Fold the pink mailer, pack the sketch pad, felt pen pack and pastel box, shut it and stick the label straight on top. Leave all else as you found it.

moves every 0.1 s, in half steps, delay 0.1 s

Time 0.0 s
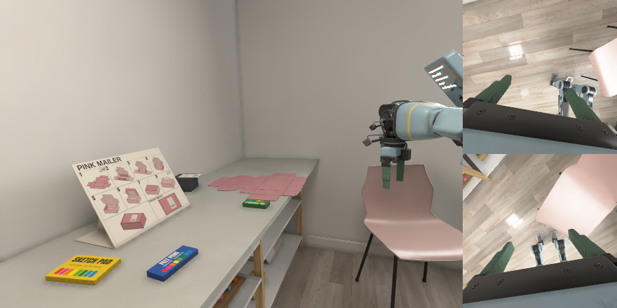C509 R685563562499600500576500564110e755519590 L634569468501600500577500564110e642518391

hold
R500496500 L500496500
R500486500e497502500 L500486500e502484499
R502472499e496498501 L502472499e503468497
R502460499e496486498 L502462499e504456499
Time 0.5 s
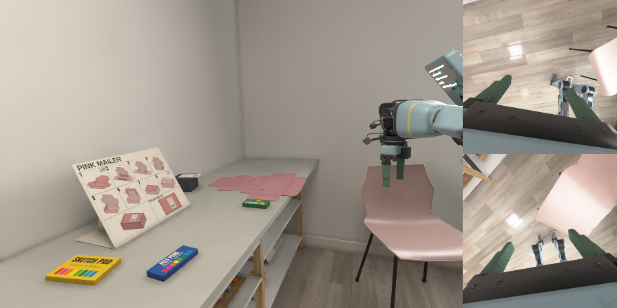C509 R685560562499600500576500564110e755519590 L634566468501600500577500564110e642517391

R500452500e496478495 L500454500501500502500e507452499
R500450500e496474493 L498450501e507452499
R500458500e499474496 L500458500e503458500
R500460500e499470496 L500458500e503456500
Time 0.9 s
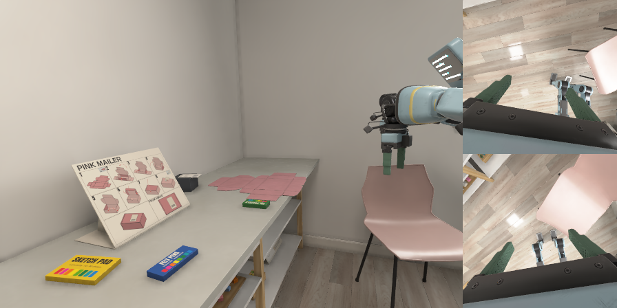C509 R685550562499600500576500564110e754515589 L634556468500600500577500564110e644506391

R499458498501500502500e500466494 L500458500e503454500
R500458500e500466494 L500458500e503454500
R500460500e500466494 L500458500e503454500
R500458500e499464493 L500456500e503452500
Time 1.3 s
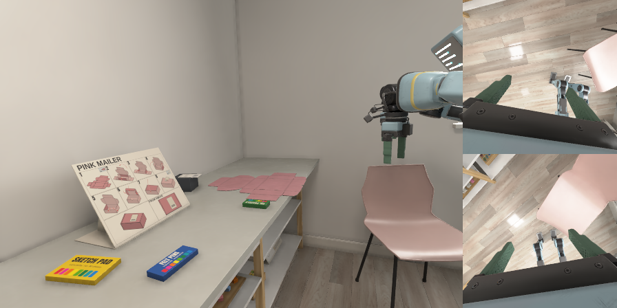C509 R685540562498600501577501564110e754507588 L635547468500600500577500564110e644497391

R500454500e499462493 L500454500e503450500
R500454500e501460492 L500456500e503450500
R500456500e502460493 L500458500e503450500
R500458500e501462492 L500456500e504448502
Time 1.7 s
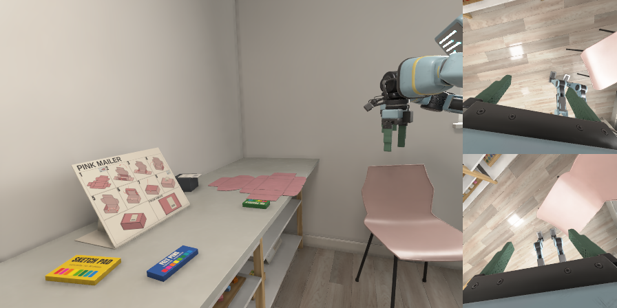C509 R685530562498600501576501564110e754499586 L635537468500600500577500564110e645486391

R500462500e501466492 L500460500e504450502
R500474500499500498500e502472493 L500472500e501454502
R500488500e502484496 L498486501499500498500e498466504
R498500501e499500498
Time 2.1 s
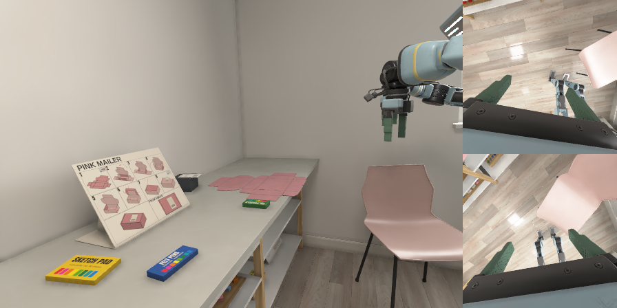C509 R685523562499600501577500564110e755492585 L635530468500600500577500564110e646475391

Re501506502
hold
hold
hold
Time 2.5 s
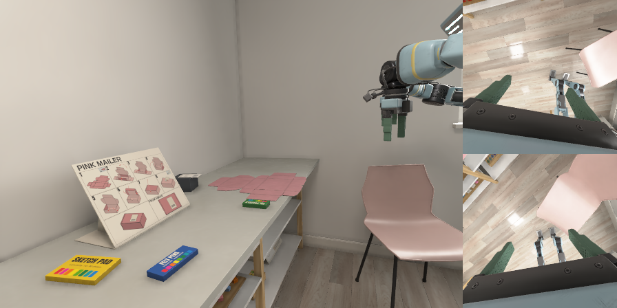C509 R685524562499600500577501564110e755492585 L634530468501600500577500564110e645473392

hold
R499500498497500500500
R498500494496502501500
R497502487491504502500
R494504481487506503500e501498502
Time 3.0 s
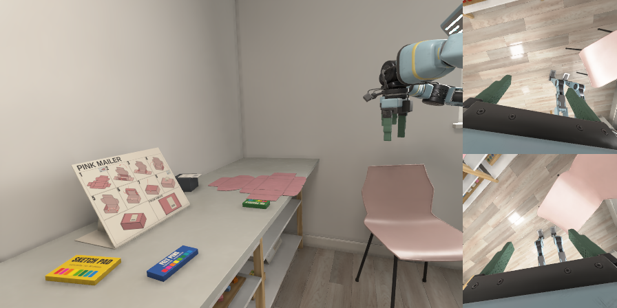C509 R684524561499600499577502564110e755492585 L634530468501600500577500564110e645473392

R490506477483508504500e505498503
R489502469478512506500e507500505
R487502464473514505500e508508506
R484500461470516505500e504506505
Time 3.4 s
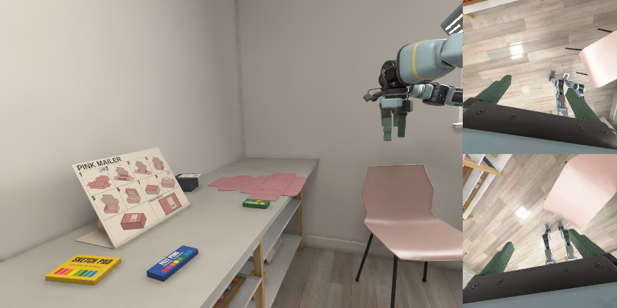C509 R683525556495599486581512558110e755492585 L634530468501600500577500564110e645473392

R483496456464520505500e505508506
R482490452459524504500e511510509 L500500500
R478482450456526504500e513510509
R475476450453530501500e509510508
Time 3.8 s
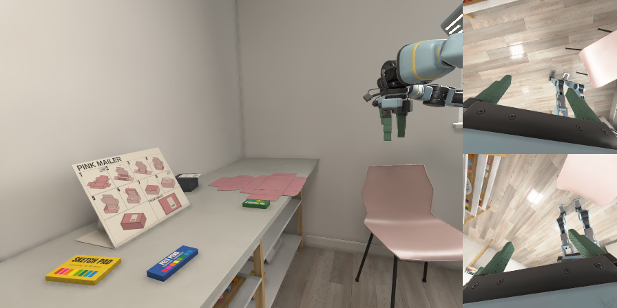C509 R679524546488592462587528540110e757494587 L634530468501600500577500564110e645473392

R472468453448534498500e511514509
R469458458442536494500e511516509
R464450465438540493500e515514511
R462442475436544490500e519514513
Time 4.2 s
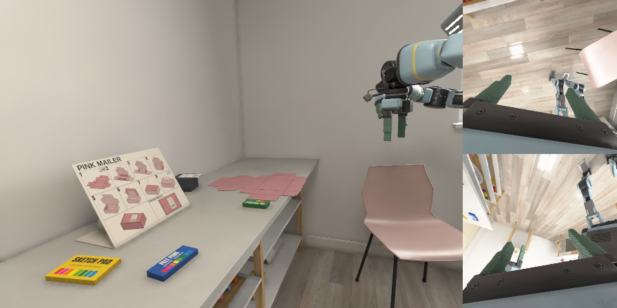C509 R673517536476571434593535504110e759497588 L634530468501600500577500564110e645473392

R458438488432546485500e519516513
R453432504426546482500e515516511
R446434523422548477500e513518509
R443436544420550472500e516518510
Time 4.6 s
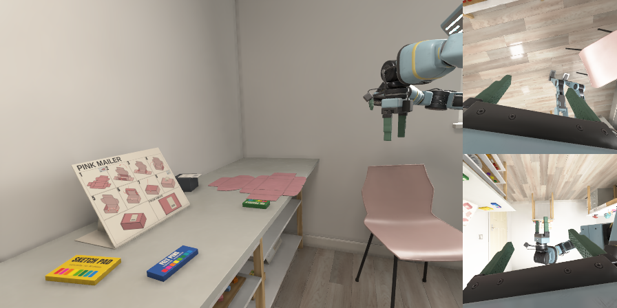C509 R664504533456535417590515459110e762499591 L634530468501600500577500564110e645473392

R444440564417550469500e518516511
R446454584413550467500e515520511
R446470602412550465500e516518510
R450488617411550461500e519518510
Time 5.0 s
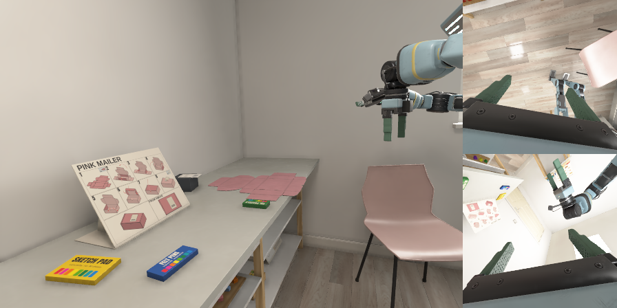C509 R652491546430499429566460436110e766503593 L634530468501600500577500564110e645473392

R457512630409550459500e519520510
R466534635407550459500e519518510
R477558639405550458500
R490582635407550456500
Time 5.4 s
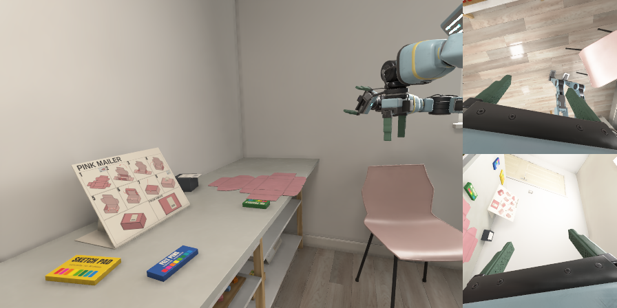C509 R642492574407487466525409467110e770506595 L634530468501600500577500564110e645473392

R506600629408552458500
R523620615410552457500e519522507
R537632598411550458500e521520506
R551638580414550458500e518516506
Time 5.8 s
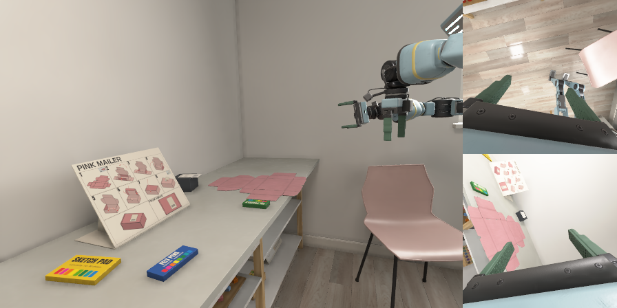C509 R643514602401510507493406534110e774510597 L634530468501600500577500564110e645473392

R562640565420550456500
R571630555431550457500
R571608552446548459500
R573590553457544460500
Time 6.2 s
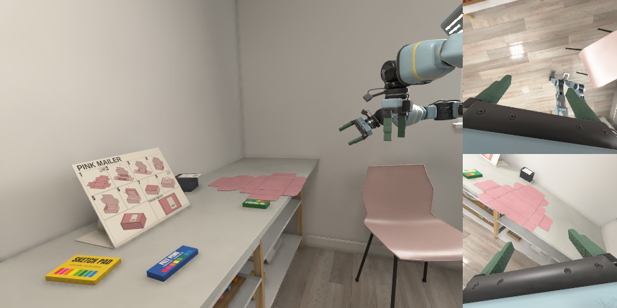C509 R656543617417550524492446584110e778513598 L634530468501600500577500564110e645473392

R575578546466542461500
R577570537470538462500e499512498
R576562527471536467500e499516498
R574554518473532468500e499512498
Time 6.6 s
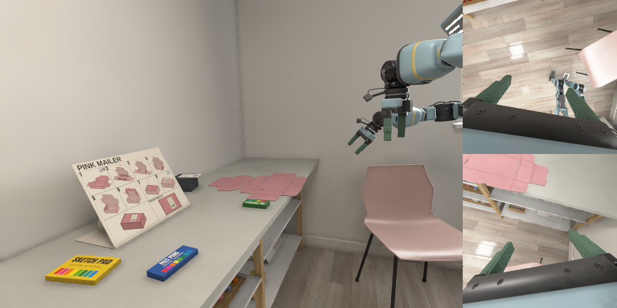C509 R672561627444578528510472596110e778515598 L634530468501600500577500564110e645473392

R570544511474530470500e496506498
R568542502474528470500e496508498
R564532498476524473500e497504500
R559526494479522476500e497506500
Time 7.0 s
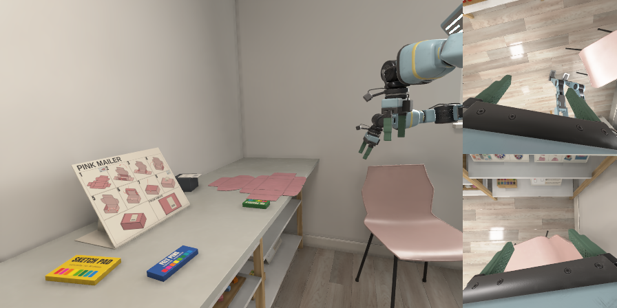C509 R688572629470593520528488595110e778517598 L634530468501600500577500564110e645473392

R552520492480518477500e496506498
R545518490482516479500e495506497
R539514490484514482500e496504498
R533510490487512485500e499504498
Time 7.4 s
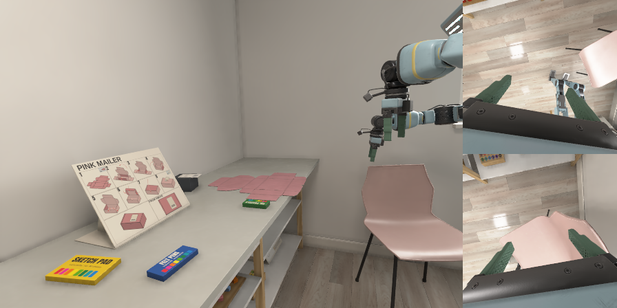C509 R699577628488599509540496592110e778519597 L634530468501600500577500564110e645473392

R528508492490510488500
R520504493492506491500
R515502495495504494500
R509502498
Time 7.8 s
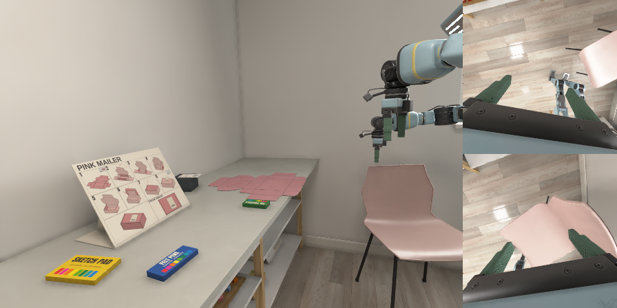C509 R706578626498600501547500588110e778519597 L634530468501600500577500564110e645473392

R503500500499502498500
hold
hold
hold
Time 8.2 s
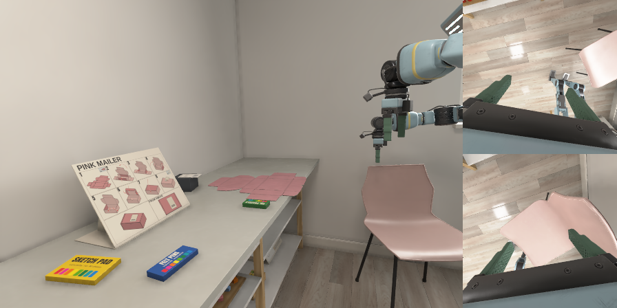C509 R707579626500600500548500588110e778520597 L634530468501600500577500564110e645473392

hold
L500502500
L497504500502496499500
L492508499505492496500
L489510499506490495500
L489514499506488495500e492532488
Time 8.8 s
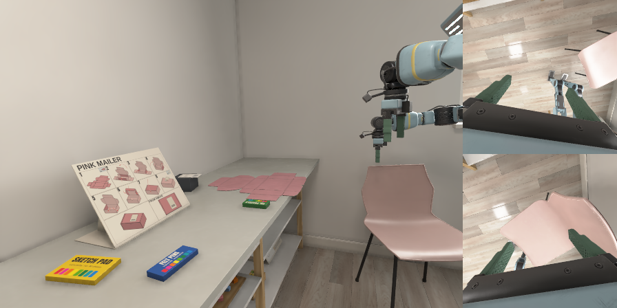C509 R707579626500600500548500588110e778520597 L634531468502600501575498566110e645475391

L489518502508486493500e489540491
L487522503509484492500e490546488
L485526505509482489500e489548491
L485532507508482488500e486556493
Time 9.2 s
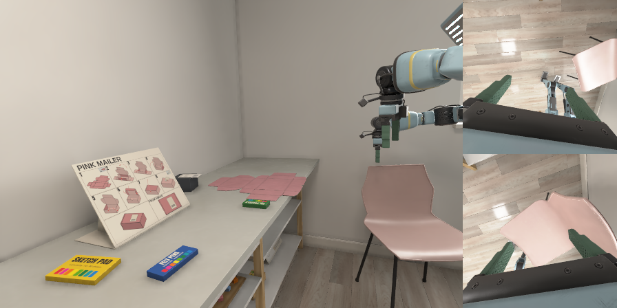C509 R707579626500600500548500588110e778519597 L631534468507600507567490573110e643483389

L486538512509480487500e485566497
L489540515511480485500e486570502
L493546522508480482500e484574506
L496550530507480481500
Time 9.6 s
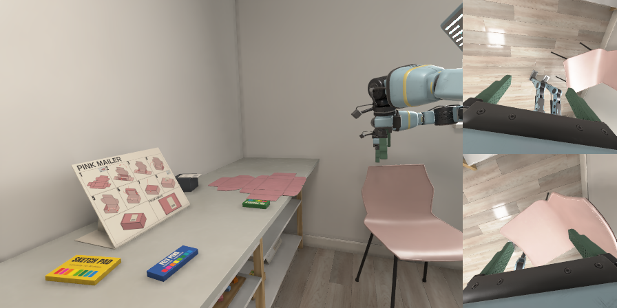C509 R707579626500600500548500588110e778519597 L628542471515597516554478581110e640497388

L500554537507480481500e483578523
L507556547506482482500e482580534
L514556556504486480500e481580545
R500498500 L522556565503488479500e484578551
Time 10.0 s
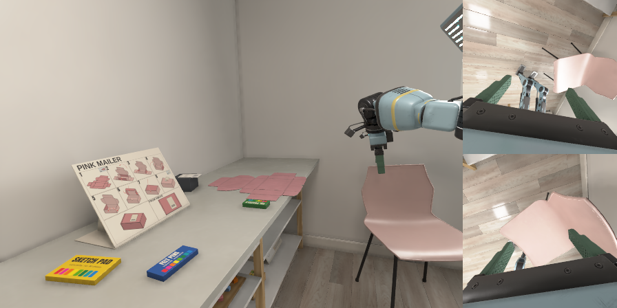C509 R707579626500600500548500588110e778520597 L628554479527593524538467587110e636514393

L530558574500490479500e484576561
L537552582499492480500e485570574
L546548587496494483500e488564581
L556546592495498485500e492558589
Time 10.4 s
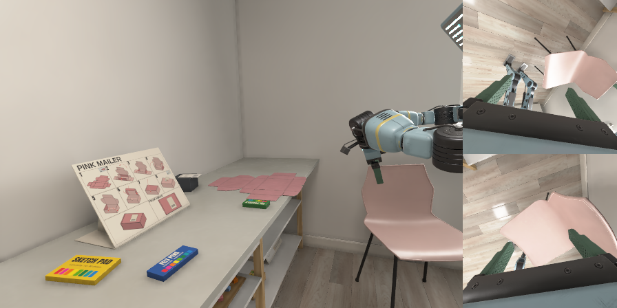C509 R707579626500600500548500588110e778519597 L635566495539588527525462589110e632531407

L563538594495500488500e493548596
L571532594492502491500e497540603
L577526595490506495500e501530608
L580520592490506498500e506520611
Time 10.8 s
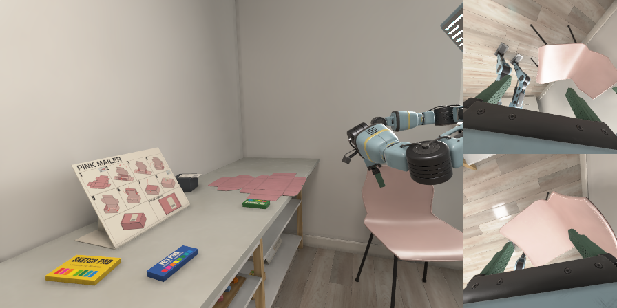C509 R707579626500600500548500588110e778520597 L648575515548585522521465591110e631542428

L583516587489508502500e511512610
L586510581490508506500e516502610
L587508576491508511500e521492606
L583506568492510512500e524486601
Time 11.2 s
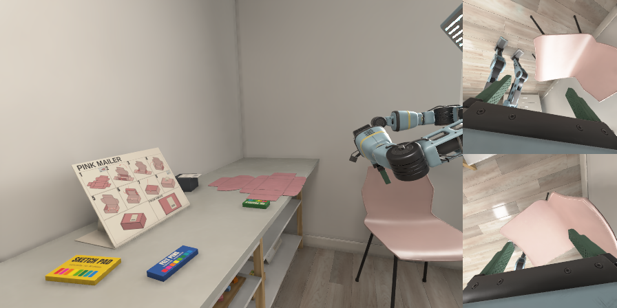C509 R707579626500600500548500588110e778520597 L667578534548587511527473592110e633545453

L579504561492510515500e527480598
L576502554493508519500e532476592
L570498548494508521500e534472585
L565498542497508521500e536470578
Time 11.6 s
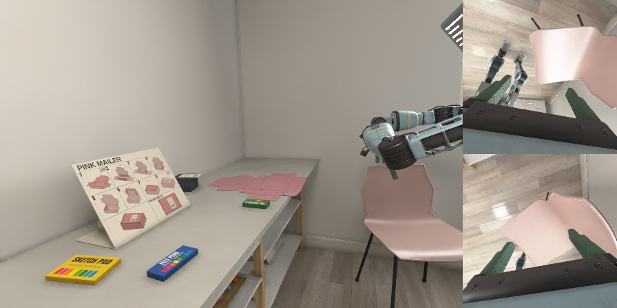C509 R707579626500600500548500588110e778519597 L684579548538593502536483592110e639541474

L558500537497506521500e536470569
L552498532500506521500e535468562
L545498527500504521500e534468555
L539498524501504520500e533470548
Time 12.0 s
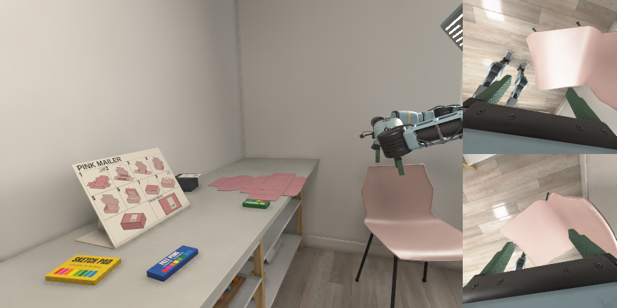C509 R707579626500600500548500588110e778520597 L697579556522598498543492590110e647534490

L534498521503504519500e533474541
L529498518502504517500e529478533
L523498514502502514500e526482527
L516500513502502511500e520482520
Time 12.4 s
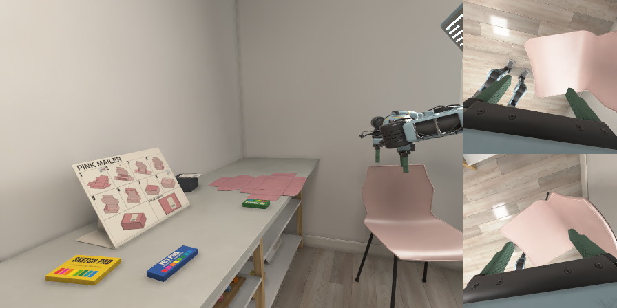C509 R707579626500600500548500588110e778520597 L705579561508600499547498588110e655528500

L512498508502502509500
L508500503502500506500
L505498503
hold
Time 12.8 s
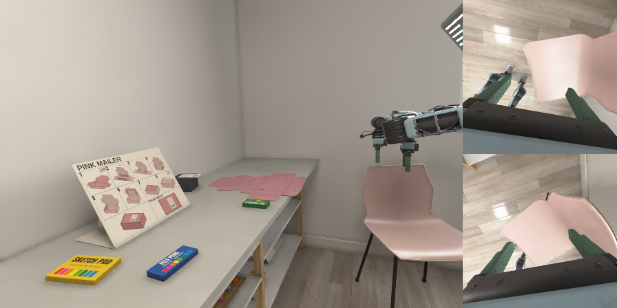C509 R707579626500600500548500588110e778519597 L708579563501600500547500588110e658525503

hold
hold
B501501500
B503504500
B506508501
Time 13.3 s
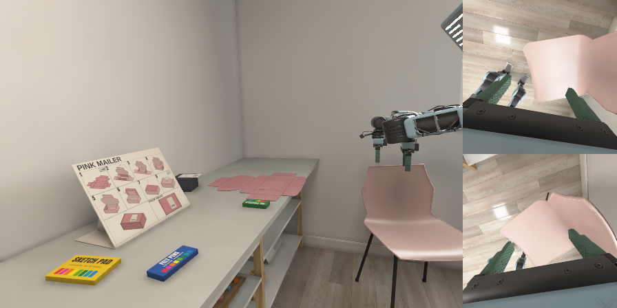C509 R707579626500600500548500588110e778519597 L708578563500600500547499588110e658525503

B509511502
B512515502
B515519502
B517522503
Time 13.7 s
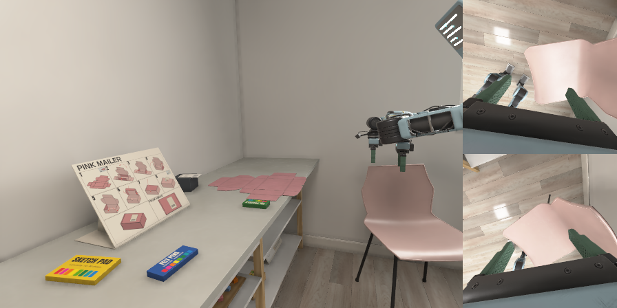C509 R699579625500600500548500588110e771519597 L700579562500600500547500588110e652525503

B519525503
B522528503
B524530504
B525533505
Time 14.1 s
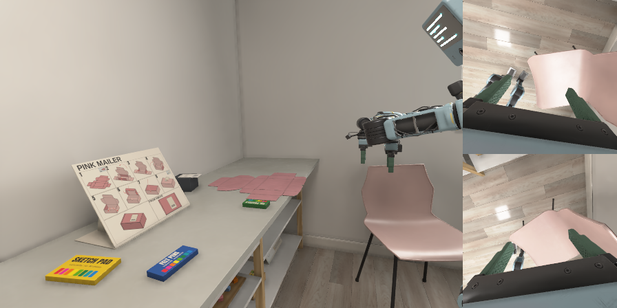C509 R683579624500600500547500588110e757519596 L685578561500600500546499589110e638525501

B527535505
L499500498 B528536504
B529537504
L500502500498500501500 B529538505
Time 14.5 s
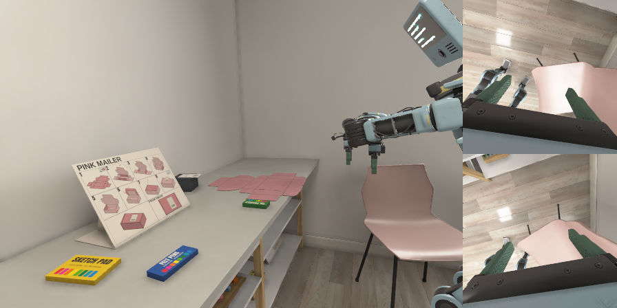C509 R661579622500600500545500589110e736519596 L664579559500600500545499589110e619525498

L500500500 B530538505
B530538505
B530538505
B529537505
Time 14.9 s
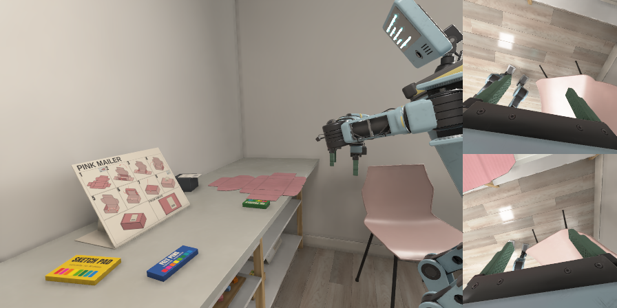C509 R637579620500600500544500590110e713519594 L641579557500600500544500590110e597525496

B528536504
B527534504
B525533504
B524531504
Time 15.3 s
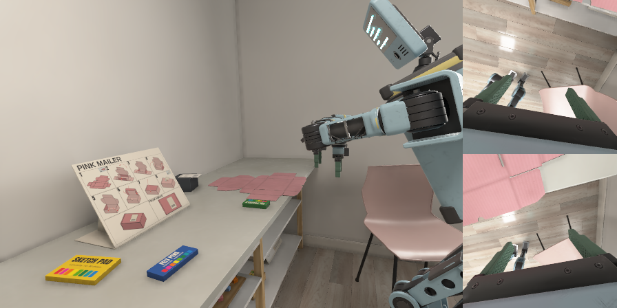C509 R615579617500600500543500590110e691519593 L620579555500600500542500591110e577525493

B522528503
B520525503
B517522503
B514519503
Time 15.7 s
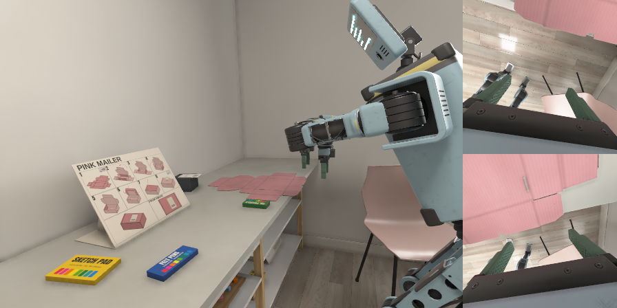C509 R599579615500600500542500591110e673519591 L604579552500600500541500591110e561525490

B512515502
B509511501
B506508501
B504504501
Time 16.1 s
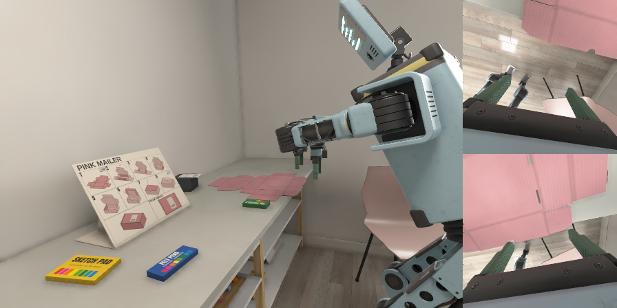C509 R590579614500600500541500591110e664519591 L596579551500600500541500591110e552525489

B504501501
B512499501
B524498502
B538497503
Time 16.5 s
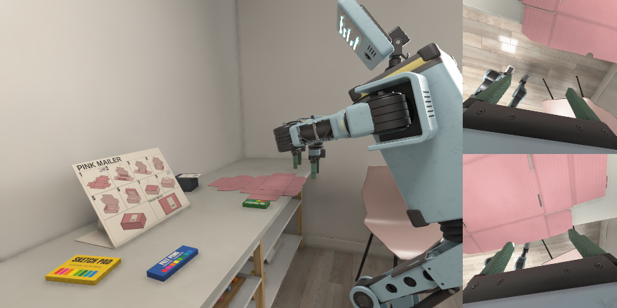C509 R587578616499600500541500591110e661519592 L593578553500600500541500591110e549525490

B548497504
B556496505
B561495506
B563495506
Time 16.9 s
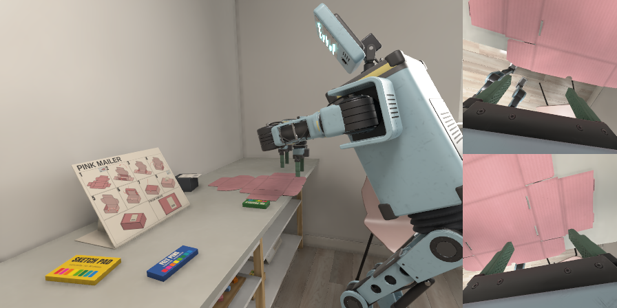C509 R571578632500600500540500592110e647519607 L577578569500600500539500592110e536525503

B561496505
B557496505
B551496505
B542497504
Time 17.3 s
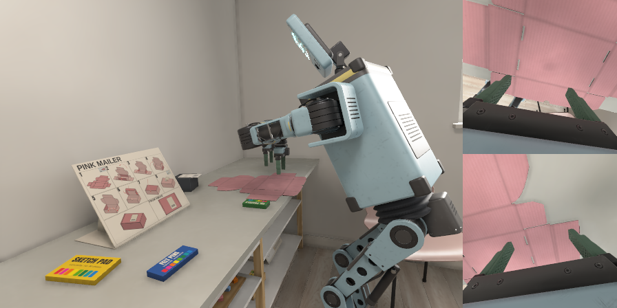C509 R550579651500600500538500592110e627519627 L558579588500600500538500593110e518525522

B530498503
B518498501
hold
hold
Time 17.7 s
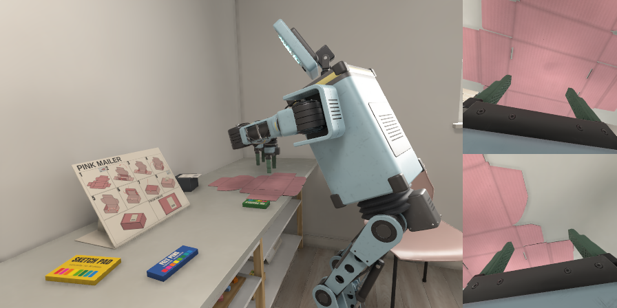C509 R541579659500600499538500593110e616519638 L550579597500600500537500593110e508525532

hold
hold
hold
hold
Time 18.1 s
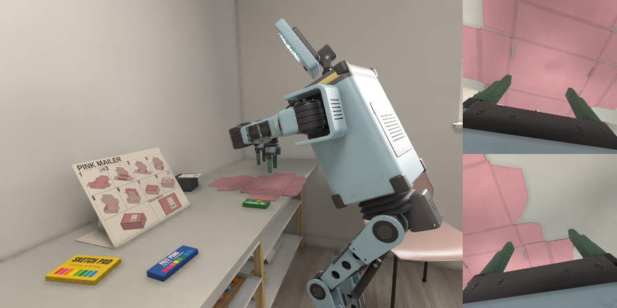C509 R542579659500600500538500593110e616519638 L551579596500600500537500593110e508525532

hold
hold
hold
R504514502500500500460 L510534505
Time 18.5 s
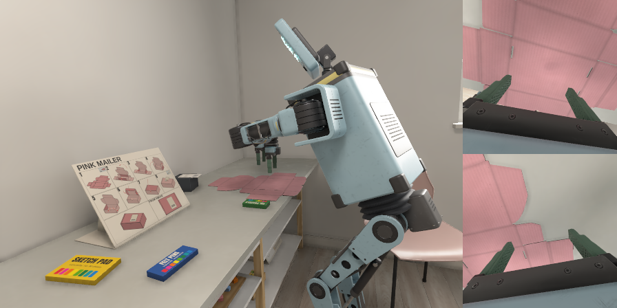C509 R542579659500600500538500593110e616519638 L550579596500600500537500593110e508525532

R510528505500500500460 L521568509500502500500
R511534506500500500460 L526582509500504500500
R511532506500502500460 L523576509
R511532506500502500460 L512556505500502500500
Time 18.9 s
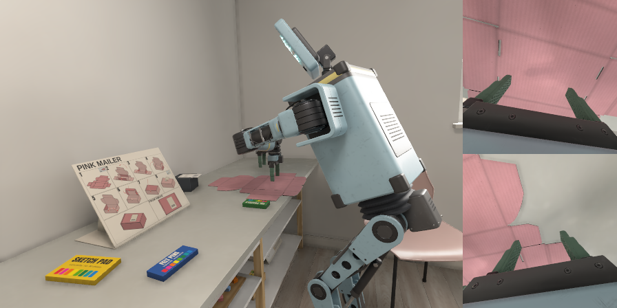C509 R544584660500600500538500593071e617522638 L554592598500600500539500592110e512531533

R511532506500500500460 L504534502
R511534506500500500460 L500524500
R511534506500502500465 L500522500e502504499
R510532505 L500518500
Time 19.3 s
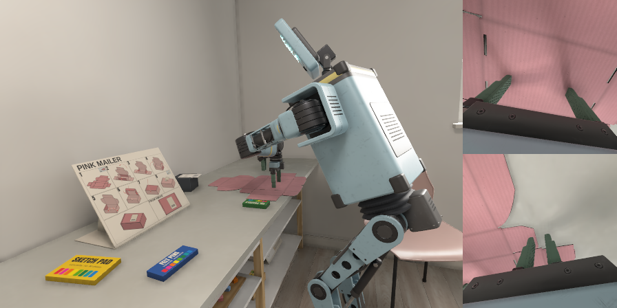C509 R546591661500600500539500592014e619525638 L556599599500600500539500592110e515536533

R508534506
R504534505
R500532497
R494518490
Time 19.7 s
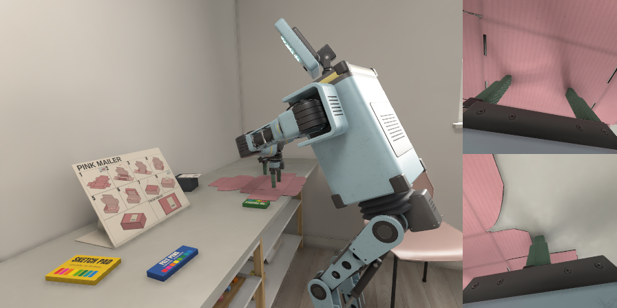C509 R548599662500600499539501592000e619529637 L556599599500600500539500592110e515535534

R491508484
R491498484
R494486490 L500518500
R495472491
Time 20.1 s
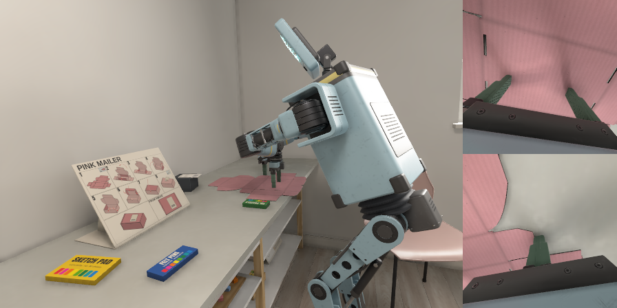C509 R547598660500600500539500592000e619530637 L556599599500600500539500592110e515535534

R492462488e502476509
R489460481
R486460475
R483462465
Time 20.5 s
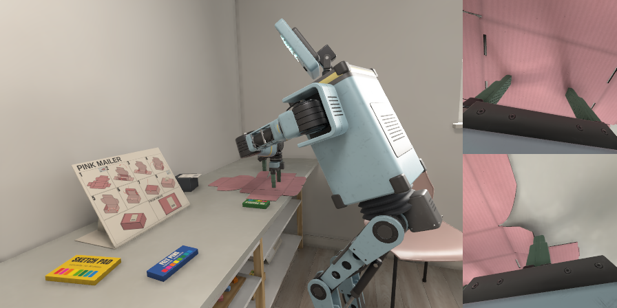C509 R546590658500600501540499592000e620526639 L556599599500600500539500592110e515536534

R478468456
R472488440488498505500
R467510428477498510500
R471518436469500513500
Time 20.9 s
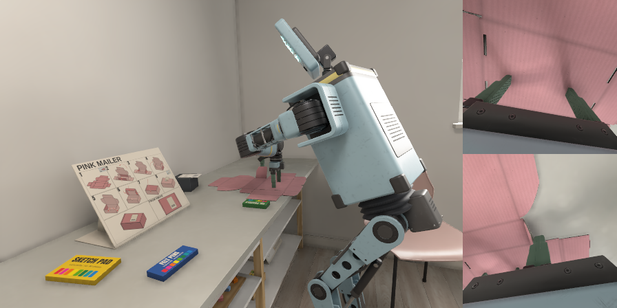C509 R542585647498600495539505592000e618524639 L556599599500600500539500592110e515536534

R475518447468500515500
R487514469478500508500
R494506490
hold
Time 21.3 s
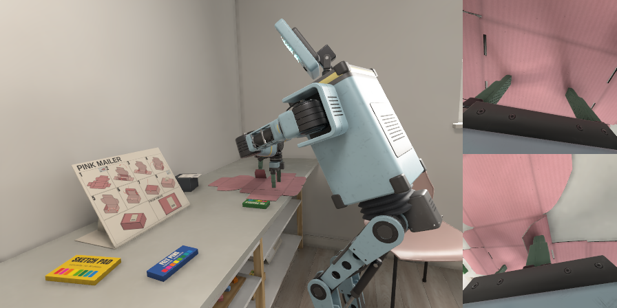C509 R538588638491597478538524589000e618529637 L556599599500600500539500592110e515536534

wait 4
R498502501
hold
hold
R491522484487500506500
R485540468474502512500
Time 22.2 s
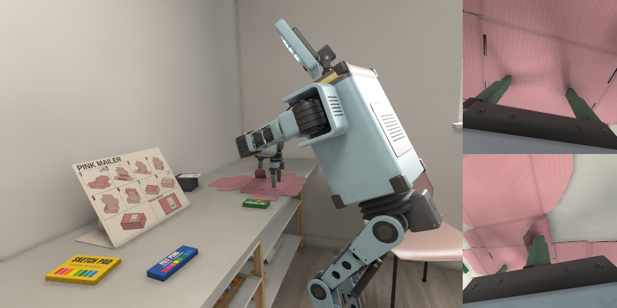C509 R537588637490597477538525589000e618529637 L556599599500600500539500592110e515536534

R488548471480500507500e497528487
R491538484
R495522491498500501500
R500504500502500499500
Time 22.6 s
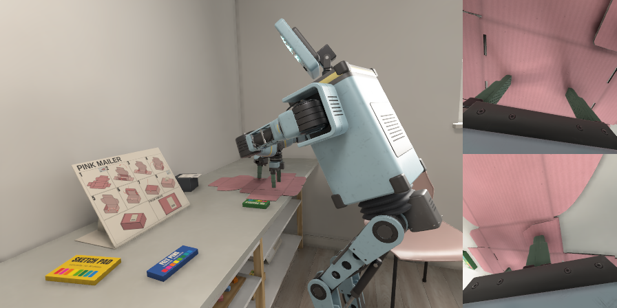C509 R535596632486593466536537585000e617535634 L556599599500600500539500592110e515535534

R504472510512500495500
R508438522523500490500
R512430532523500490500
R514444535516500491500
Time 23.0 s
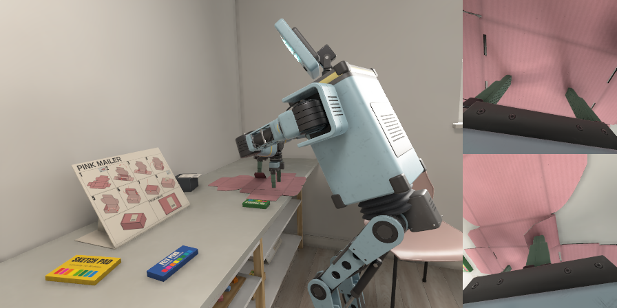C509 R536588635489597477538526589000e618530636 L556599599500600500539500592110e515535534

R514454538515500493500
R517458535513500494500
R537474521509500495500
R561492506506500498500e558488524
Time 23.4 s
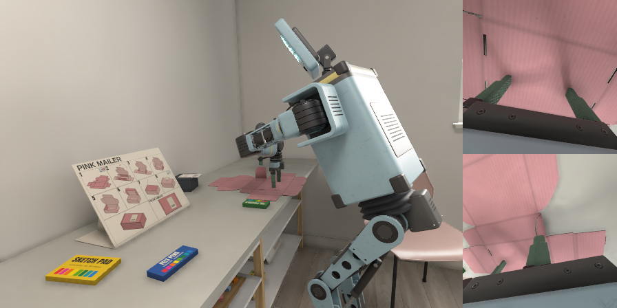C509 R540577642494599487539514591000e619523639 L556599599500600500539500592110e515535534

R587504499506500498500e582490527
R602504499507500496500
R611504499506500495500
R611504499505500496500
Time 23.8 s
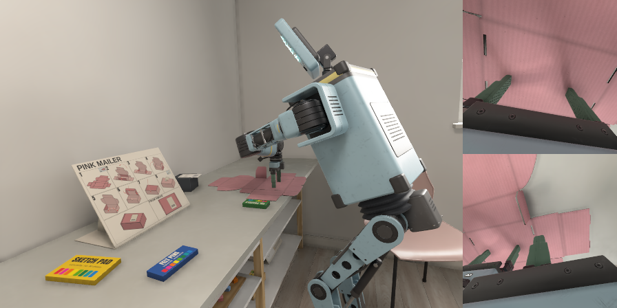C509 R560577641496600493539508592000e636521644 L556599599500600500539500592110e515535534

R609504498506500498500
R609506498507500496500
R607512498506500495500
R598520500505500496500
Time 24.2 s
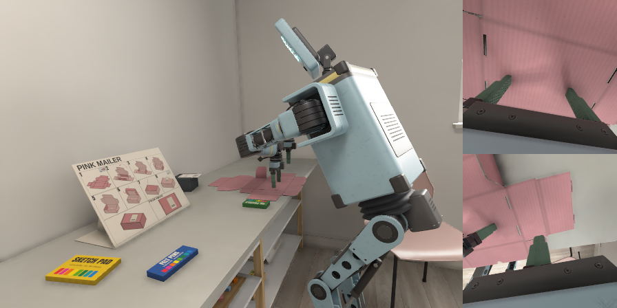C509 R584578641498600499539502592000e659520645 L556599599500600500539500592110e515535534

R577534500
R552542500
R526530499
hold
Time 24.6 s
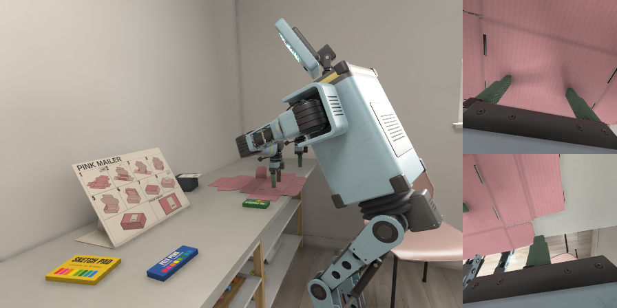C509 R599585640500600500539500592000e674519642 L556599599500600500539500592110e515535534

R498502501
hold
R500508503
R500544503
R500578500e487520500
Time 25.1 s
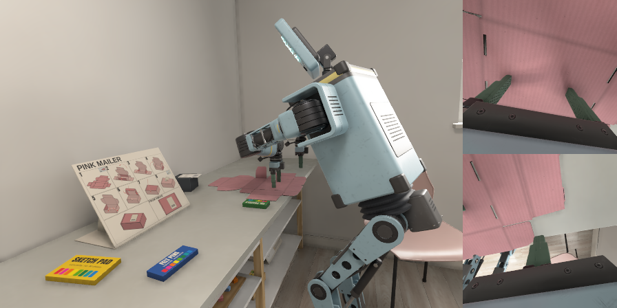C509 R599586640500600500539500592000e675520641 L556599599500600500539500592110e515535534

R499570498
R497542497
R495520491
R493508485
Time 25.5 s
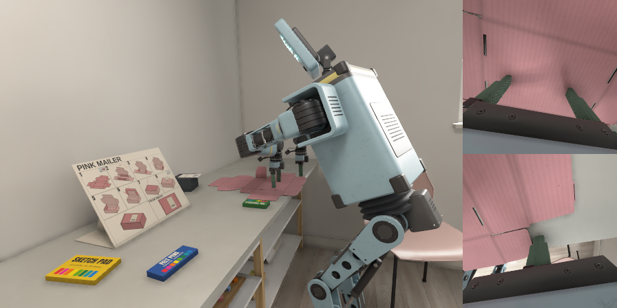C509 R599599639500600500539500592000e673524641 L556599599500600500539500592110e515535534

R493500482
R494488490
R496472493
R494464490
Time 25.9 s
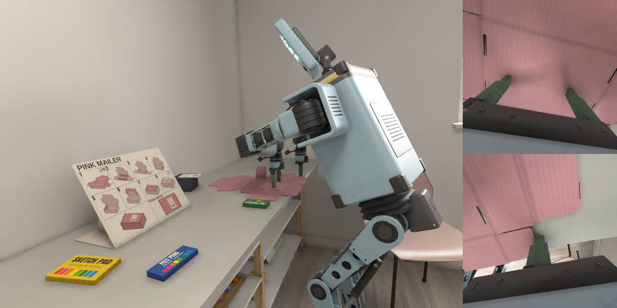C509 R598598638500600501539499592000e672524642 L556599599500600500539500592110e515536534

R490460482
R486460475
R483462465
R479468457496500501500
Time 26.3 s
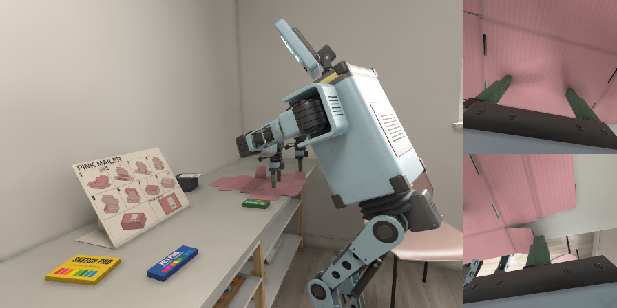C509 R597589635500600501539499592000e672522642 L556599599500600500539500592110e515535534

R473488441487500506500
R468510430477500510500
R471518436469500513500e492512499
R474522443466500516500e500510497
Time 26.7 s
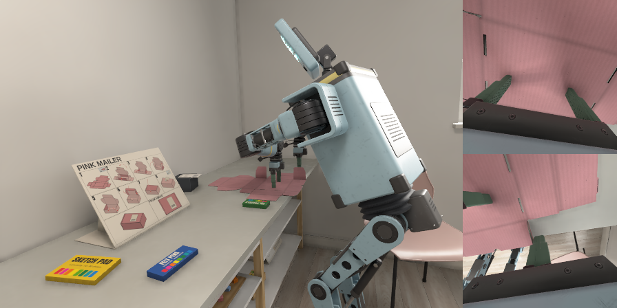C509 R592586624497600493539508592000e669523643 L556599599500600500539500592110e515535534

R478532450465500514500
R480540459468500515500
R486542472481500509500
R493536482
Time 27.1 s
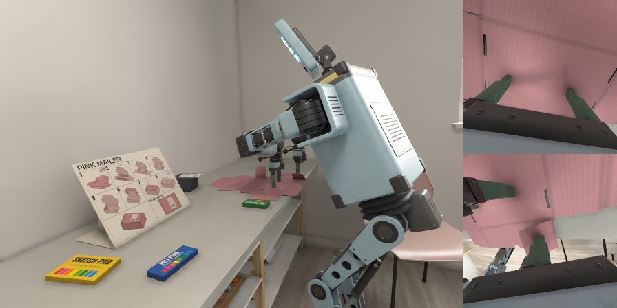C509 R588592612487594468537534586000e669526642 L556599599500600500539500592110e515536534

R495522491
R500504500
R504470510512500495500
R508436522522500489500
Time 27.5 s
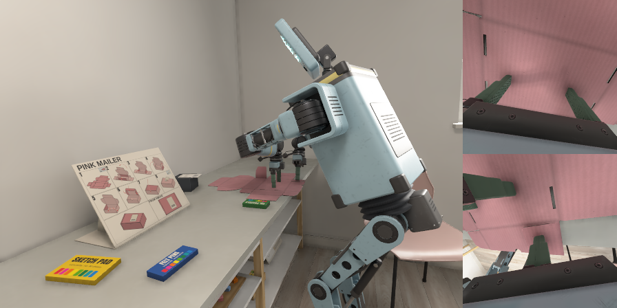C509 R587596610485593466536537586000e668529641 L556599599500600500539500592110e515536534

R510430533523500490500
R513444536518500493500 L499516498
R516452537515500493500 L499498498
R513456534513500494500 L493480495
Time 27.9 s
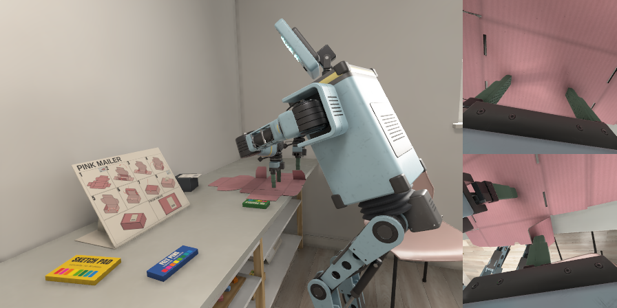C509 R589583616491598481538521590000e668523643 L556599599500600500539500592110e515536534

R507472520507500496500 L474460483
R501490504503500497540 L454456468502500499460
R489498496503500497540 L434468454500500500460e440482449
R477498491506500498540 L420482445500500500460e435482437
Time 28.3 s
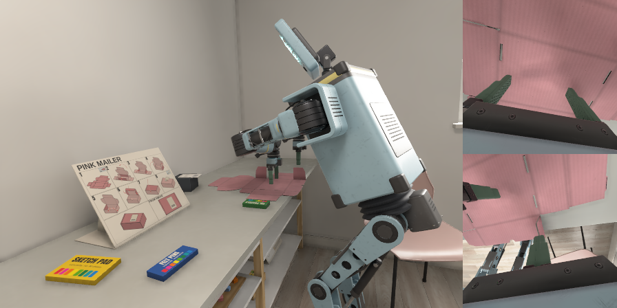C509 R591577620494599487539514591000e669520643 L550592595500600500539500592110e509533530

R463496485507500496540 L415486441500500500460e437484430
R453496480509500495540 L415488441499500498460e443488428
R446494478512500495540e422500507 L416488443499500498460e450488427
R445494479512500495540 L416488443500500500460e456486425
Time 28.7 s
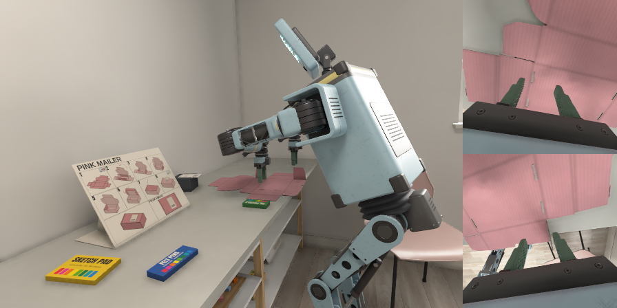C509 R584576617497600493539508592058e658521645 L532589583500600500539500592053e495529515

R446500478509500495538 L415486441498500501462e460484423
R449510475506500498500 L419488443e466486427
R449516475 L435492456e476488442
R449520475 L455494470
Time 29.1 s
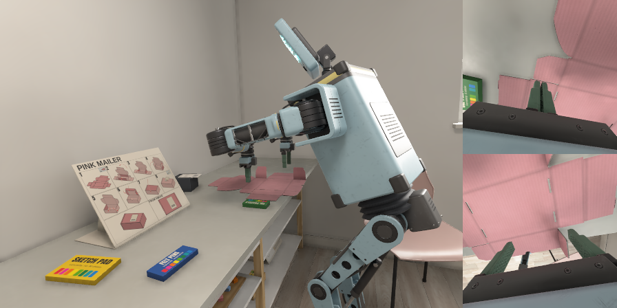C509 R572576612500600500540500592110e641522645 L514586570500600500539500592000e486526498

R451522474 L476496484
R454522474
R462518480
R474512485
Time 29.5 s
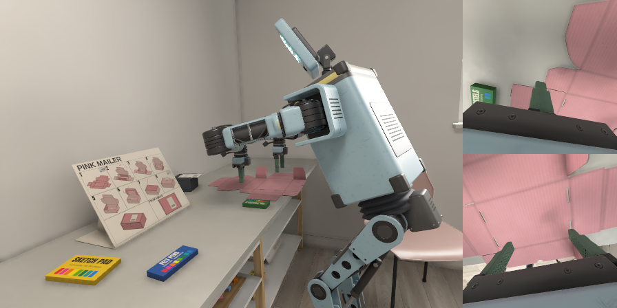C509 R561580607500600500539500592110e629525642 L508585566500600500539500592000e484525492

R486506493
hold
hold
hold
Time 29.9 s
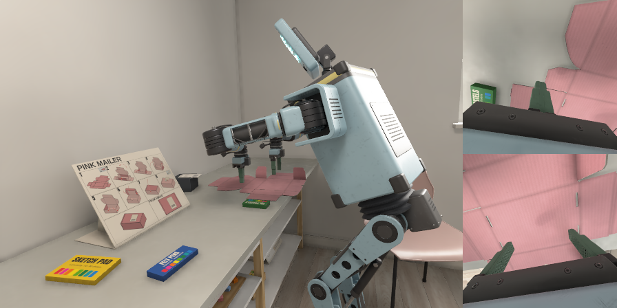C509 R557582605500600500539500592110e625526640 L508585566500600500539500592000e484525493

hold
hold
R502500499
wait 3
R500526500 L500524500
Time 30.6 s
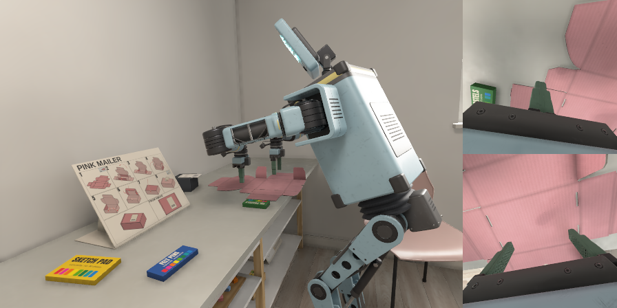C509 R557582605500600500539500592110e626526640 L508585566500600500539500592000e484525493

R501552502 L500548500
R501566502 L498558501
R501560502e499522493 L498552501
R502548499 L501544502
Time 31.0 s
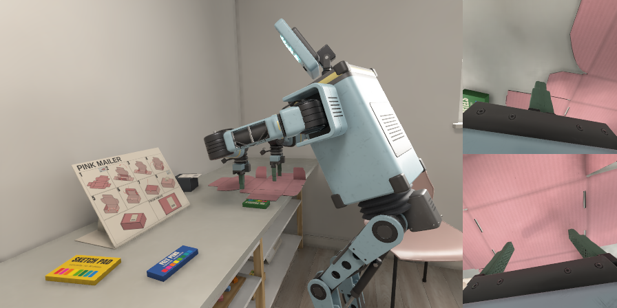C509 R558593605500600500539500592110e626531639 L508594566500600499539500592000e485529493

R500534500 L501534504
R500528500 L505518512
R500526500 L507504518
R500528500 L505494515
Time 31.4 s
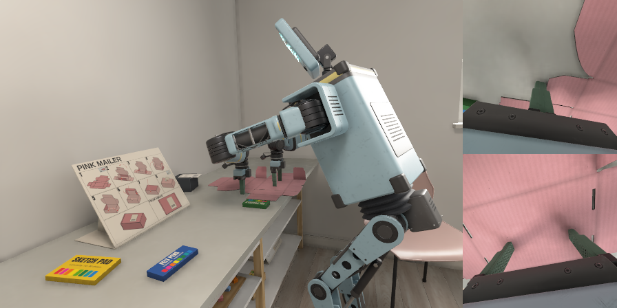C509 R557598605500600501540500592110e626533638 L509600567500600500539500592000e487533494

R502528499499500498500 L501482510
L502470511e494480505
L503462516
L507458523
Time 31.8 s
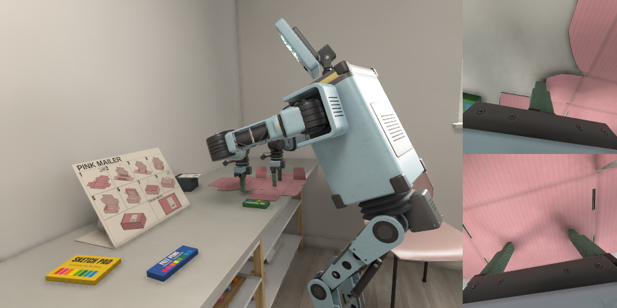C509 R557598605500600501540500592110e626534638 L509596568500600499539501592000e487531496

L509456529
L514458538
L518468545504502499500
L523488560513502494500
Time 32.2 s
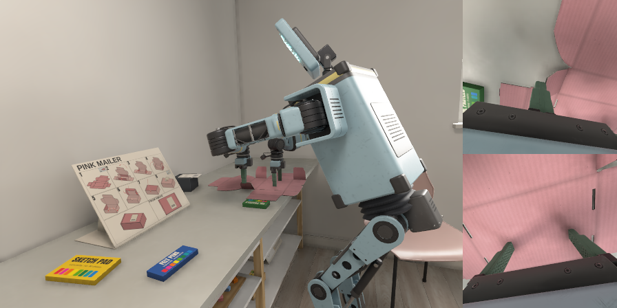C509 R557598605500600501540500592110e626534638 L511586573500600499539501592000e487527500

L527508571523500490500
L525518568529500488500
L523520560534500487500e506526492
L518532551535500486500e504534480
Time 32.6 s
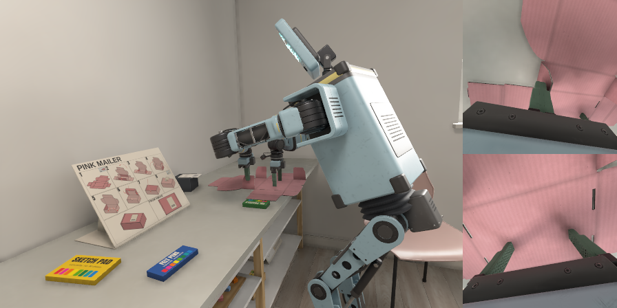C509 R557598605500600501540500592110e626534638 L517588587507598516539482590000e490530505

L515540545532500485500e506542479
L512544532519500491500e511536491
L506538522
L502522511502500499500
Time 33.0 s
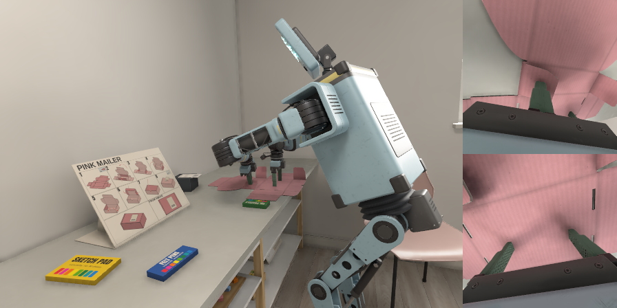C509 R557598605500600501540500592110e626534638 L521596595515593534537463585000e492538502

L498504501500500500500
L494466490488500505500
L489434481477500510500
L486430475477500510500
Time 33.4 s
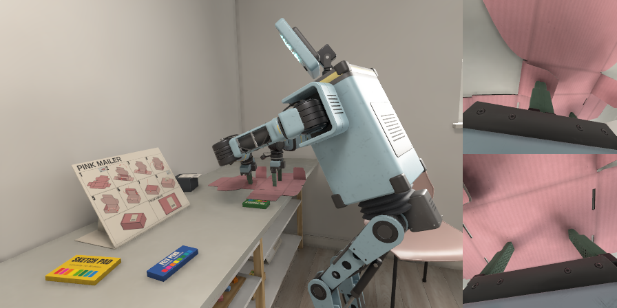C509 R557598605500600501540500592110e626534638 L520592594512595529538469587000e492537504

L484444469480500507500
L481450466484500506500e486458499
L488456465485500505500
L511474461488500505500
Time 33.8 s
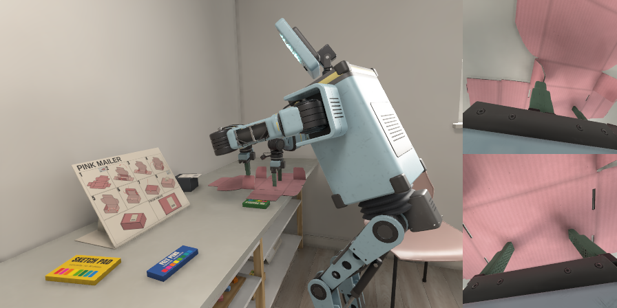C509 R557598605500600501540500592110e626534638 L517580587506599516539483590000e490527506

L537494454491500502500
L558504442493500501500
L570504431493500504500e494504484
L576504426493500504500e498504491
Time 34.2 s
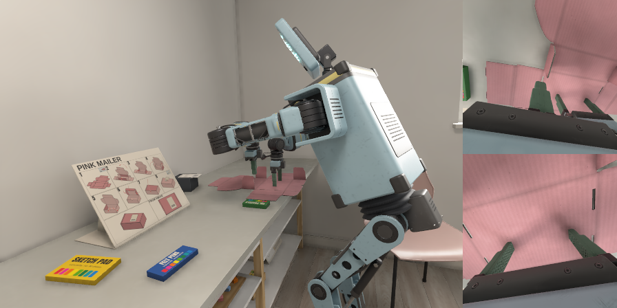C509 R557598605500600501540500592110e626534638 L527578575504599510539489591000e488526503

L578504425491500502500e500506497
L578506425490500501500e505508506
L578506425491500502500e509512513
L575512427491500502500e513518518
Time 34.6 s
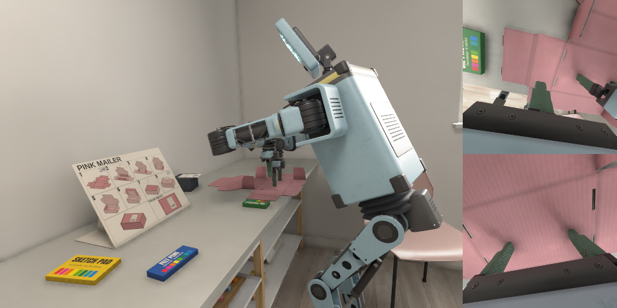C509 R557598605500600501540500592110e626534638 L544578558501600504540496592000e488527502

L570520434493500501500e517526522
L556534449494500500500e517532517
L536544466497500500500
L517530486
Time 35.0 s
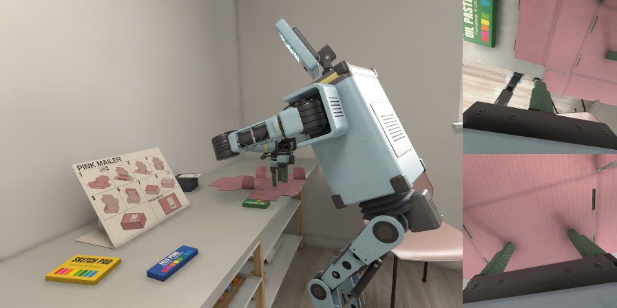C509 R557598605500600501540500592110e626534638 L558584545500600500540500592000e491532506

hold
hold
hold
L498502501
L498508501
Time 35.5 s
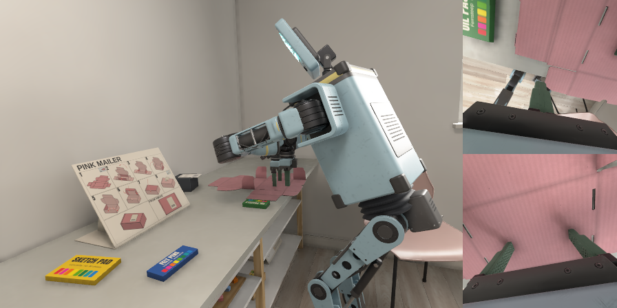C509 R557598605500600501540500592110e626534638 L559586544500600500540500592000e492535506

L498542501
L497576503
L498570504
L498544507
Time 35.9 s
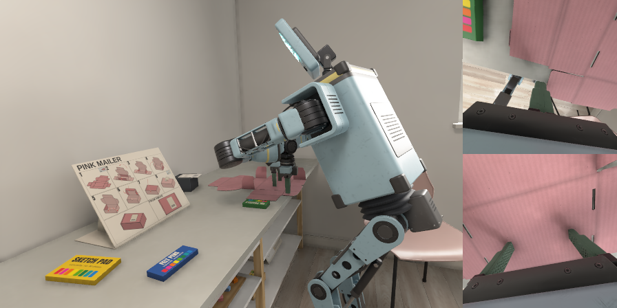C509 R557598605500600501540500592110e626534638 L560597544500600500540500592000e493540504

L503520513
L504504517
L506496519e504492517
L502484511
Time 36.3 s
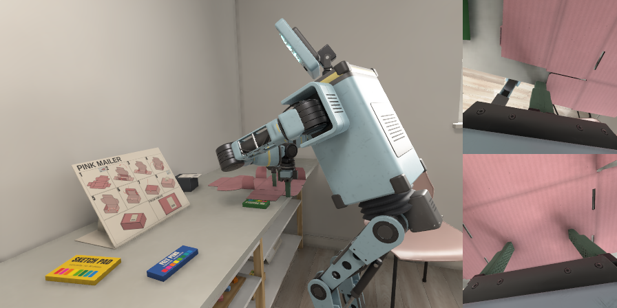C509 R557598605500600501540500592110e626534638 L560600546500600499540501592000e495542504

L502470511
L504462517
L508458522
L509458529
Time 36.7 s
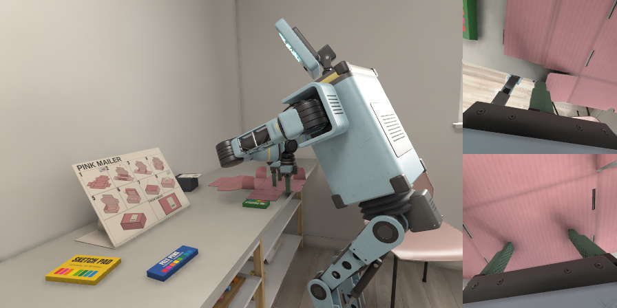C509 R557598605500600501540500592110e626534638 L561593547500600499540501592000e495539507

L514460538
L518468545504500499500
L524488561513500494500
L527508571522500489500
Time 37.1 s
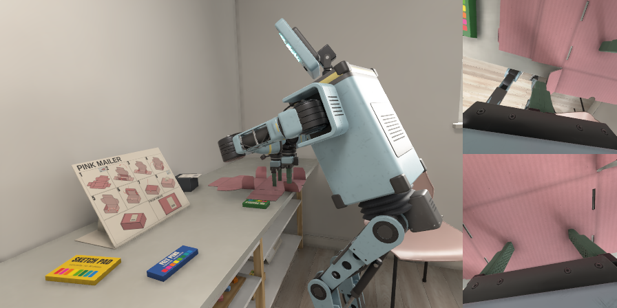C509 R557598605500600501540500592110e626534638 L564585554500600501540499592000e497535514

L526518567529500488500e508516501
L523522560534500487500
L519532552535500486500
L515540545532500485500
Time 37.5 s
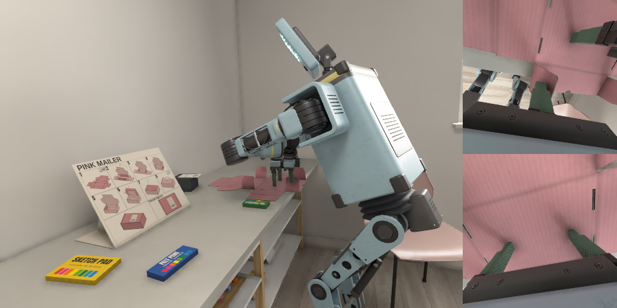C509 R557598605500600501540500592110e626534638 L570589568509597523538475589000e499539515

L509542532521500490500
L506538519
L502524511
L498502504498500501500
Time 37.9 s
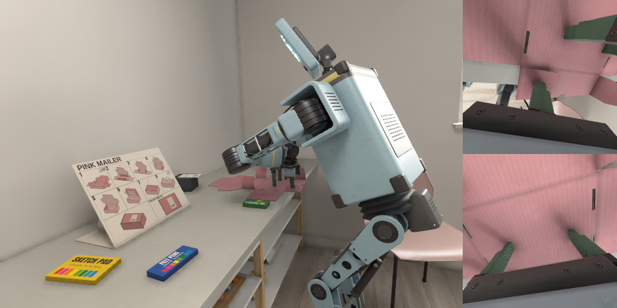C509 R557598605500600501540500592110e626534638 L572597574515593534537463585000e501547510

L493468492488500505500e497470524
L489434481477500510500e494448539
L486430472477500510500e495448534
L485444468481500506500
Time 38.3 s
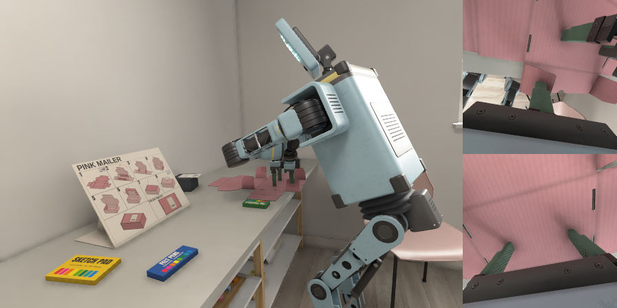C509 R557598605500600501540500592110e626534638 L571588571510596525538473589000e500541515

L484450466483500504500
L488454468484500506500
L513474473485500507500
L542498475482500507500
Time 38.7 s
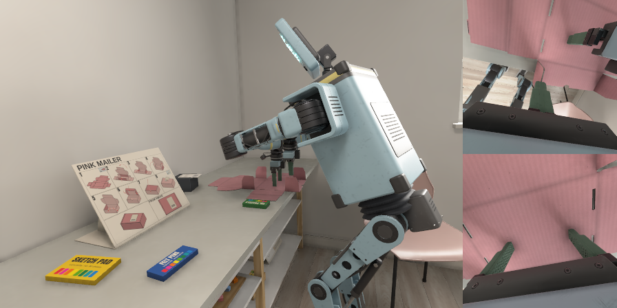C509 R557598605500600501540500592110e626534638 L569578563506599513539486591000e499534518

L556518476482500507500
L554532477482500507500e549514547
L532544485488500505500e532518525
L509550498e513522500
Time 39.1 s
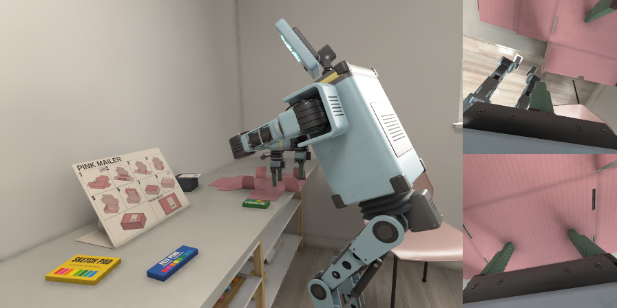C509 R557598605500600501540500592110e626534638 L580582558500600501540499592000e508535528

L498534501
hold
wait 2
L497502503
hold
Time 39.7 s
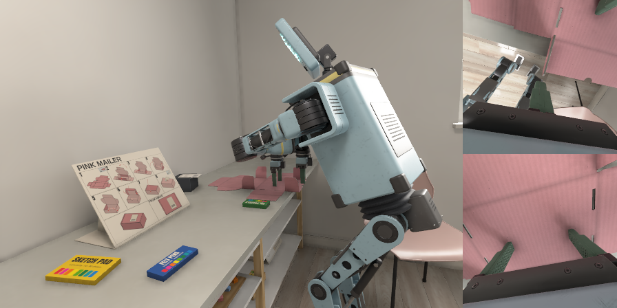C509 R557598605500600501540500592110e626534638 L581588558500600500539500592000e510538527

L495502504
L495502504
hold
L497502503
hold
L497502503
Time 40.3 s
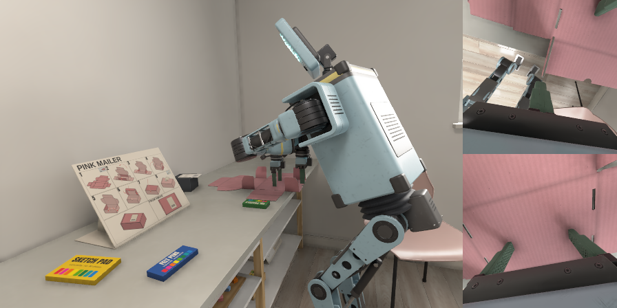C509 R557598605500600501540500592110e626534638 L580588558500600500539500592000e509538527

L490504506
L478506511
L472492514
L471474515
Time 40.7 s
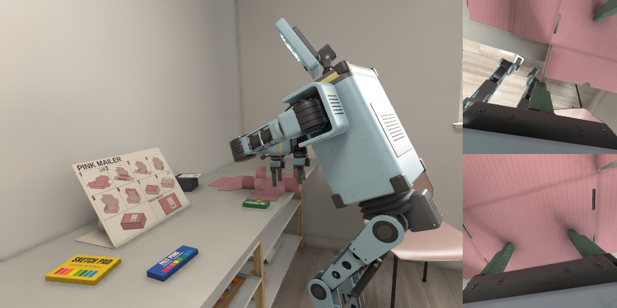C509 R557598605500600501540500592110e626534638 L578589559500600500539500592000e508538526

L460466518
R503528500 L450468522
L446476523
L444486524
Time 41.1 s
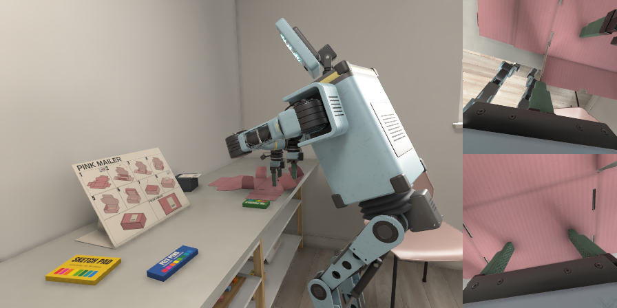C509 R557598605499600501540500592110e625534638 L570581563501600500540499592000e504534524

L443494526
L440502525
L443512523e480488480
L447518522
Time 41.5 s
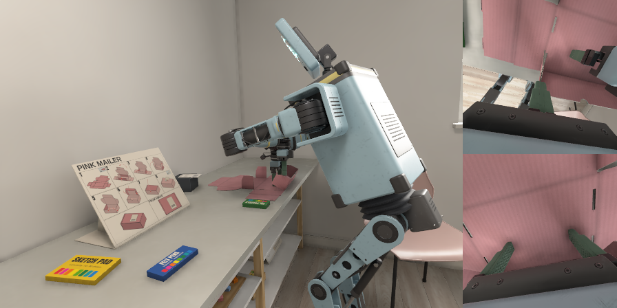C509 R557598605499600501540500592110e626534638 L559579567500600500539500592000e499531520

L455522521
L462526517
L475524511
L490524504
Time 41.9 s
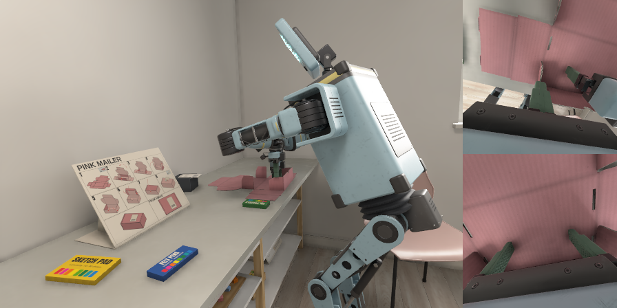C509 R557598605499600501540500592110e626534638 L551582571500600500540499592000e496530516

L490524504
L493522501
L513500494
L535474486
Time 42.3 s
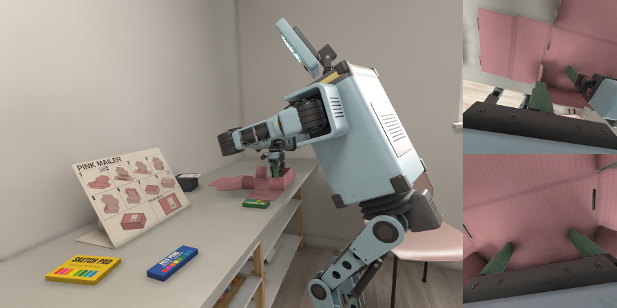C509 R557598605499600501540500592110e626534638 L551582571501600500539499592000e496530516

L531456489
L500454500
L463472516
L433488529499500498500e480478480
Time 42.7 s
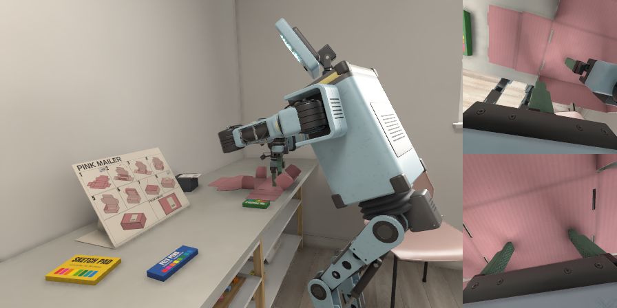C509 R557598605499600501540500592110e626534638 L554573569499600501540500592000e497527519

L415500536
L408506540
L408510540
L408508540
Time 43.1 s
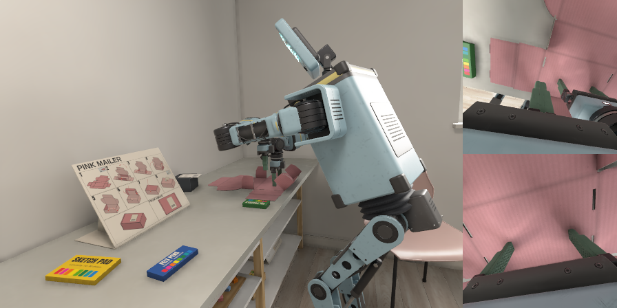C509 R557598605499600501540500592110e626534638 L536573577500600500539500592000e493524514

L406508541
L406508541e497488500
L408510540e501488504
L411512538e504492510
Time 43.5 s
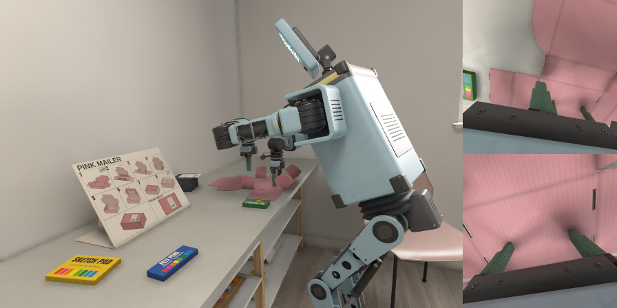C509 R557598605499600501540500592110e626534638 L516575586501600500539500592000e492522512

L433534529
L456558520
L479566510
L494560505
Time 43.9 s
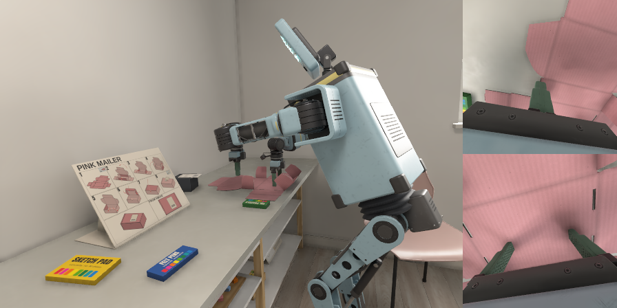C509 R557598605499600501540500592110e626534638 L503583591501600500539500592000e493524515

L500540503
hold
hold
hold
hold
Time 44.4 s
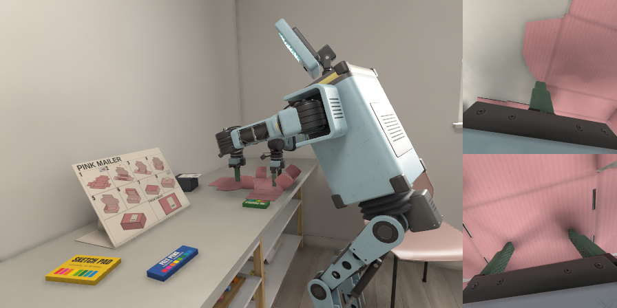C509 R557598605499600501540500592110e626534638 L503590591500600500539500592000e495528515

hold
L500502503
L501502502
hold
L498502501
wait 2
R503526500499500498500 L508506501500502500500
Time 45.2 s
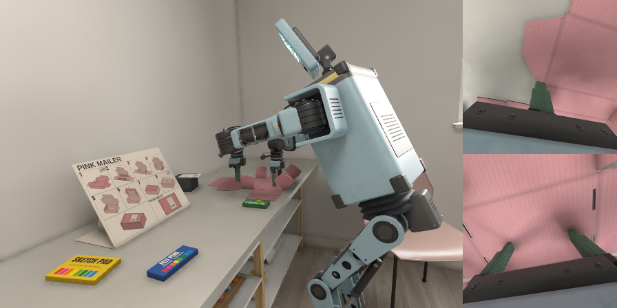C509 R557598605499600501540500592110e626534638 L504590591500600500539500592000e495528515

R503526500499502498500 L519510497
R503524500 L523496493502502506500
L522476492505502512500
L531468489505502512500e491478492
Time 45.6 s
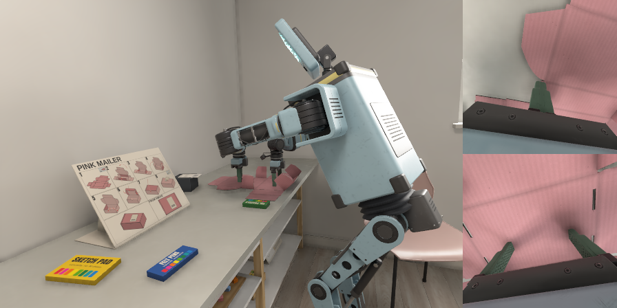C509 R557598605500600501540500592110e626534638 L506590590498600501540500592000e494528514

L536470487505500512500
L544478483505500512500
L547486481504502510500
L547490481504502510500
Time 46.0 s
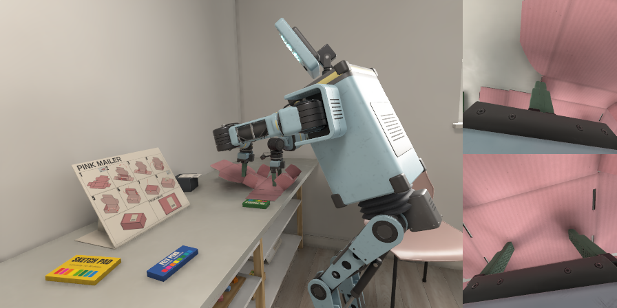C509 R557598605500600501540500592110e626534638 L512582588487599507540499591000e492524512

L547498481502500511500
L548506479503500513500
L547512481505500512500
L545518482504500510500e509508513
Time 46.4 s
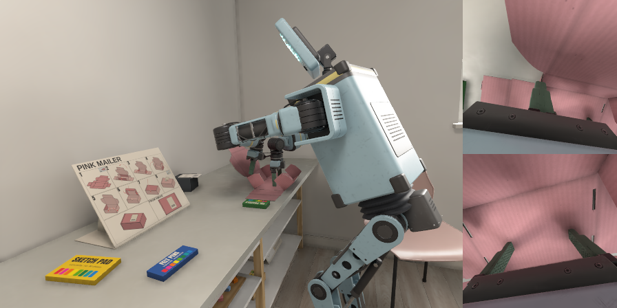C509 R557598605500600501540500592110e626534638 L522579584476597511541500591000e492524513

L541524483504500510500e512508516
L525528489502500509500
L507526496
R505510503 L494524500
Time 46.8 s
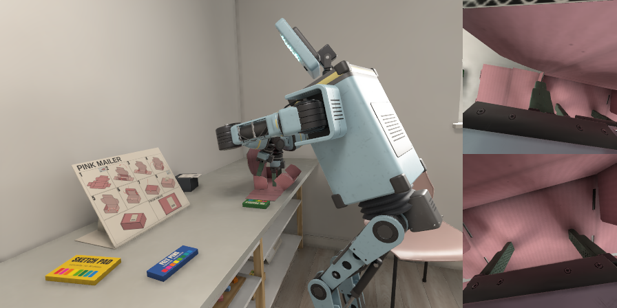C509 R557598605499600501540500592110e626534638 L530581580469594515541499591000e494525516

R510492505
R515458511 L490520501
R513422515498498501460
R517418517500486500460e521452519
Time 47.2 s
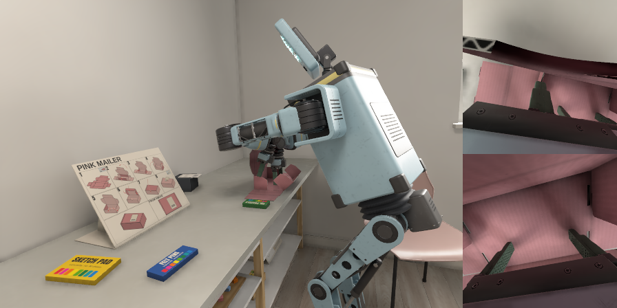C509 R559594606500600500540500591110e627532639 L531582580469594515541499591000e495525516

R523428517499472498460e523454517
R526442517499454498460e526462515
R527454516500438500500e529470512
R527462519500432500500e530472511
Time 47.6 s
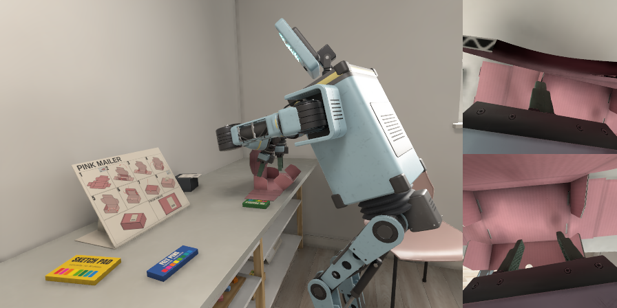C509 R564578609500600500520500598058e633523643 L531582580469594515541499591000e495525516

R528468520499430498500
R529480525499428498500
R528490529500428500500
R527498535500430500500
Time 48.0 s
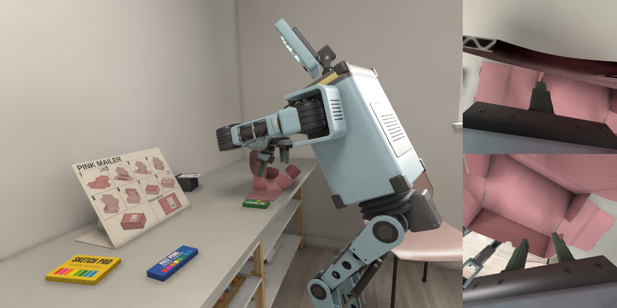C509 R571571614500600500468500595047e640518645 L531582580469594515541499591000e494525516

R526504536500430500500
R526506536500430500500e538490501
R524506534500434500500e535488501
R519504528500448500500
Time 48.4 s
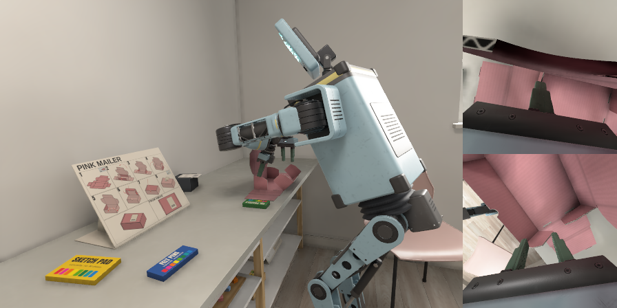C509 R577571621500600500424500565047e649516646 L531582580469594515541499591000e495525516

R513504518500464500500
R504502510500482500500
hold
R498502501
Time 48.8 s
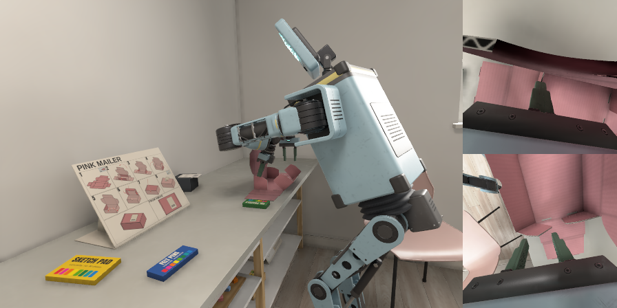C509 R580571625500600500409500541047e654515646 L531582580469594515541499591000e495525516

hold
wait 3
R497504503
hold
hold
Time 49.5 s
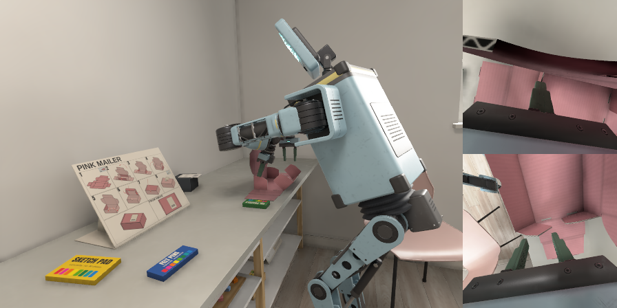C509 R580572625500600500409500541047e654515646 L531582580469594515541499591000e495525516

hold
R496520501
R492538499
R492534499
R490518504
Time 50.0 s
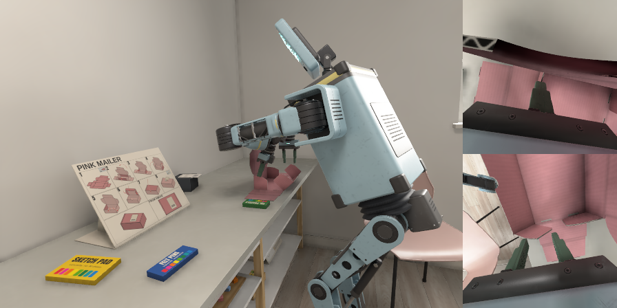C509 R579576625500600500409500541047e653517646 L531582580469594515541499591000e495525516

R479508510
R471508515
R465510517
R465514517
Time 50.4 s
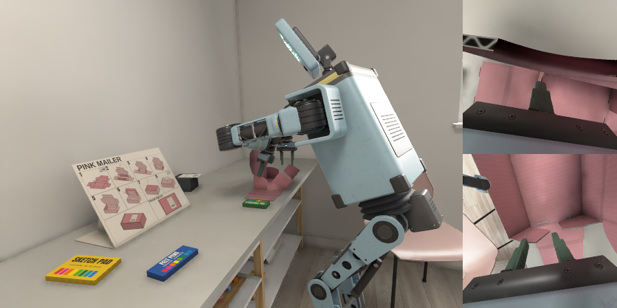C509 R576577626500600500409500541047e649518646 L531582580469594515541499591000e495525516

R466516516
R468520515
R468524515
R472528514
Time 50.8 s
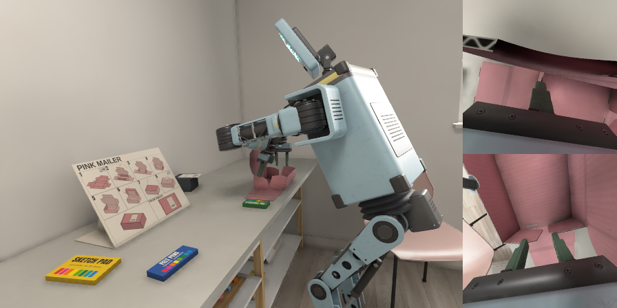C509 R568579630500600500409501541047e643520645 L531582580469594515541499591000e495525516

R484526509
R495520504
hold
L494518500497500500500
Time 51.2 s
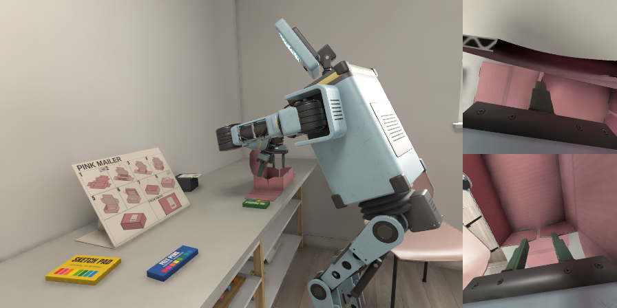C509 R564581631500600500409500541046e639521645 L531582580469594515541499591000e495525516

hold
hold
L493500498
L491486492497500497500
L492480467496500493500
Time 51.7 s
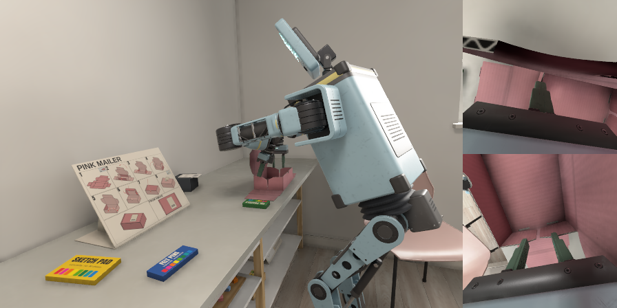C509 R564581631500600500409500541046e639521645 L530581580469594514541500591000e494525516

R501518502 L496486437495500488500
R503520500 L498504415493498485500e466502434
R503522500e500498500 L500518405490500482500
R503524500e497500500 L499526401490500479500
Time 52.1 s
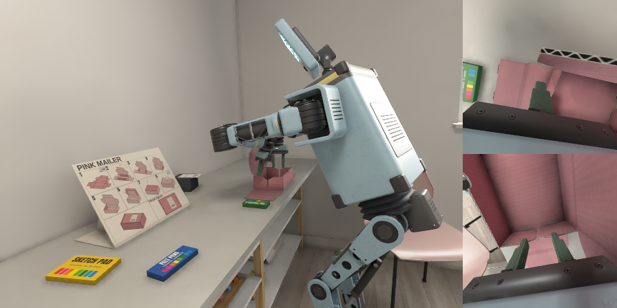C509 R564581631499600500409499541046e640521645 L529579567476597511541500591000e489524506

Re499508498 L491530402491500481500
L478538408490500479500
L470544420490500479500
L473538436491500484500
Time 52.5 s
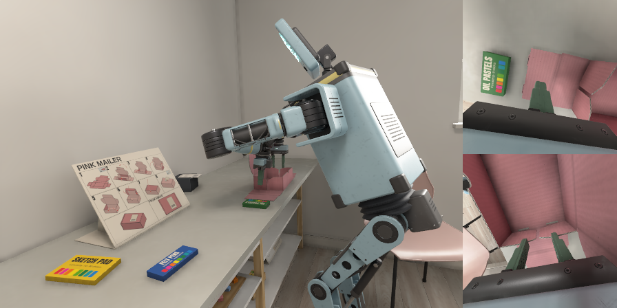C509 R564581631499600500409499541046e640520645 L527585546491599505541499591000e483527484

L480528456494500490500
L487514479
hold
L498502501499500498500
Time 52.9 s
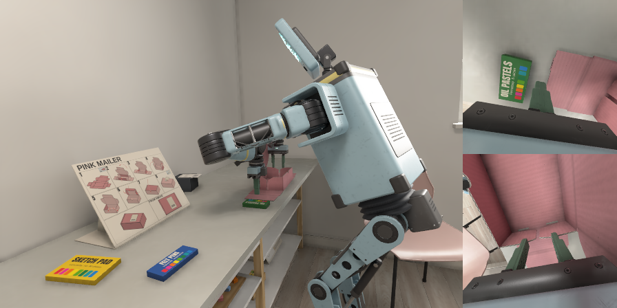C509 R564581631499600500409499541046e640520645 L523591535500600500541500591000e482529470

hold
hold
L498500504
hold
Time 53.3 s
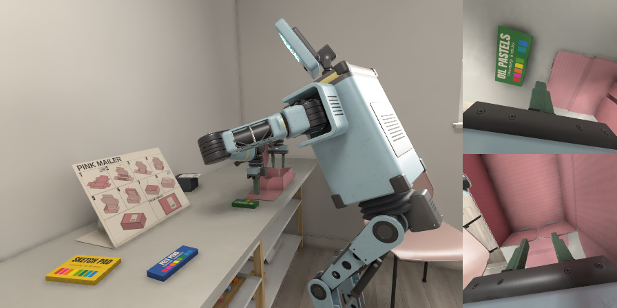C509 R564581631499600500409499541046e640520645 L523591535500600500541500591000e482529470

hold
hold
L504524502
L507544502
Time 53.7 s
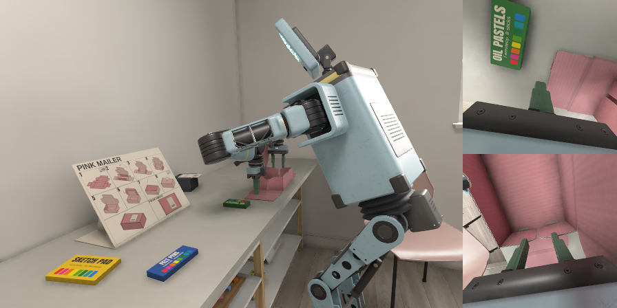C509 R564581631499600500409499541046e640520645 L523591535500600500541500591000e482529470

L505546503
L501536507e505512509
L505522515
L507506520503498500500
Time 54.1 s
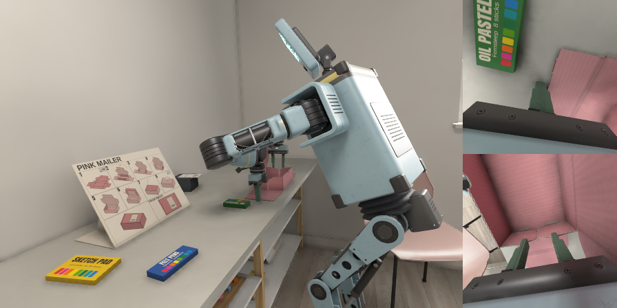C509 R564581631499600500409499541046e640520645 L525600536500600500541500591000e484533471

L506496522510498496500
L503482516515500493500
L503470513525500489500
L504464517534500487500
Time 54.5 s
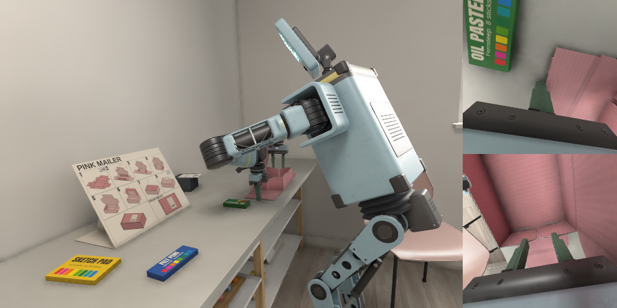C509 R564581631499600501409499541046e640520645 L525598538502600504540495591000e484533471

L508460525537500484500
L510458533537500484500
L514462538537500484500
L515470542537500484500
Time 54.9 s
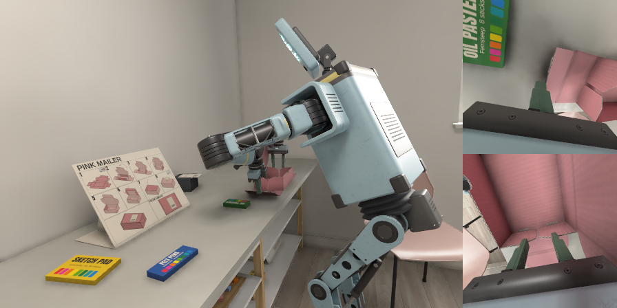C509 R564581631499600501409499541046e640520645 L527590541513595528538469587000e484530458

L518488548535502486500
L518508548535500486500e508516485
L516526539532500485500e511522480
L509538526531500489500
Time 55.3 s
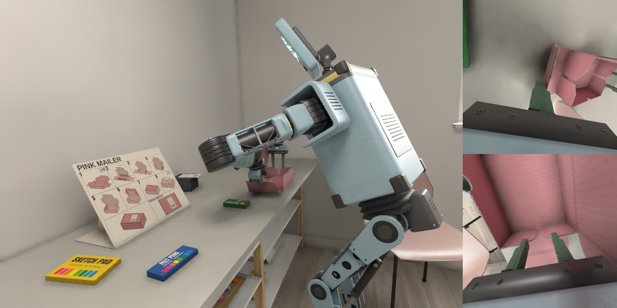C509 R564581631499600500409499541046e640520645 L531587550523583551533444576000e485532452

L506546519523500502500
L505544515512500514500
L503516513503500521500
L503486513497498527500
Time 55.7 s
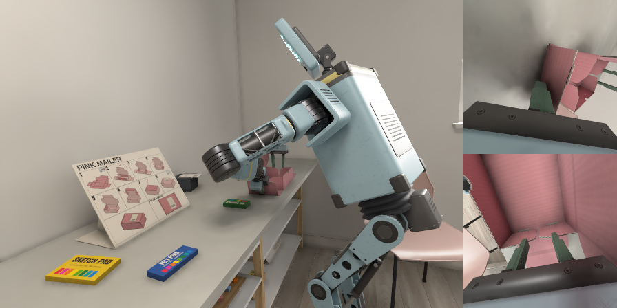C509 R564581631499600501409499541046e640520645 L532595553522574564534433566000e489539450

L506464519494498529500
L508454525494498526500
L512452532493496517500
L516454539491496508500e487496577
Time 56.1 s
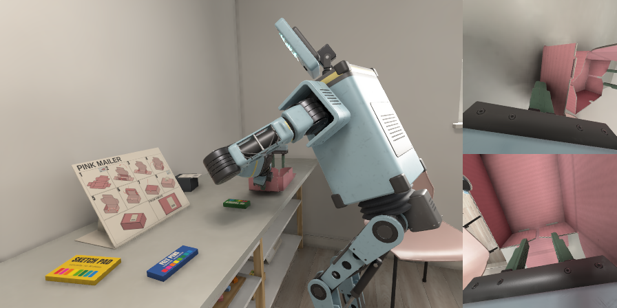C509 R564581631499600501409499541046e640520645 L533589556506579562546443568000e488541457

L519458547e490494580
L520466551498500501525e498498574
L518480548
L514490544500500500540
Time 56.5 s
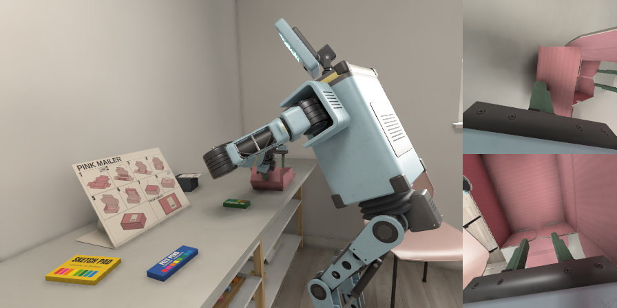C509 R564581631499600501409499541046e640520645 L537580564502581559547447571000e487541473

L514496544499500498537
L517500547
L524510546
L530522540
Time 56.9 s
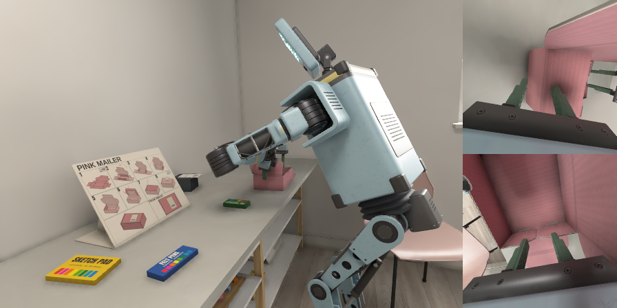C509 R564581632499600501409499541046e640520645 L540579574502581559546447571050e488542484

L522522526e512512532
hold
hold
hold
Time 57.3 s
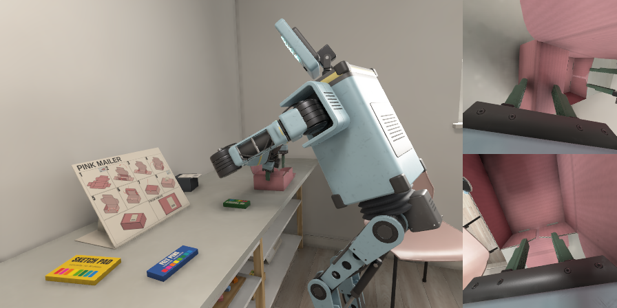C509 R564581631499600500409499541046e639520645 L544581579502581559546447571050e491545490

L500504500498500501500
L498506501497500503500
L495512507487496509500
L491516513478494514500
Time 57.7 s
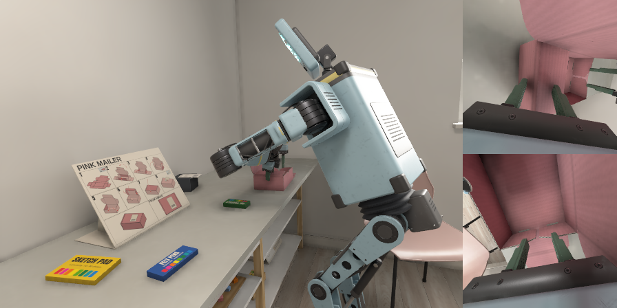C509 R564581631499600500409499541046e639520645 L544581579502581559547447571051e491545491

L489518518476492518500
R504522502 L487518516474490519495
R504518502 L486520512476490521500
R503514500 L486522512480490523500
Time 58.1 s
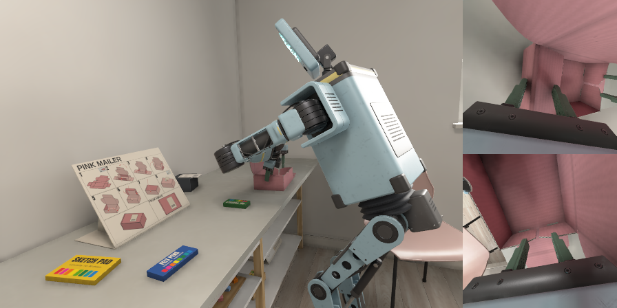C509 R564581632499600501409499541046e639520645 L543584581488589544548466581047e495543503

R503510500 L485524510481488524500e526490552
R504508499 L485522507481488524490
R503506500 L483520504486490523500
L484520503490492519500
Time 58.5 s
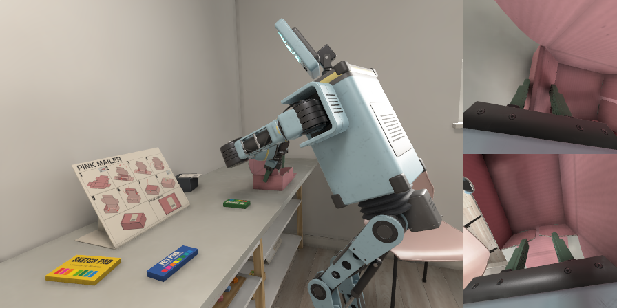C509 R564581632499600500409499541047e639520645 L540588583469591529545487588037e500541515

L483518502492492518500
L484518500493494517500
L490522501496496511500
L495524497498498504494
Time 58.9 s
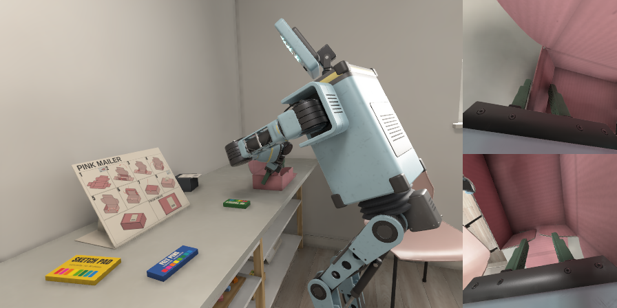C509 R564581632500600500409500541047e639520645 L537592584456587521541499591036e504541520

L494514487
L490504479
R503508500 L491500484
R503508500
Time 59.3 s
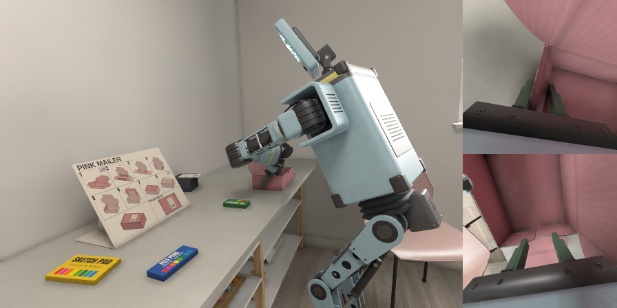C509 R564581632500600500409500541047e639520645 L535595581454586520540500592031e504543518

hold
L500500500500500500469
hold
hold
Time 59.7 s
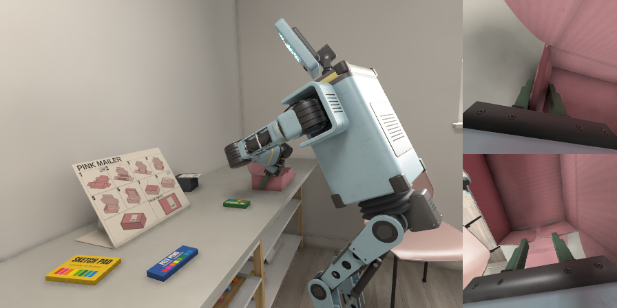C509 R564581632500600500409500541047e639520645 L535594581454586521540500591030e503543517

hold
L500504503494498500497
hold
R503506500 L500506503
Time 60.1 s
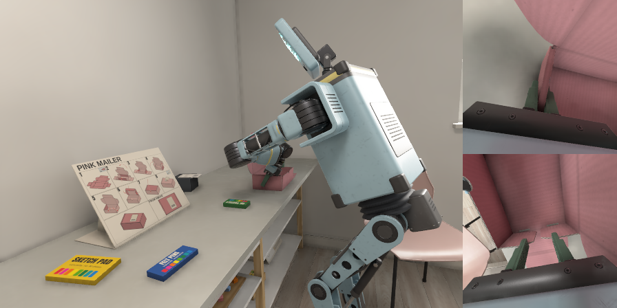C509 R564581631499600500409499541047e639520645 L535594580454586521542500591009e503542517

R503496500 L500516503e503500503
R503484500 L498526501e504504502
R501474502 L498536501
R500476503 L500544500
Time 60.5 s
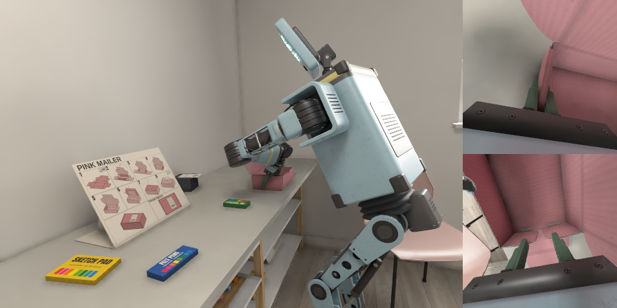C509 R564579631500600500409500541047e640519645 L535594580454586521541500591009e503542517

R498486504 L500544500499498498506
hold
hold
hold
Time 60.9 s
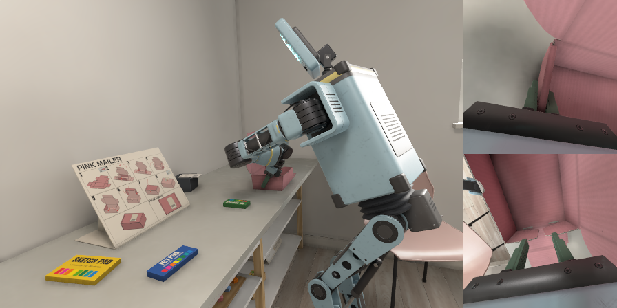C509 R565576631500600500409500541047e640517645 L535596581456587521542500591010e503543517

hold
hold
R497502503500498500500
hold
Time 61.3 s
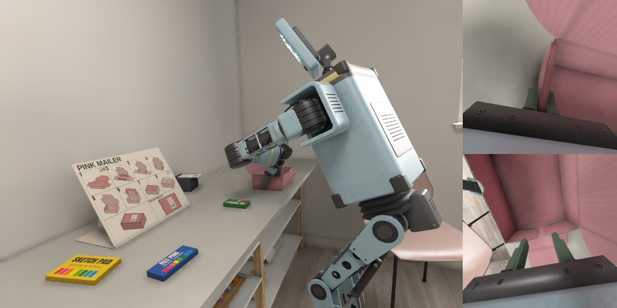C509 R565576631500600500409500541047e640517645 L535596581456587520541500591009e503543517

R498502501
hold
hold
hold
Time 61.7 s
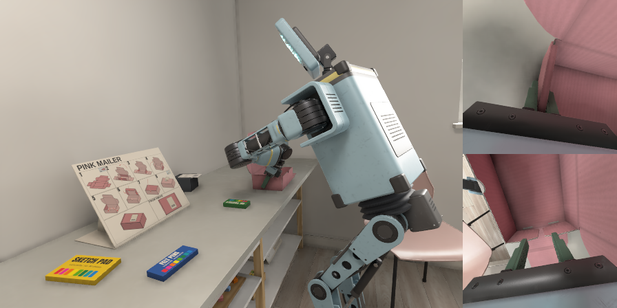C509 R565576631500600500408500540047e640517645 L535596581456587520541500591009e503543517

R503502503500512500460 L496514501
R508502503500526500460 L494500500
R515502505500544500460 L486498496501502504500
R524500506500560500473 L477498491501506504500
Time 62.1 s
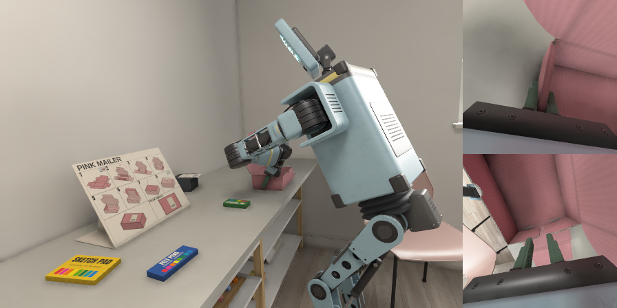C509 R566576632500600500415500552020e641518645 L535596580456587520541500591010e503543517

R528502505499570498500 L467500483501512502500
R528504505499572498500e525498502 L456502480501518502500e461480457
R527504503500572500500 L451502477498518501500e459476453
R527502503500572500500 L451502477498518501500e463478448
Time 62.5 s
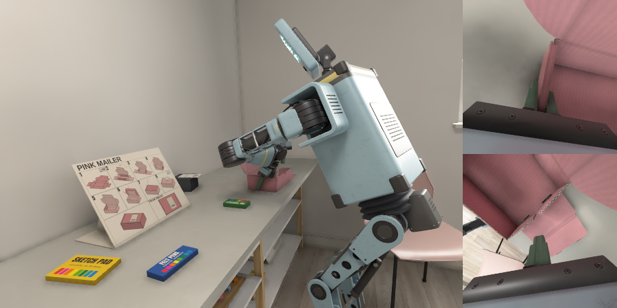C509 R572576633500600500453500588000e647518646 L527596577457587525550500586009e497540510

R530504504499572498500 L452500478501520502500e466480445
R528508499499572498500 L452502478501520502500e469480442
R526514488502572499500 L452502478500520503500e473480444
R526522475502572499500 L450500479500520503500e474478443
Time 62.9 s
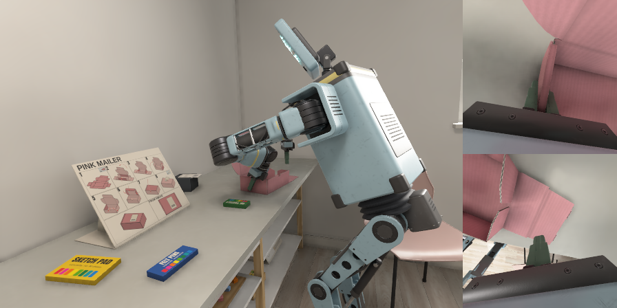C509 R578577633500600500505500600000e653518646 L517596572462587531563500578009e489535498

R525532462499570498500 L452502478500520500500e477478443
R523536456500570500500 L452502478501520502500
R522538452500570500500 L449502478501520502500
R522536455499566498500 L453502480501520502500
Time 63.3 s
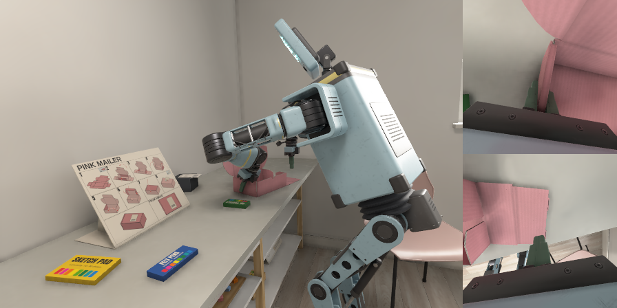C509 R583584625500600501556500583000e657522645 L506596567467587537574500567009e484530486

R518526466499552498500 L462502483501516502500
R510518478500534500500 L474502488501510502500
R504508489500518500500 L485510495501506502500
R502504496 L494516500
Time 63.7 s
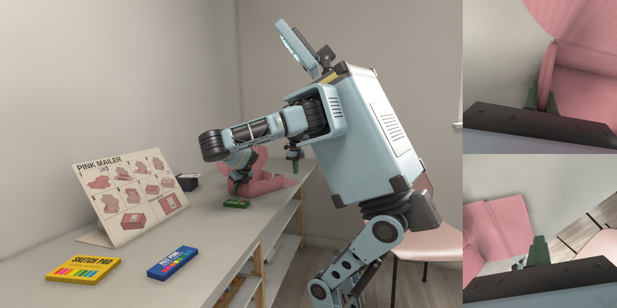C509 R586589618500600500580500560000e658526644 L499596564471587540581499559009e482527476

L497516500
L497514500
L497514500504500505500
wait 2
R493526514500498500500
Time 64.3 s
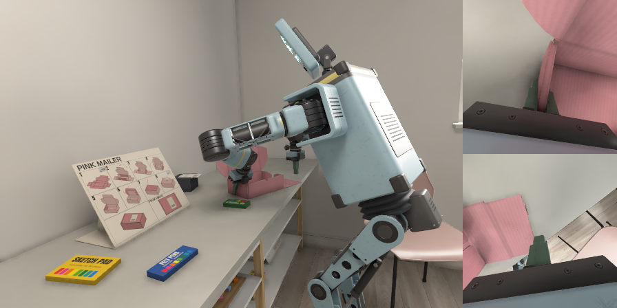C509 R587589618500600500581500559000e658527644 L499596564472588539581500559009e482527476

R488550523
R490550516
R493538504
R488520492e486506499
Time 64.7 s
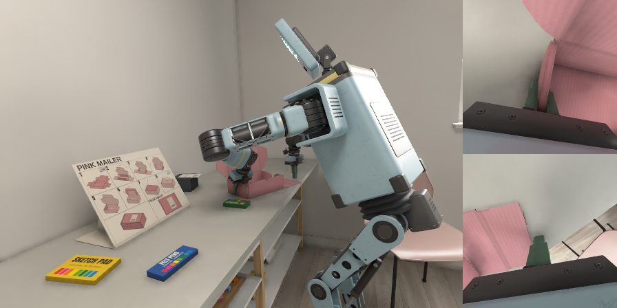C509 R585597621500600500580500559000e657530643 L499596564472588539581500559009e482527476

R484504487498500501500e483500502
R482492489494498508500
R490480495491500513500
R492468497484500522500
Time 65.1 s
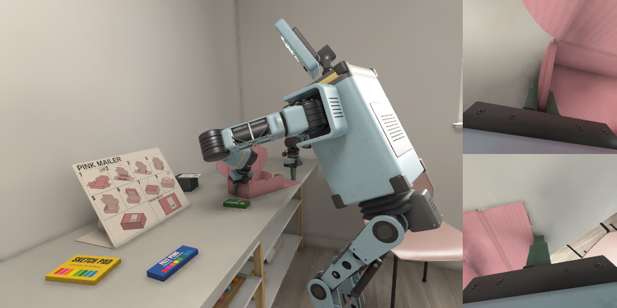C509 R583599619498600498580502560000e656530643 L499596564472588539581500559009e482527476

R488462492480500528500
R481460487478500530500
R474460483477500531500
R468462478477500531500
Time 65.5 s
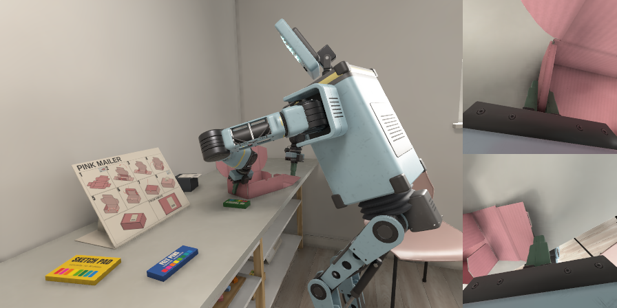C509 R581591618481597486578524558000e666527642 L499596564472588539581500559009e482527476

R464468473477500531500
R461486470477500531500
R461506470477500531500
R465532475478500530500e508522491
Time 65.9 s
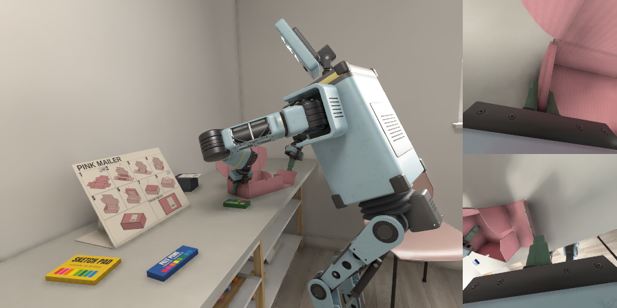C509 R575584614460586470569550552000e672527641 L499596564471588539581500559009e482527476

R470548481483500526500
R482546492497500521500
R489544494512500516500
R492516494523500509500
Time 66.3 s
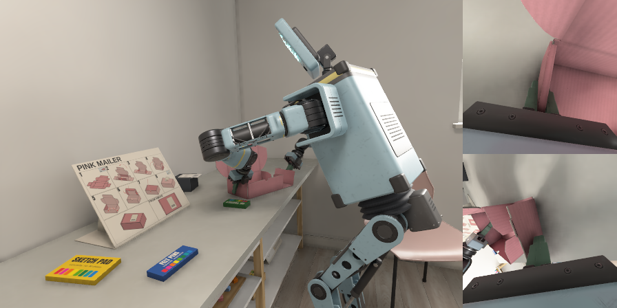C509 R569592610445574461558568546000e673532639 L499596564471588539581500559009e482527476

R491484492528502502500
R485462489528502499500
R480454486526504499500
R473452481519504497500
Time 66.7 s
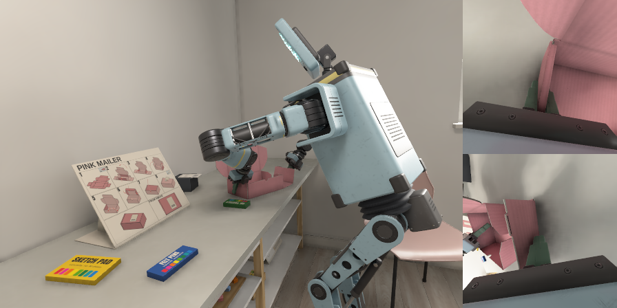C509 R568591609442578476556560557000e673532639 L499596564472588539581500559009e482527476

R466452476510502494500
R460456472
R455464470502500499525
R458478473e446504507
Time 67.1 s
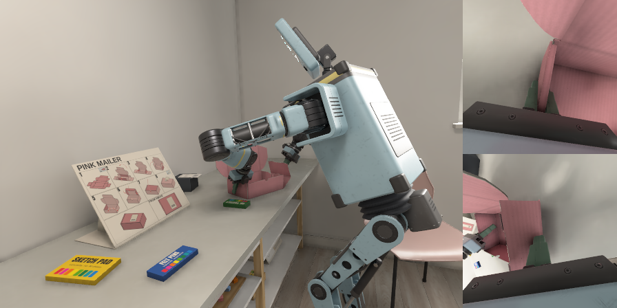C509 R562581604443581485559553561000e664533641 L499596564472588539581500559009e482527476

R462490477500500500540
R461494476500500500531
R459496474
R463510466
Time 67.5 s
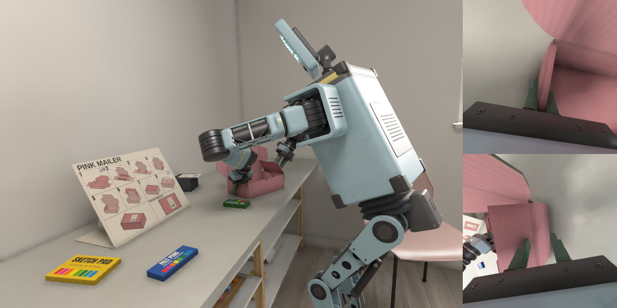C509 R553578598443581485558553561048e653535642 L499596564472588539581500559009e482527476

R470524462
R484520472
hold
R499504498
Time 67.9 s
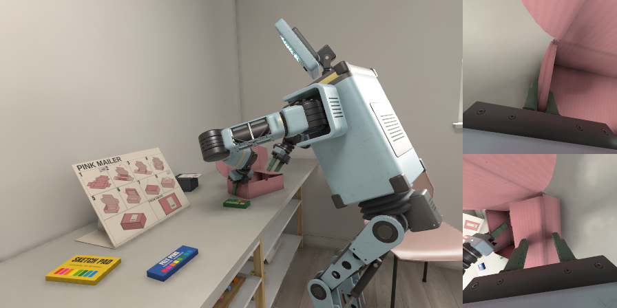C509 R547580592443581485558553561050e644540640 L499596564472588539581500558009e482527475

hold
R498506501502500496500
R494512502509504489500
R487518506518508484500
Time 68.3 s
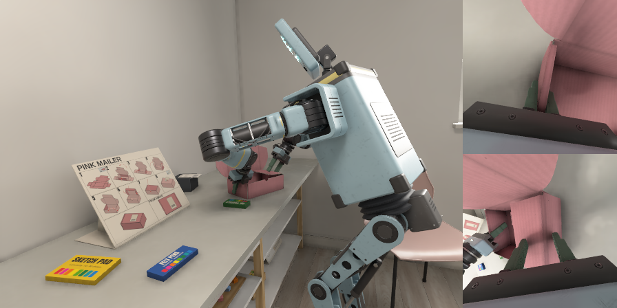C509 R547580592443581485559553562050e644540640 L499596564472588539581500558009e482527475

R482520510523510480500
R485520513524512479496
R488522513526512481500e436492487
R488524513528510484496
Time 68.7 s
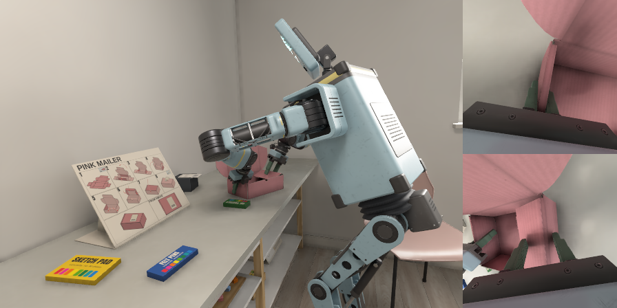C509 R544583593454589501569535564049e632540638 L499596564472588539581500559009e482527476

R488524513529510485500
R489522515528512486490
R492520515525510492500
R488520513520508496500
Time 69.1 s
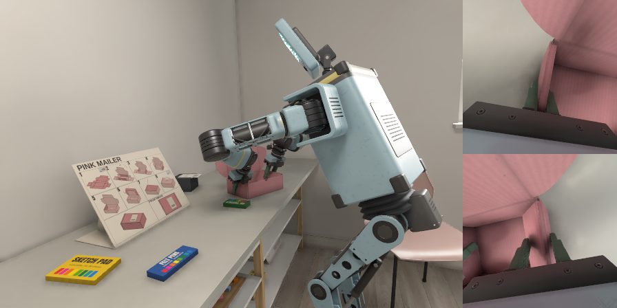C509 R543587596466591524577513563037e619539634 L498596564471588538580501560009e482527476

R490522516519508497500
R493522517517506498500
R496524511511504501500
R500524506506502500494
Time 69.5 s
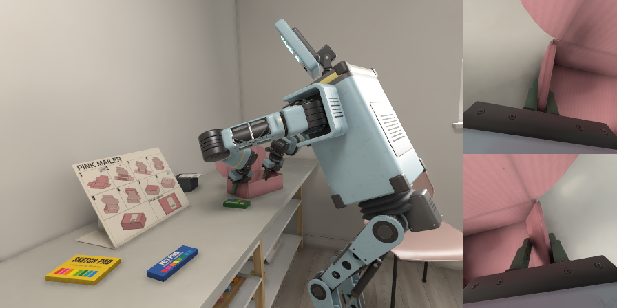C509 R542591598470587538580501559036e613540630 L498596564471588538580500560009e482527476

R509516511
R515504514e516492513
R513502512
hold
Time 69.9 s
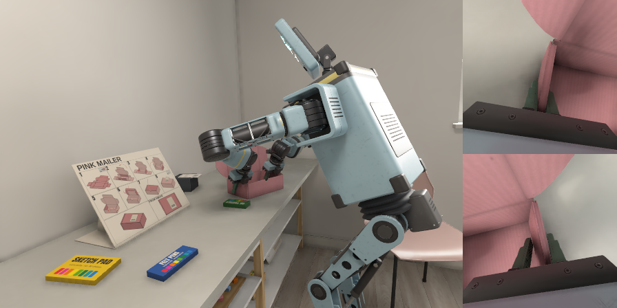C509 R543594600470587540581500559031e614541631 L499596564471587539581500559009e482527476

R505502506500500500469
hold
hold
hold
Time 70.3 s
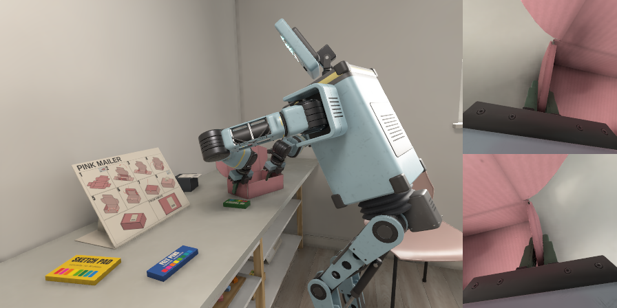C509 R544594601470587540581500559009e616540632 L499596564471587539581500559009e482527476

R496500501502502499497
hold
R496506501
R497516500
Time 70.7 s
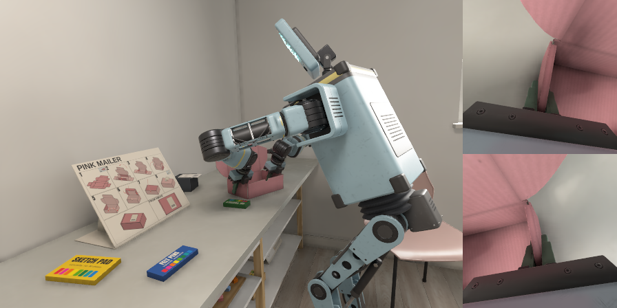C509 R544594601471587540580500559008e616540632 L499596564471587539581500559009e482527476

R497526500500502500500
R497536500
R497542500
R497542500500502500508
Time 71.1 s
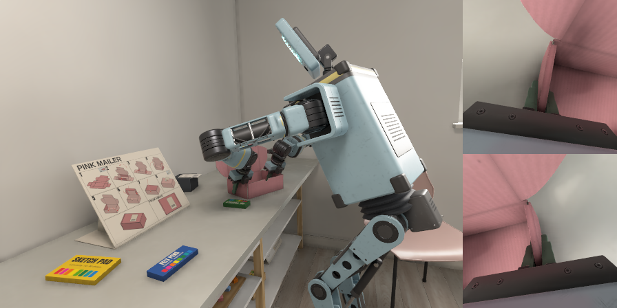C509 R544594601470586540581500559009e616541631 L499596564471587539581500559009e482527476

R497540500499502498500
hold
hold
hold
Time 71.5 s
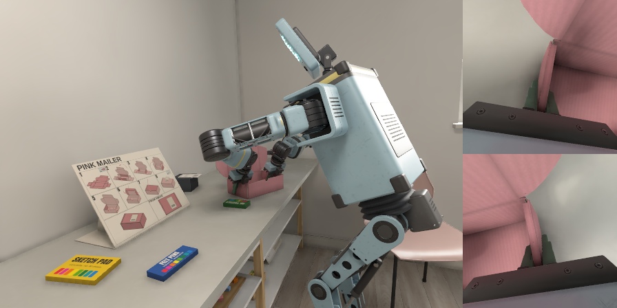C509 R544596601471587539581500559010e616541631 L499596564471587539581500559009e482527476

hold
hold
R495518504504500502520 L492510509503500503521
R495506507504498502500 L489504518
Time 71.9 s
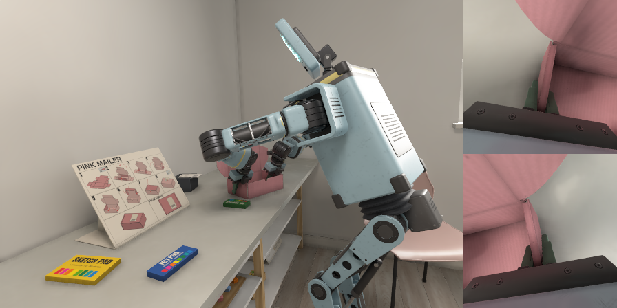C509 R544596601471588539581500559009e616541631 L499596564471587539581500559009e482527476

R498492501 L492490512504498502500e498490507
R506474492 L505472496
R517446477e490480504 L520442477
R527424466501500502510e488470505 L528422462501500502540
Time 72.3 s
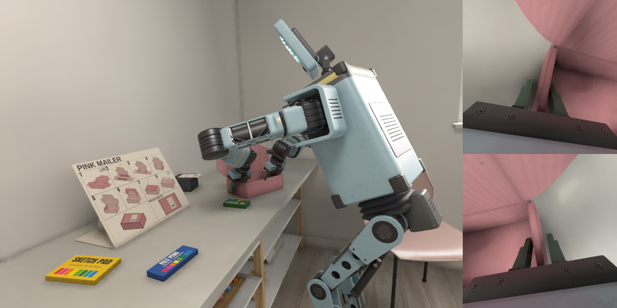C509 R545593600471587539580500560030e616541632 L498594565471587540580500560030e481525476

R533422468496498501500e498472510 L523424451500498500540
R540430479489496502500e520474520 L510438441497494497540
R552448505476492503500 L491464426495490494540
R565462529466486503500 L472484410496488493537
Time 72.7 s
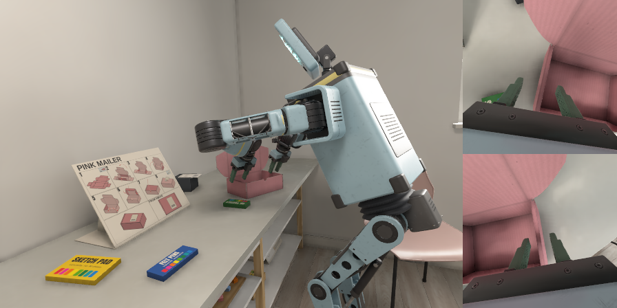C509 R552577594469588536579503561040e617535634 L503578554470587539579500561073e480518467

R575476544457484505500 L463500402495486491500
R577478547453482507500 L460504399495484491500
R580478547453480507500 L460506399495484491500
R582476543454482508500e674448490 L458506399495484491500
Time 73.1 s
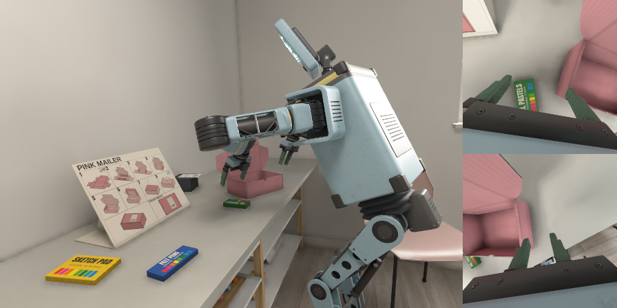C509 R567570602463593505571525566040e650530643 L495576534472590534573497569110e484514444

R584476539454484508500 L458504399495484491500
R578476533457484508500 L458504399495484491500
R561480524466486506500 L458504399495484491500
R543488516479490503500 L458506399495484491500
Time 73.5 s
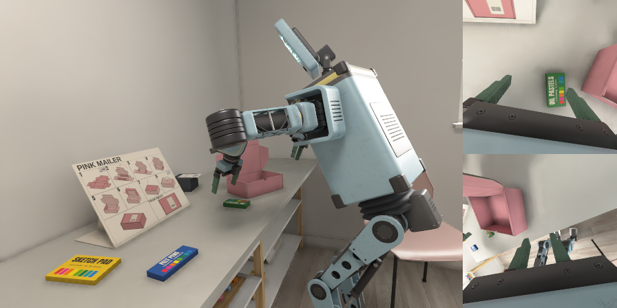C509 R585565610460586469560550562040e683519639 L486577512474593527563495577110e496511421

R521496506490496501500 L458506399495484491500
L458504399493484492500e561490442
R500502500 L459504398493484492500e562494449
L459504401495484491500e554494461
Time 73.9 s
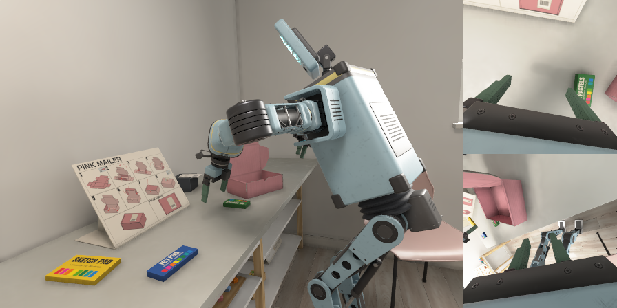C509 R591563612460582459557557559040e689516636 L477577490477595521553494584110e511507406

L460504399495484491500e549492468
L460504399495484491500e543490473
L458502399495484491500e532496482
R500500500 L459504401495484491500
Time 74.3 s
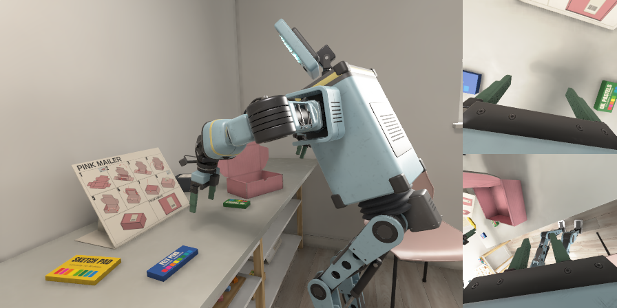C509 R591563612460582459557557559040e689516636 L468578468482597515543494590110e522505399

L460504399495484491500
L460502399493484492500
L459502401493484492500e507500496
L459504401495484491500e502506499
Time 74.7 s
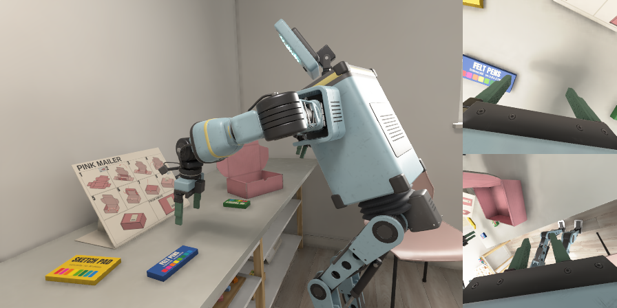C509 R591563612460582459557557559040e689516636 L459579446487599510531495595110e526504396

L460504399495484491500
L462504401495484491500
L462504401493484492500
L460502402493484492500
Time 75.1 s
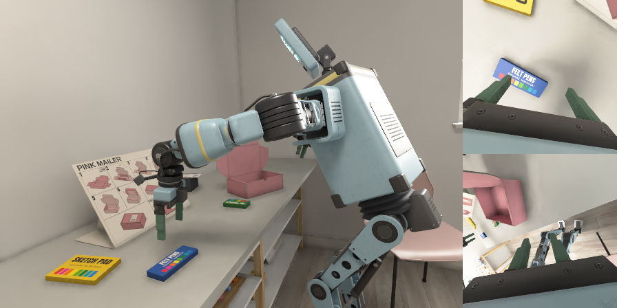C509 R591563612460582459557557559040e689516636 L450580424493600506519496598110e525505397

L460502402493484492500
L463502408496486493500
L471502430496488495500
L481502453496492495500
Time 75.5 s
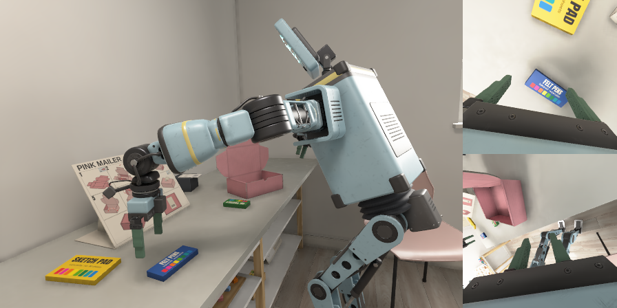C509 R591563612460582459557557559040e689516636 L442580403498600502507498600110e517505401

L490500477
hold
L500500500498500501500
hold
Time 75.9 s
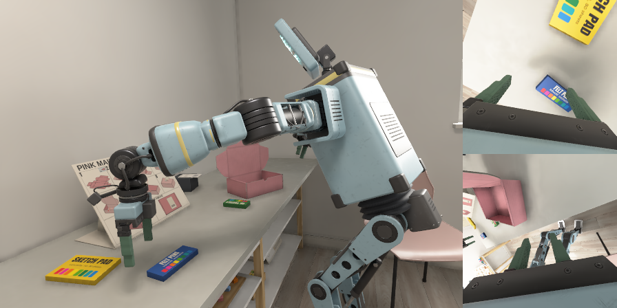C509 R591563612460582459557557559040e689516636 L439580397501600500504500600110e513506404

hold
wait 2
R502498499 L502500499
hold
hold
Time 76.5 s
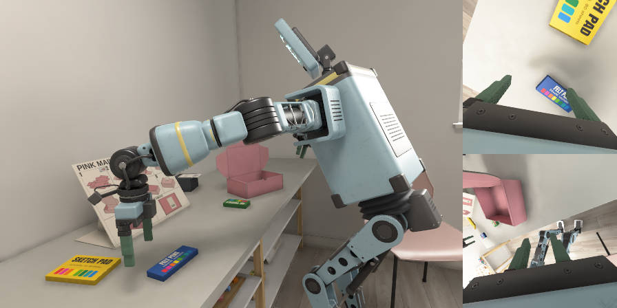C509 R591563612460582459557557559040e689516636 L439580397500600500504500600110e514506404

hold
B500502499
B501506495
B502513489
B503520483
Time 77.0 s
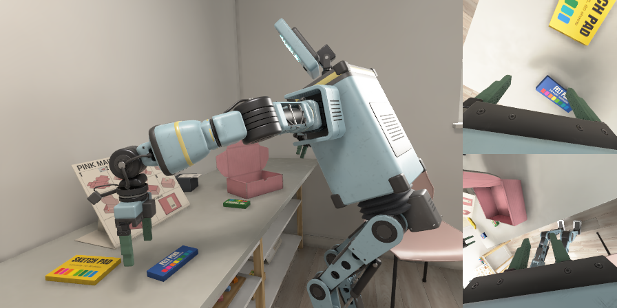C509 R591563611460582459557557559040e689516635 L438580397500600500504500600110e512506404

B503526479
B504530476
B505533474
B505533473
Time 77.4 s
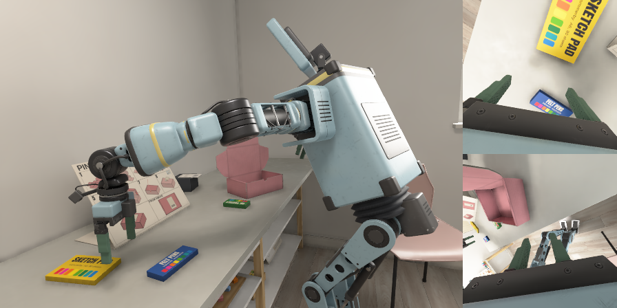C509 R589563606458582462561557555040e689516623 L423580401500600500510500599110e498506404

B505532473
L500500500 B505529475
B504525479
B503520483
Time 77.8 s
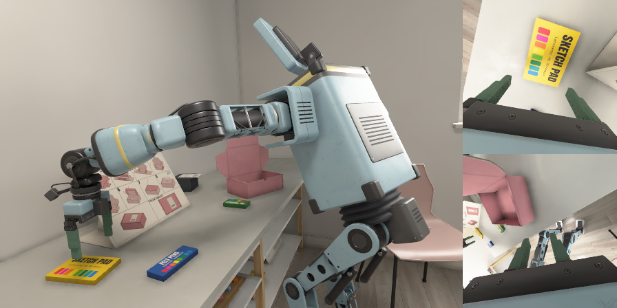C509 R585563599455582465565557550040e686516609 L404580409500600500518500598110e479506405

B502514488
B501507494
hold
hold
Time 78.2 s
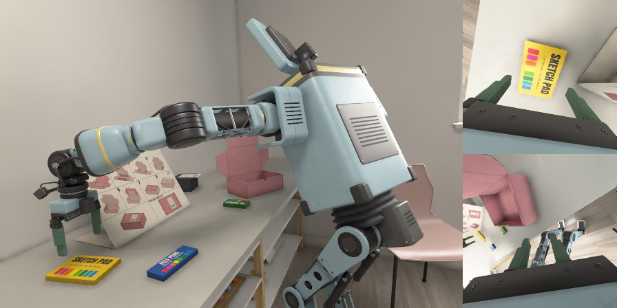C509 R583563596454582467567557548040e685516602 L394580413500600500522500597110e469506407

hold
hold
L499504498
L500514503496500501500
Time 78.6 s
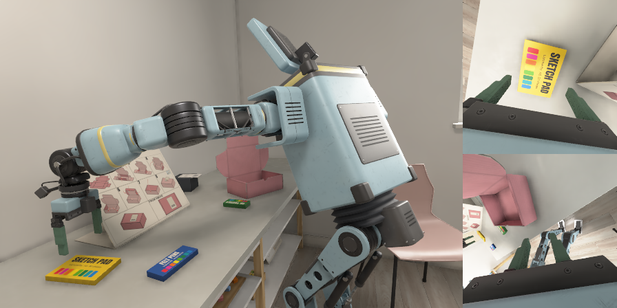C509 R584563597454582467567557548040e685516602 L395580413500600500522500598110e470506407

L500526506489500502500
L498544507484502503500
L497556505483502504500
L497556505487502503500
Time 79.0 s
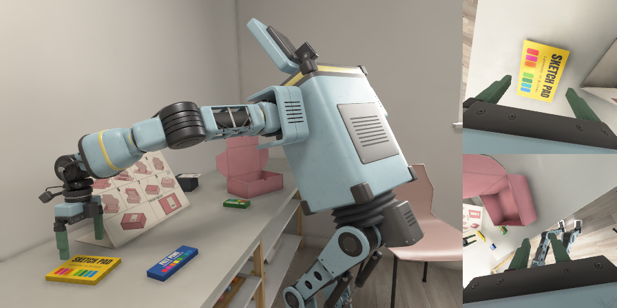C509 R584563596454582467567557548040e685516602 L395586414499600493523507597110e468506408

L500546503494500502500
L500532500
L499520498498500501500
L498510494
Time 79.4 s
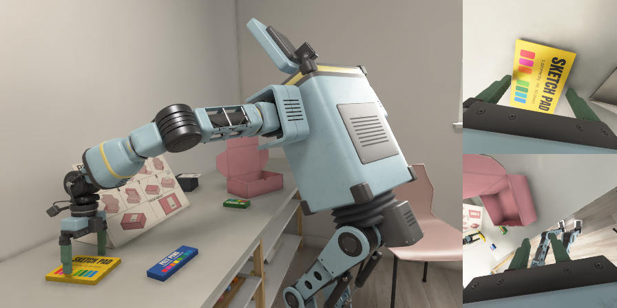C509 R584563596454582467567557548040e685516602 L395596415497599487523514596110e465508412

L498504489502500499500
L499504490509500498500
L499508496515500495500
L499512498517500496500
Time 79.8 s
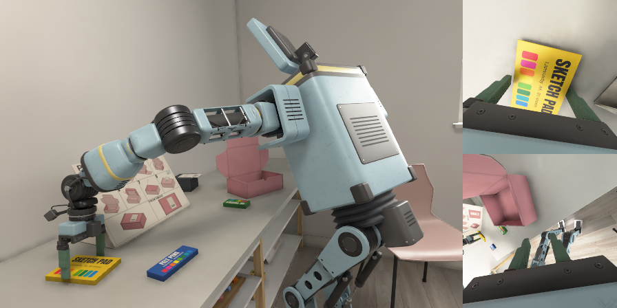C509 R584563596454582467567557548040e685516602 L394598413498599489523511597110e465509413

L498510501516500497500
L500506500510500499500
hold
hold
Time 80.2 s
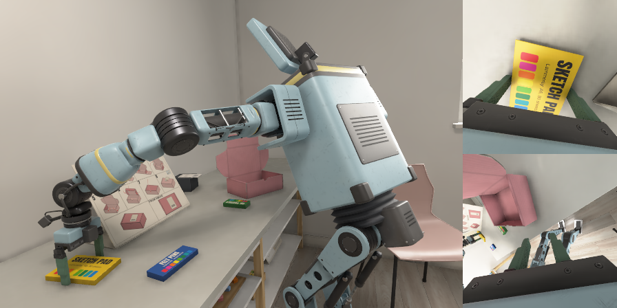C509 R584563596454582467567557548040e685516602 L394600413500600500523500597110e463510415

L500498500500500500488
hold
hold
L500500500
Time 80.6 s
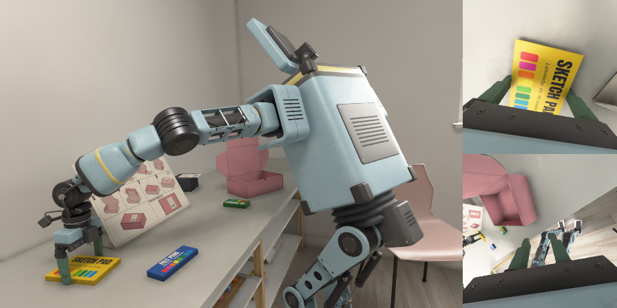C509 R584563596454582467567557548040e685516602 L394600413500600500523500597104e463510415

L500500500500500500492
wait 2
L507484496
L515462493
L526434488
L537414484
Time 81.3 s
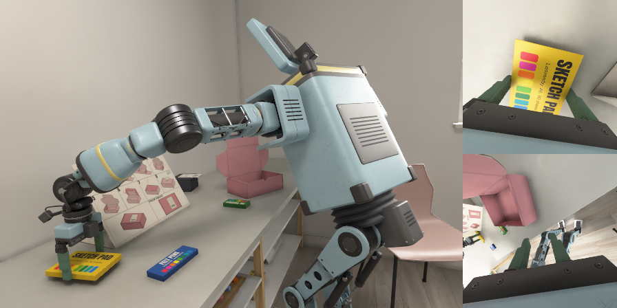C509 R584563596454582467567557548040e685516602 L396594412500600500523500597104e466508411

L542412487502502499500e555476444
L545422503502508499500e554478453
L550448533500516500500e547482462
L555474561499526498500
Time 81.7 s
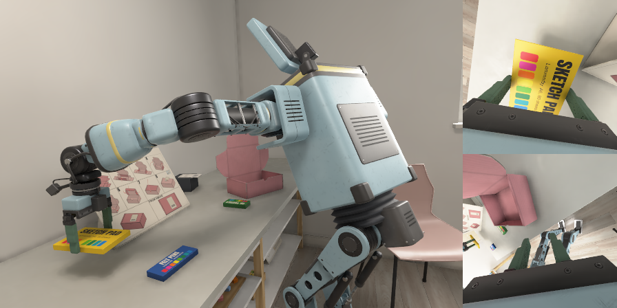C509 R584563596454582467567557548040e685516602 L406577411499600500527500596104e478502399

L559490581500532497500
L563498588502532499500
L563500591502534499500
L563502588502534499500e507498496
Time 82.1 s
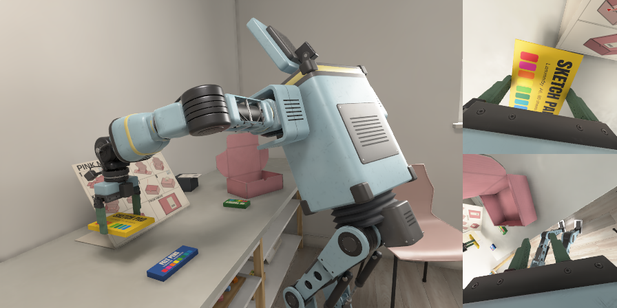C509 R584563596454582467567557548040e685516602 L419575428499600500549501587104e485499395

L562500590500534500500e502504499
L563500591500534500500e493506504
L563500591502536499500
L563500591500536497500
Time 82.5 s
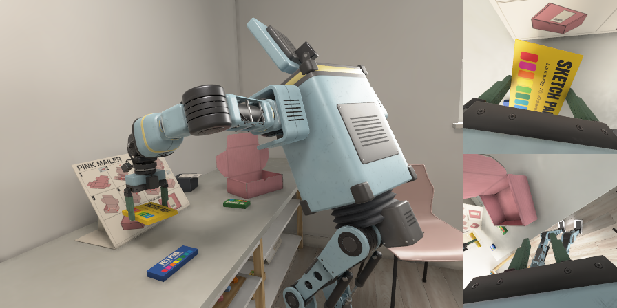C509 R584563596454582467567557548040e685516602 L433575448499600500570501572104e485498394

L563500588500534497500
L563500588502534499500
L562500590500534500500e460518530
L562498590500534500500e452524542
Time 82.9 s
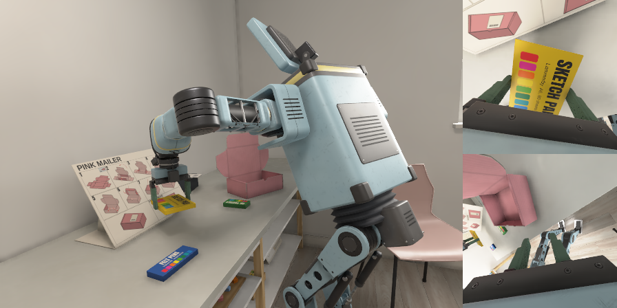C509 R584563596454582467567557548040e685516602 L447575467500600500586500551104e479499399

L562498590500534500500e447522549
L564500590502534499500e445522556
L563500591502534499500
L563500588500534500500
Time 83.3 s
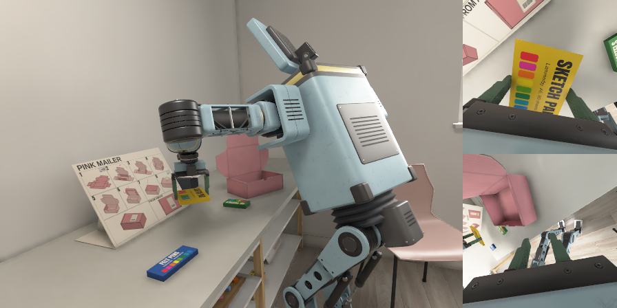C509 R584563596454582467567557548040e685516602 L460575487500600500596500527104e468504409

L563498588500534500500
L563498588500534500500
L566500588502534499500
L566500588502534499500e462524621
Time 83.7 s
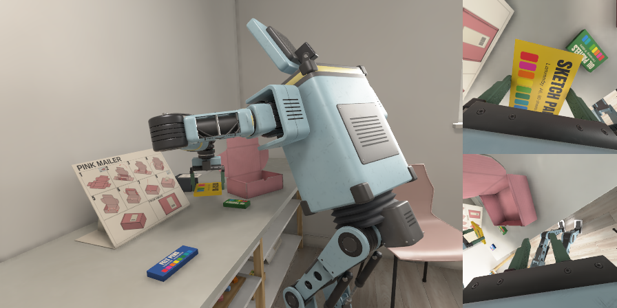C509 R584563596454582467567557548040e685516602 L474574506500600500600500501104e455511429

L566500586500534500500
L566498586500534500500
L569498586502534499500
L569498586500534500500
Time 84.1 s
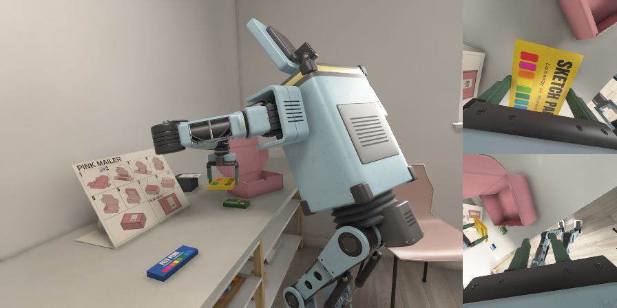C509 R584563596454582467567557548040e685516602 L489575525500600500597500475104e448517456

L568500584500534500500
L566500586500534500500
L566498586502534499500e530504614
L568498584502534499500e537496610
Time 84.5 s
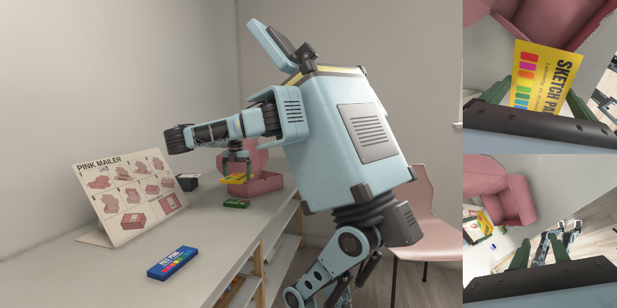C509 R584563596454582467567557548040e685516602 L504575544500600500587500451104e451521484

L568498584500534500500
L568498584501534502500
L566498583503534500500
L562498578502532499500
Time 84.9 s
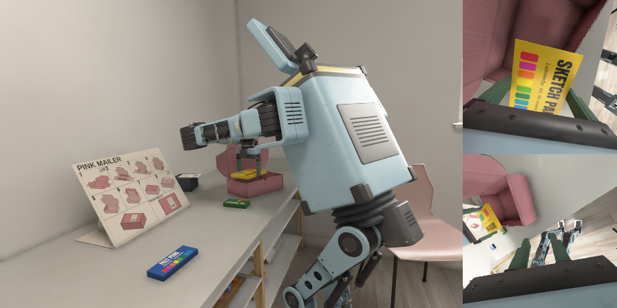C509 R584563597454582467567557548040e685516602 L519574562500600500571500430104e460521507

L548498562502524499500
L531500542500516500500
L514500519
hold
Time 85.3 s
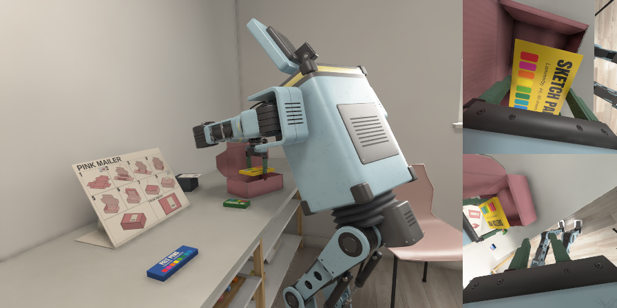C509 R584563597454582467567557548040e685516602 L528574574500600499559499419104e471521521

L497498500503500500500
hold
L500500500500500500500
L498502501
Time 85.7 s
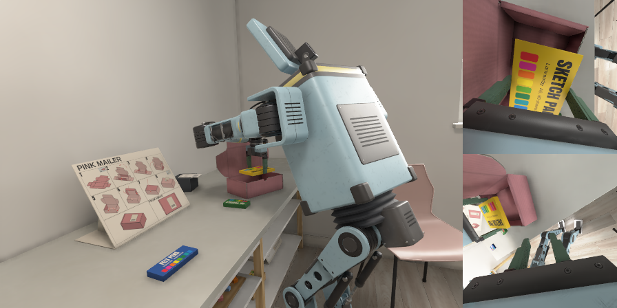C509 R584563596454582467567557548040e685516602 L528574574500600501559500419104e471521521

L491510511
L484526519
L486558517
L491584511e507536496
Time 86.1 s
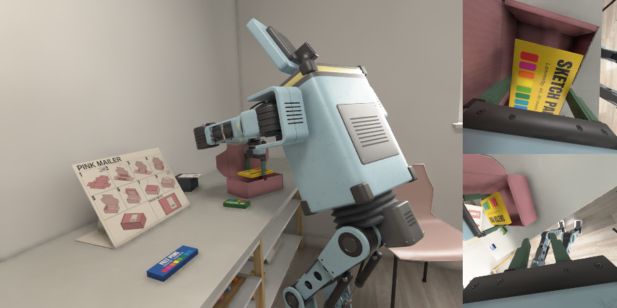C509 R584563596454582467567557548040e685516602 L526579577500600500559500419104e472523521

L495586504e510536496
L498572501e510534496
L500552500e507526496
L500532500500500500510
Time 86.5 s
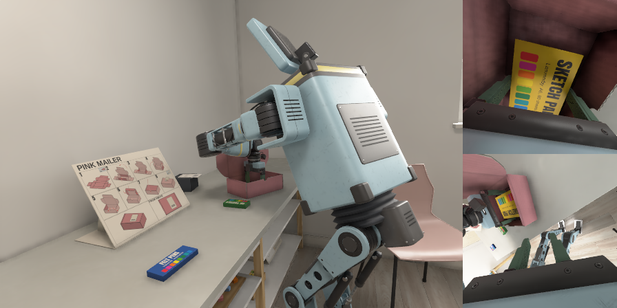C509 R584563596454582467567557548040e685516602 L525596578500600500559500419104e474531520

L500512500
hold
hold
hold
L500482500
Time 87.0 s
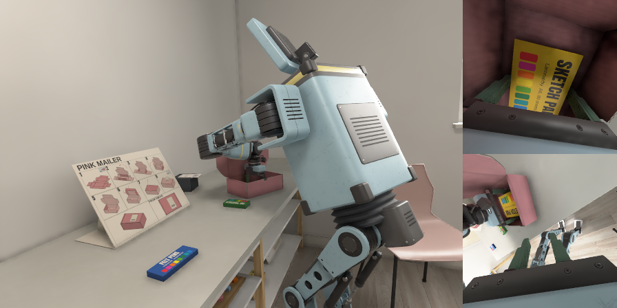C509 R584563596454582467567557548040e685516602 L525599578500600500559500419110e474533520

L500458500
L498430501
L499410498500500500474
L495410488500498500500
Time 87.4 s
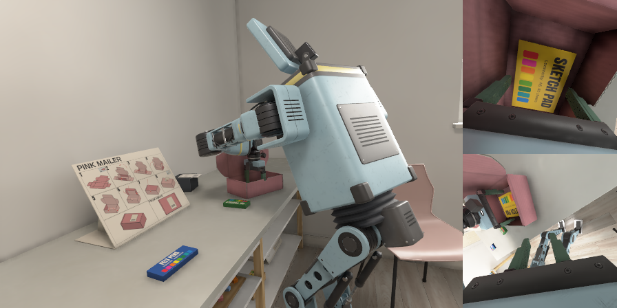C509 R584563596454582467567557548040e685516602 L525590578500600500559500419110e473529521

L486426472e473458484
L470456447500496500500e457472460
L457482423500494500500e447490435
L450498411499494498500e443500419
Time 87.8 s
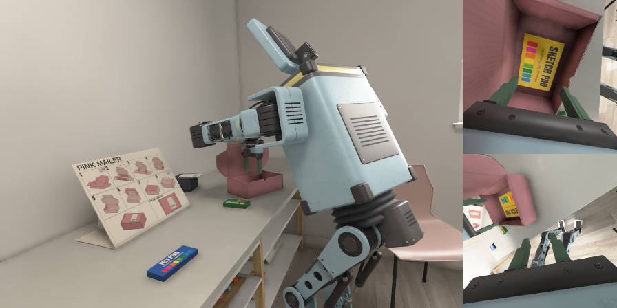C509 R584563597453582467567557548040e685516602 L521575571500600501560501420084e467521516

L449504407499494498500e447500411
L449506404497492500500
L447506405498492501500
L447506405500492500500
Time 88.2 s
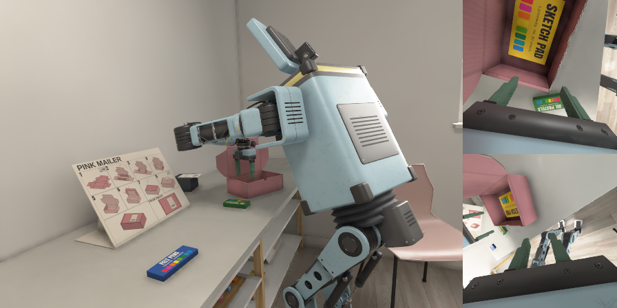C509 R584563596453582467567557548040e685516602 L510575551500600500564500423084e455521497

L447506405500492500500
L444504408497494500500
L440504412497494500500
L433504420500492500500
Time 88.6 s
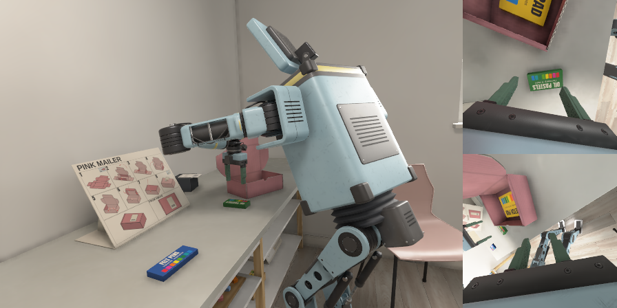C509 R584563596453582467567557548040e685516602 L498576531500600500568500427084e448520472

L425504425500492500500
L422504425498494501500
L425504422498494501500
L432504419500492500500
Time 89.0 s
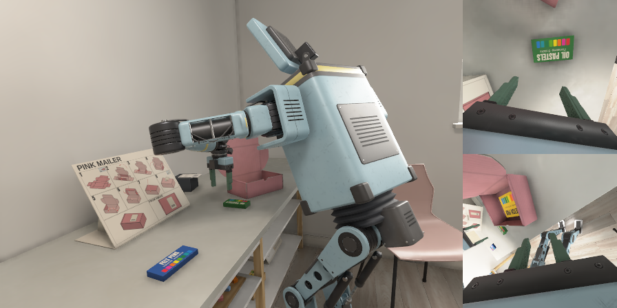C509 R584563596453582467567557548040e685516602 L483576514500600500572500431084e450515444

L438502413500492500500
L446502407498494501500
L455504402498494501500
L463504400500492500500e573470405
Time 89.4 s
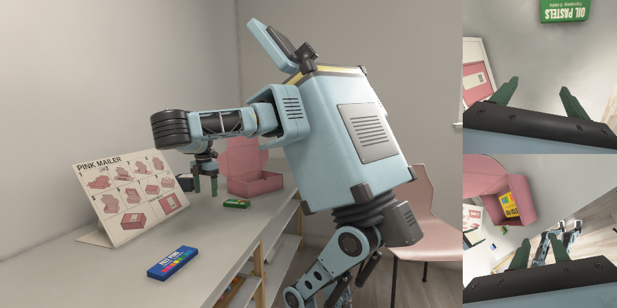C509 R584563596453582467567557548040e685516602 L469577495500600500576500435084e460508419

L469502397500492500500
L479502396500492500500
L489504393498492501500
L498504393498494501500e594466440
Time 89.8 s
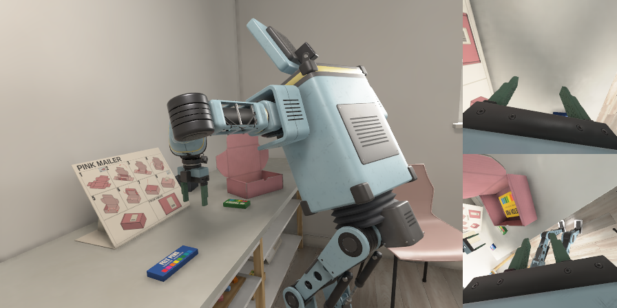C509 R584563596453582467567557548040e685516602 L462578472500600501580500439084e477501400

L503504394500494500500e599470446
L505504393500492500500e597472459
L501504394499492498500e590472467
L488504397499492498500e573480477
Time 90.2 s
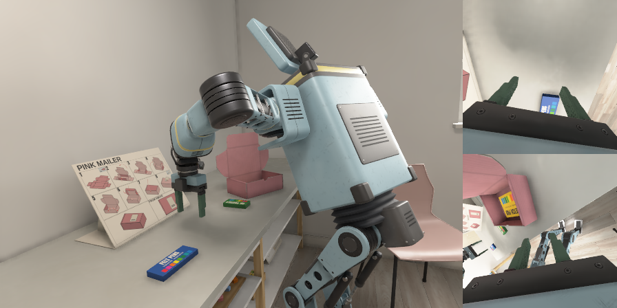C509 R584563596453582467567557548040e685516602 L462579449500600501583500444084e499493388

L473502399498492501500e556486486
L466502400498494501500e542492490
L466504405500494500500e529498494
L473504429500494500500e517502496
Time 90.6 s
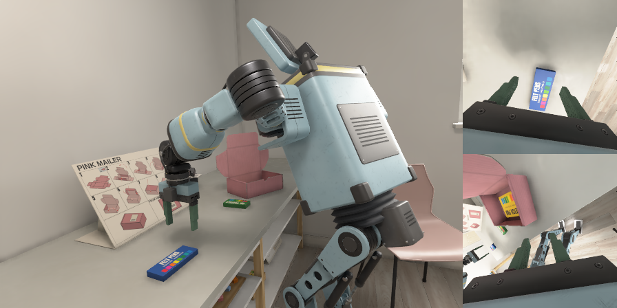C509 R584563596453582467567557548040e685516602 L458580427500600500586500448084e512490384

L482502452
L492500475
hold
hold
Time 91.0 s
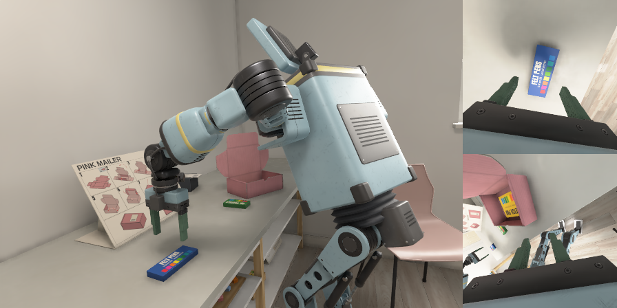C509 R584563596454582467567557548040e685516602 L453580415500600500587500450084e515490384

hold
hold
L501518502
L503536500
L503554500500498500500
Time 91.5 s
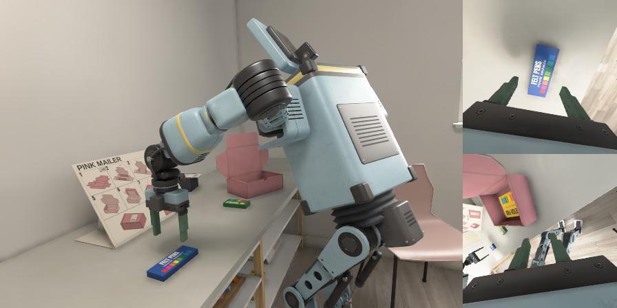C509 R584563596454582467567557548040e685516602 L454581415500600500587500451084e514491384

L503564500e479526500
L503560500e482528500
L502548499e483522502
L501534502
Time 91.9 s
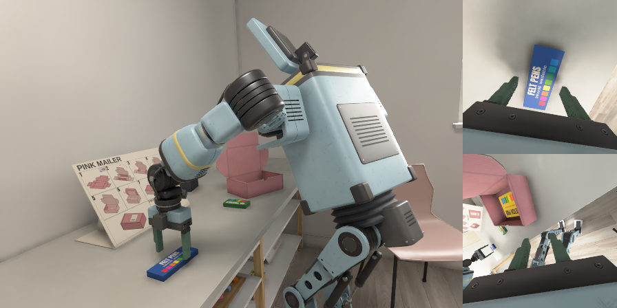C509 R584563596454582467567557548040e685516602 L454594415500600500587500451084e510496384

L500522500
L500512500
hold
hold
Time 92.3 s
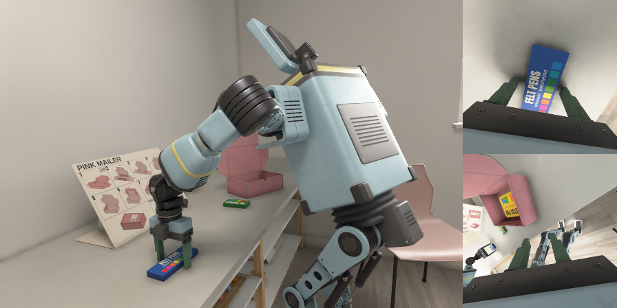C509 R584563596454582467567557548040e685516602 L454600415500600500587500451084e507498384

L500498500500500500465
hold
L500500500
hold
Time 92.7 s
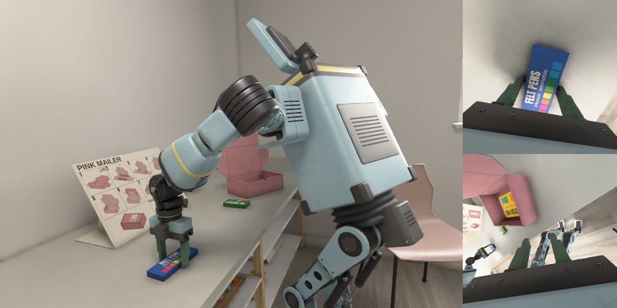C509 R584563596454582467567557548040e685516602 L454599415500600500587500451061e507498384

hold
hold
hold
L500500500500500500493
L500500500500500500504
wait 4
L500482500
L500460500
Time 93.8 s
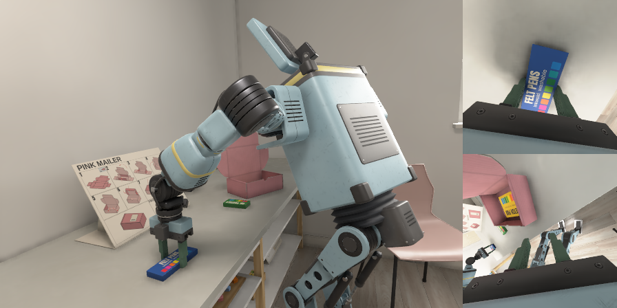C509 R584563596454582467567557548040e685516602 L454599415500600500587500451054e507498384

L500432500e530474495
L501410502e539470496
L506410513e534468500
L509426532500502500500e520474501
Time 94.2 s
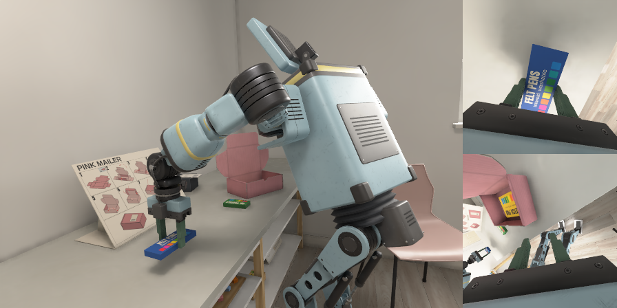C509 R584563596454582467567557548040e685516602 L454583416500600500587500451054e513492383

L516454558500506500500e498484504
L522480584502506499500e477492507
L527496598502506499500e458502510
L525498602500508500500e447508512
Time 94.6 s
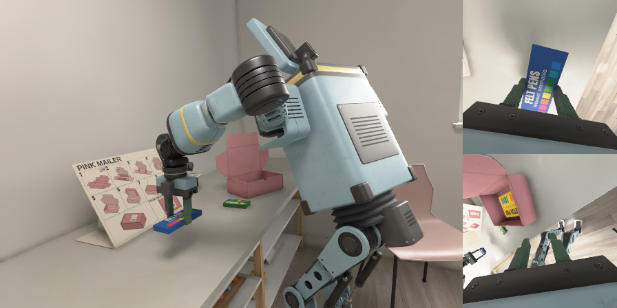C509 R584563596454582467567557548040e685516602 L459575430500600500586500448054e514488384

L517500605500508500500e431516518
L507500605500508500500e414524526
L498500605502506499500e404528538
L495500607502506499500e399532548
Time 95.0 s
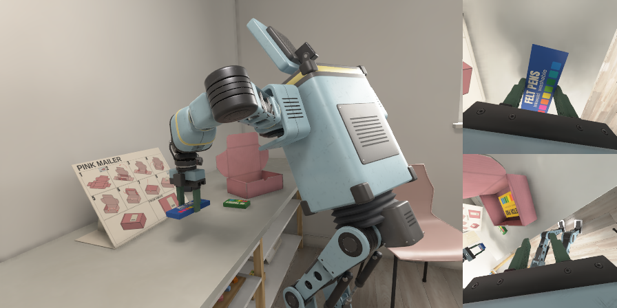C509 R584563596454582467567557548040e685516602 L462574453500600500582500443054e499491388

L501500608500508500500e401538554
L508500607501508502500
L515500606503508500500
L524500604502508499500
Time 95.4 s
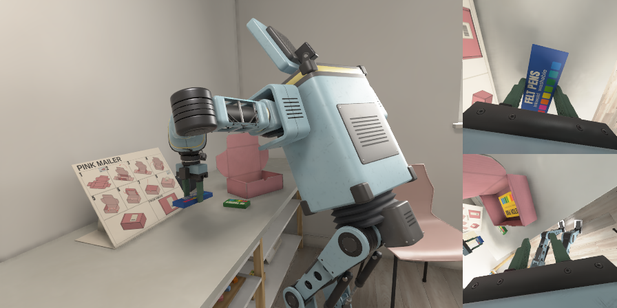C509 R584563596454582467567557548040e685516602 L462575476500600500579500439054e477499400

L534500600500506500500
L543500598500506500500
L548498596500508500500
L554498590500508500500
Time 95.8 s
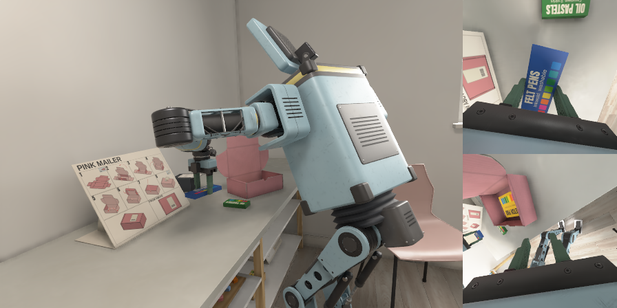C509 R584563596454582467567557548040e685516602 L470574498500600500576500435054e460508419

L563500585502508499500e457532609
L571500579502508499500
L577500574500508500500
L582500567500506500500
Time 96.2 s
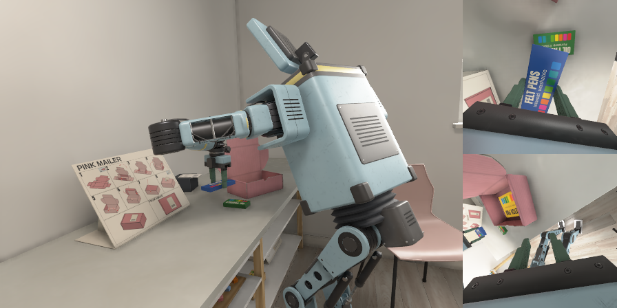C509 R584563596454582467567557548040e685516602 L484574516500600500572500430054e450515444

L586500563502506499500
L586500560502508499500e505522622
L579500567500508500500e515516624
L568498576500508500500e525514621
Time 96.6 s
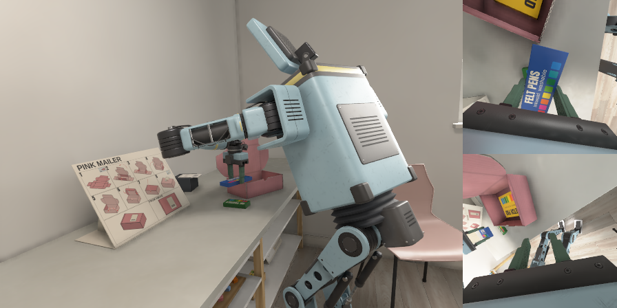C509 R584563596454582467567557548040e685516602 L503574530500600500568500427054e449522471

L561500585500508500500e533512614
L554500590500506500500
L554498593502506499500
L554498593502508499500
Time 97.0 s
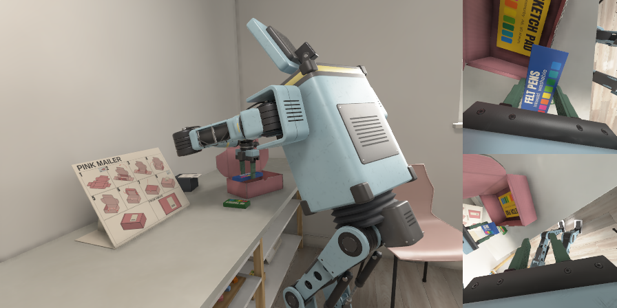C509 R584563596454582467567557548040e685516602 L516574548500600499564500423054e456525497

L552498590502508499500
L548500586503508500500
L538500568
L524500546502504499500
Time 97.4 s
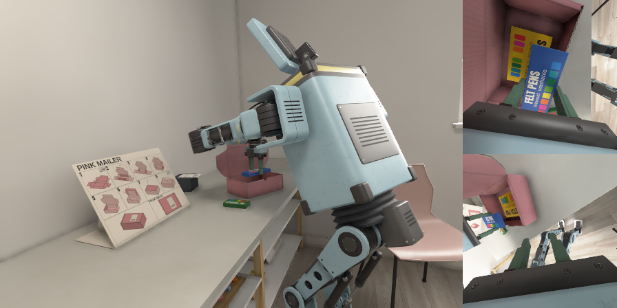C509 R584563597454582467567557548040e685516602 L527574567500600500559500420054e468525516

L511498522502502499500
L502498506
hold
hold
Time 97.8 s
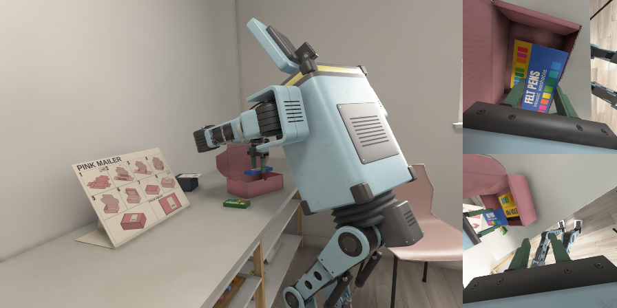C509 R584563596454582467567557548040e685516602 L529574572500600500559500419054e472525520

L492510509
L486524520
L486552520e506516500
L489574512
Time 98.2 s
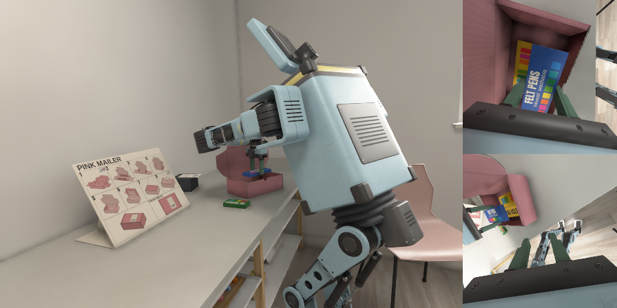C509 R584563596454582467567557548040e685516602 L528578575500600500559500419054e472526520

L494576505
L498562501
L500542500
L500526500498500501518
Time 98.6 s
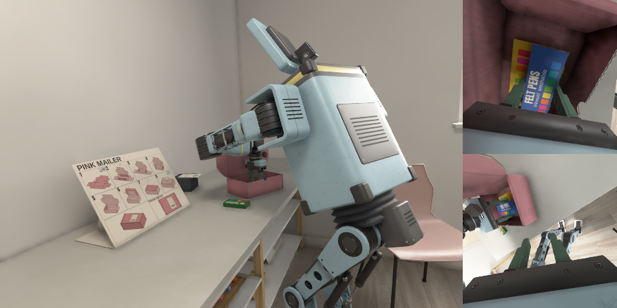C509 R584563596454582467567557548040e685516602 L527593575500600500559500419054e473533519

L500512500
L502504499500500500500
hold
hold
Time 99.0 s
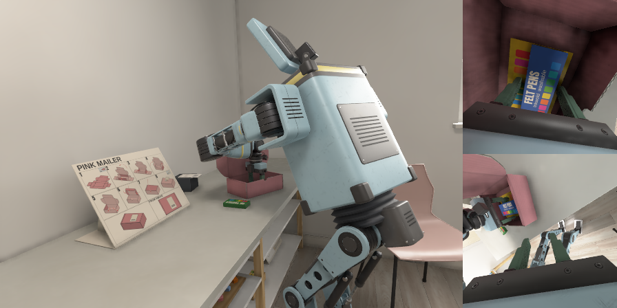C509 R584563596454582467567557548040e685516602 L527595576500600500559500419072e474535519

hold
L500482500
L500460500
L500432500
L499414498500496500514e489454509
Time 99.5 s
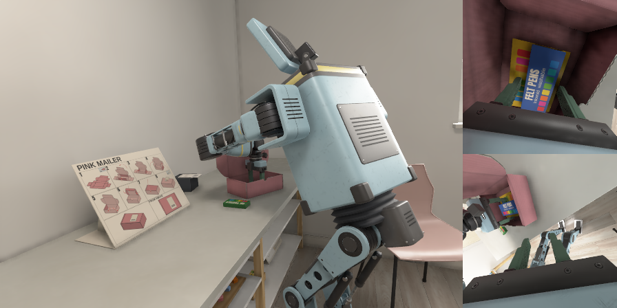C509 R584563596454582467567557548040e685516602 L527591575500600500559500419072e474533519

L494422490497486500500e486458502
L488444476494474500500e484474490
L481472463494458500500e478492477
L475494453493446498500
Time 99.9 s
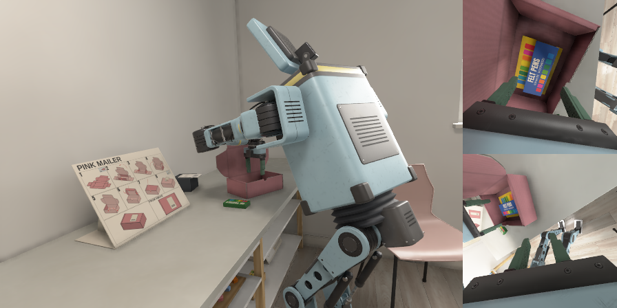C509 R584563596453582467567557548040e685516602 L525575573500600498567499426086e470525519

L471506448490442498500
L471506448492440499500
L474508448492440499500
L474506448490440498500
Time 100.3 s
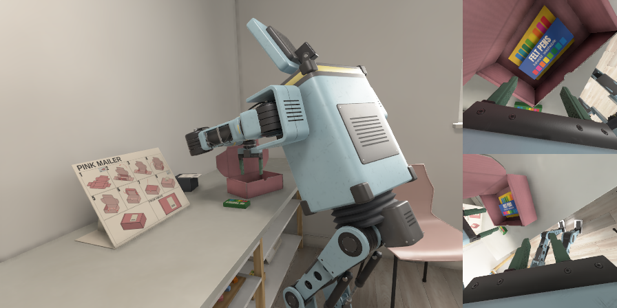C509 R584563596454582467567557548040e685516602 L519575562503600494592495461086e464527511

L473506447489440499500
L473506447490438501500e473504447
L474508448492438499500e473502444
L474508448492440499500
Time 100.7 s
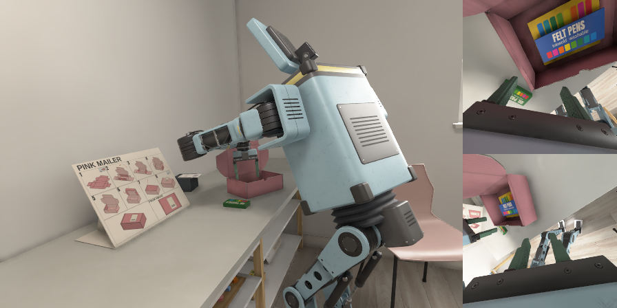C509 R584563596453582467567557548040e685516602 L514576551507599489600493506086e458530499

L474506448490440498500
L474506448490440498500
L472506450492440499500
L474506451492440499500
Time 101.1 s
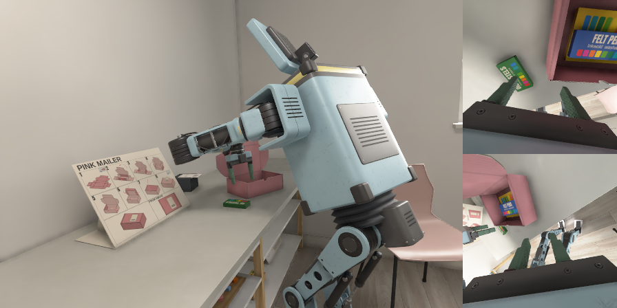C509 R584563596453582467567557548040e685516602 L508578539514598487586494551086e453531485

L474506451492440499500
L475506453492444499500
L481504463493458498500
L489502478496472498500
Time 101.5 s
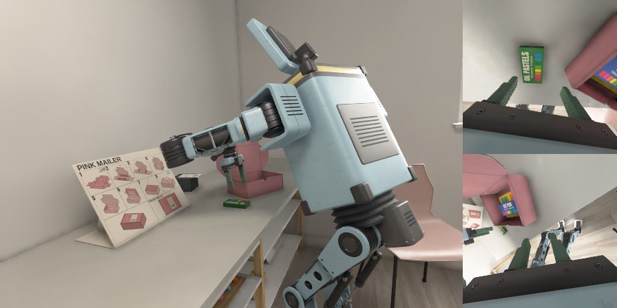C509 R584563596453582467567557548040e685516602 L502579529520597488555499583086e450530470

L494502490497486500500
hold
L500500500500500500500
hold
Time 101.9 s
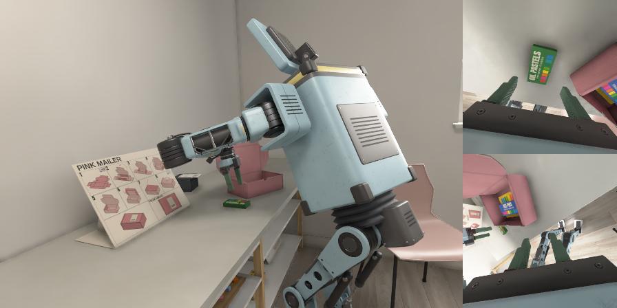C509 R584563596454582467567557548040e685516602 L501579526522597489544500590086e450529465

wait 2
L500518500
L497536500e502506496
L496554498
L493562498
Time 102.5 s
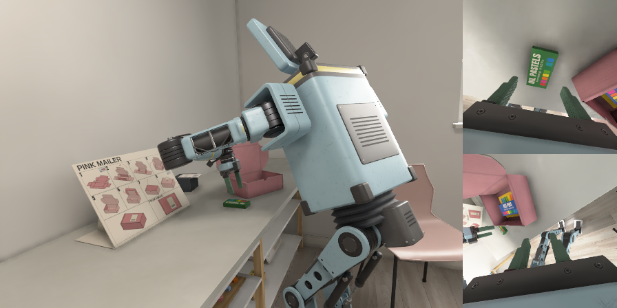C509 R584563596454582467567557548040e685516602 L500585526522597489544500590086e450530464

L497560497
L499548498
L500534500
L500522500
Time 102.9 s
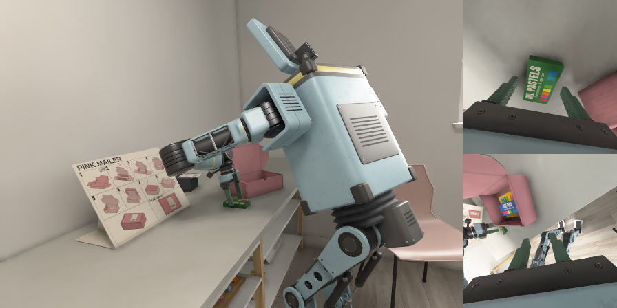C509 R584563596454582467567557548040e685516602 L500597525522597489544500590086e452535463

L500512500
hold
hold
L500500500500498500465
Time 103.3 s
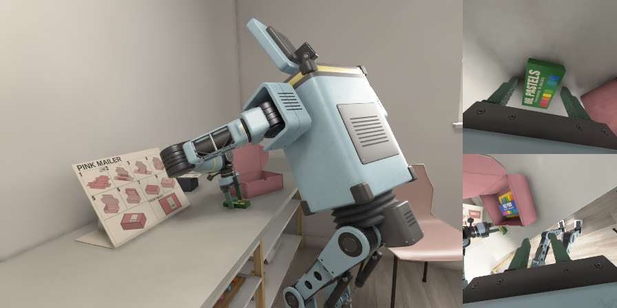C509 R584563596454582467567557548040e685516602 L500599525522597489544500590086e452536463

hold
hold
hold
hold
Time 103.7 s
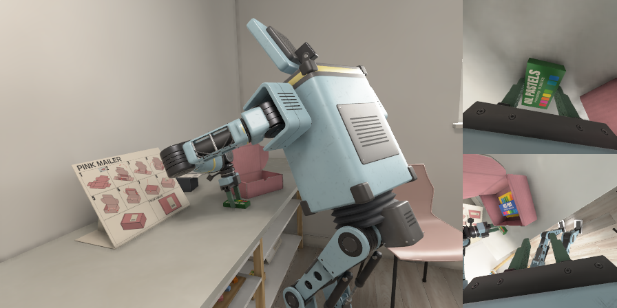C509 R584563596454582467567557548040e685516602 L500599525522597490543500590058e452536463

hold
L500500500500500500492
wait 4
L500480500
L500458500
L500428500
L501408502500502500500
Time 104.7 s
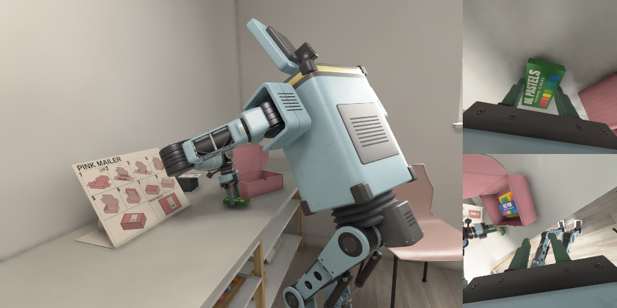C509 R584563596454582467567557548040e685516602 L500595525522597490543500590057e452535463

L507410508500510500500e490462522
L510426515500520500500
L519454528497536500500
L528482539497552500500
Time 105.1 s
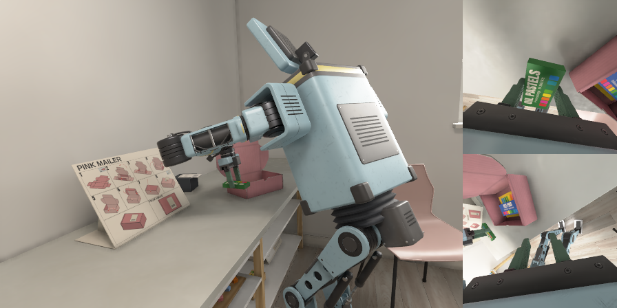C509 R584563596453582467567557548040e685516602 L501576527521597489550499587057e450527467

L532496546500560500500
L532498549500562500500
L532498546500562500500e523496588
L532500546500562500500e522476584
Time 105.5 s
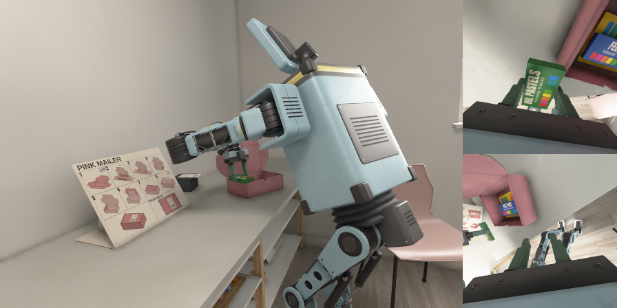C509 R584563596454582467567557548040e685516602 L507574536514597480582500558057e453529486

L532500549501562502500e525466581
L532498549503562500500e530460577
L532500549502562499500e536470572
L530500550500562500500e539468569
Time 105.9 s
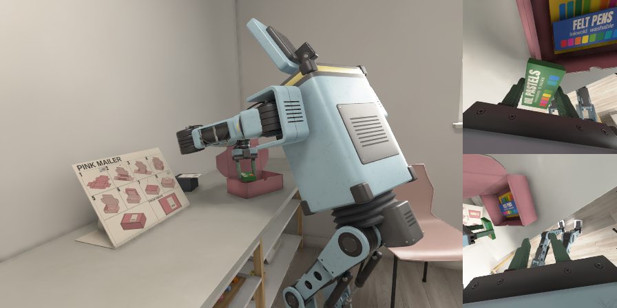C509 R584563596454582467567557548040e685516602 L514574547503597476599500514057e459523504

L530500550500562500500e542464567
L530498550500564500500e541472560
L532498552500564500500
L533500551501562502500
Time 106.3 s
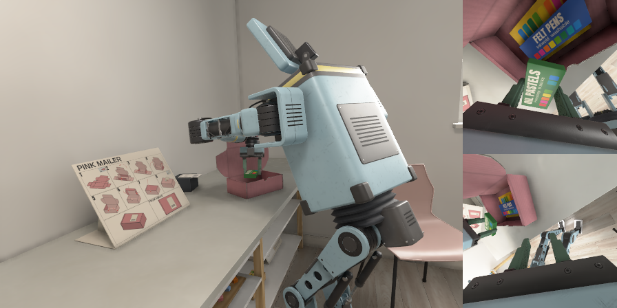C509 R584563596454582467567557548040e685516602 L521574558492597477594500467057e468516519

L533498551503560500500
L529500549502558499500
L521500537500546500500
L515500524500530500500
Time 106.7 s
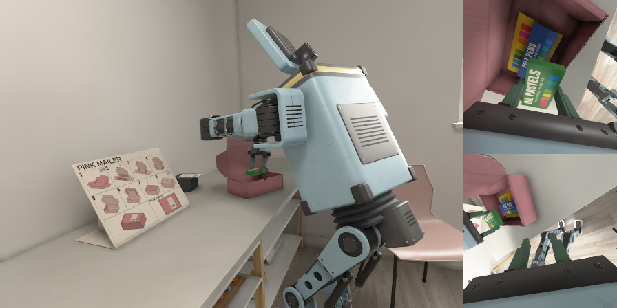C509 R584563596454582467567557548040e685516602 L528574569483597483570500428057e478515529

L508498512500516500500
hold
L500500500
hold
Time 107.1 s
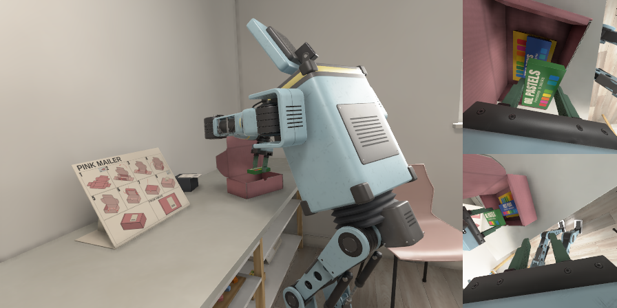C509 R584563596454582467567557548040e685516602 L530574572480597486558500419057e481514531

L498502501
L492508509
L483518517
L482540519
L485562516e506524500
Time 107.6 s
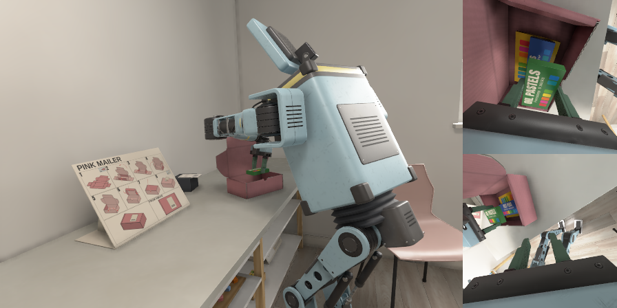C509 R584563596454582467567557548040e685516602 L528576574480597486558500419057e481515531

L492564509
L498554504
L502538499
L500522500500498500517
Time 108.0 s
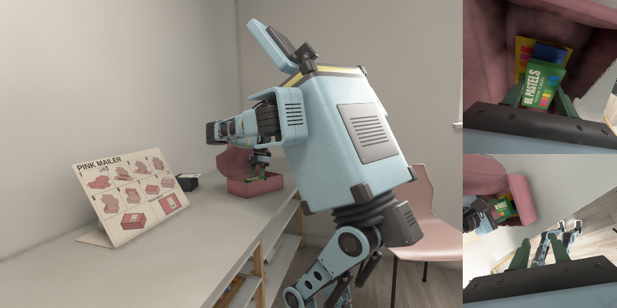C509 R584563596454582467567557548040e685516602 L526589576480597485558500419057e483521531

hold
L500502500
hold
hold
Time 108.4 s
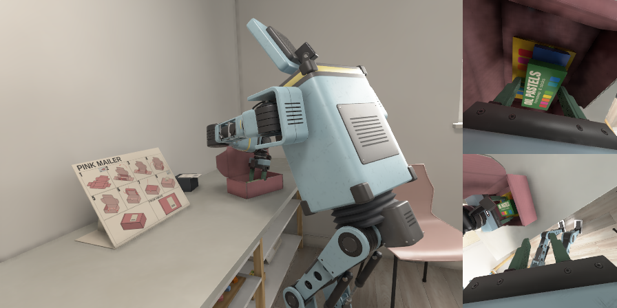C509 R584563596454582467567557548040e685516602 L526591576481597485559500419074e483523531

hold
R490494504490504498500 L500482500
R480486507476512497500 L500462500
R464478513461520494500 L496438498502500499500
R451470516445524492500 L492422494505496496500
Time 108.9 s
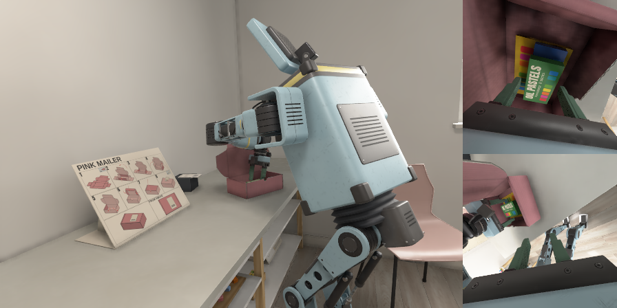C509 R581561597453578460571561536040e683517604 L526586576481597485559500419074e482521531

R442464519438528490500 L476432478508486488500e449466462
R442464521437530491500 L457454460511476480500
R440462520437530491500 L441472448516468470500
R442462521437530491500 L433484441520464465500
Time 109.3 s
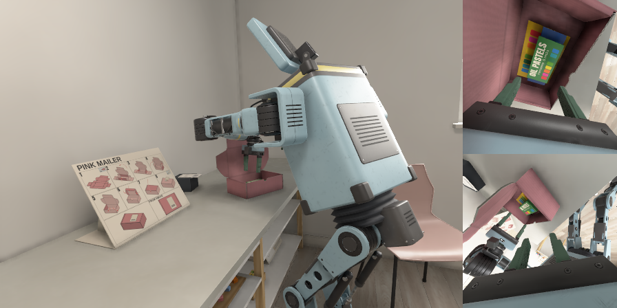C509 R569554602447558438578562491040e672523610 L519573570493599492569498427074e471515522

R440460523437530491500 L429486440521462463500
R440462525437530491500 L429486440521462463500
R441462527437530491500 L428486441520460465500e446508337
R440462528437530491500 L427484447517460464460
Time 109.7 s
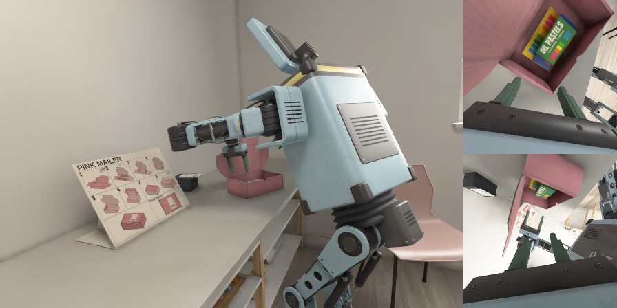C509 R556545607435530430575541448040e662529613 L504569557521597510585487449074e453519491

R441462530438528490500e466546495 L433482465511458464460
R445466529442528492500e468560488 L437484486503454461460
R458476525454522495500e478550487 L443484510493452458460
R473484518468516496500e487532491 L446482526486450456465
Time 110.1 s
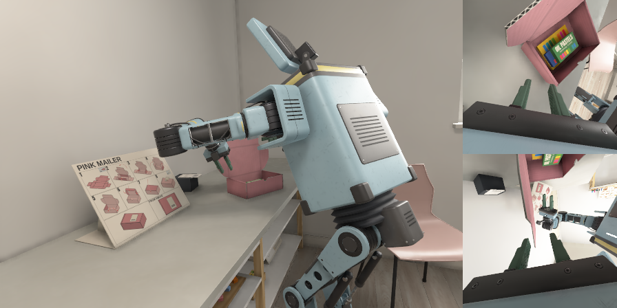C509 R543537613422505437563506422040e655538612 L490566551541587526591464478028e448519463

R487490509485508497500e492516494 L447480533485450455500
L445482534485450455500
L446482536486450456500
L451482532486454459500
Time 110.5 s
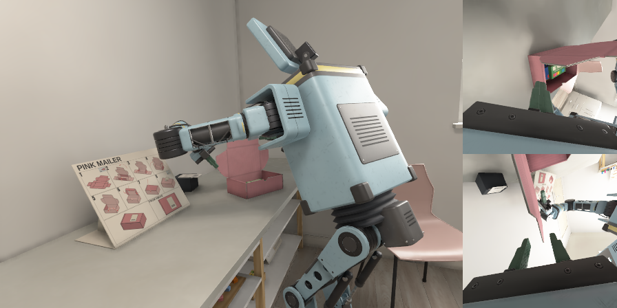C509 R541535615419500441559497419040e652542611 L478561558557574535574435517000e448521462

L461486526489464469500
L475492517493476480500
L488496508496488490500
hold
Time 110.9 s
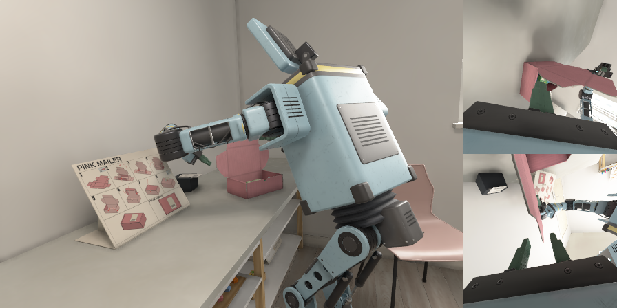C509 R541535615419500441559497419040e652542611 L470559563562564545552423537000e449523463

hold
L500500500
hold
R488500492
R466502476501502502500e478524496
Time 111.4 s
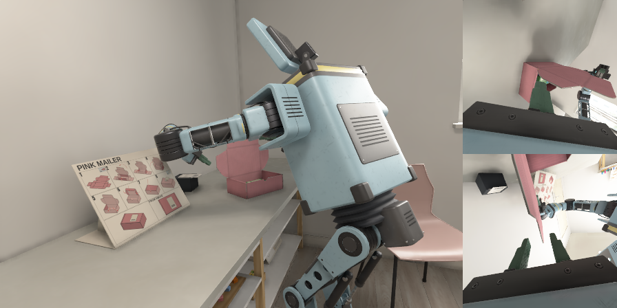C509 R541535615419500441559497419040e653542611 L470559563562564545552423538000e449523463

R453502467501502502490e471528494
R453500467500502500500
R466496476
R485500489
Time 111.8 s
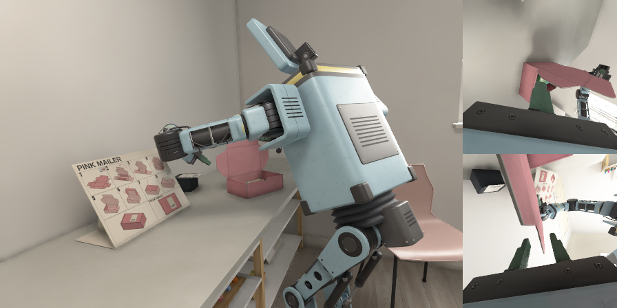C509 R531535608419500442558498419040e647546610 L470559563562564545552423538000e448523463

R499500498500500500465
hold
R500500500
hold
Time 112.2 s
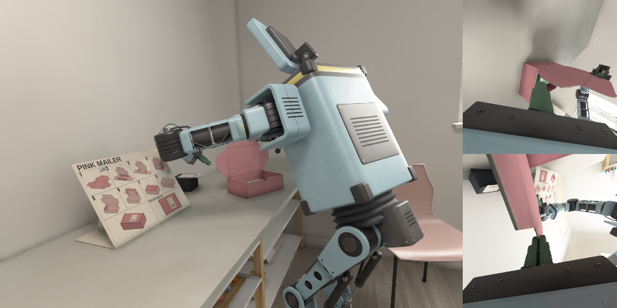C509 R530535607419500442558498419002e646546610 L470559563562564545552423538000e449523463

R505502493515500511500
R516502478540502528500
R522506468557502541500
R522510468562502544500
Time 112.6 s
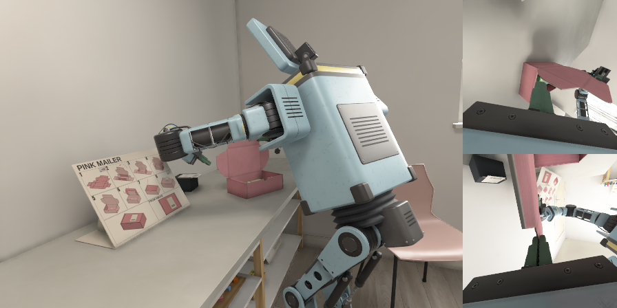C509 R533535604419500442557522421002e647548609 L470559563562564545552423538000e449523463

R521514469565502544500
R520518472566502546500e520528475
R519524473566500546500e519528473
R517528474566500546500e516532470
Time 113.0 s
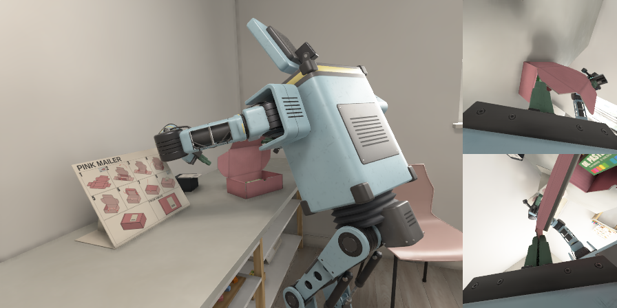C509 R538538597418500442540572443002e652554604 L470559563562564545552423538000e449523463

R517530477565500544500
R514534480565500544500
R509534487561500543500
R505534493557500538500
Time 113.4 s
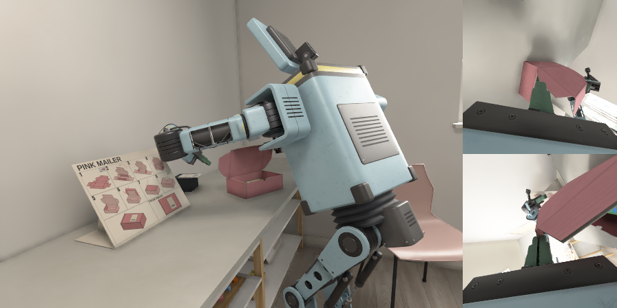C509 R541543592418500442509599486002e655561597 L470559563562564545552423538000e449523462

R498532501553500536500
R497532505551500535500
R494532508550502533500e488520484
R492532509550502533500
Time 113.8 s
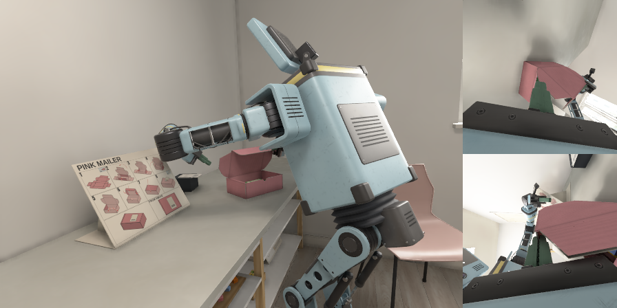C509 R542546592419499442480594527002e653568591 L470559563562564545552423538000e449523463

R492528509538502525500
R494522508516502510500
R497512505481502484518
R498498501442502458500
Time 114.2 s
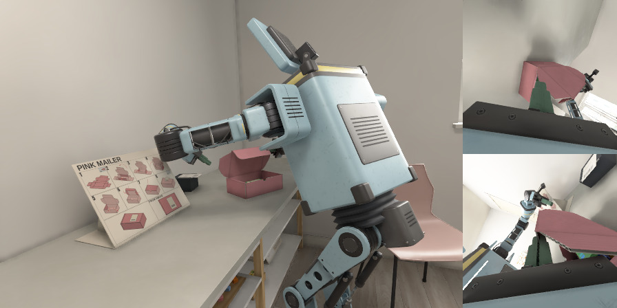C509 R541548592419499441466582546002e650570589 L470559563562564545552423538000e448523463

R498486504415500439540
R495480510406500434540e517458538
R496480517415500439540
R507480523430500450540 L498500501
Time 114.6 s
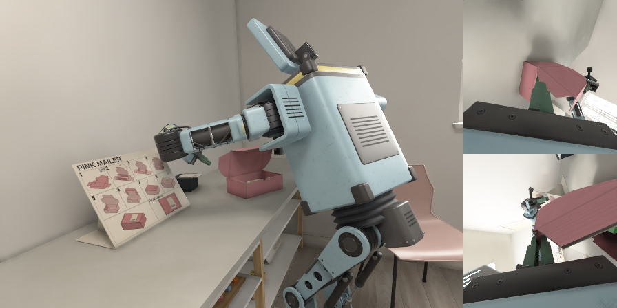C509 R540544593418500442507599490013e654564595 L470559563562564545552423538000e448523463

R529482533453500467529
R556492544477500486500
R563502546501500502500
R550508539516500513500
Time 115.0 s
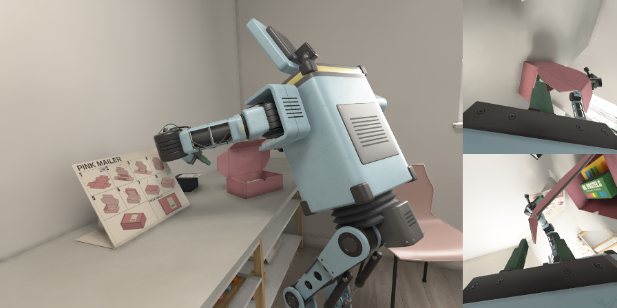C509 R549541601418500442526589463049e660557599 L470559563562564545552423538000e448523463

R540518537530498516460
R541526544543496513460
R532536546551494498460
R513542542553492478466e495452536
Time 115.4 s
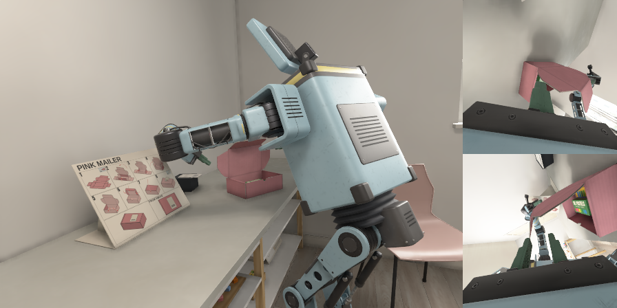C509 R558545610419508442518598488027e664557598 L470559563562564545552423538000e448523462

R496546538552492463500
R493546538551494455500
R496542535544496459500
R499530530535498470500
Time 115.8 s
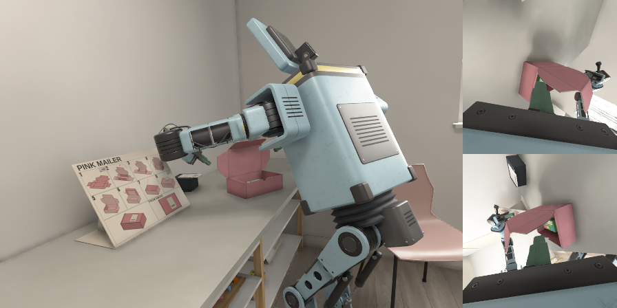C509 R558555619430550449543586526000e660546606 L470559563562564545552423538000e449523463

R499518517523498480500
R500506506
hold
R500502500
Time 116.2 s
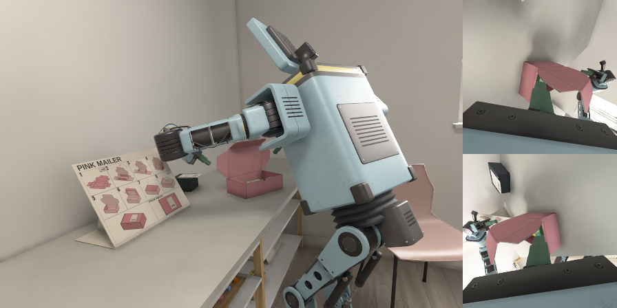C509 R558558622438564456553576537000e657542610 L470559563562564545552423538000e449523463

hold
R488502495 L514500504
R469502482 L540498513500502500500
R461502476500502500500 L548500516500504500500
R472500480 L536500514e499496514
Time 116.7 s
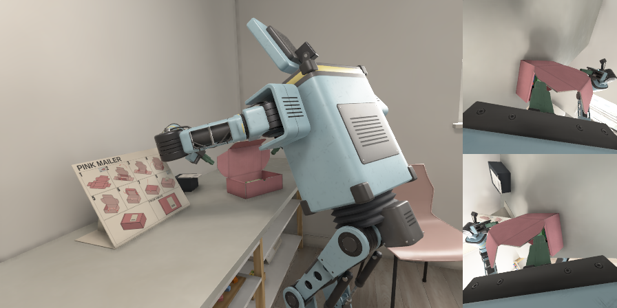C509 R554559620438564456553577537000e655543610 L476558565563564544553423537000e449523463

R490500479 L524500500
R506502471 L524502485
R510502460 L534502478
R508504454 L541504477
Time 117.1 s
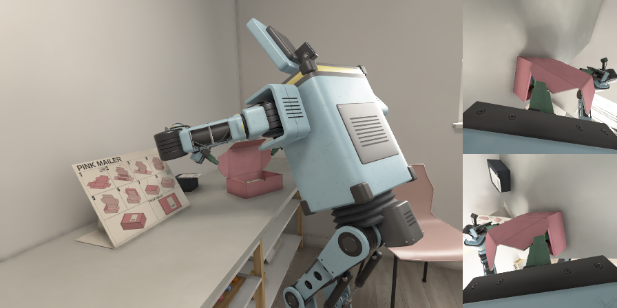C509 R553559615437565457553576537000e655544609 L480559564562565544553424537000e448522463

R499504450 L548504482
R491504447 L553506488
R483506446 L557506498
R470506447 L559506510
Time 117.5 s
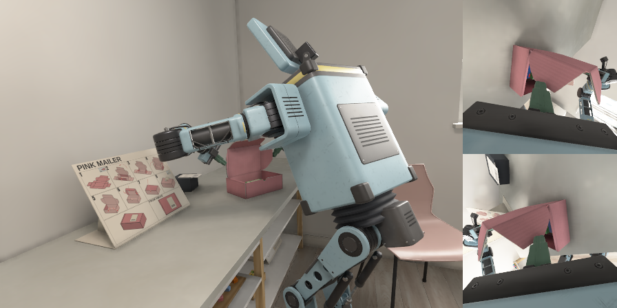C509 R553560605437565457553576537000e658545608 L490559560563564544553424537000e449522459

R459504453 L558506521
R453502461 L553504531e500502540
R480500489 L519500516
R529500528 L463498482
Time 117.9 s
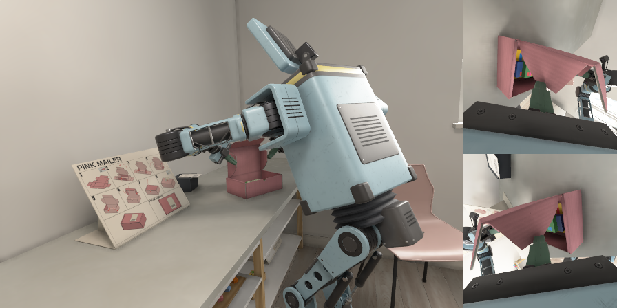C509 R545561596437564456553577537000e652548608 L502560564563564544553423537000e449524465

R558498558 L425498465
R552496569 L417496474
R511496565e496484511 L435496511
R457494551 L469494559
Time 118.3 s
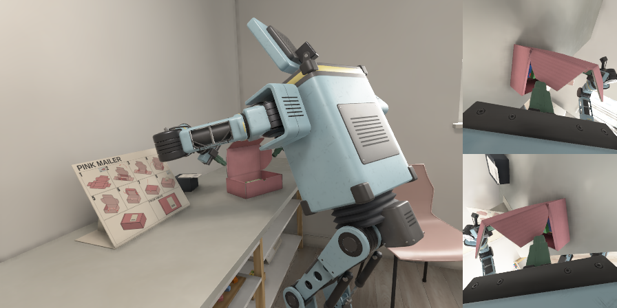C509 R554560608437564457553577537000e659545607 L487559559563564544553423537000e449522458

R440496531 L494494569
R465498512 L501496538
L501500507
hold
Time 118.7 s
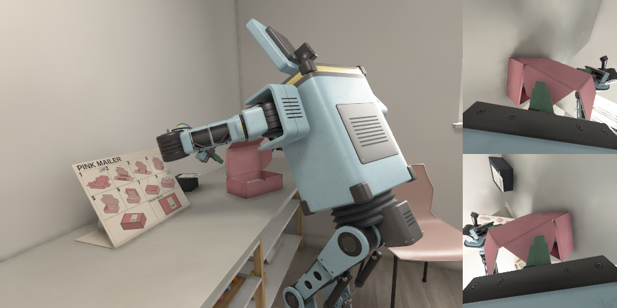C509 R545559614437564456553577537000e649545610 L485559570563564543553423537000e449524469

hold
R474500494 L514498522e500494518
R452498484500498500500 L528496539e503496540
R452496478 L534496536e503498537
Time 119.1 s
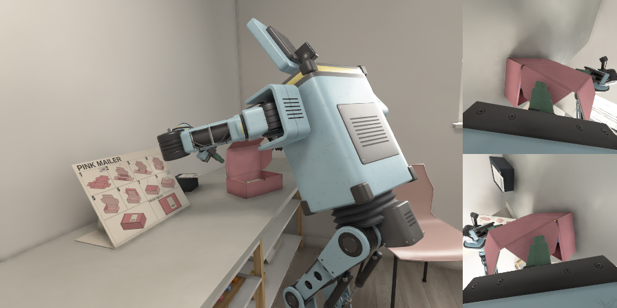C509 R542559612437564456553577537000e647545611 L487558573563564544553423536000e449524470

R465498478 L531498526500498500500
R480500483 L520500514
R493500485 L517500504
R505506466 L530506482
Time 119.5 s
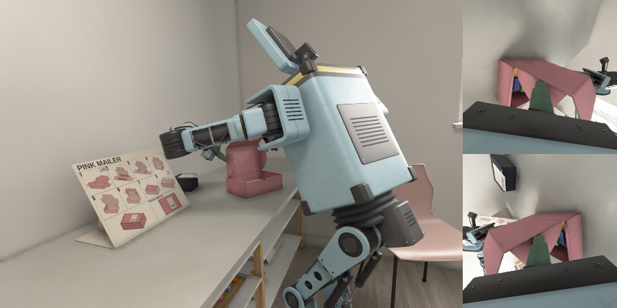C509 R537558610438565457553576537000e641546611 L490558577562565544553424538000e449523475

R521514445 L547516459
R529528433 L553530449
R527542434 L553544451
R524556442 L545556461
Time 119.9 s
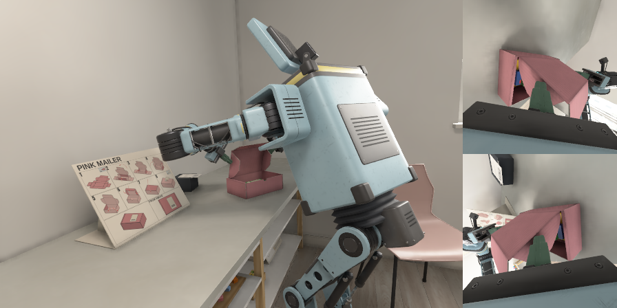C509 R543561601436564458552576538000e649547609 L497560567561565546553424537000e449524468

R519566452 L539564469
R514570458 L534568476e505518488
R510566465 L530564479
R503542476 L523540490
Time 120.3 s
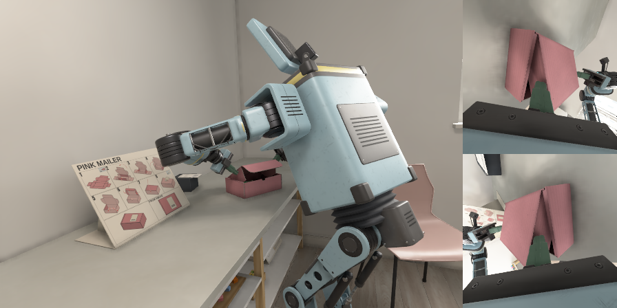C509 R549573593437564457552576537000e657551604 L503573560562565545553424538000e449527461

hold
L511502504
hold
R493500492 L510496505
R489478502499500498500 L499476514500504497500
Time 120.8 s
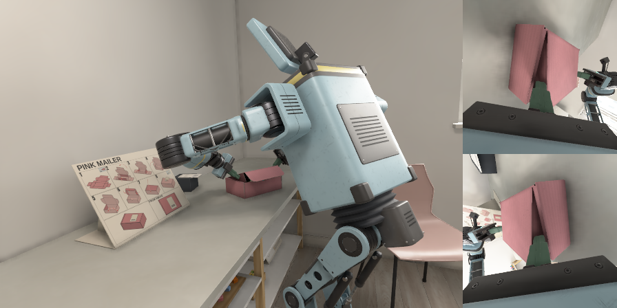C509 R549576592437565457553576537000e659553603 L504576559562565545553424538000e450528460

R483456514497502500500 L488456523502506499500
R493456525498502501500 L476456515
R506468529 L471468504500504500540
R507486526503500495500 L478472493502510509540
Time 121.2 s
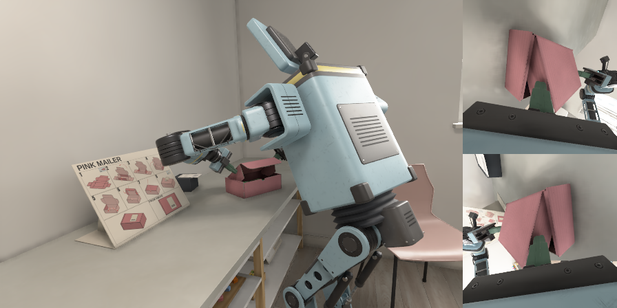C509 R548570595437565457554576536000e657550605 L500569561563565543554424536000e449527462

R503500524509498487500 L487468488506520519540
R496508532516498478500 L490454482508534530540
R493514541519500470500 L487442479510544542540
R490522538521500469500 L486436478511548546540e493452519
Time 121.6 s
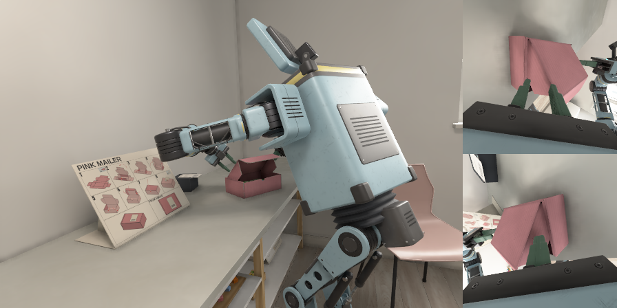C509 R549569601443573461560568541000e653547608 L497562559560571536568431524045e448522463

R488528529517500474500 L486436478511548546540e494450521
R488528513511500485500 L486436478510550545536
R489526502505500493500 L490440482508550543500
R493516498 L510456502503548534500
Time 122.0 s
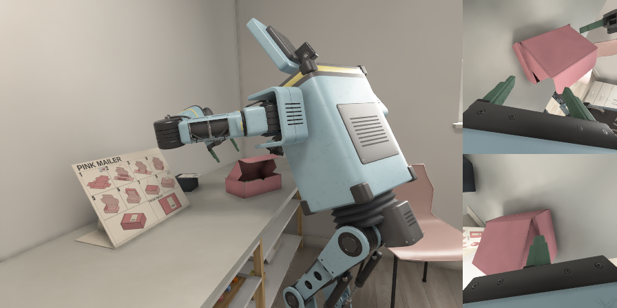C509 R546574607458586471571551548000e643545612 L493548554543587524590458489103e447512468

L534476524497548524500
L555498545489548515500
L568510557484548509500e537488632
L573516563481548506500e553488637
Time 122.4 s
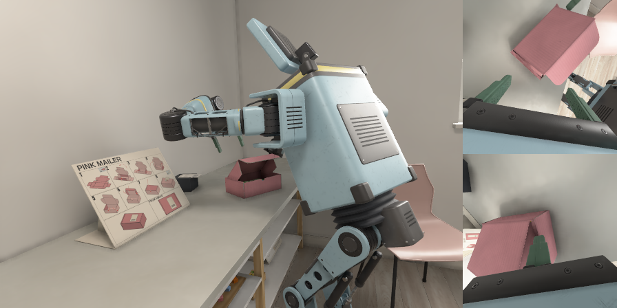C509 R545576607459587472572550549000e642546611 L499542558531594509586476456110e450507485

L572516562481546506500e564490629
L572514562482546507500
L569512559482544507500
L556512547485536505500
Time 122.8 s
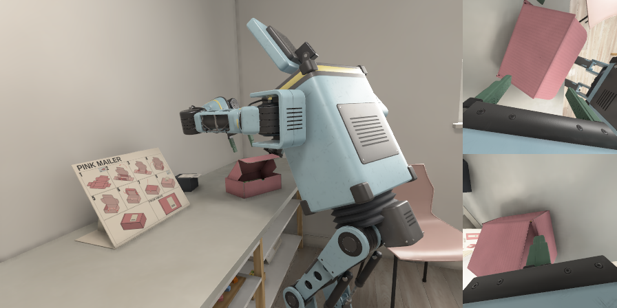C509 R545576607459586472572550549000e642545611 L515545572526595485567471432110e463505514

L539508533490526504500
L517504517
hold
hold
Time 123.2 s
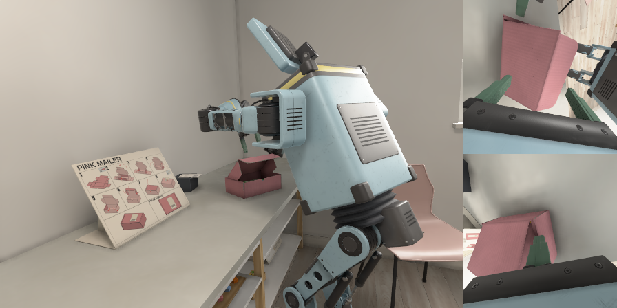C509 R545576607459586472572550548000e642545611 L524547580519594472553466422110e477505528

L500500500
hold
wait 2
L500500500
L501500502500502500500
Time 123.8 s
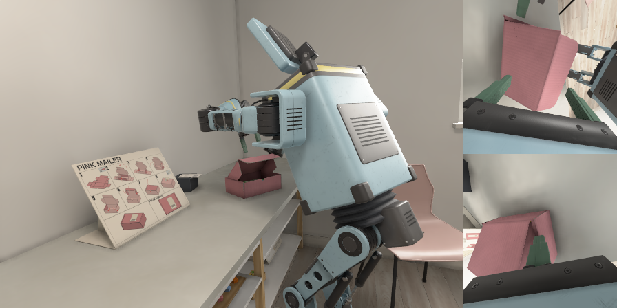C509 R545576607459586472572550548000e642545611 L524547580519594473553467422110e476505527

hold
hold
hold
R490512495 L506520489511500509500
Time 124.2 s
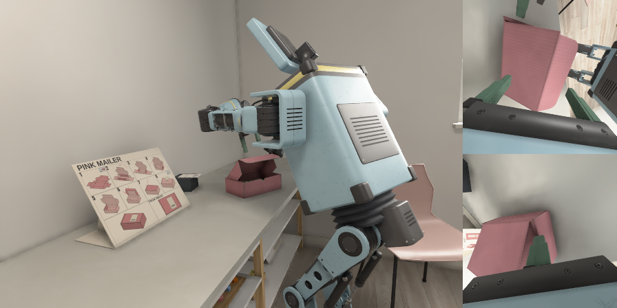C509 R545576607459586472572550548000e642545611 L524547580519594473553467422110e477505528

R483526493 L513538478523500517500
R486532493 L515544474527500519500e472502474
R494526500 L514542477527500516500e477502480
R500518500e503502500 L511542485516500510500e487510488
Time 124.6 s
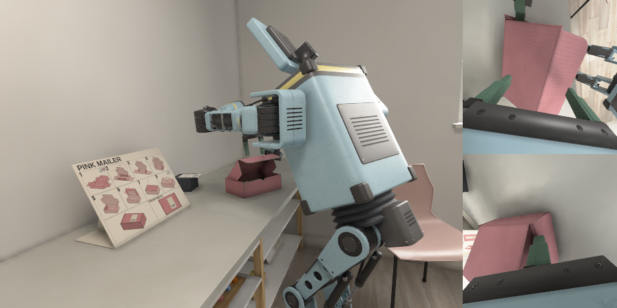C509 R542580606458586472571551549000e640547610 L527554575507599489555486418110e473505524

L503544495505500503500
R502518499502500496500 L498540501504500502500
L497540503507500505500
L497532503507500505500
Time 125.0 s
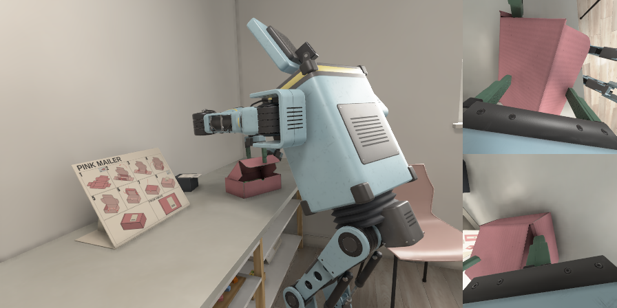C509 R543580606457586472571551549000e641547611 L528563574504600495556494417110e471509522

L497526503505500503484
L497522505507500505500
L495518507509500508478
L494514508513500509500
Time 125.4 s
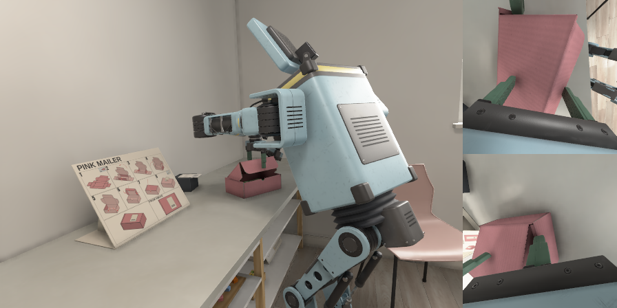C509 R543580606457586472571551549000e641547611 L527569574500600500556500417088e470511522

L495512507515500511490
L497514505518500511500
L502518499519500513497
L502520499520500514500
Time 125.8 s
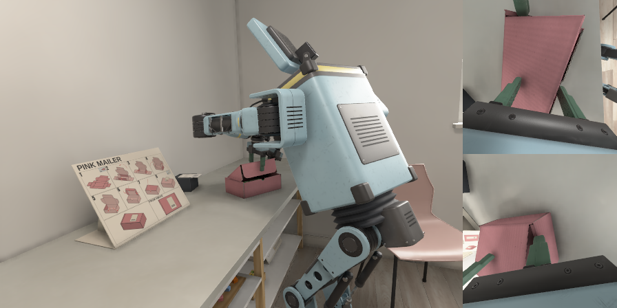C509 R543580606457586472571551549000e640547611 L527571575492599513555515418071e470512521

L503522497519500513500
L502522499518500511500
L502522496515500511500e504502505
L508518488504500505500
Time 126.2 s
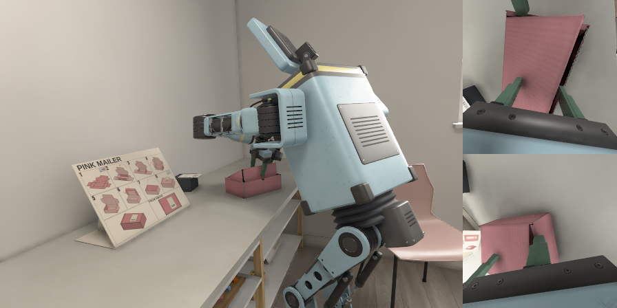C509 R543580606457586472571551549000e640547611 L528575574482595527553532422071e470513522

L514514480490500495524
L516512476485500489500
L516512478484502487536
L509514487484502490500
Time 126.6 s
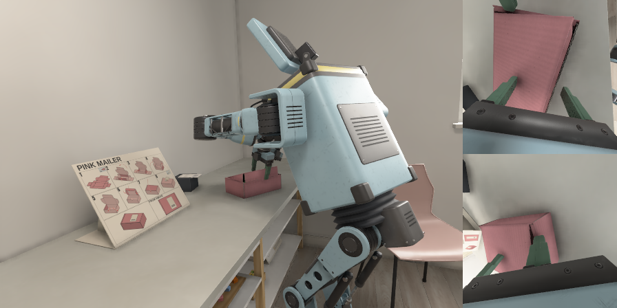C509 R543580606457586472571551549000e640547611 L531578569485596522554527420096e471514522

L505518493485500489500
L502518496488500492500
L500518497489500494500
L500520500
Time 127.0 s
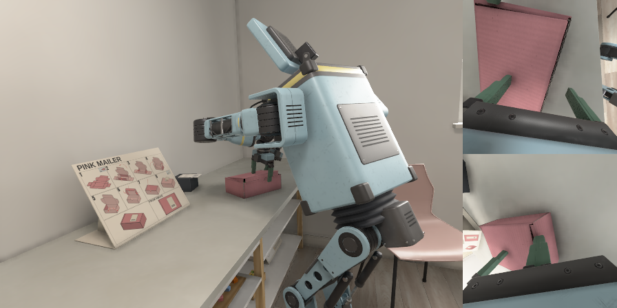C509 R542580606457586472571551549000e640547611 L532581568491599514555517418110e471516521

L498518501
L498512501
hold
hold
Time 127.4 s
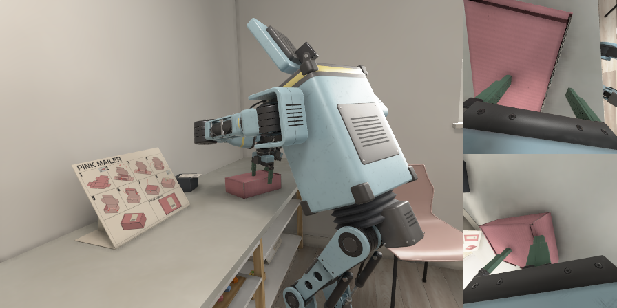C509 R543580606457586472571551549000e640547611 L532583568492599512555515418110e471518521

R507500505500500497528 L498484501
R512482508500498497500 L494464505500498500460
R518458511504490499500 L478450514505494506460
R525452510509478498500 L455452521509488513460e495458497
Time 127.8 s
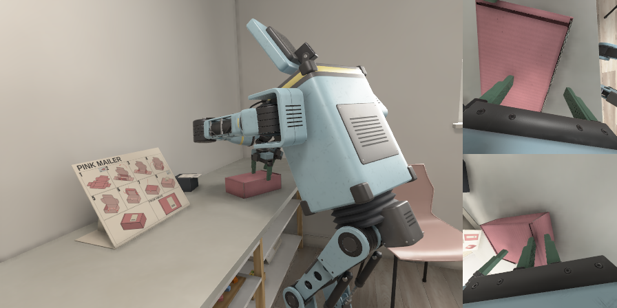C509 R544578607459587472571550550026e641546611 L531578569491599513556516419094e470516521

R526466509513464497500 L427472534515478524460e493462495
R525486507517454496500 L403494547522472534460
R522496507519450494500 L391504552524470537472
R522494507519448497500 L389502552526468539500
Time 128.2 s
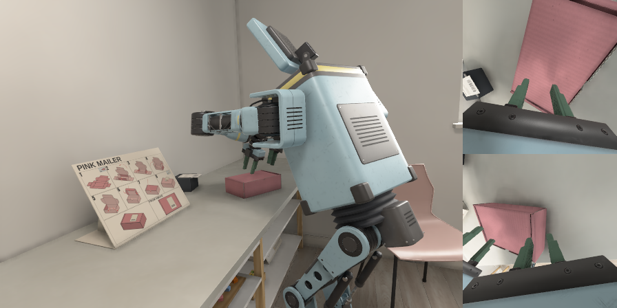C509 R550571609469591471554542573028e641541614 L513574577469592522563538432037e469509520

R524494506519448497500 L390502550526468539500
R524496506519450497500 L392502549527470537500e509500511
R522496507519450497500 L392502549527470537500e513504515
R522496507520450496500 L392500549526470539500e519512518
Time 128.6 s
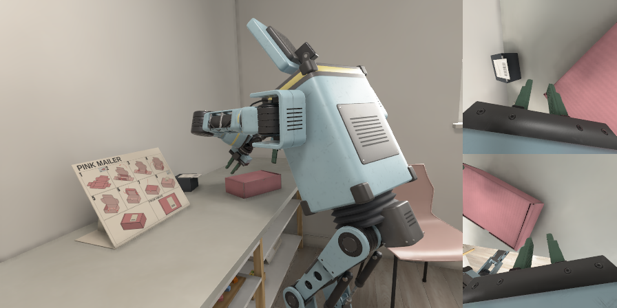C509 R555570611482595475522529593028e639537615 L489574588439574527562566458030e470509521

R522494510520448496500 L395500546524470537500e524520522
R522494510519448497500 L402500543524472534500e528524523
R522496510517450496500 L423502533519478528500e527524522
R522496510520450496500 L449500523514484519500
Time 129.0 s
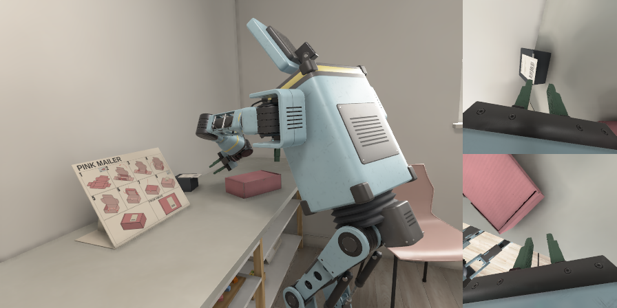C509 R560569613493599485485514598028e638534617 L467574598417550523548586484030e474513526

R521494509520450496500 L475500511506492510500
R521492509517452496500
R515496508513464497500
R510498505509476498500
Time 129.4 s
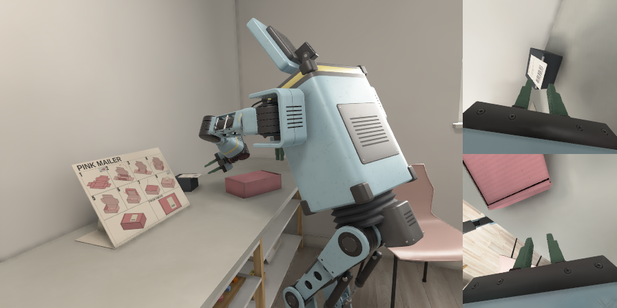C509 R564568615500600497451502587028e639531618 L462574600412544520543590490030e477515528

R504500502504488499500
L500502500
R500500500
R500500500500500500500
L498502501501500502500
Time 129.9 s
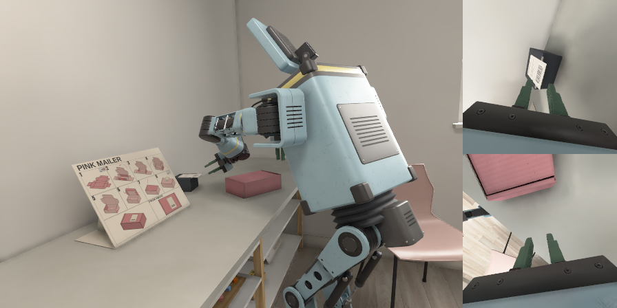C509 R565567615500600500444500583028e639530618 L462574600412544520543590490030e477515528

L489512502502500506500
L477522504502500511500
L466530506504500517500
L456532507504500517500
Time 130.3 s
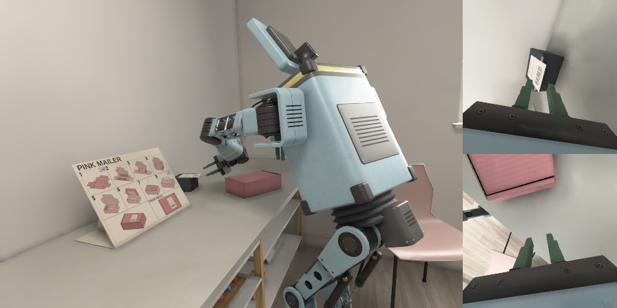C509 R565567615500600500444500583028e640530618 L459577600410538521537592491030e478518528

L457524508502502511500
L460510508
L470504505501500502500
L480502504
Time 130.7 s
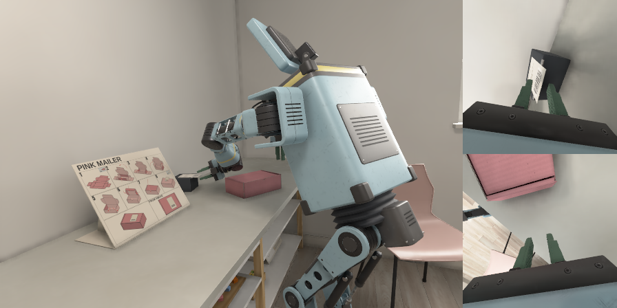C509 R565567615500600500444500583028e639530618 L450581602407531521530595493030e480523528

L493502504
L498500501
hold
L500500500500500500470
hold
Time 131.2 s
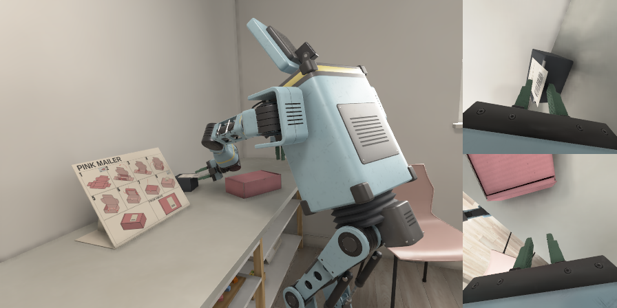C509 R565567615500600500444500583028e639530618 L448582603407531522530595493030e480523528

hold
hold
hold
hold
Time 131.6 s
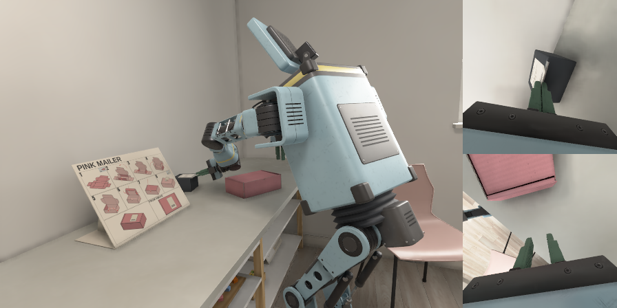C509 R565567615500600500444500583028e639530618 L448580603407529522529596494000e480523528

hold
L502512499
hold
hold
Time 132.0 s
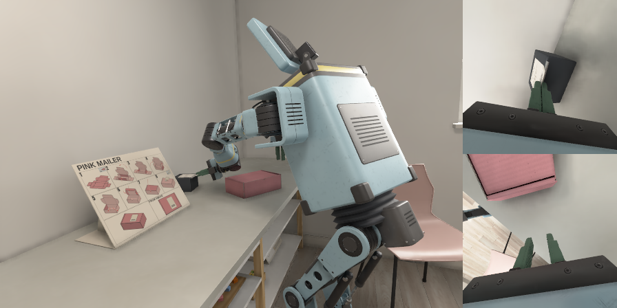C509 R565567615500600500444500583028e640530618 L448580603407529522528596494000e480523528

L504504499
L506492498
L513470497498500491500e486466496
L524446495498500489500e481448493
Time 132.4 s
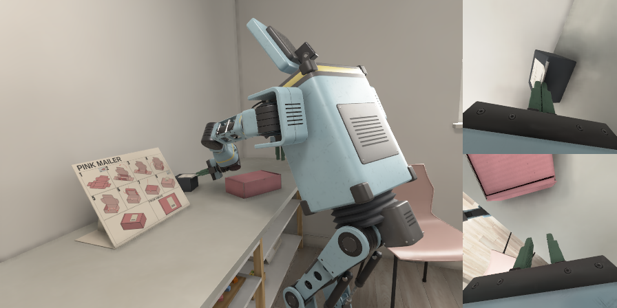C509 R565568615500600500444500583028e639530618 L448580603407530522529595493000e479522528

L537432491497502484500e475440487
L549434487494506481500
L568450484493512482500
L585470479494520487500
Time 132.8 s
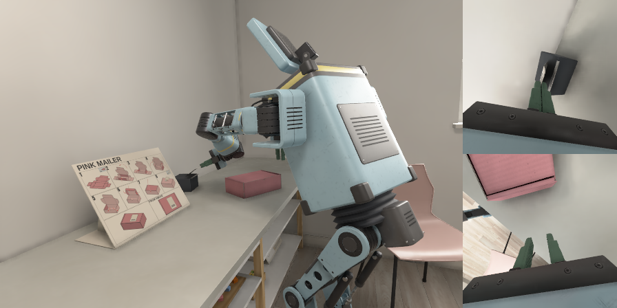C509 R565567615500600500444500583028e640530618 L456566601411540523539592490000e474510525

L597484474494526490500e488474489
L601490473495530491500e495476494
L603494472496530493500e499484498
L604496473496530493500e507488505
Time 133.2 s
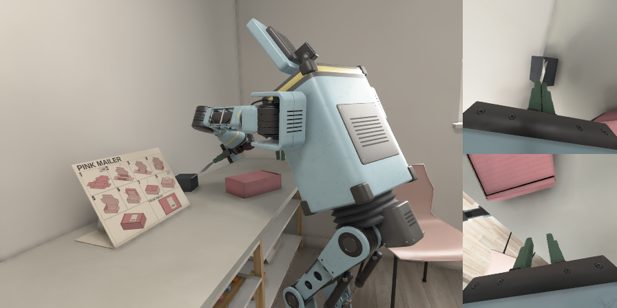C509 R565567615500600500444500583028e640530618 L476562595421549537544587478000e471504523

L606498472493530492500
L607494474493530492500
L607498471493532492500
L606496472496532493500e523492520
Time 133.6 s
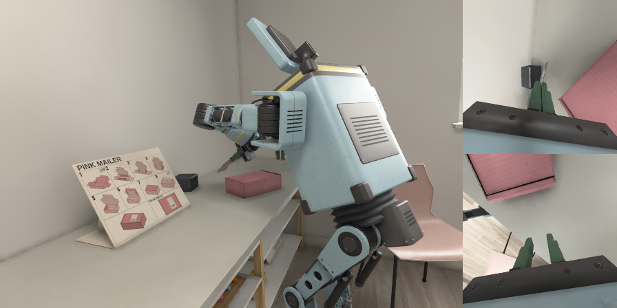C509 R565567615500600500444500583028e640530618 L499560589434555551542584465000e473502524

L603494472496530493500
L598494473495528494500
L575496480495522494500
L549500487496514495500
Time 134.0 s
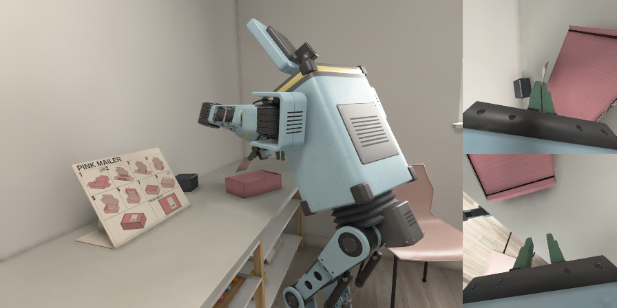C509 R565567615500600500444500583028e639530618 L522559583450560563536580453000e478501529

L526500493
L507500499500502500500
hold
hold
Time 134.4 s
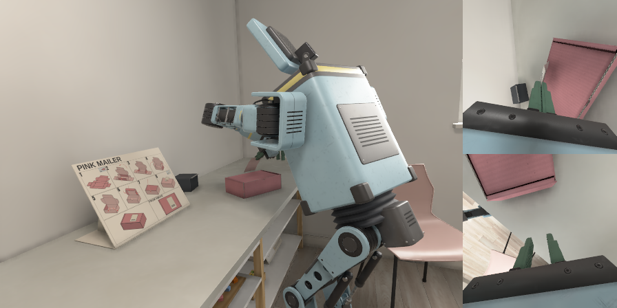C509 R565567615500600500444500583028e639530618 L528559581456561565535579449000e481501531

R485500492e488486505 L501516502500502500500
R467500481e471478506 L503532500500504500500
R446502468e449488505 L506544495500504500500
R431502460 L509548489
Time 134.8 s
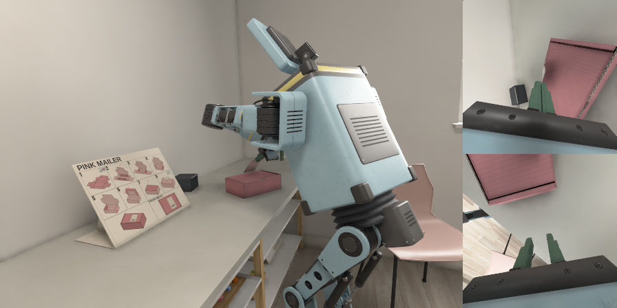C509 R562567613500600500444500583028e636528619 L529562581457562566534579448000e481503531

R425504456 L511546485500502500500
R425502456 L510538484
R427504455500502500500e424490489 L510538484e512522508
R428506454e427478489 L509534487
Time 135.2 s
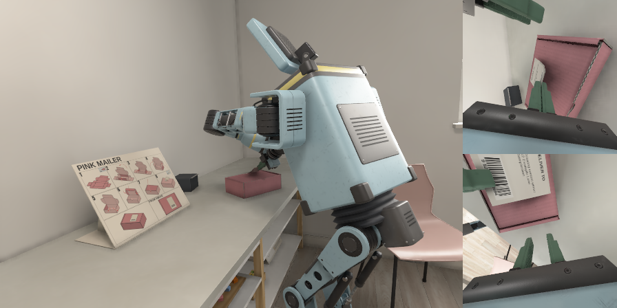C509 R546568604501600500444500583028e620528617 L531572578457561567533579448000e483510532

R433514453e430492484 L508526491
R438526450e435510477 L505518493
R444532451
R452534454
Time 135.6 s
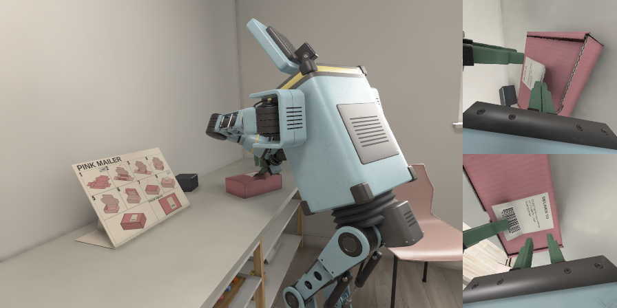C509 R531572594501600500445501584028e604527614 L532578576457561567533579448000e485514534

R471536470501500502500 L502502499
R485534486
R495528497
R500520500
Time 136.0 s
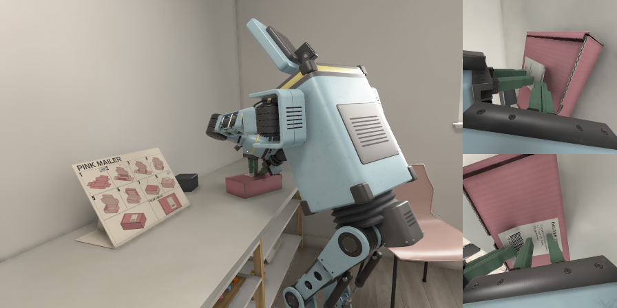C509 R524579587500600500445500584028e597531609 L532578576457561567533579449000e485514534

hold
R502516499
hold
hold
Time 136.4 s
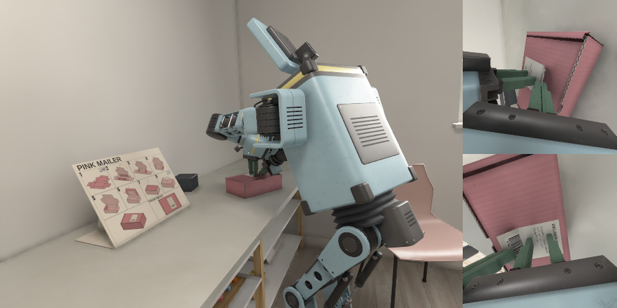C509 R524580587499600501445499584028e597531609 L532578576457561567533579449000e485514534

L498500501500500500500
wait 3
L498500501500500500510
L498500501500500500509
hold
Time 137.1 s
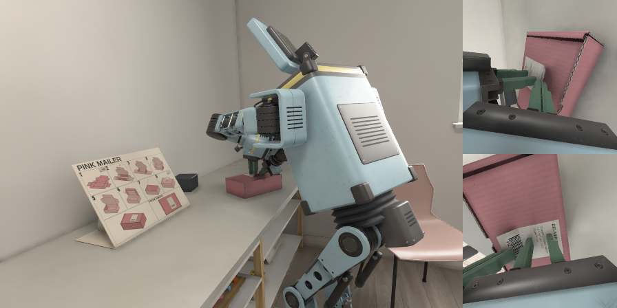C509 R524580587499600502445498584028e597531609 L532578576457560567533580449007e485514534

hold
L500498497499500498500
L505492490
L504484478493500495500
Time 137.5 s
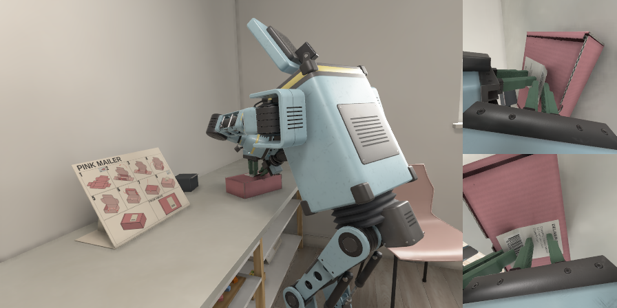C509 R524580587499600501445498584028e597531609 L532578576457561567533579449008e485514533

L486478465482500489500
R502510499 L459476456470498481500
R503496497 L437476449459498474500
R508484488 L423474448457498471540e401450395
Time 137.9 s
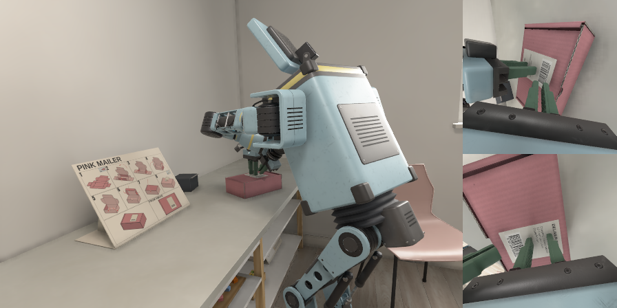C509 R524580587499600501445498584028e597531609 L529573568463572558539569440008e477510528

R519480470 L414476450462500475540
R527492461 L411478455468500478540
R522510468 L408482461470500481540
R513522481 L405482463473500484540
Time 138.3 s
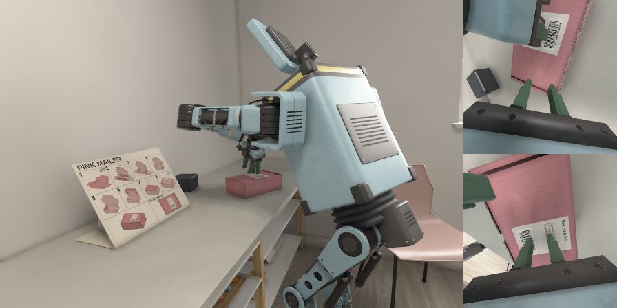C509 R527577581500600501445499584028e598532610 L511568558478591534550541424041e457501503

R506524492 L405484463473500484540
R503520497 L406482462474498483540
L406482462474498483500e486492425
L413484467476500484500e493492446
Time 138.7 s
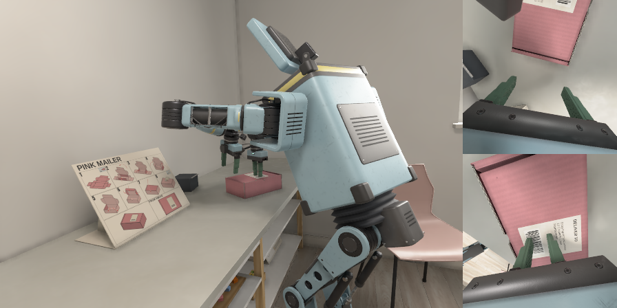C509 R529580579499600501445499584028e599534609 L491564549490598515554518418099e449499481

L431488475480502489500e495494464
L454492484486500493500
L481498493
hold
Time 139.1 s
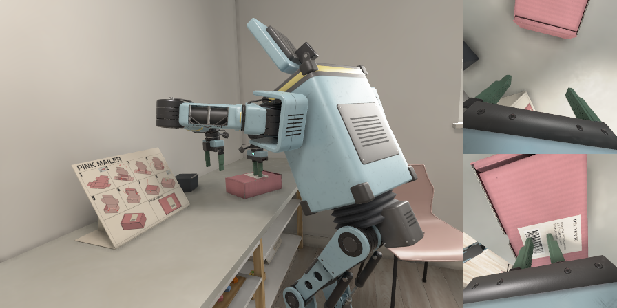C509 R529580579499600501445498584028e599534609 L476561544500600501555500416110e448498472

L500500500
hold
R502508499
R502492499
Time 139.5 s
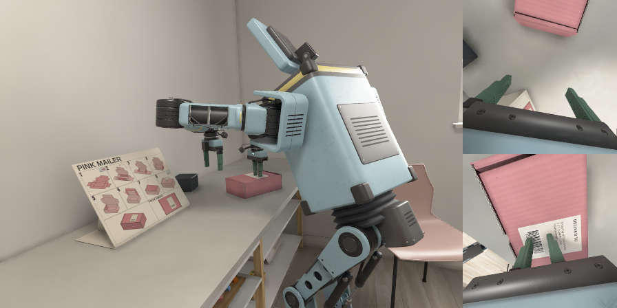C509 R529580579499600502445498584028e599534609 L476561543500600500555500417110e448498472

R505468503497500497540 L498500501
R519442513497500500540
R539438527500500500540e535456528
R562456541500500500540e564448537
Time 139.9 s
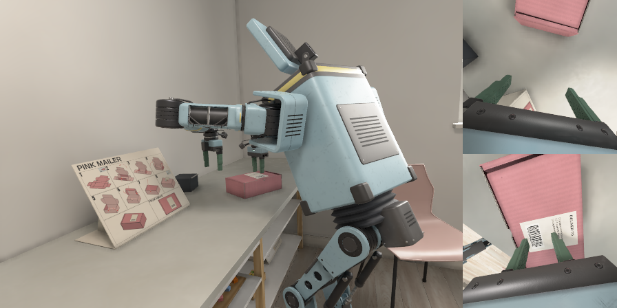C509 R531573580500600500445500584052e600531611 L475561543500600500555500417110e448498472

R580472553499500498540e587462536
R587480557499500498529e600480530
R588480559
R588480559
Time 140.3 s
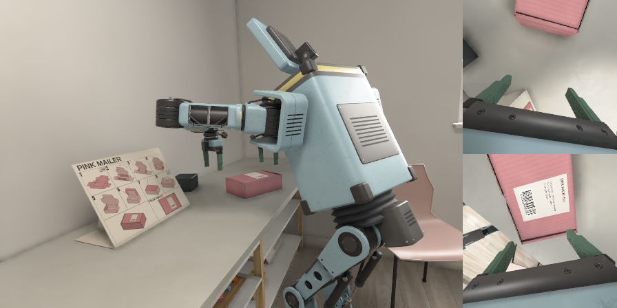C509 R547566591500600500445500584109e617523618 L475561543500600500555500417110e448498472

R589482557
R588482559
R579484551500500500500
R558488537
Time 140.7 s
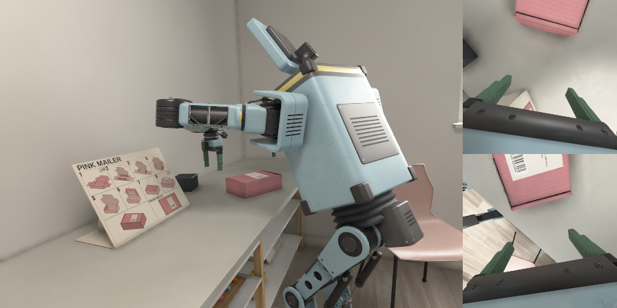C509 R566562603500600500445500584110e640520620 L475561543500600500555500417110e448498472

R537492524
R515496511
R503500503
hold
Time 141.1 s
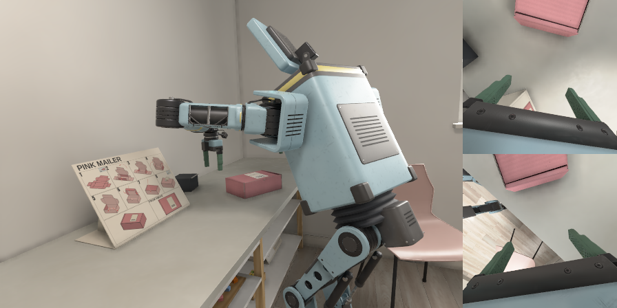C509 R575560609500600500445500584110e650518619 L476561543500600500555500417110e448498472

hold
hold
hold
hold
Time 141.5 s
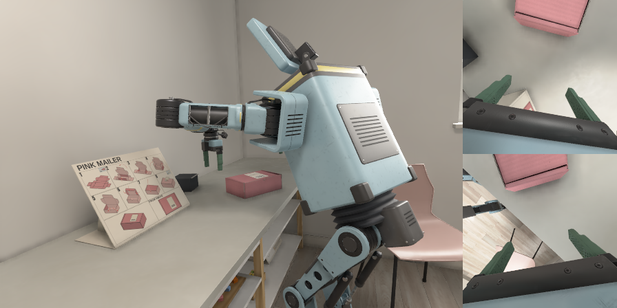C509 R575560609500600500445500584110e650518619 L475561543500600500555500417110e448498472

hold
hold
hold
hold
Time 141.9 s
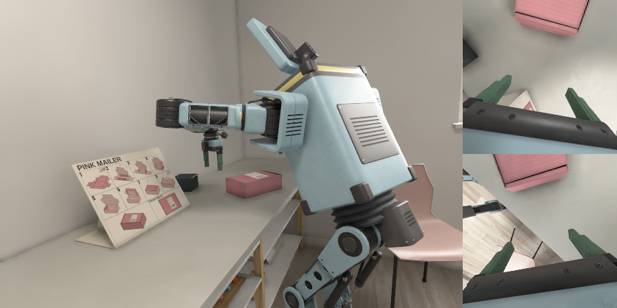C509 R575560609500600500445500584110e650518619 L475561543500600500555500417110e448498472

done
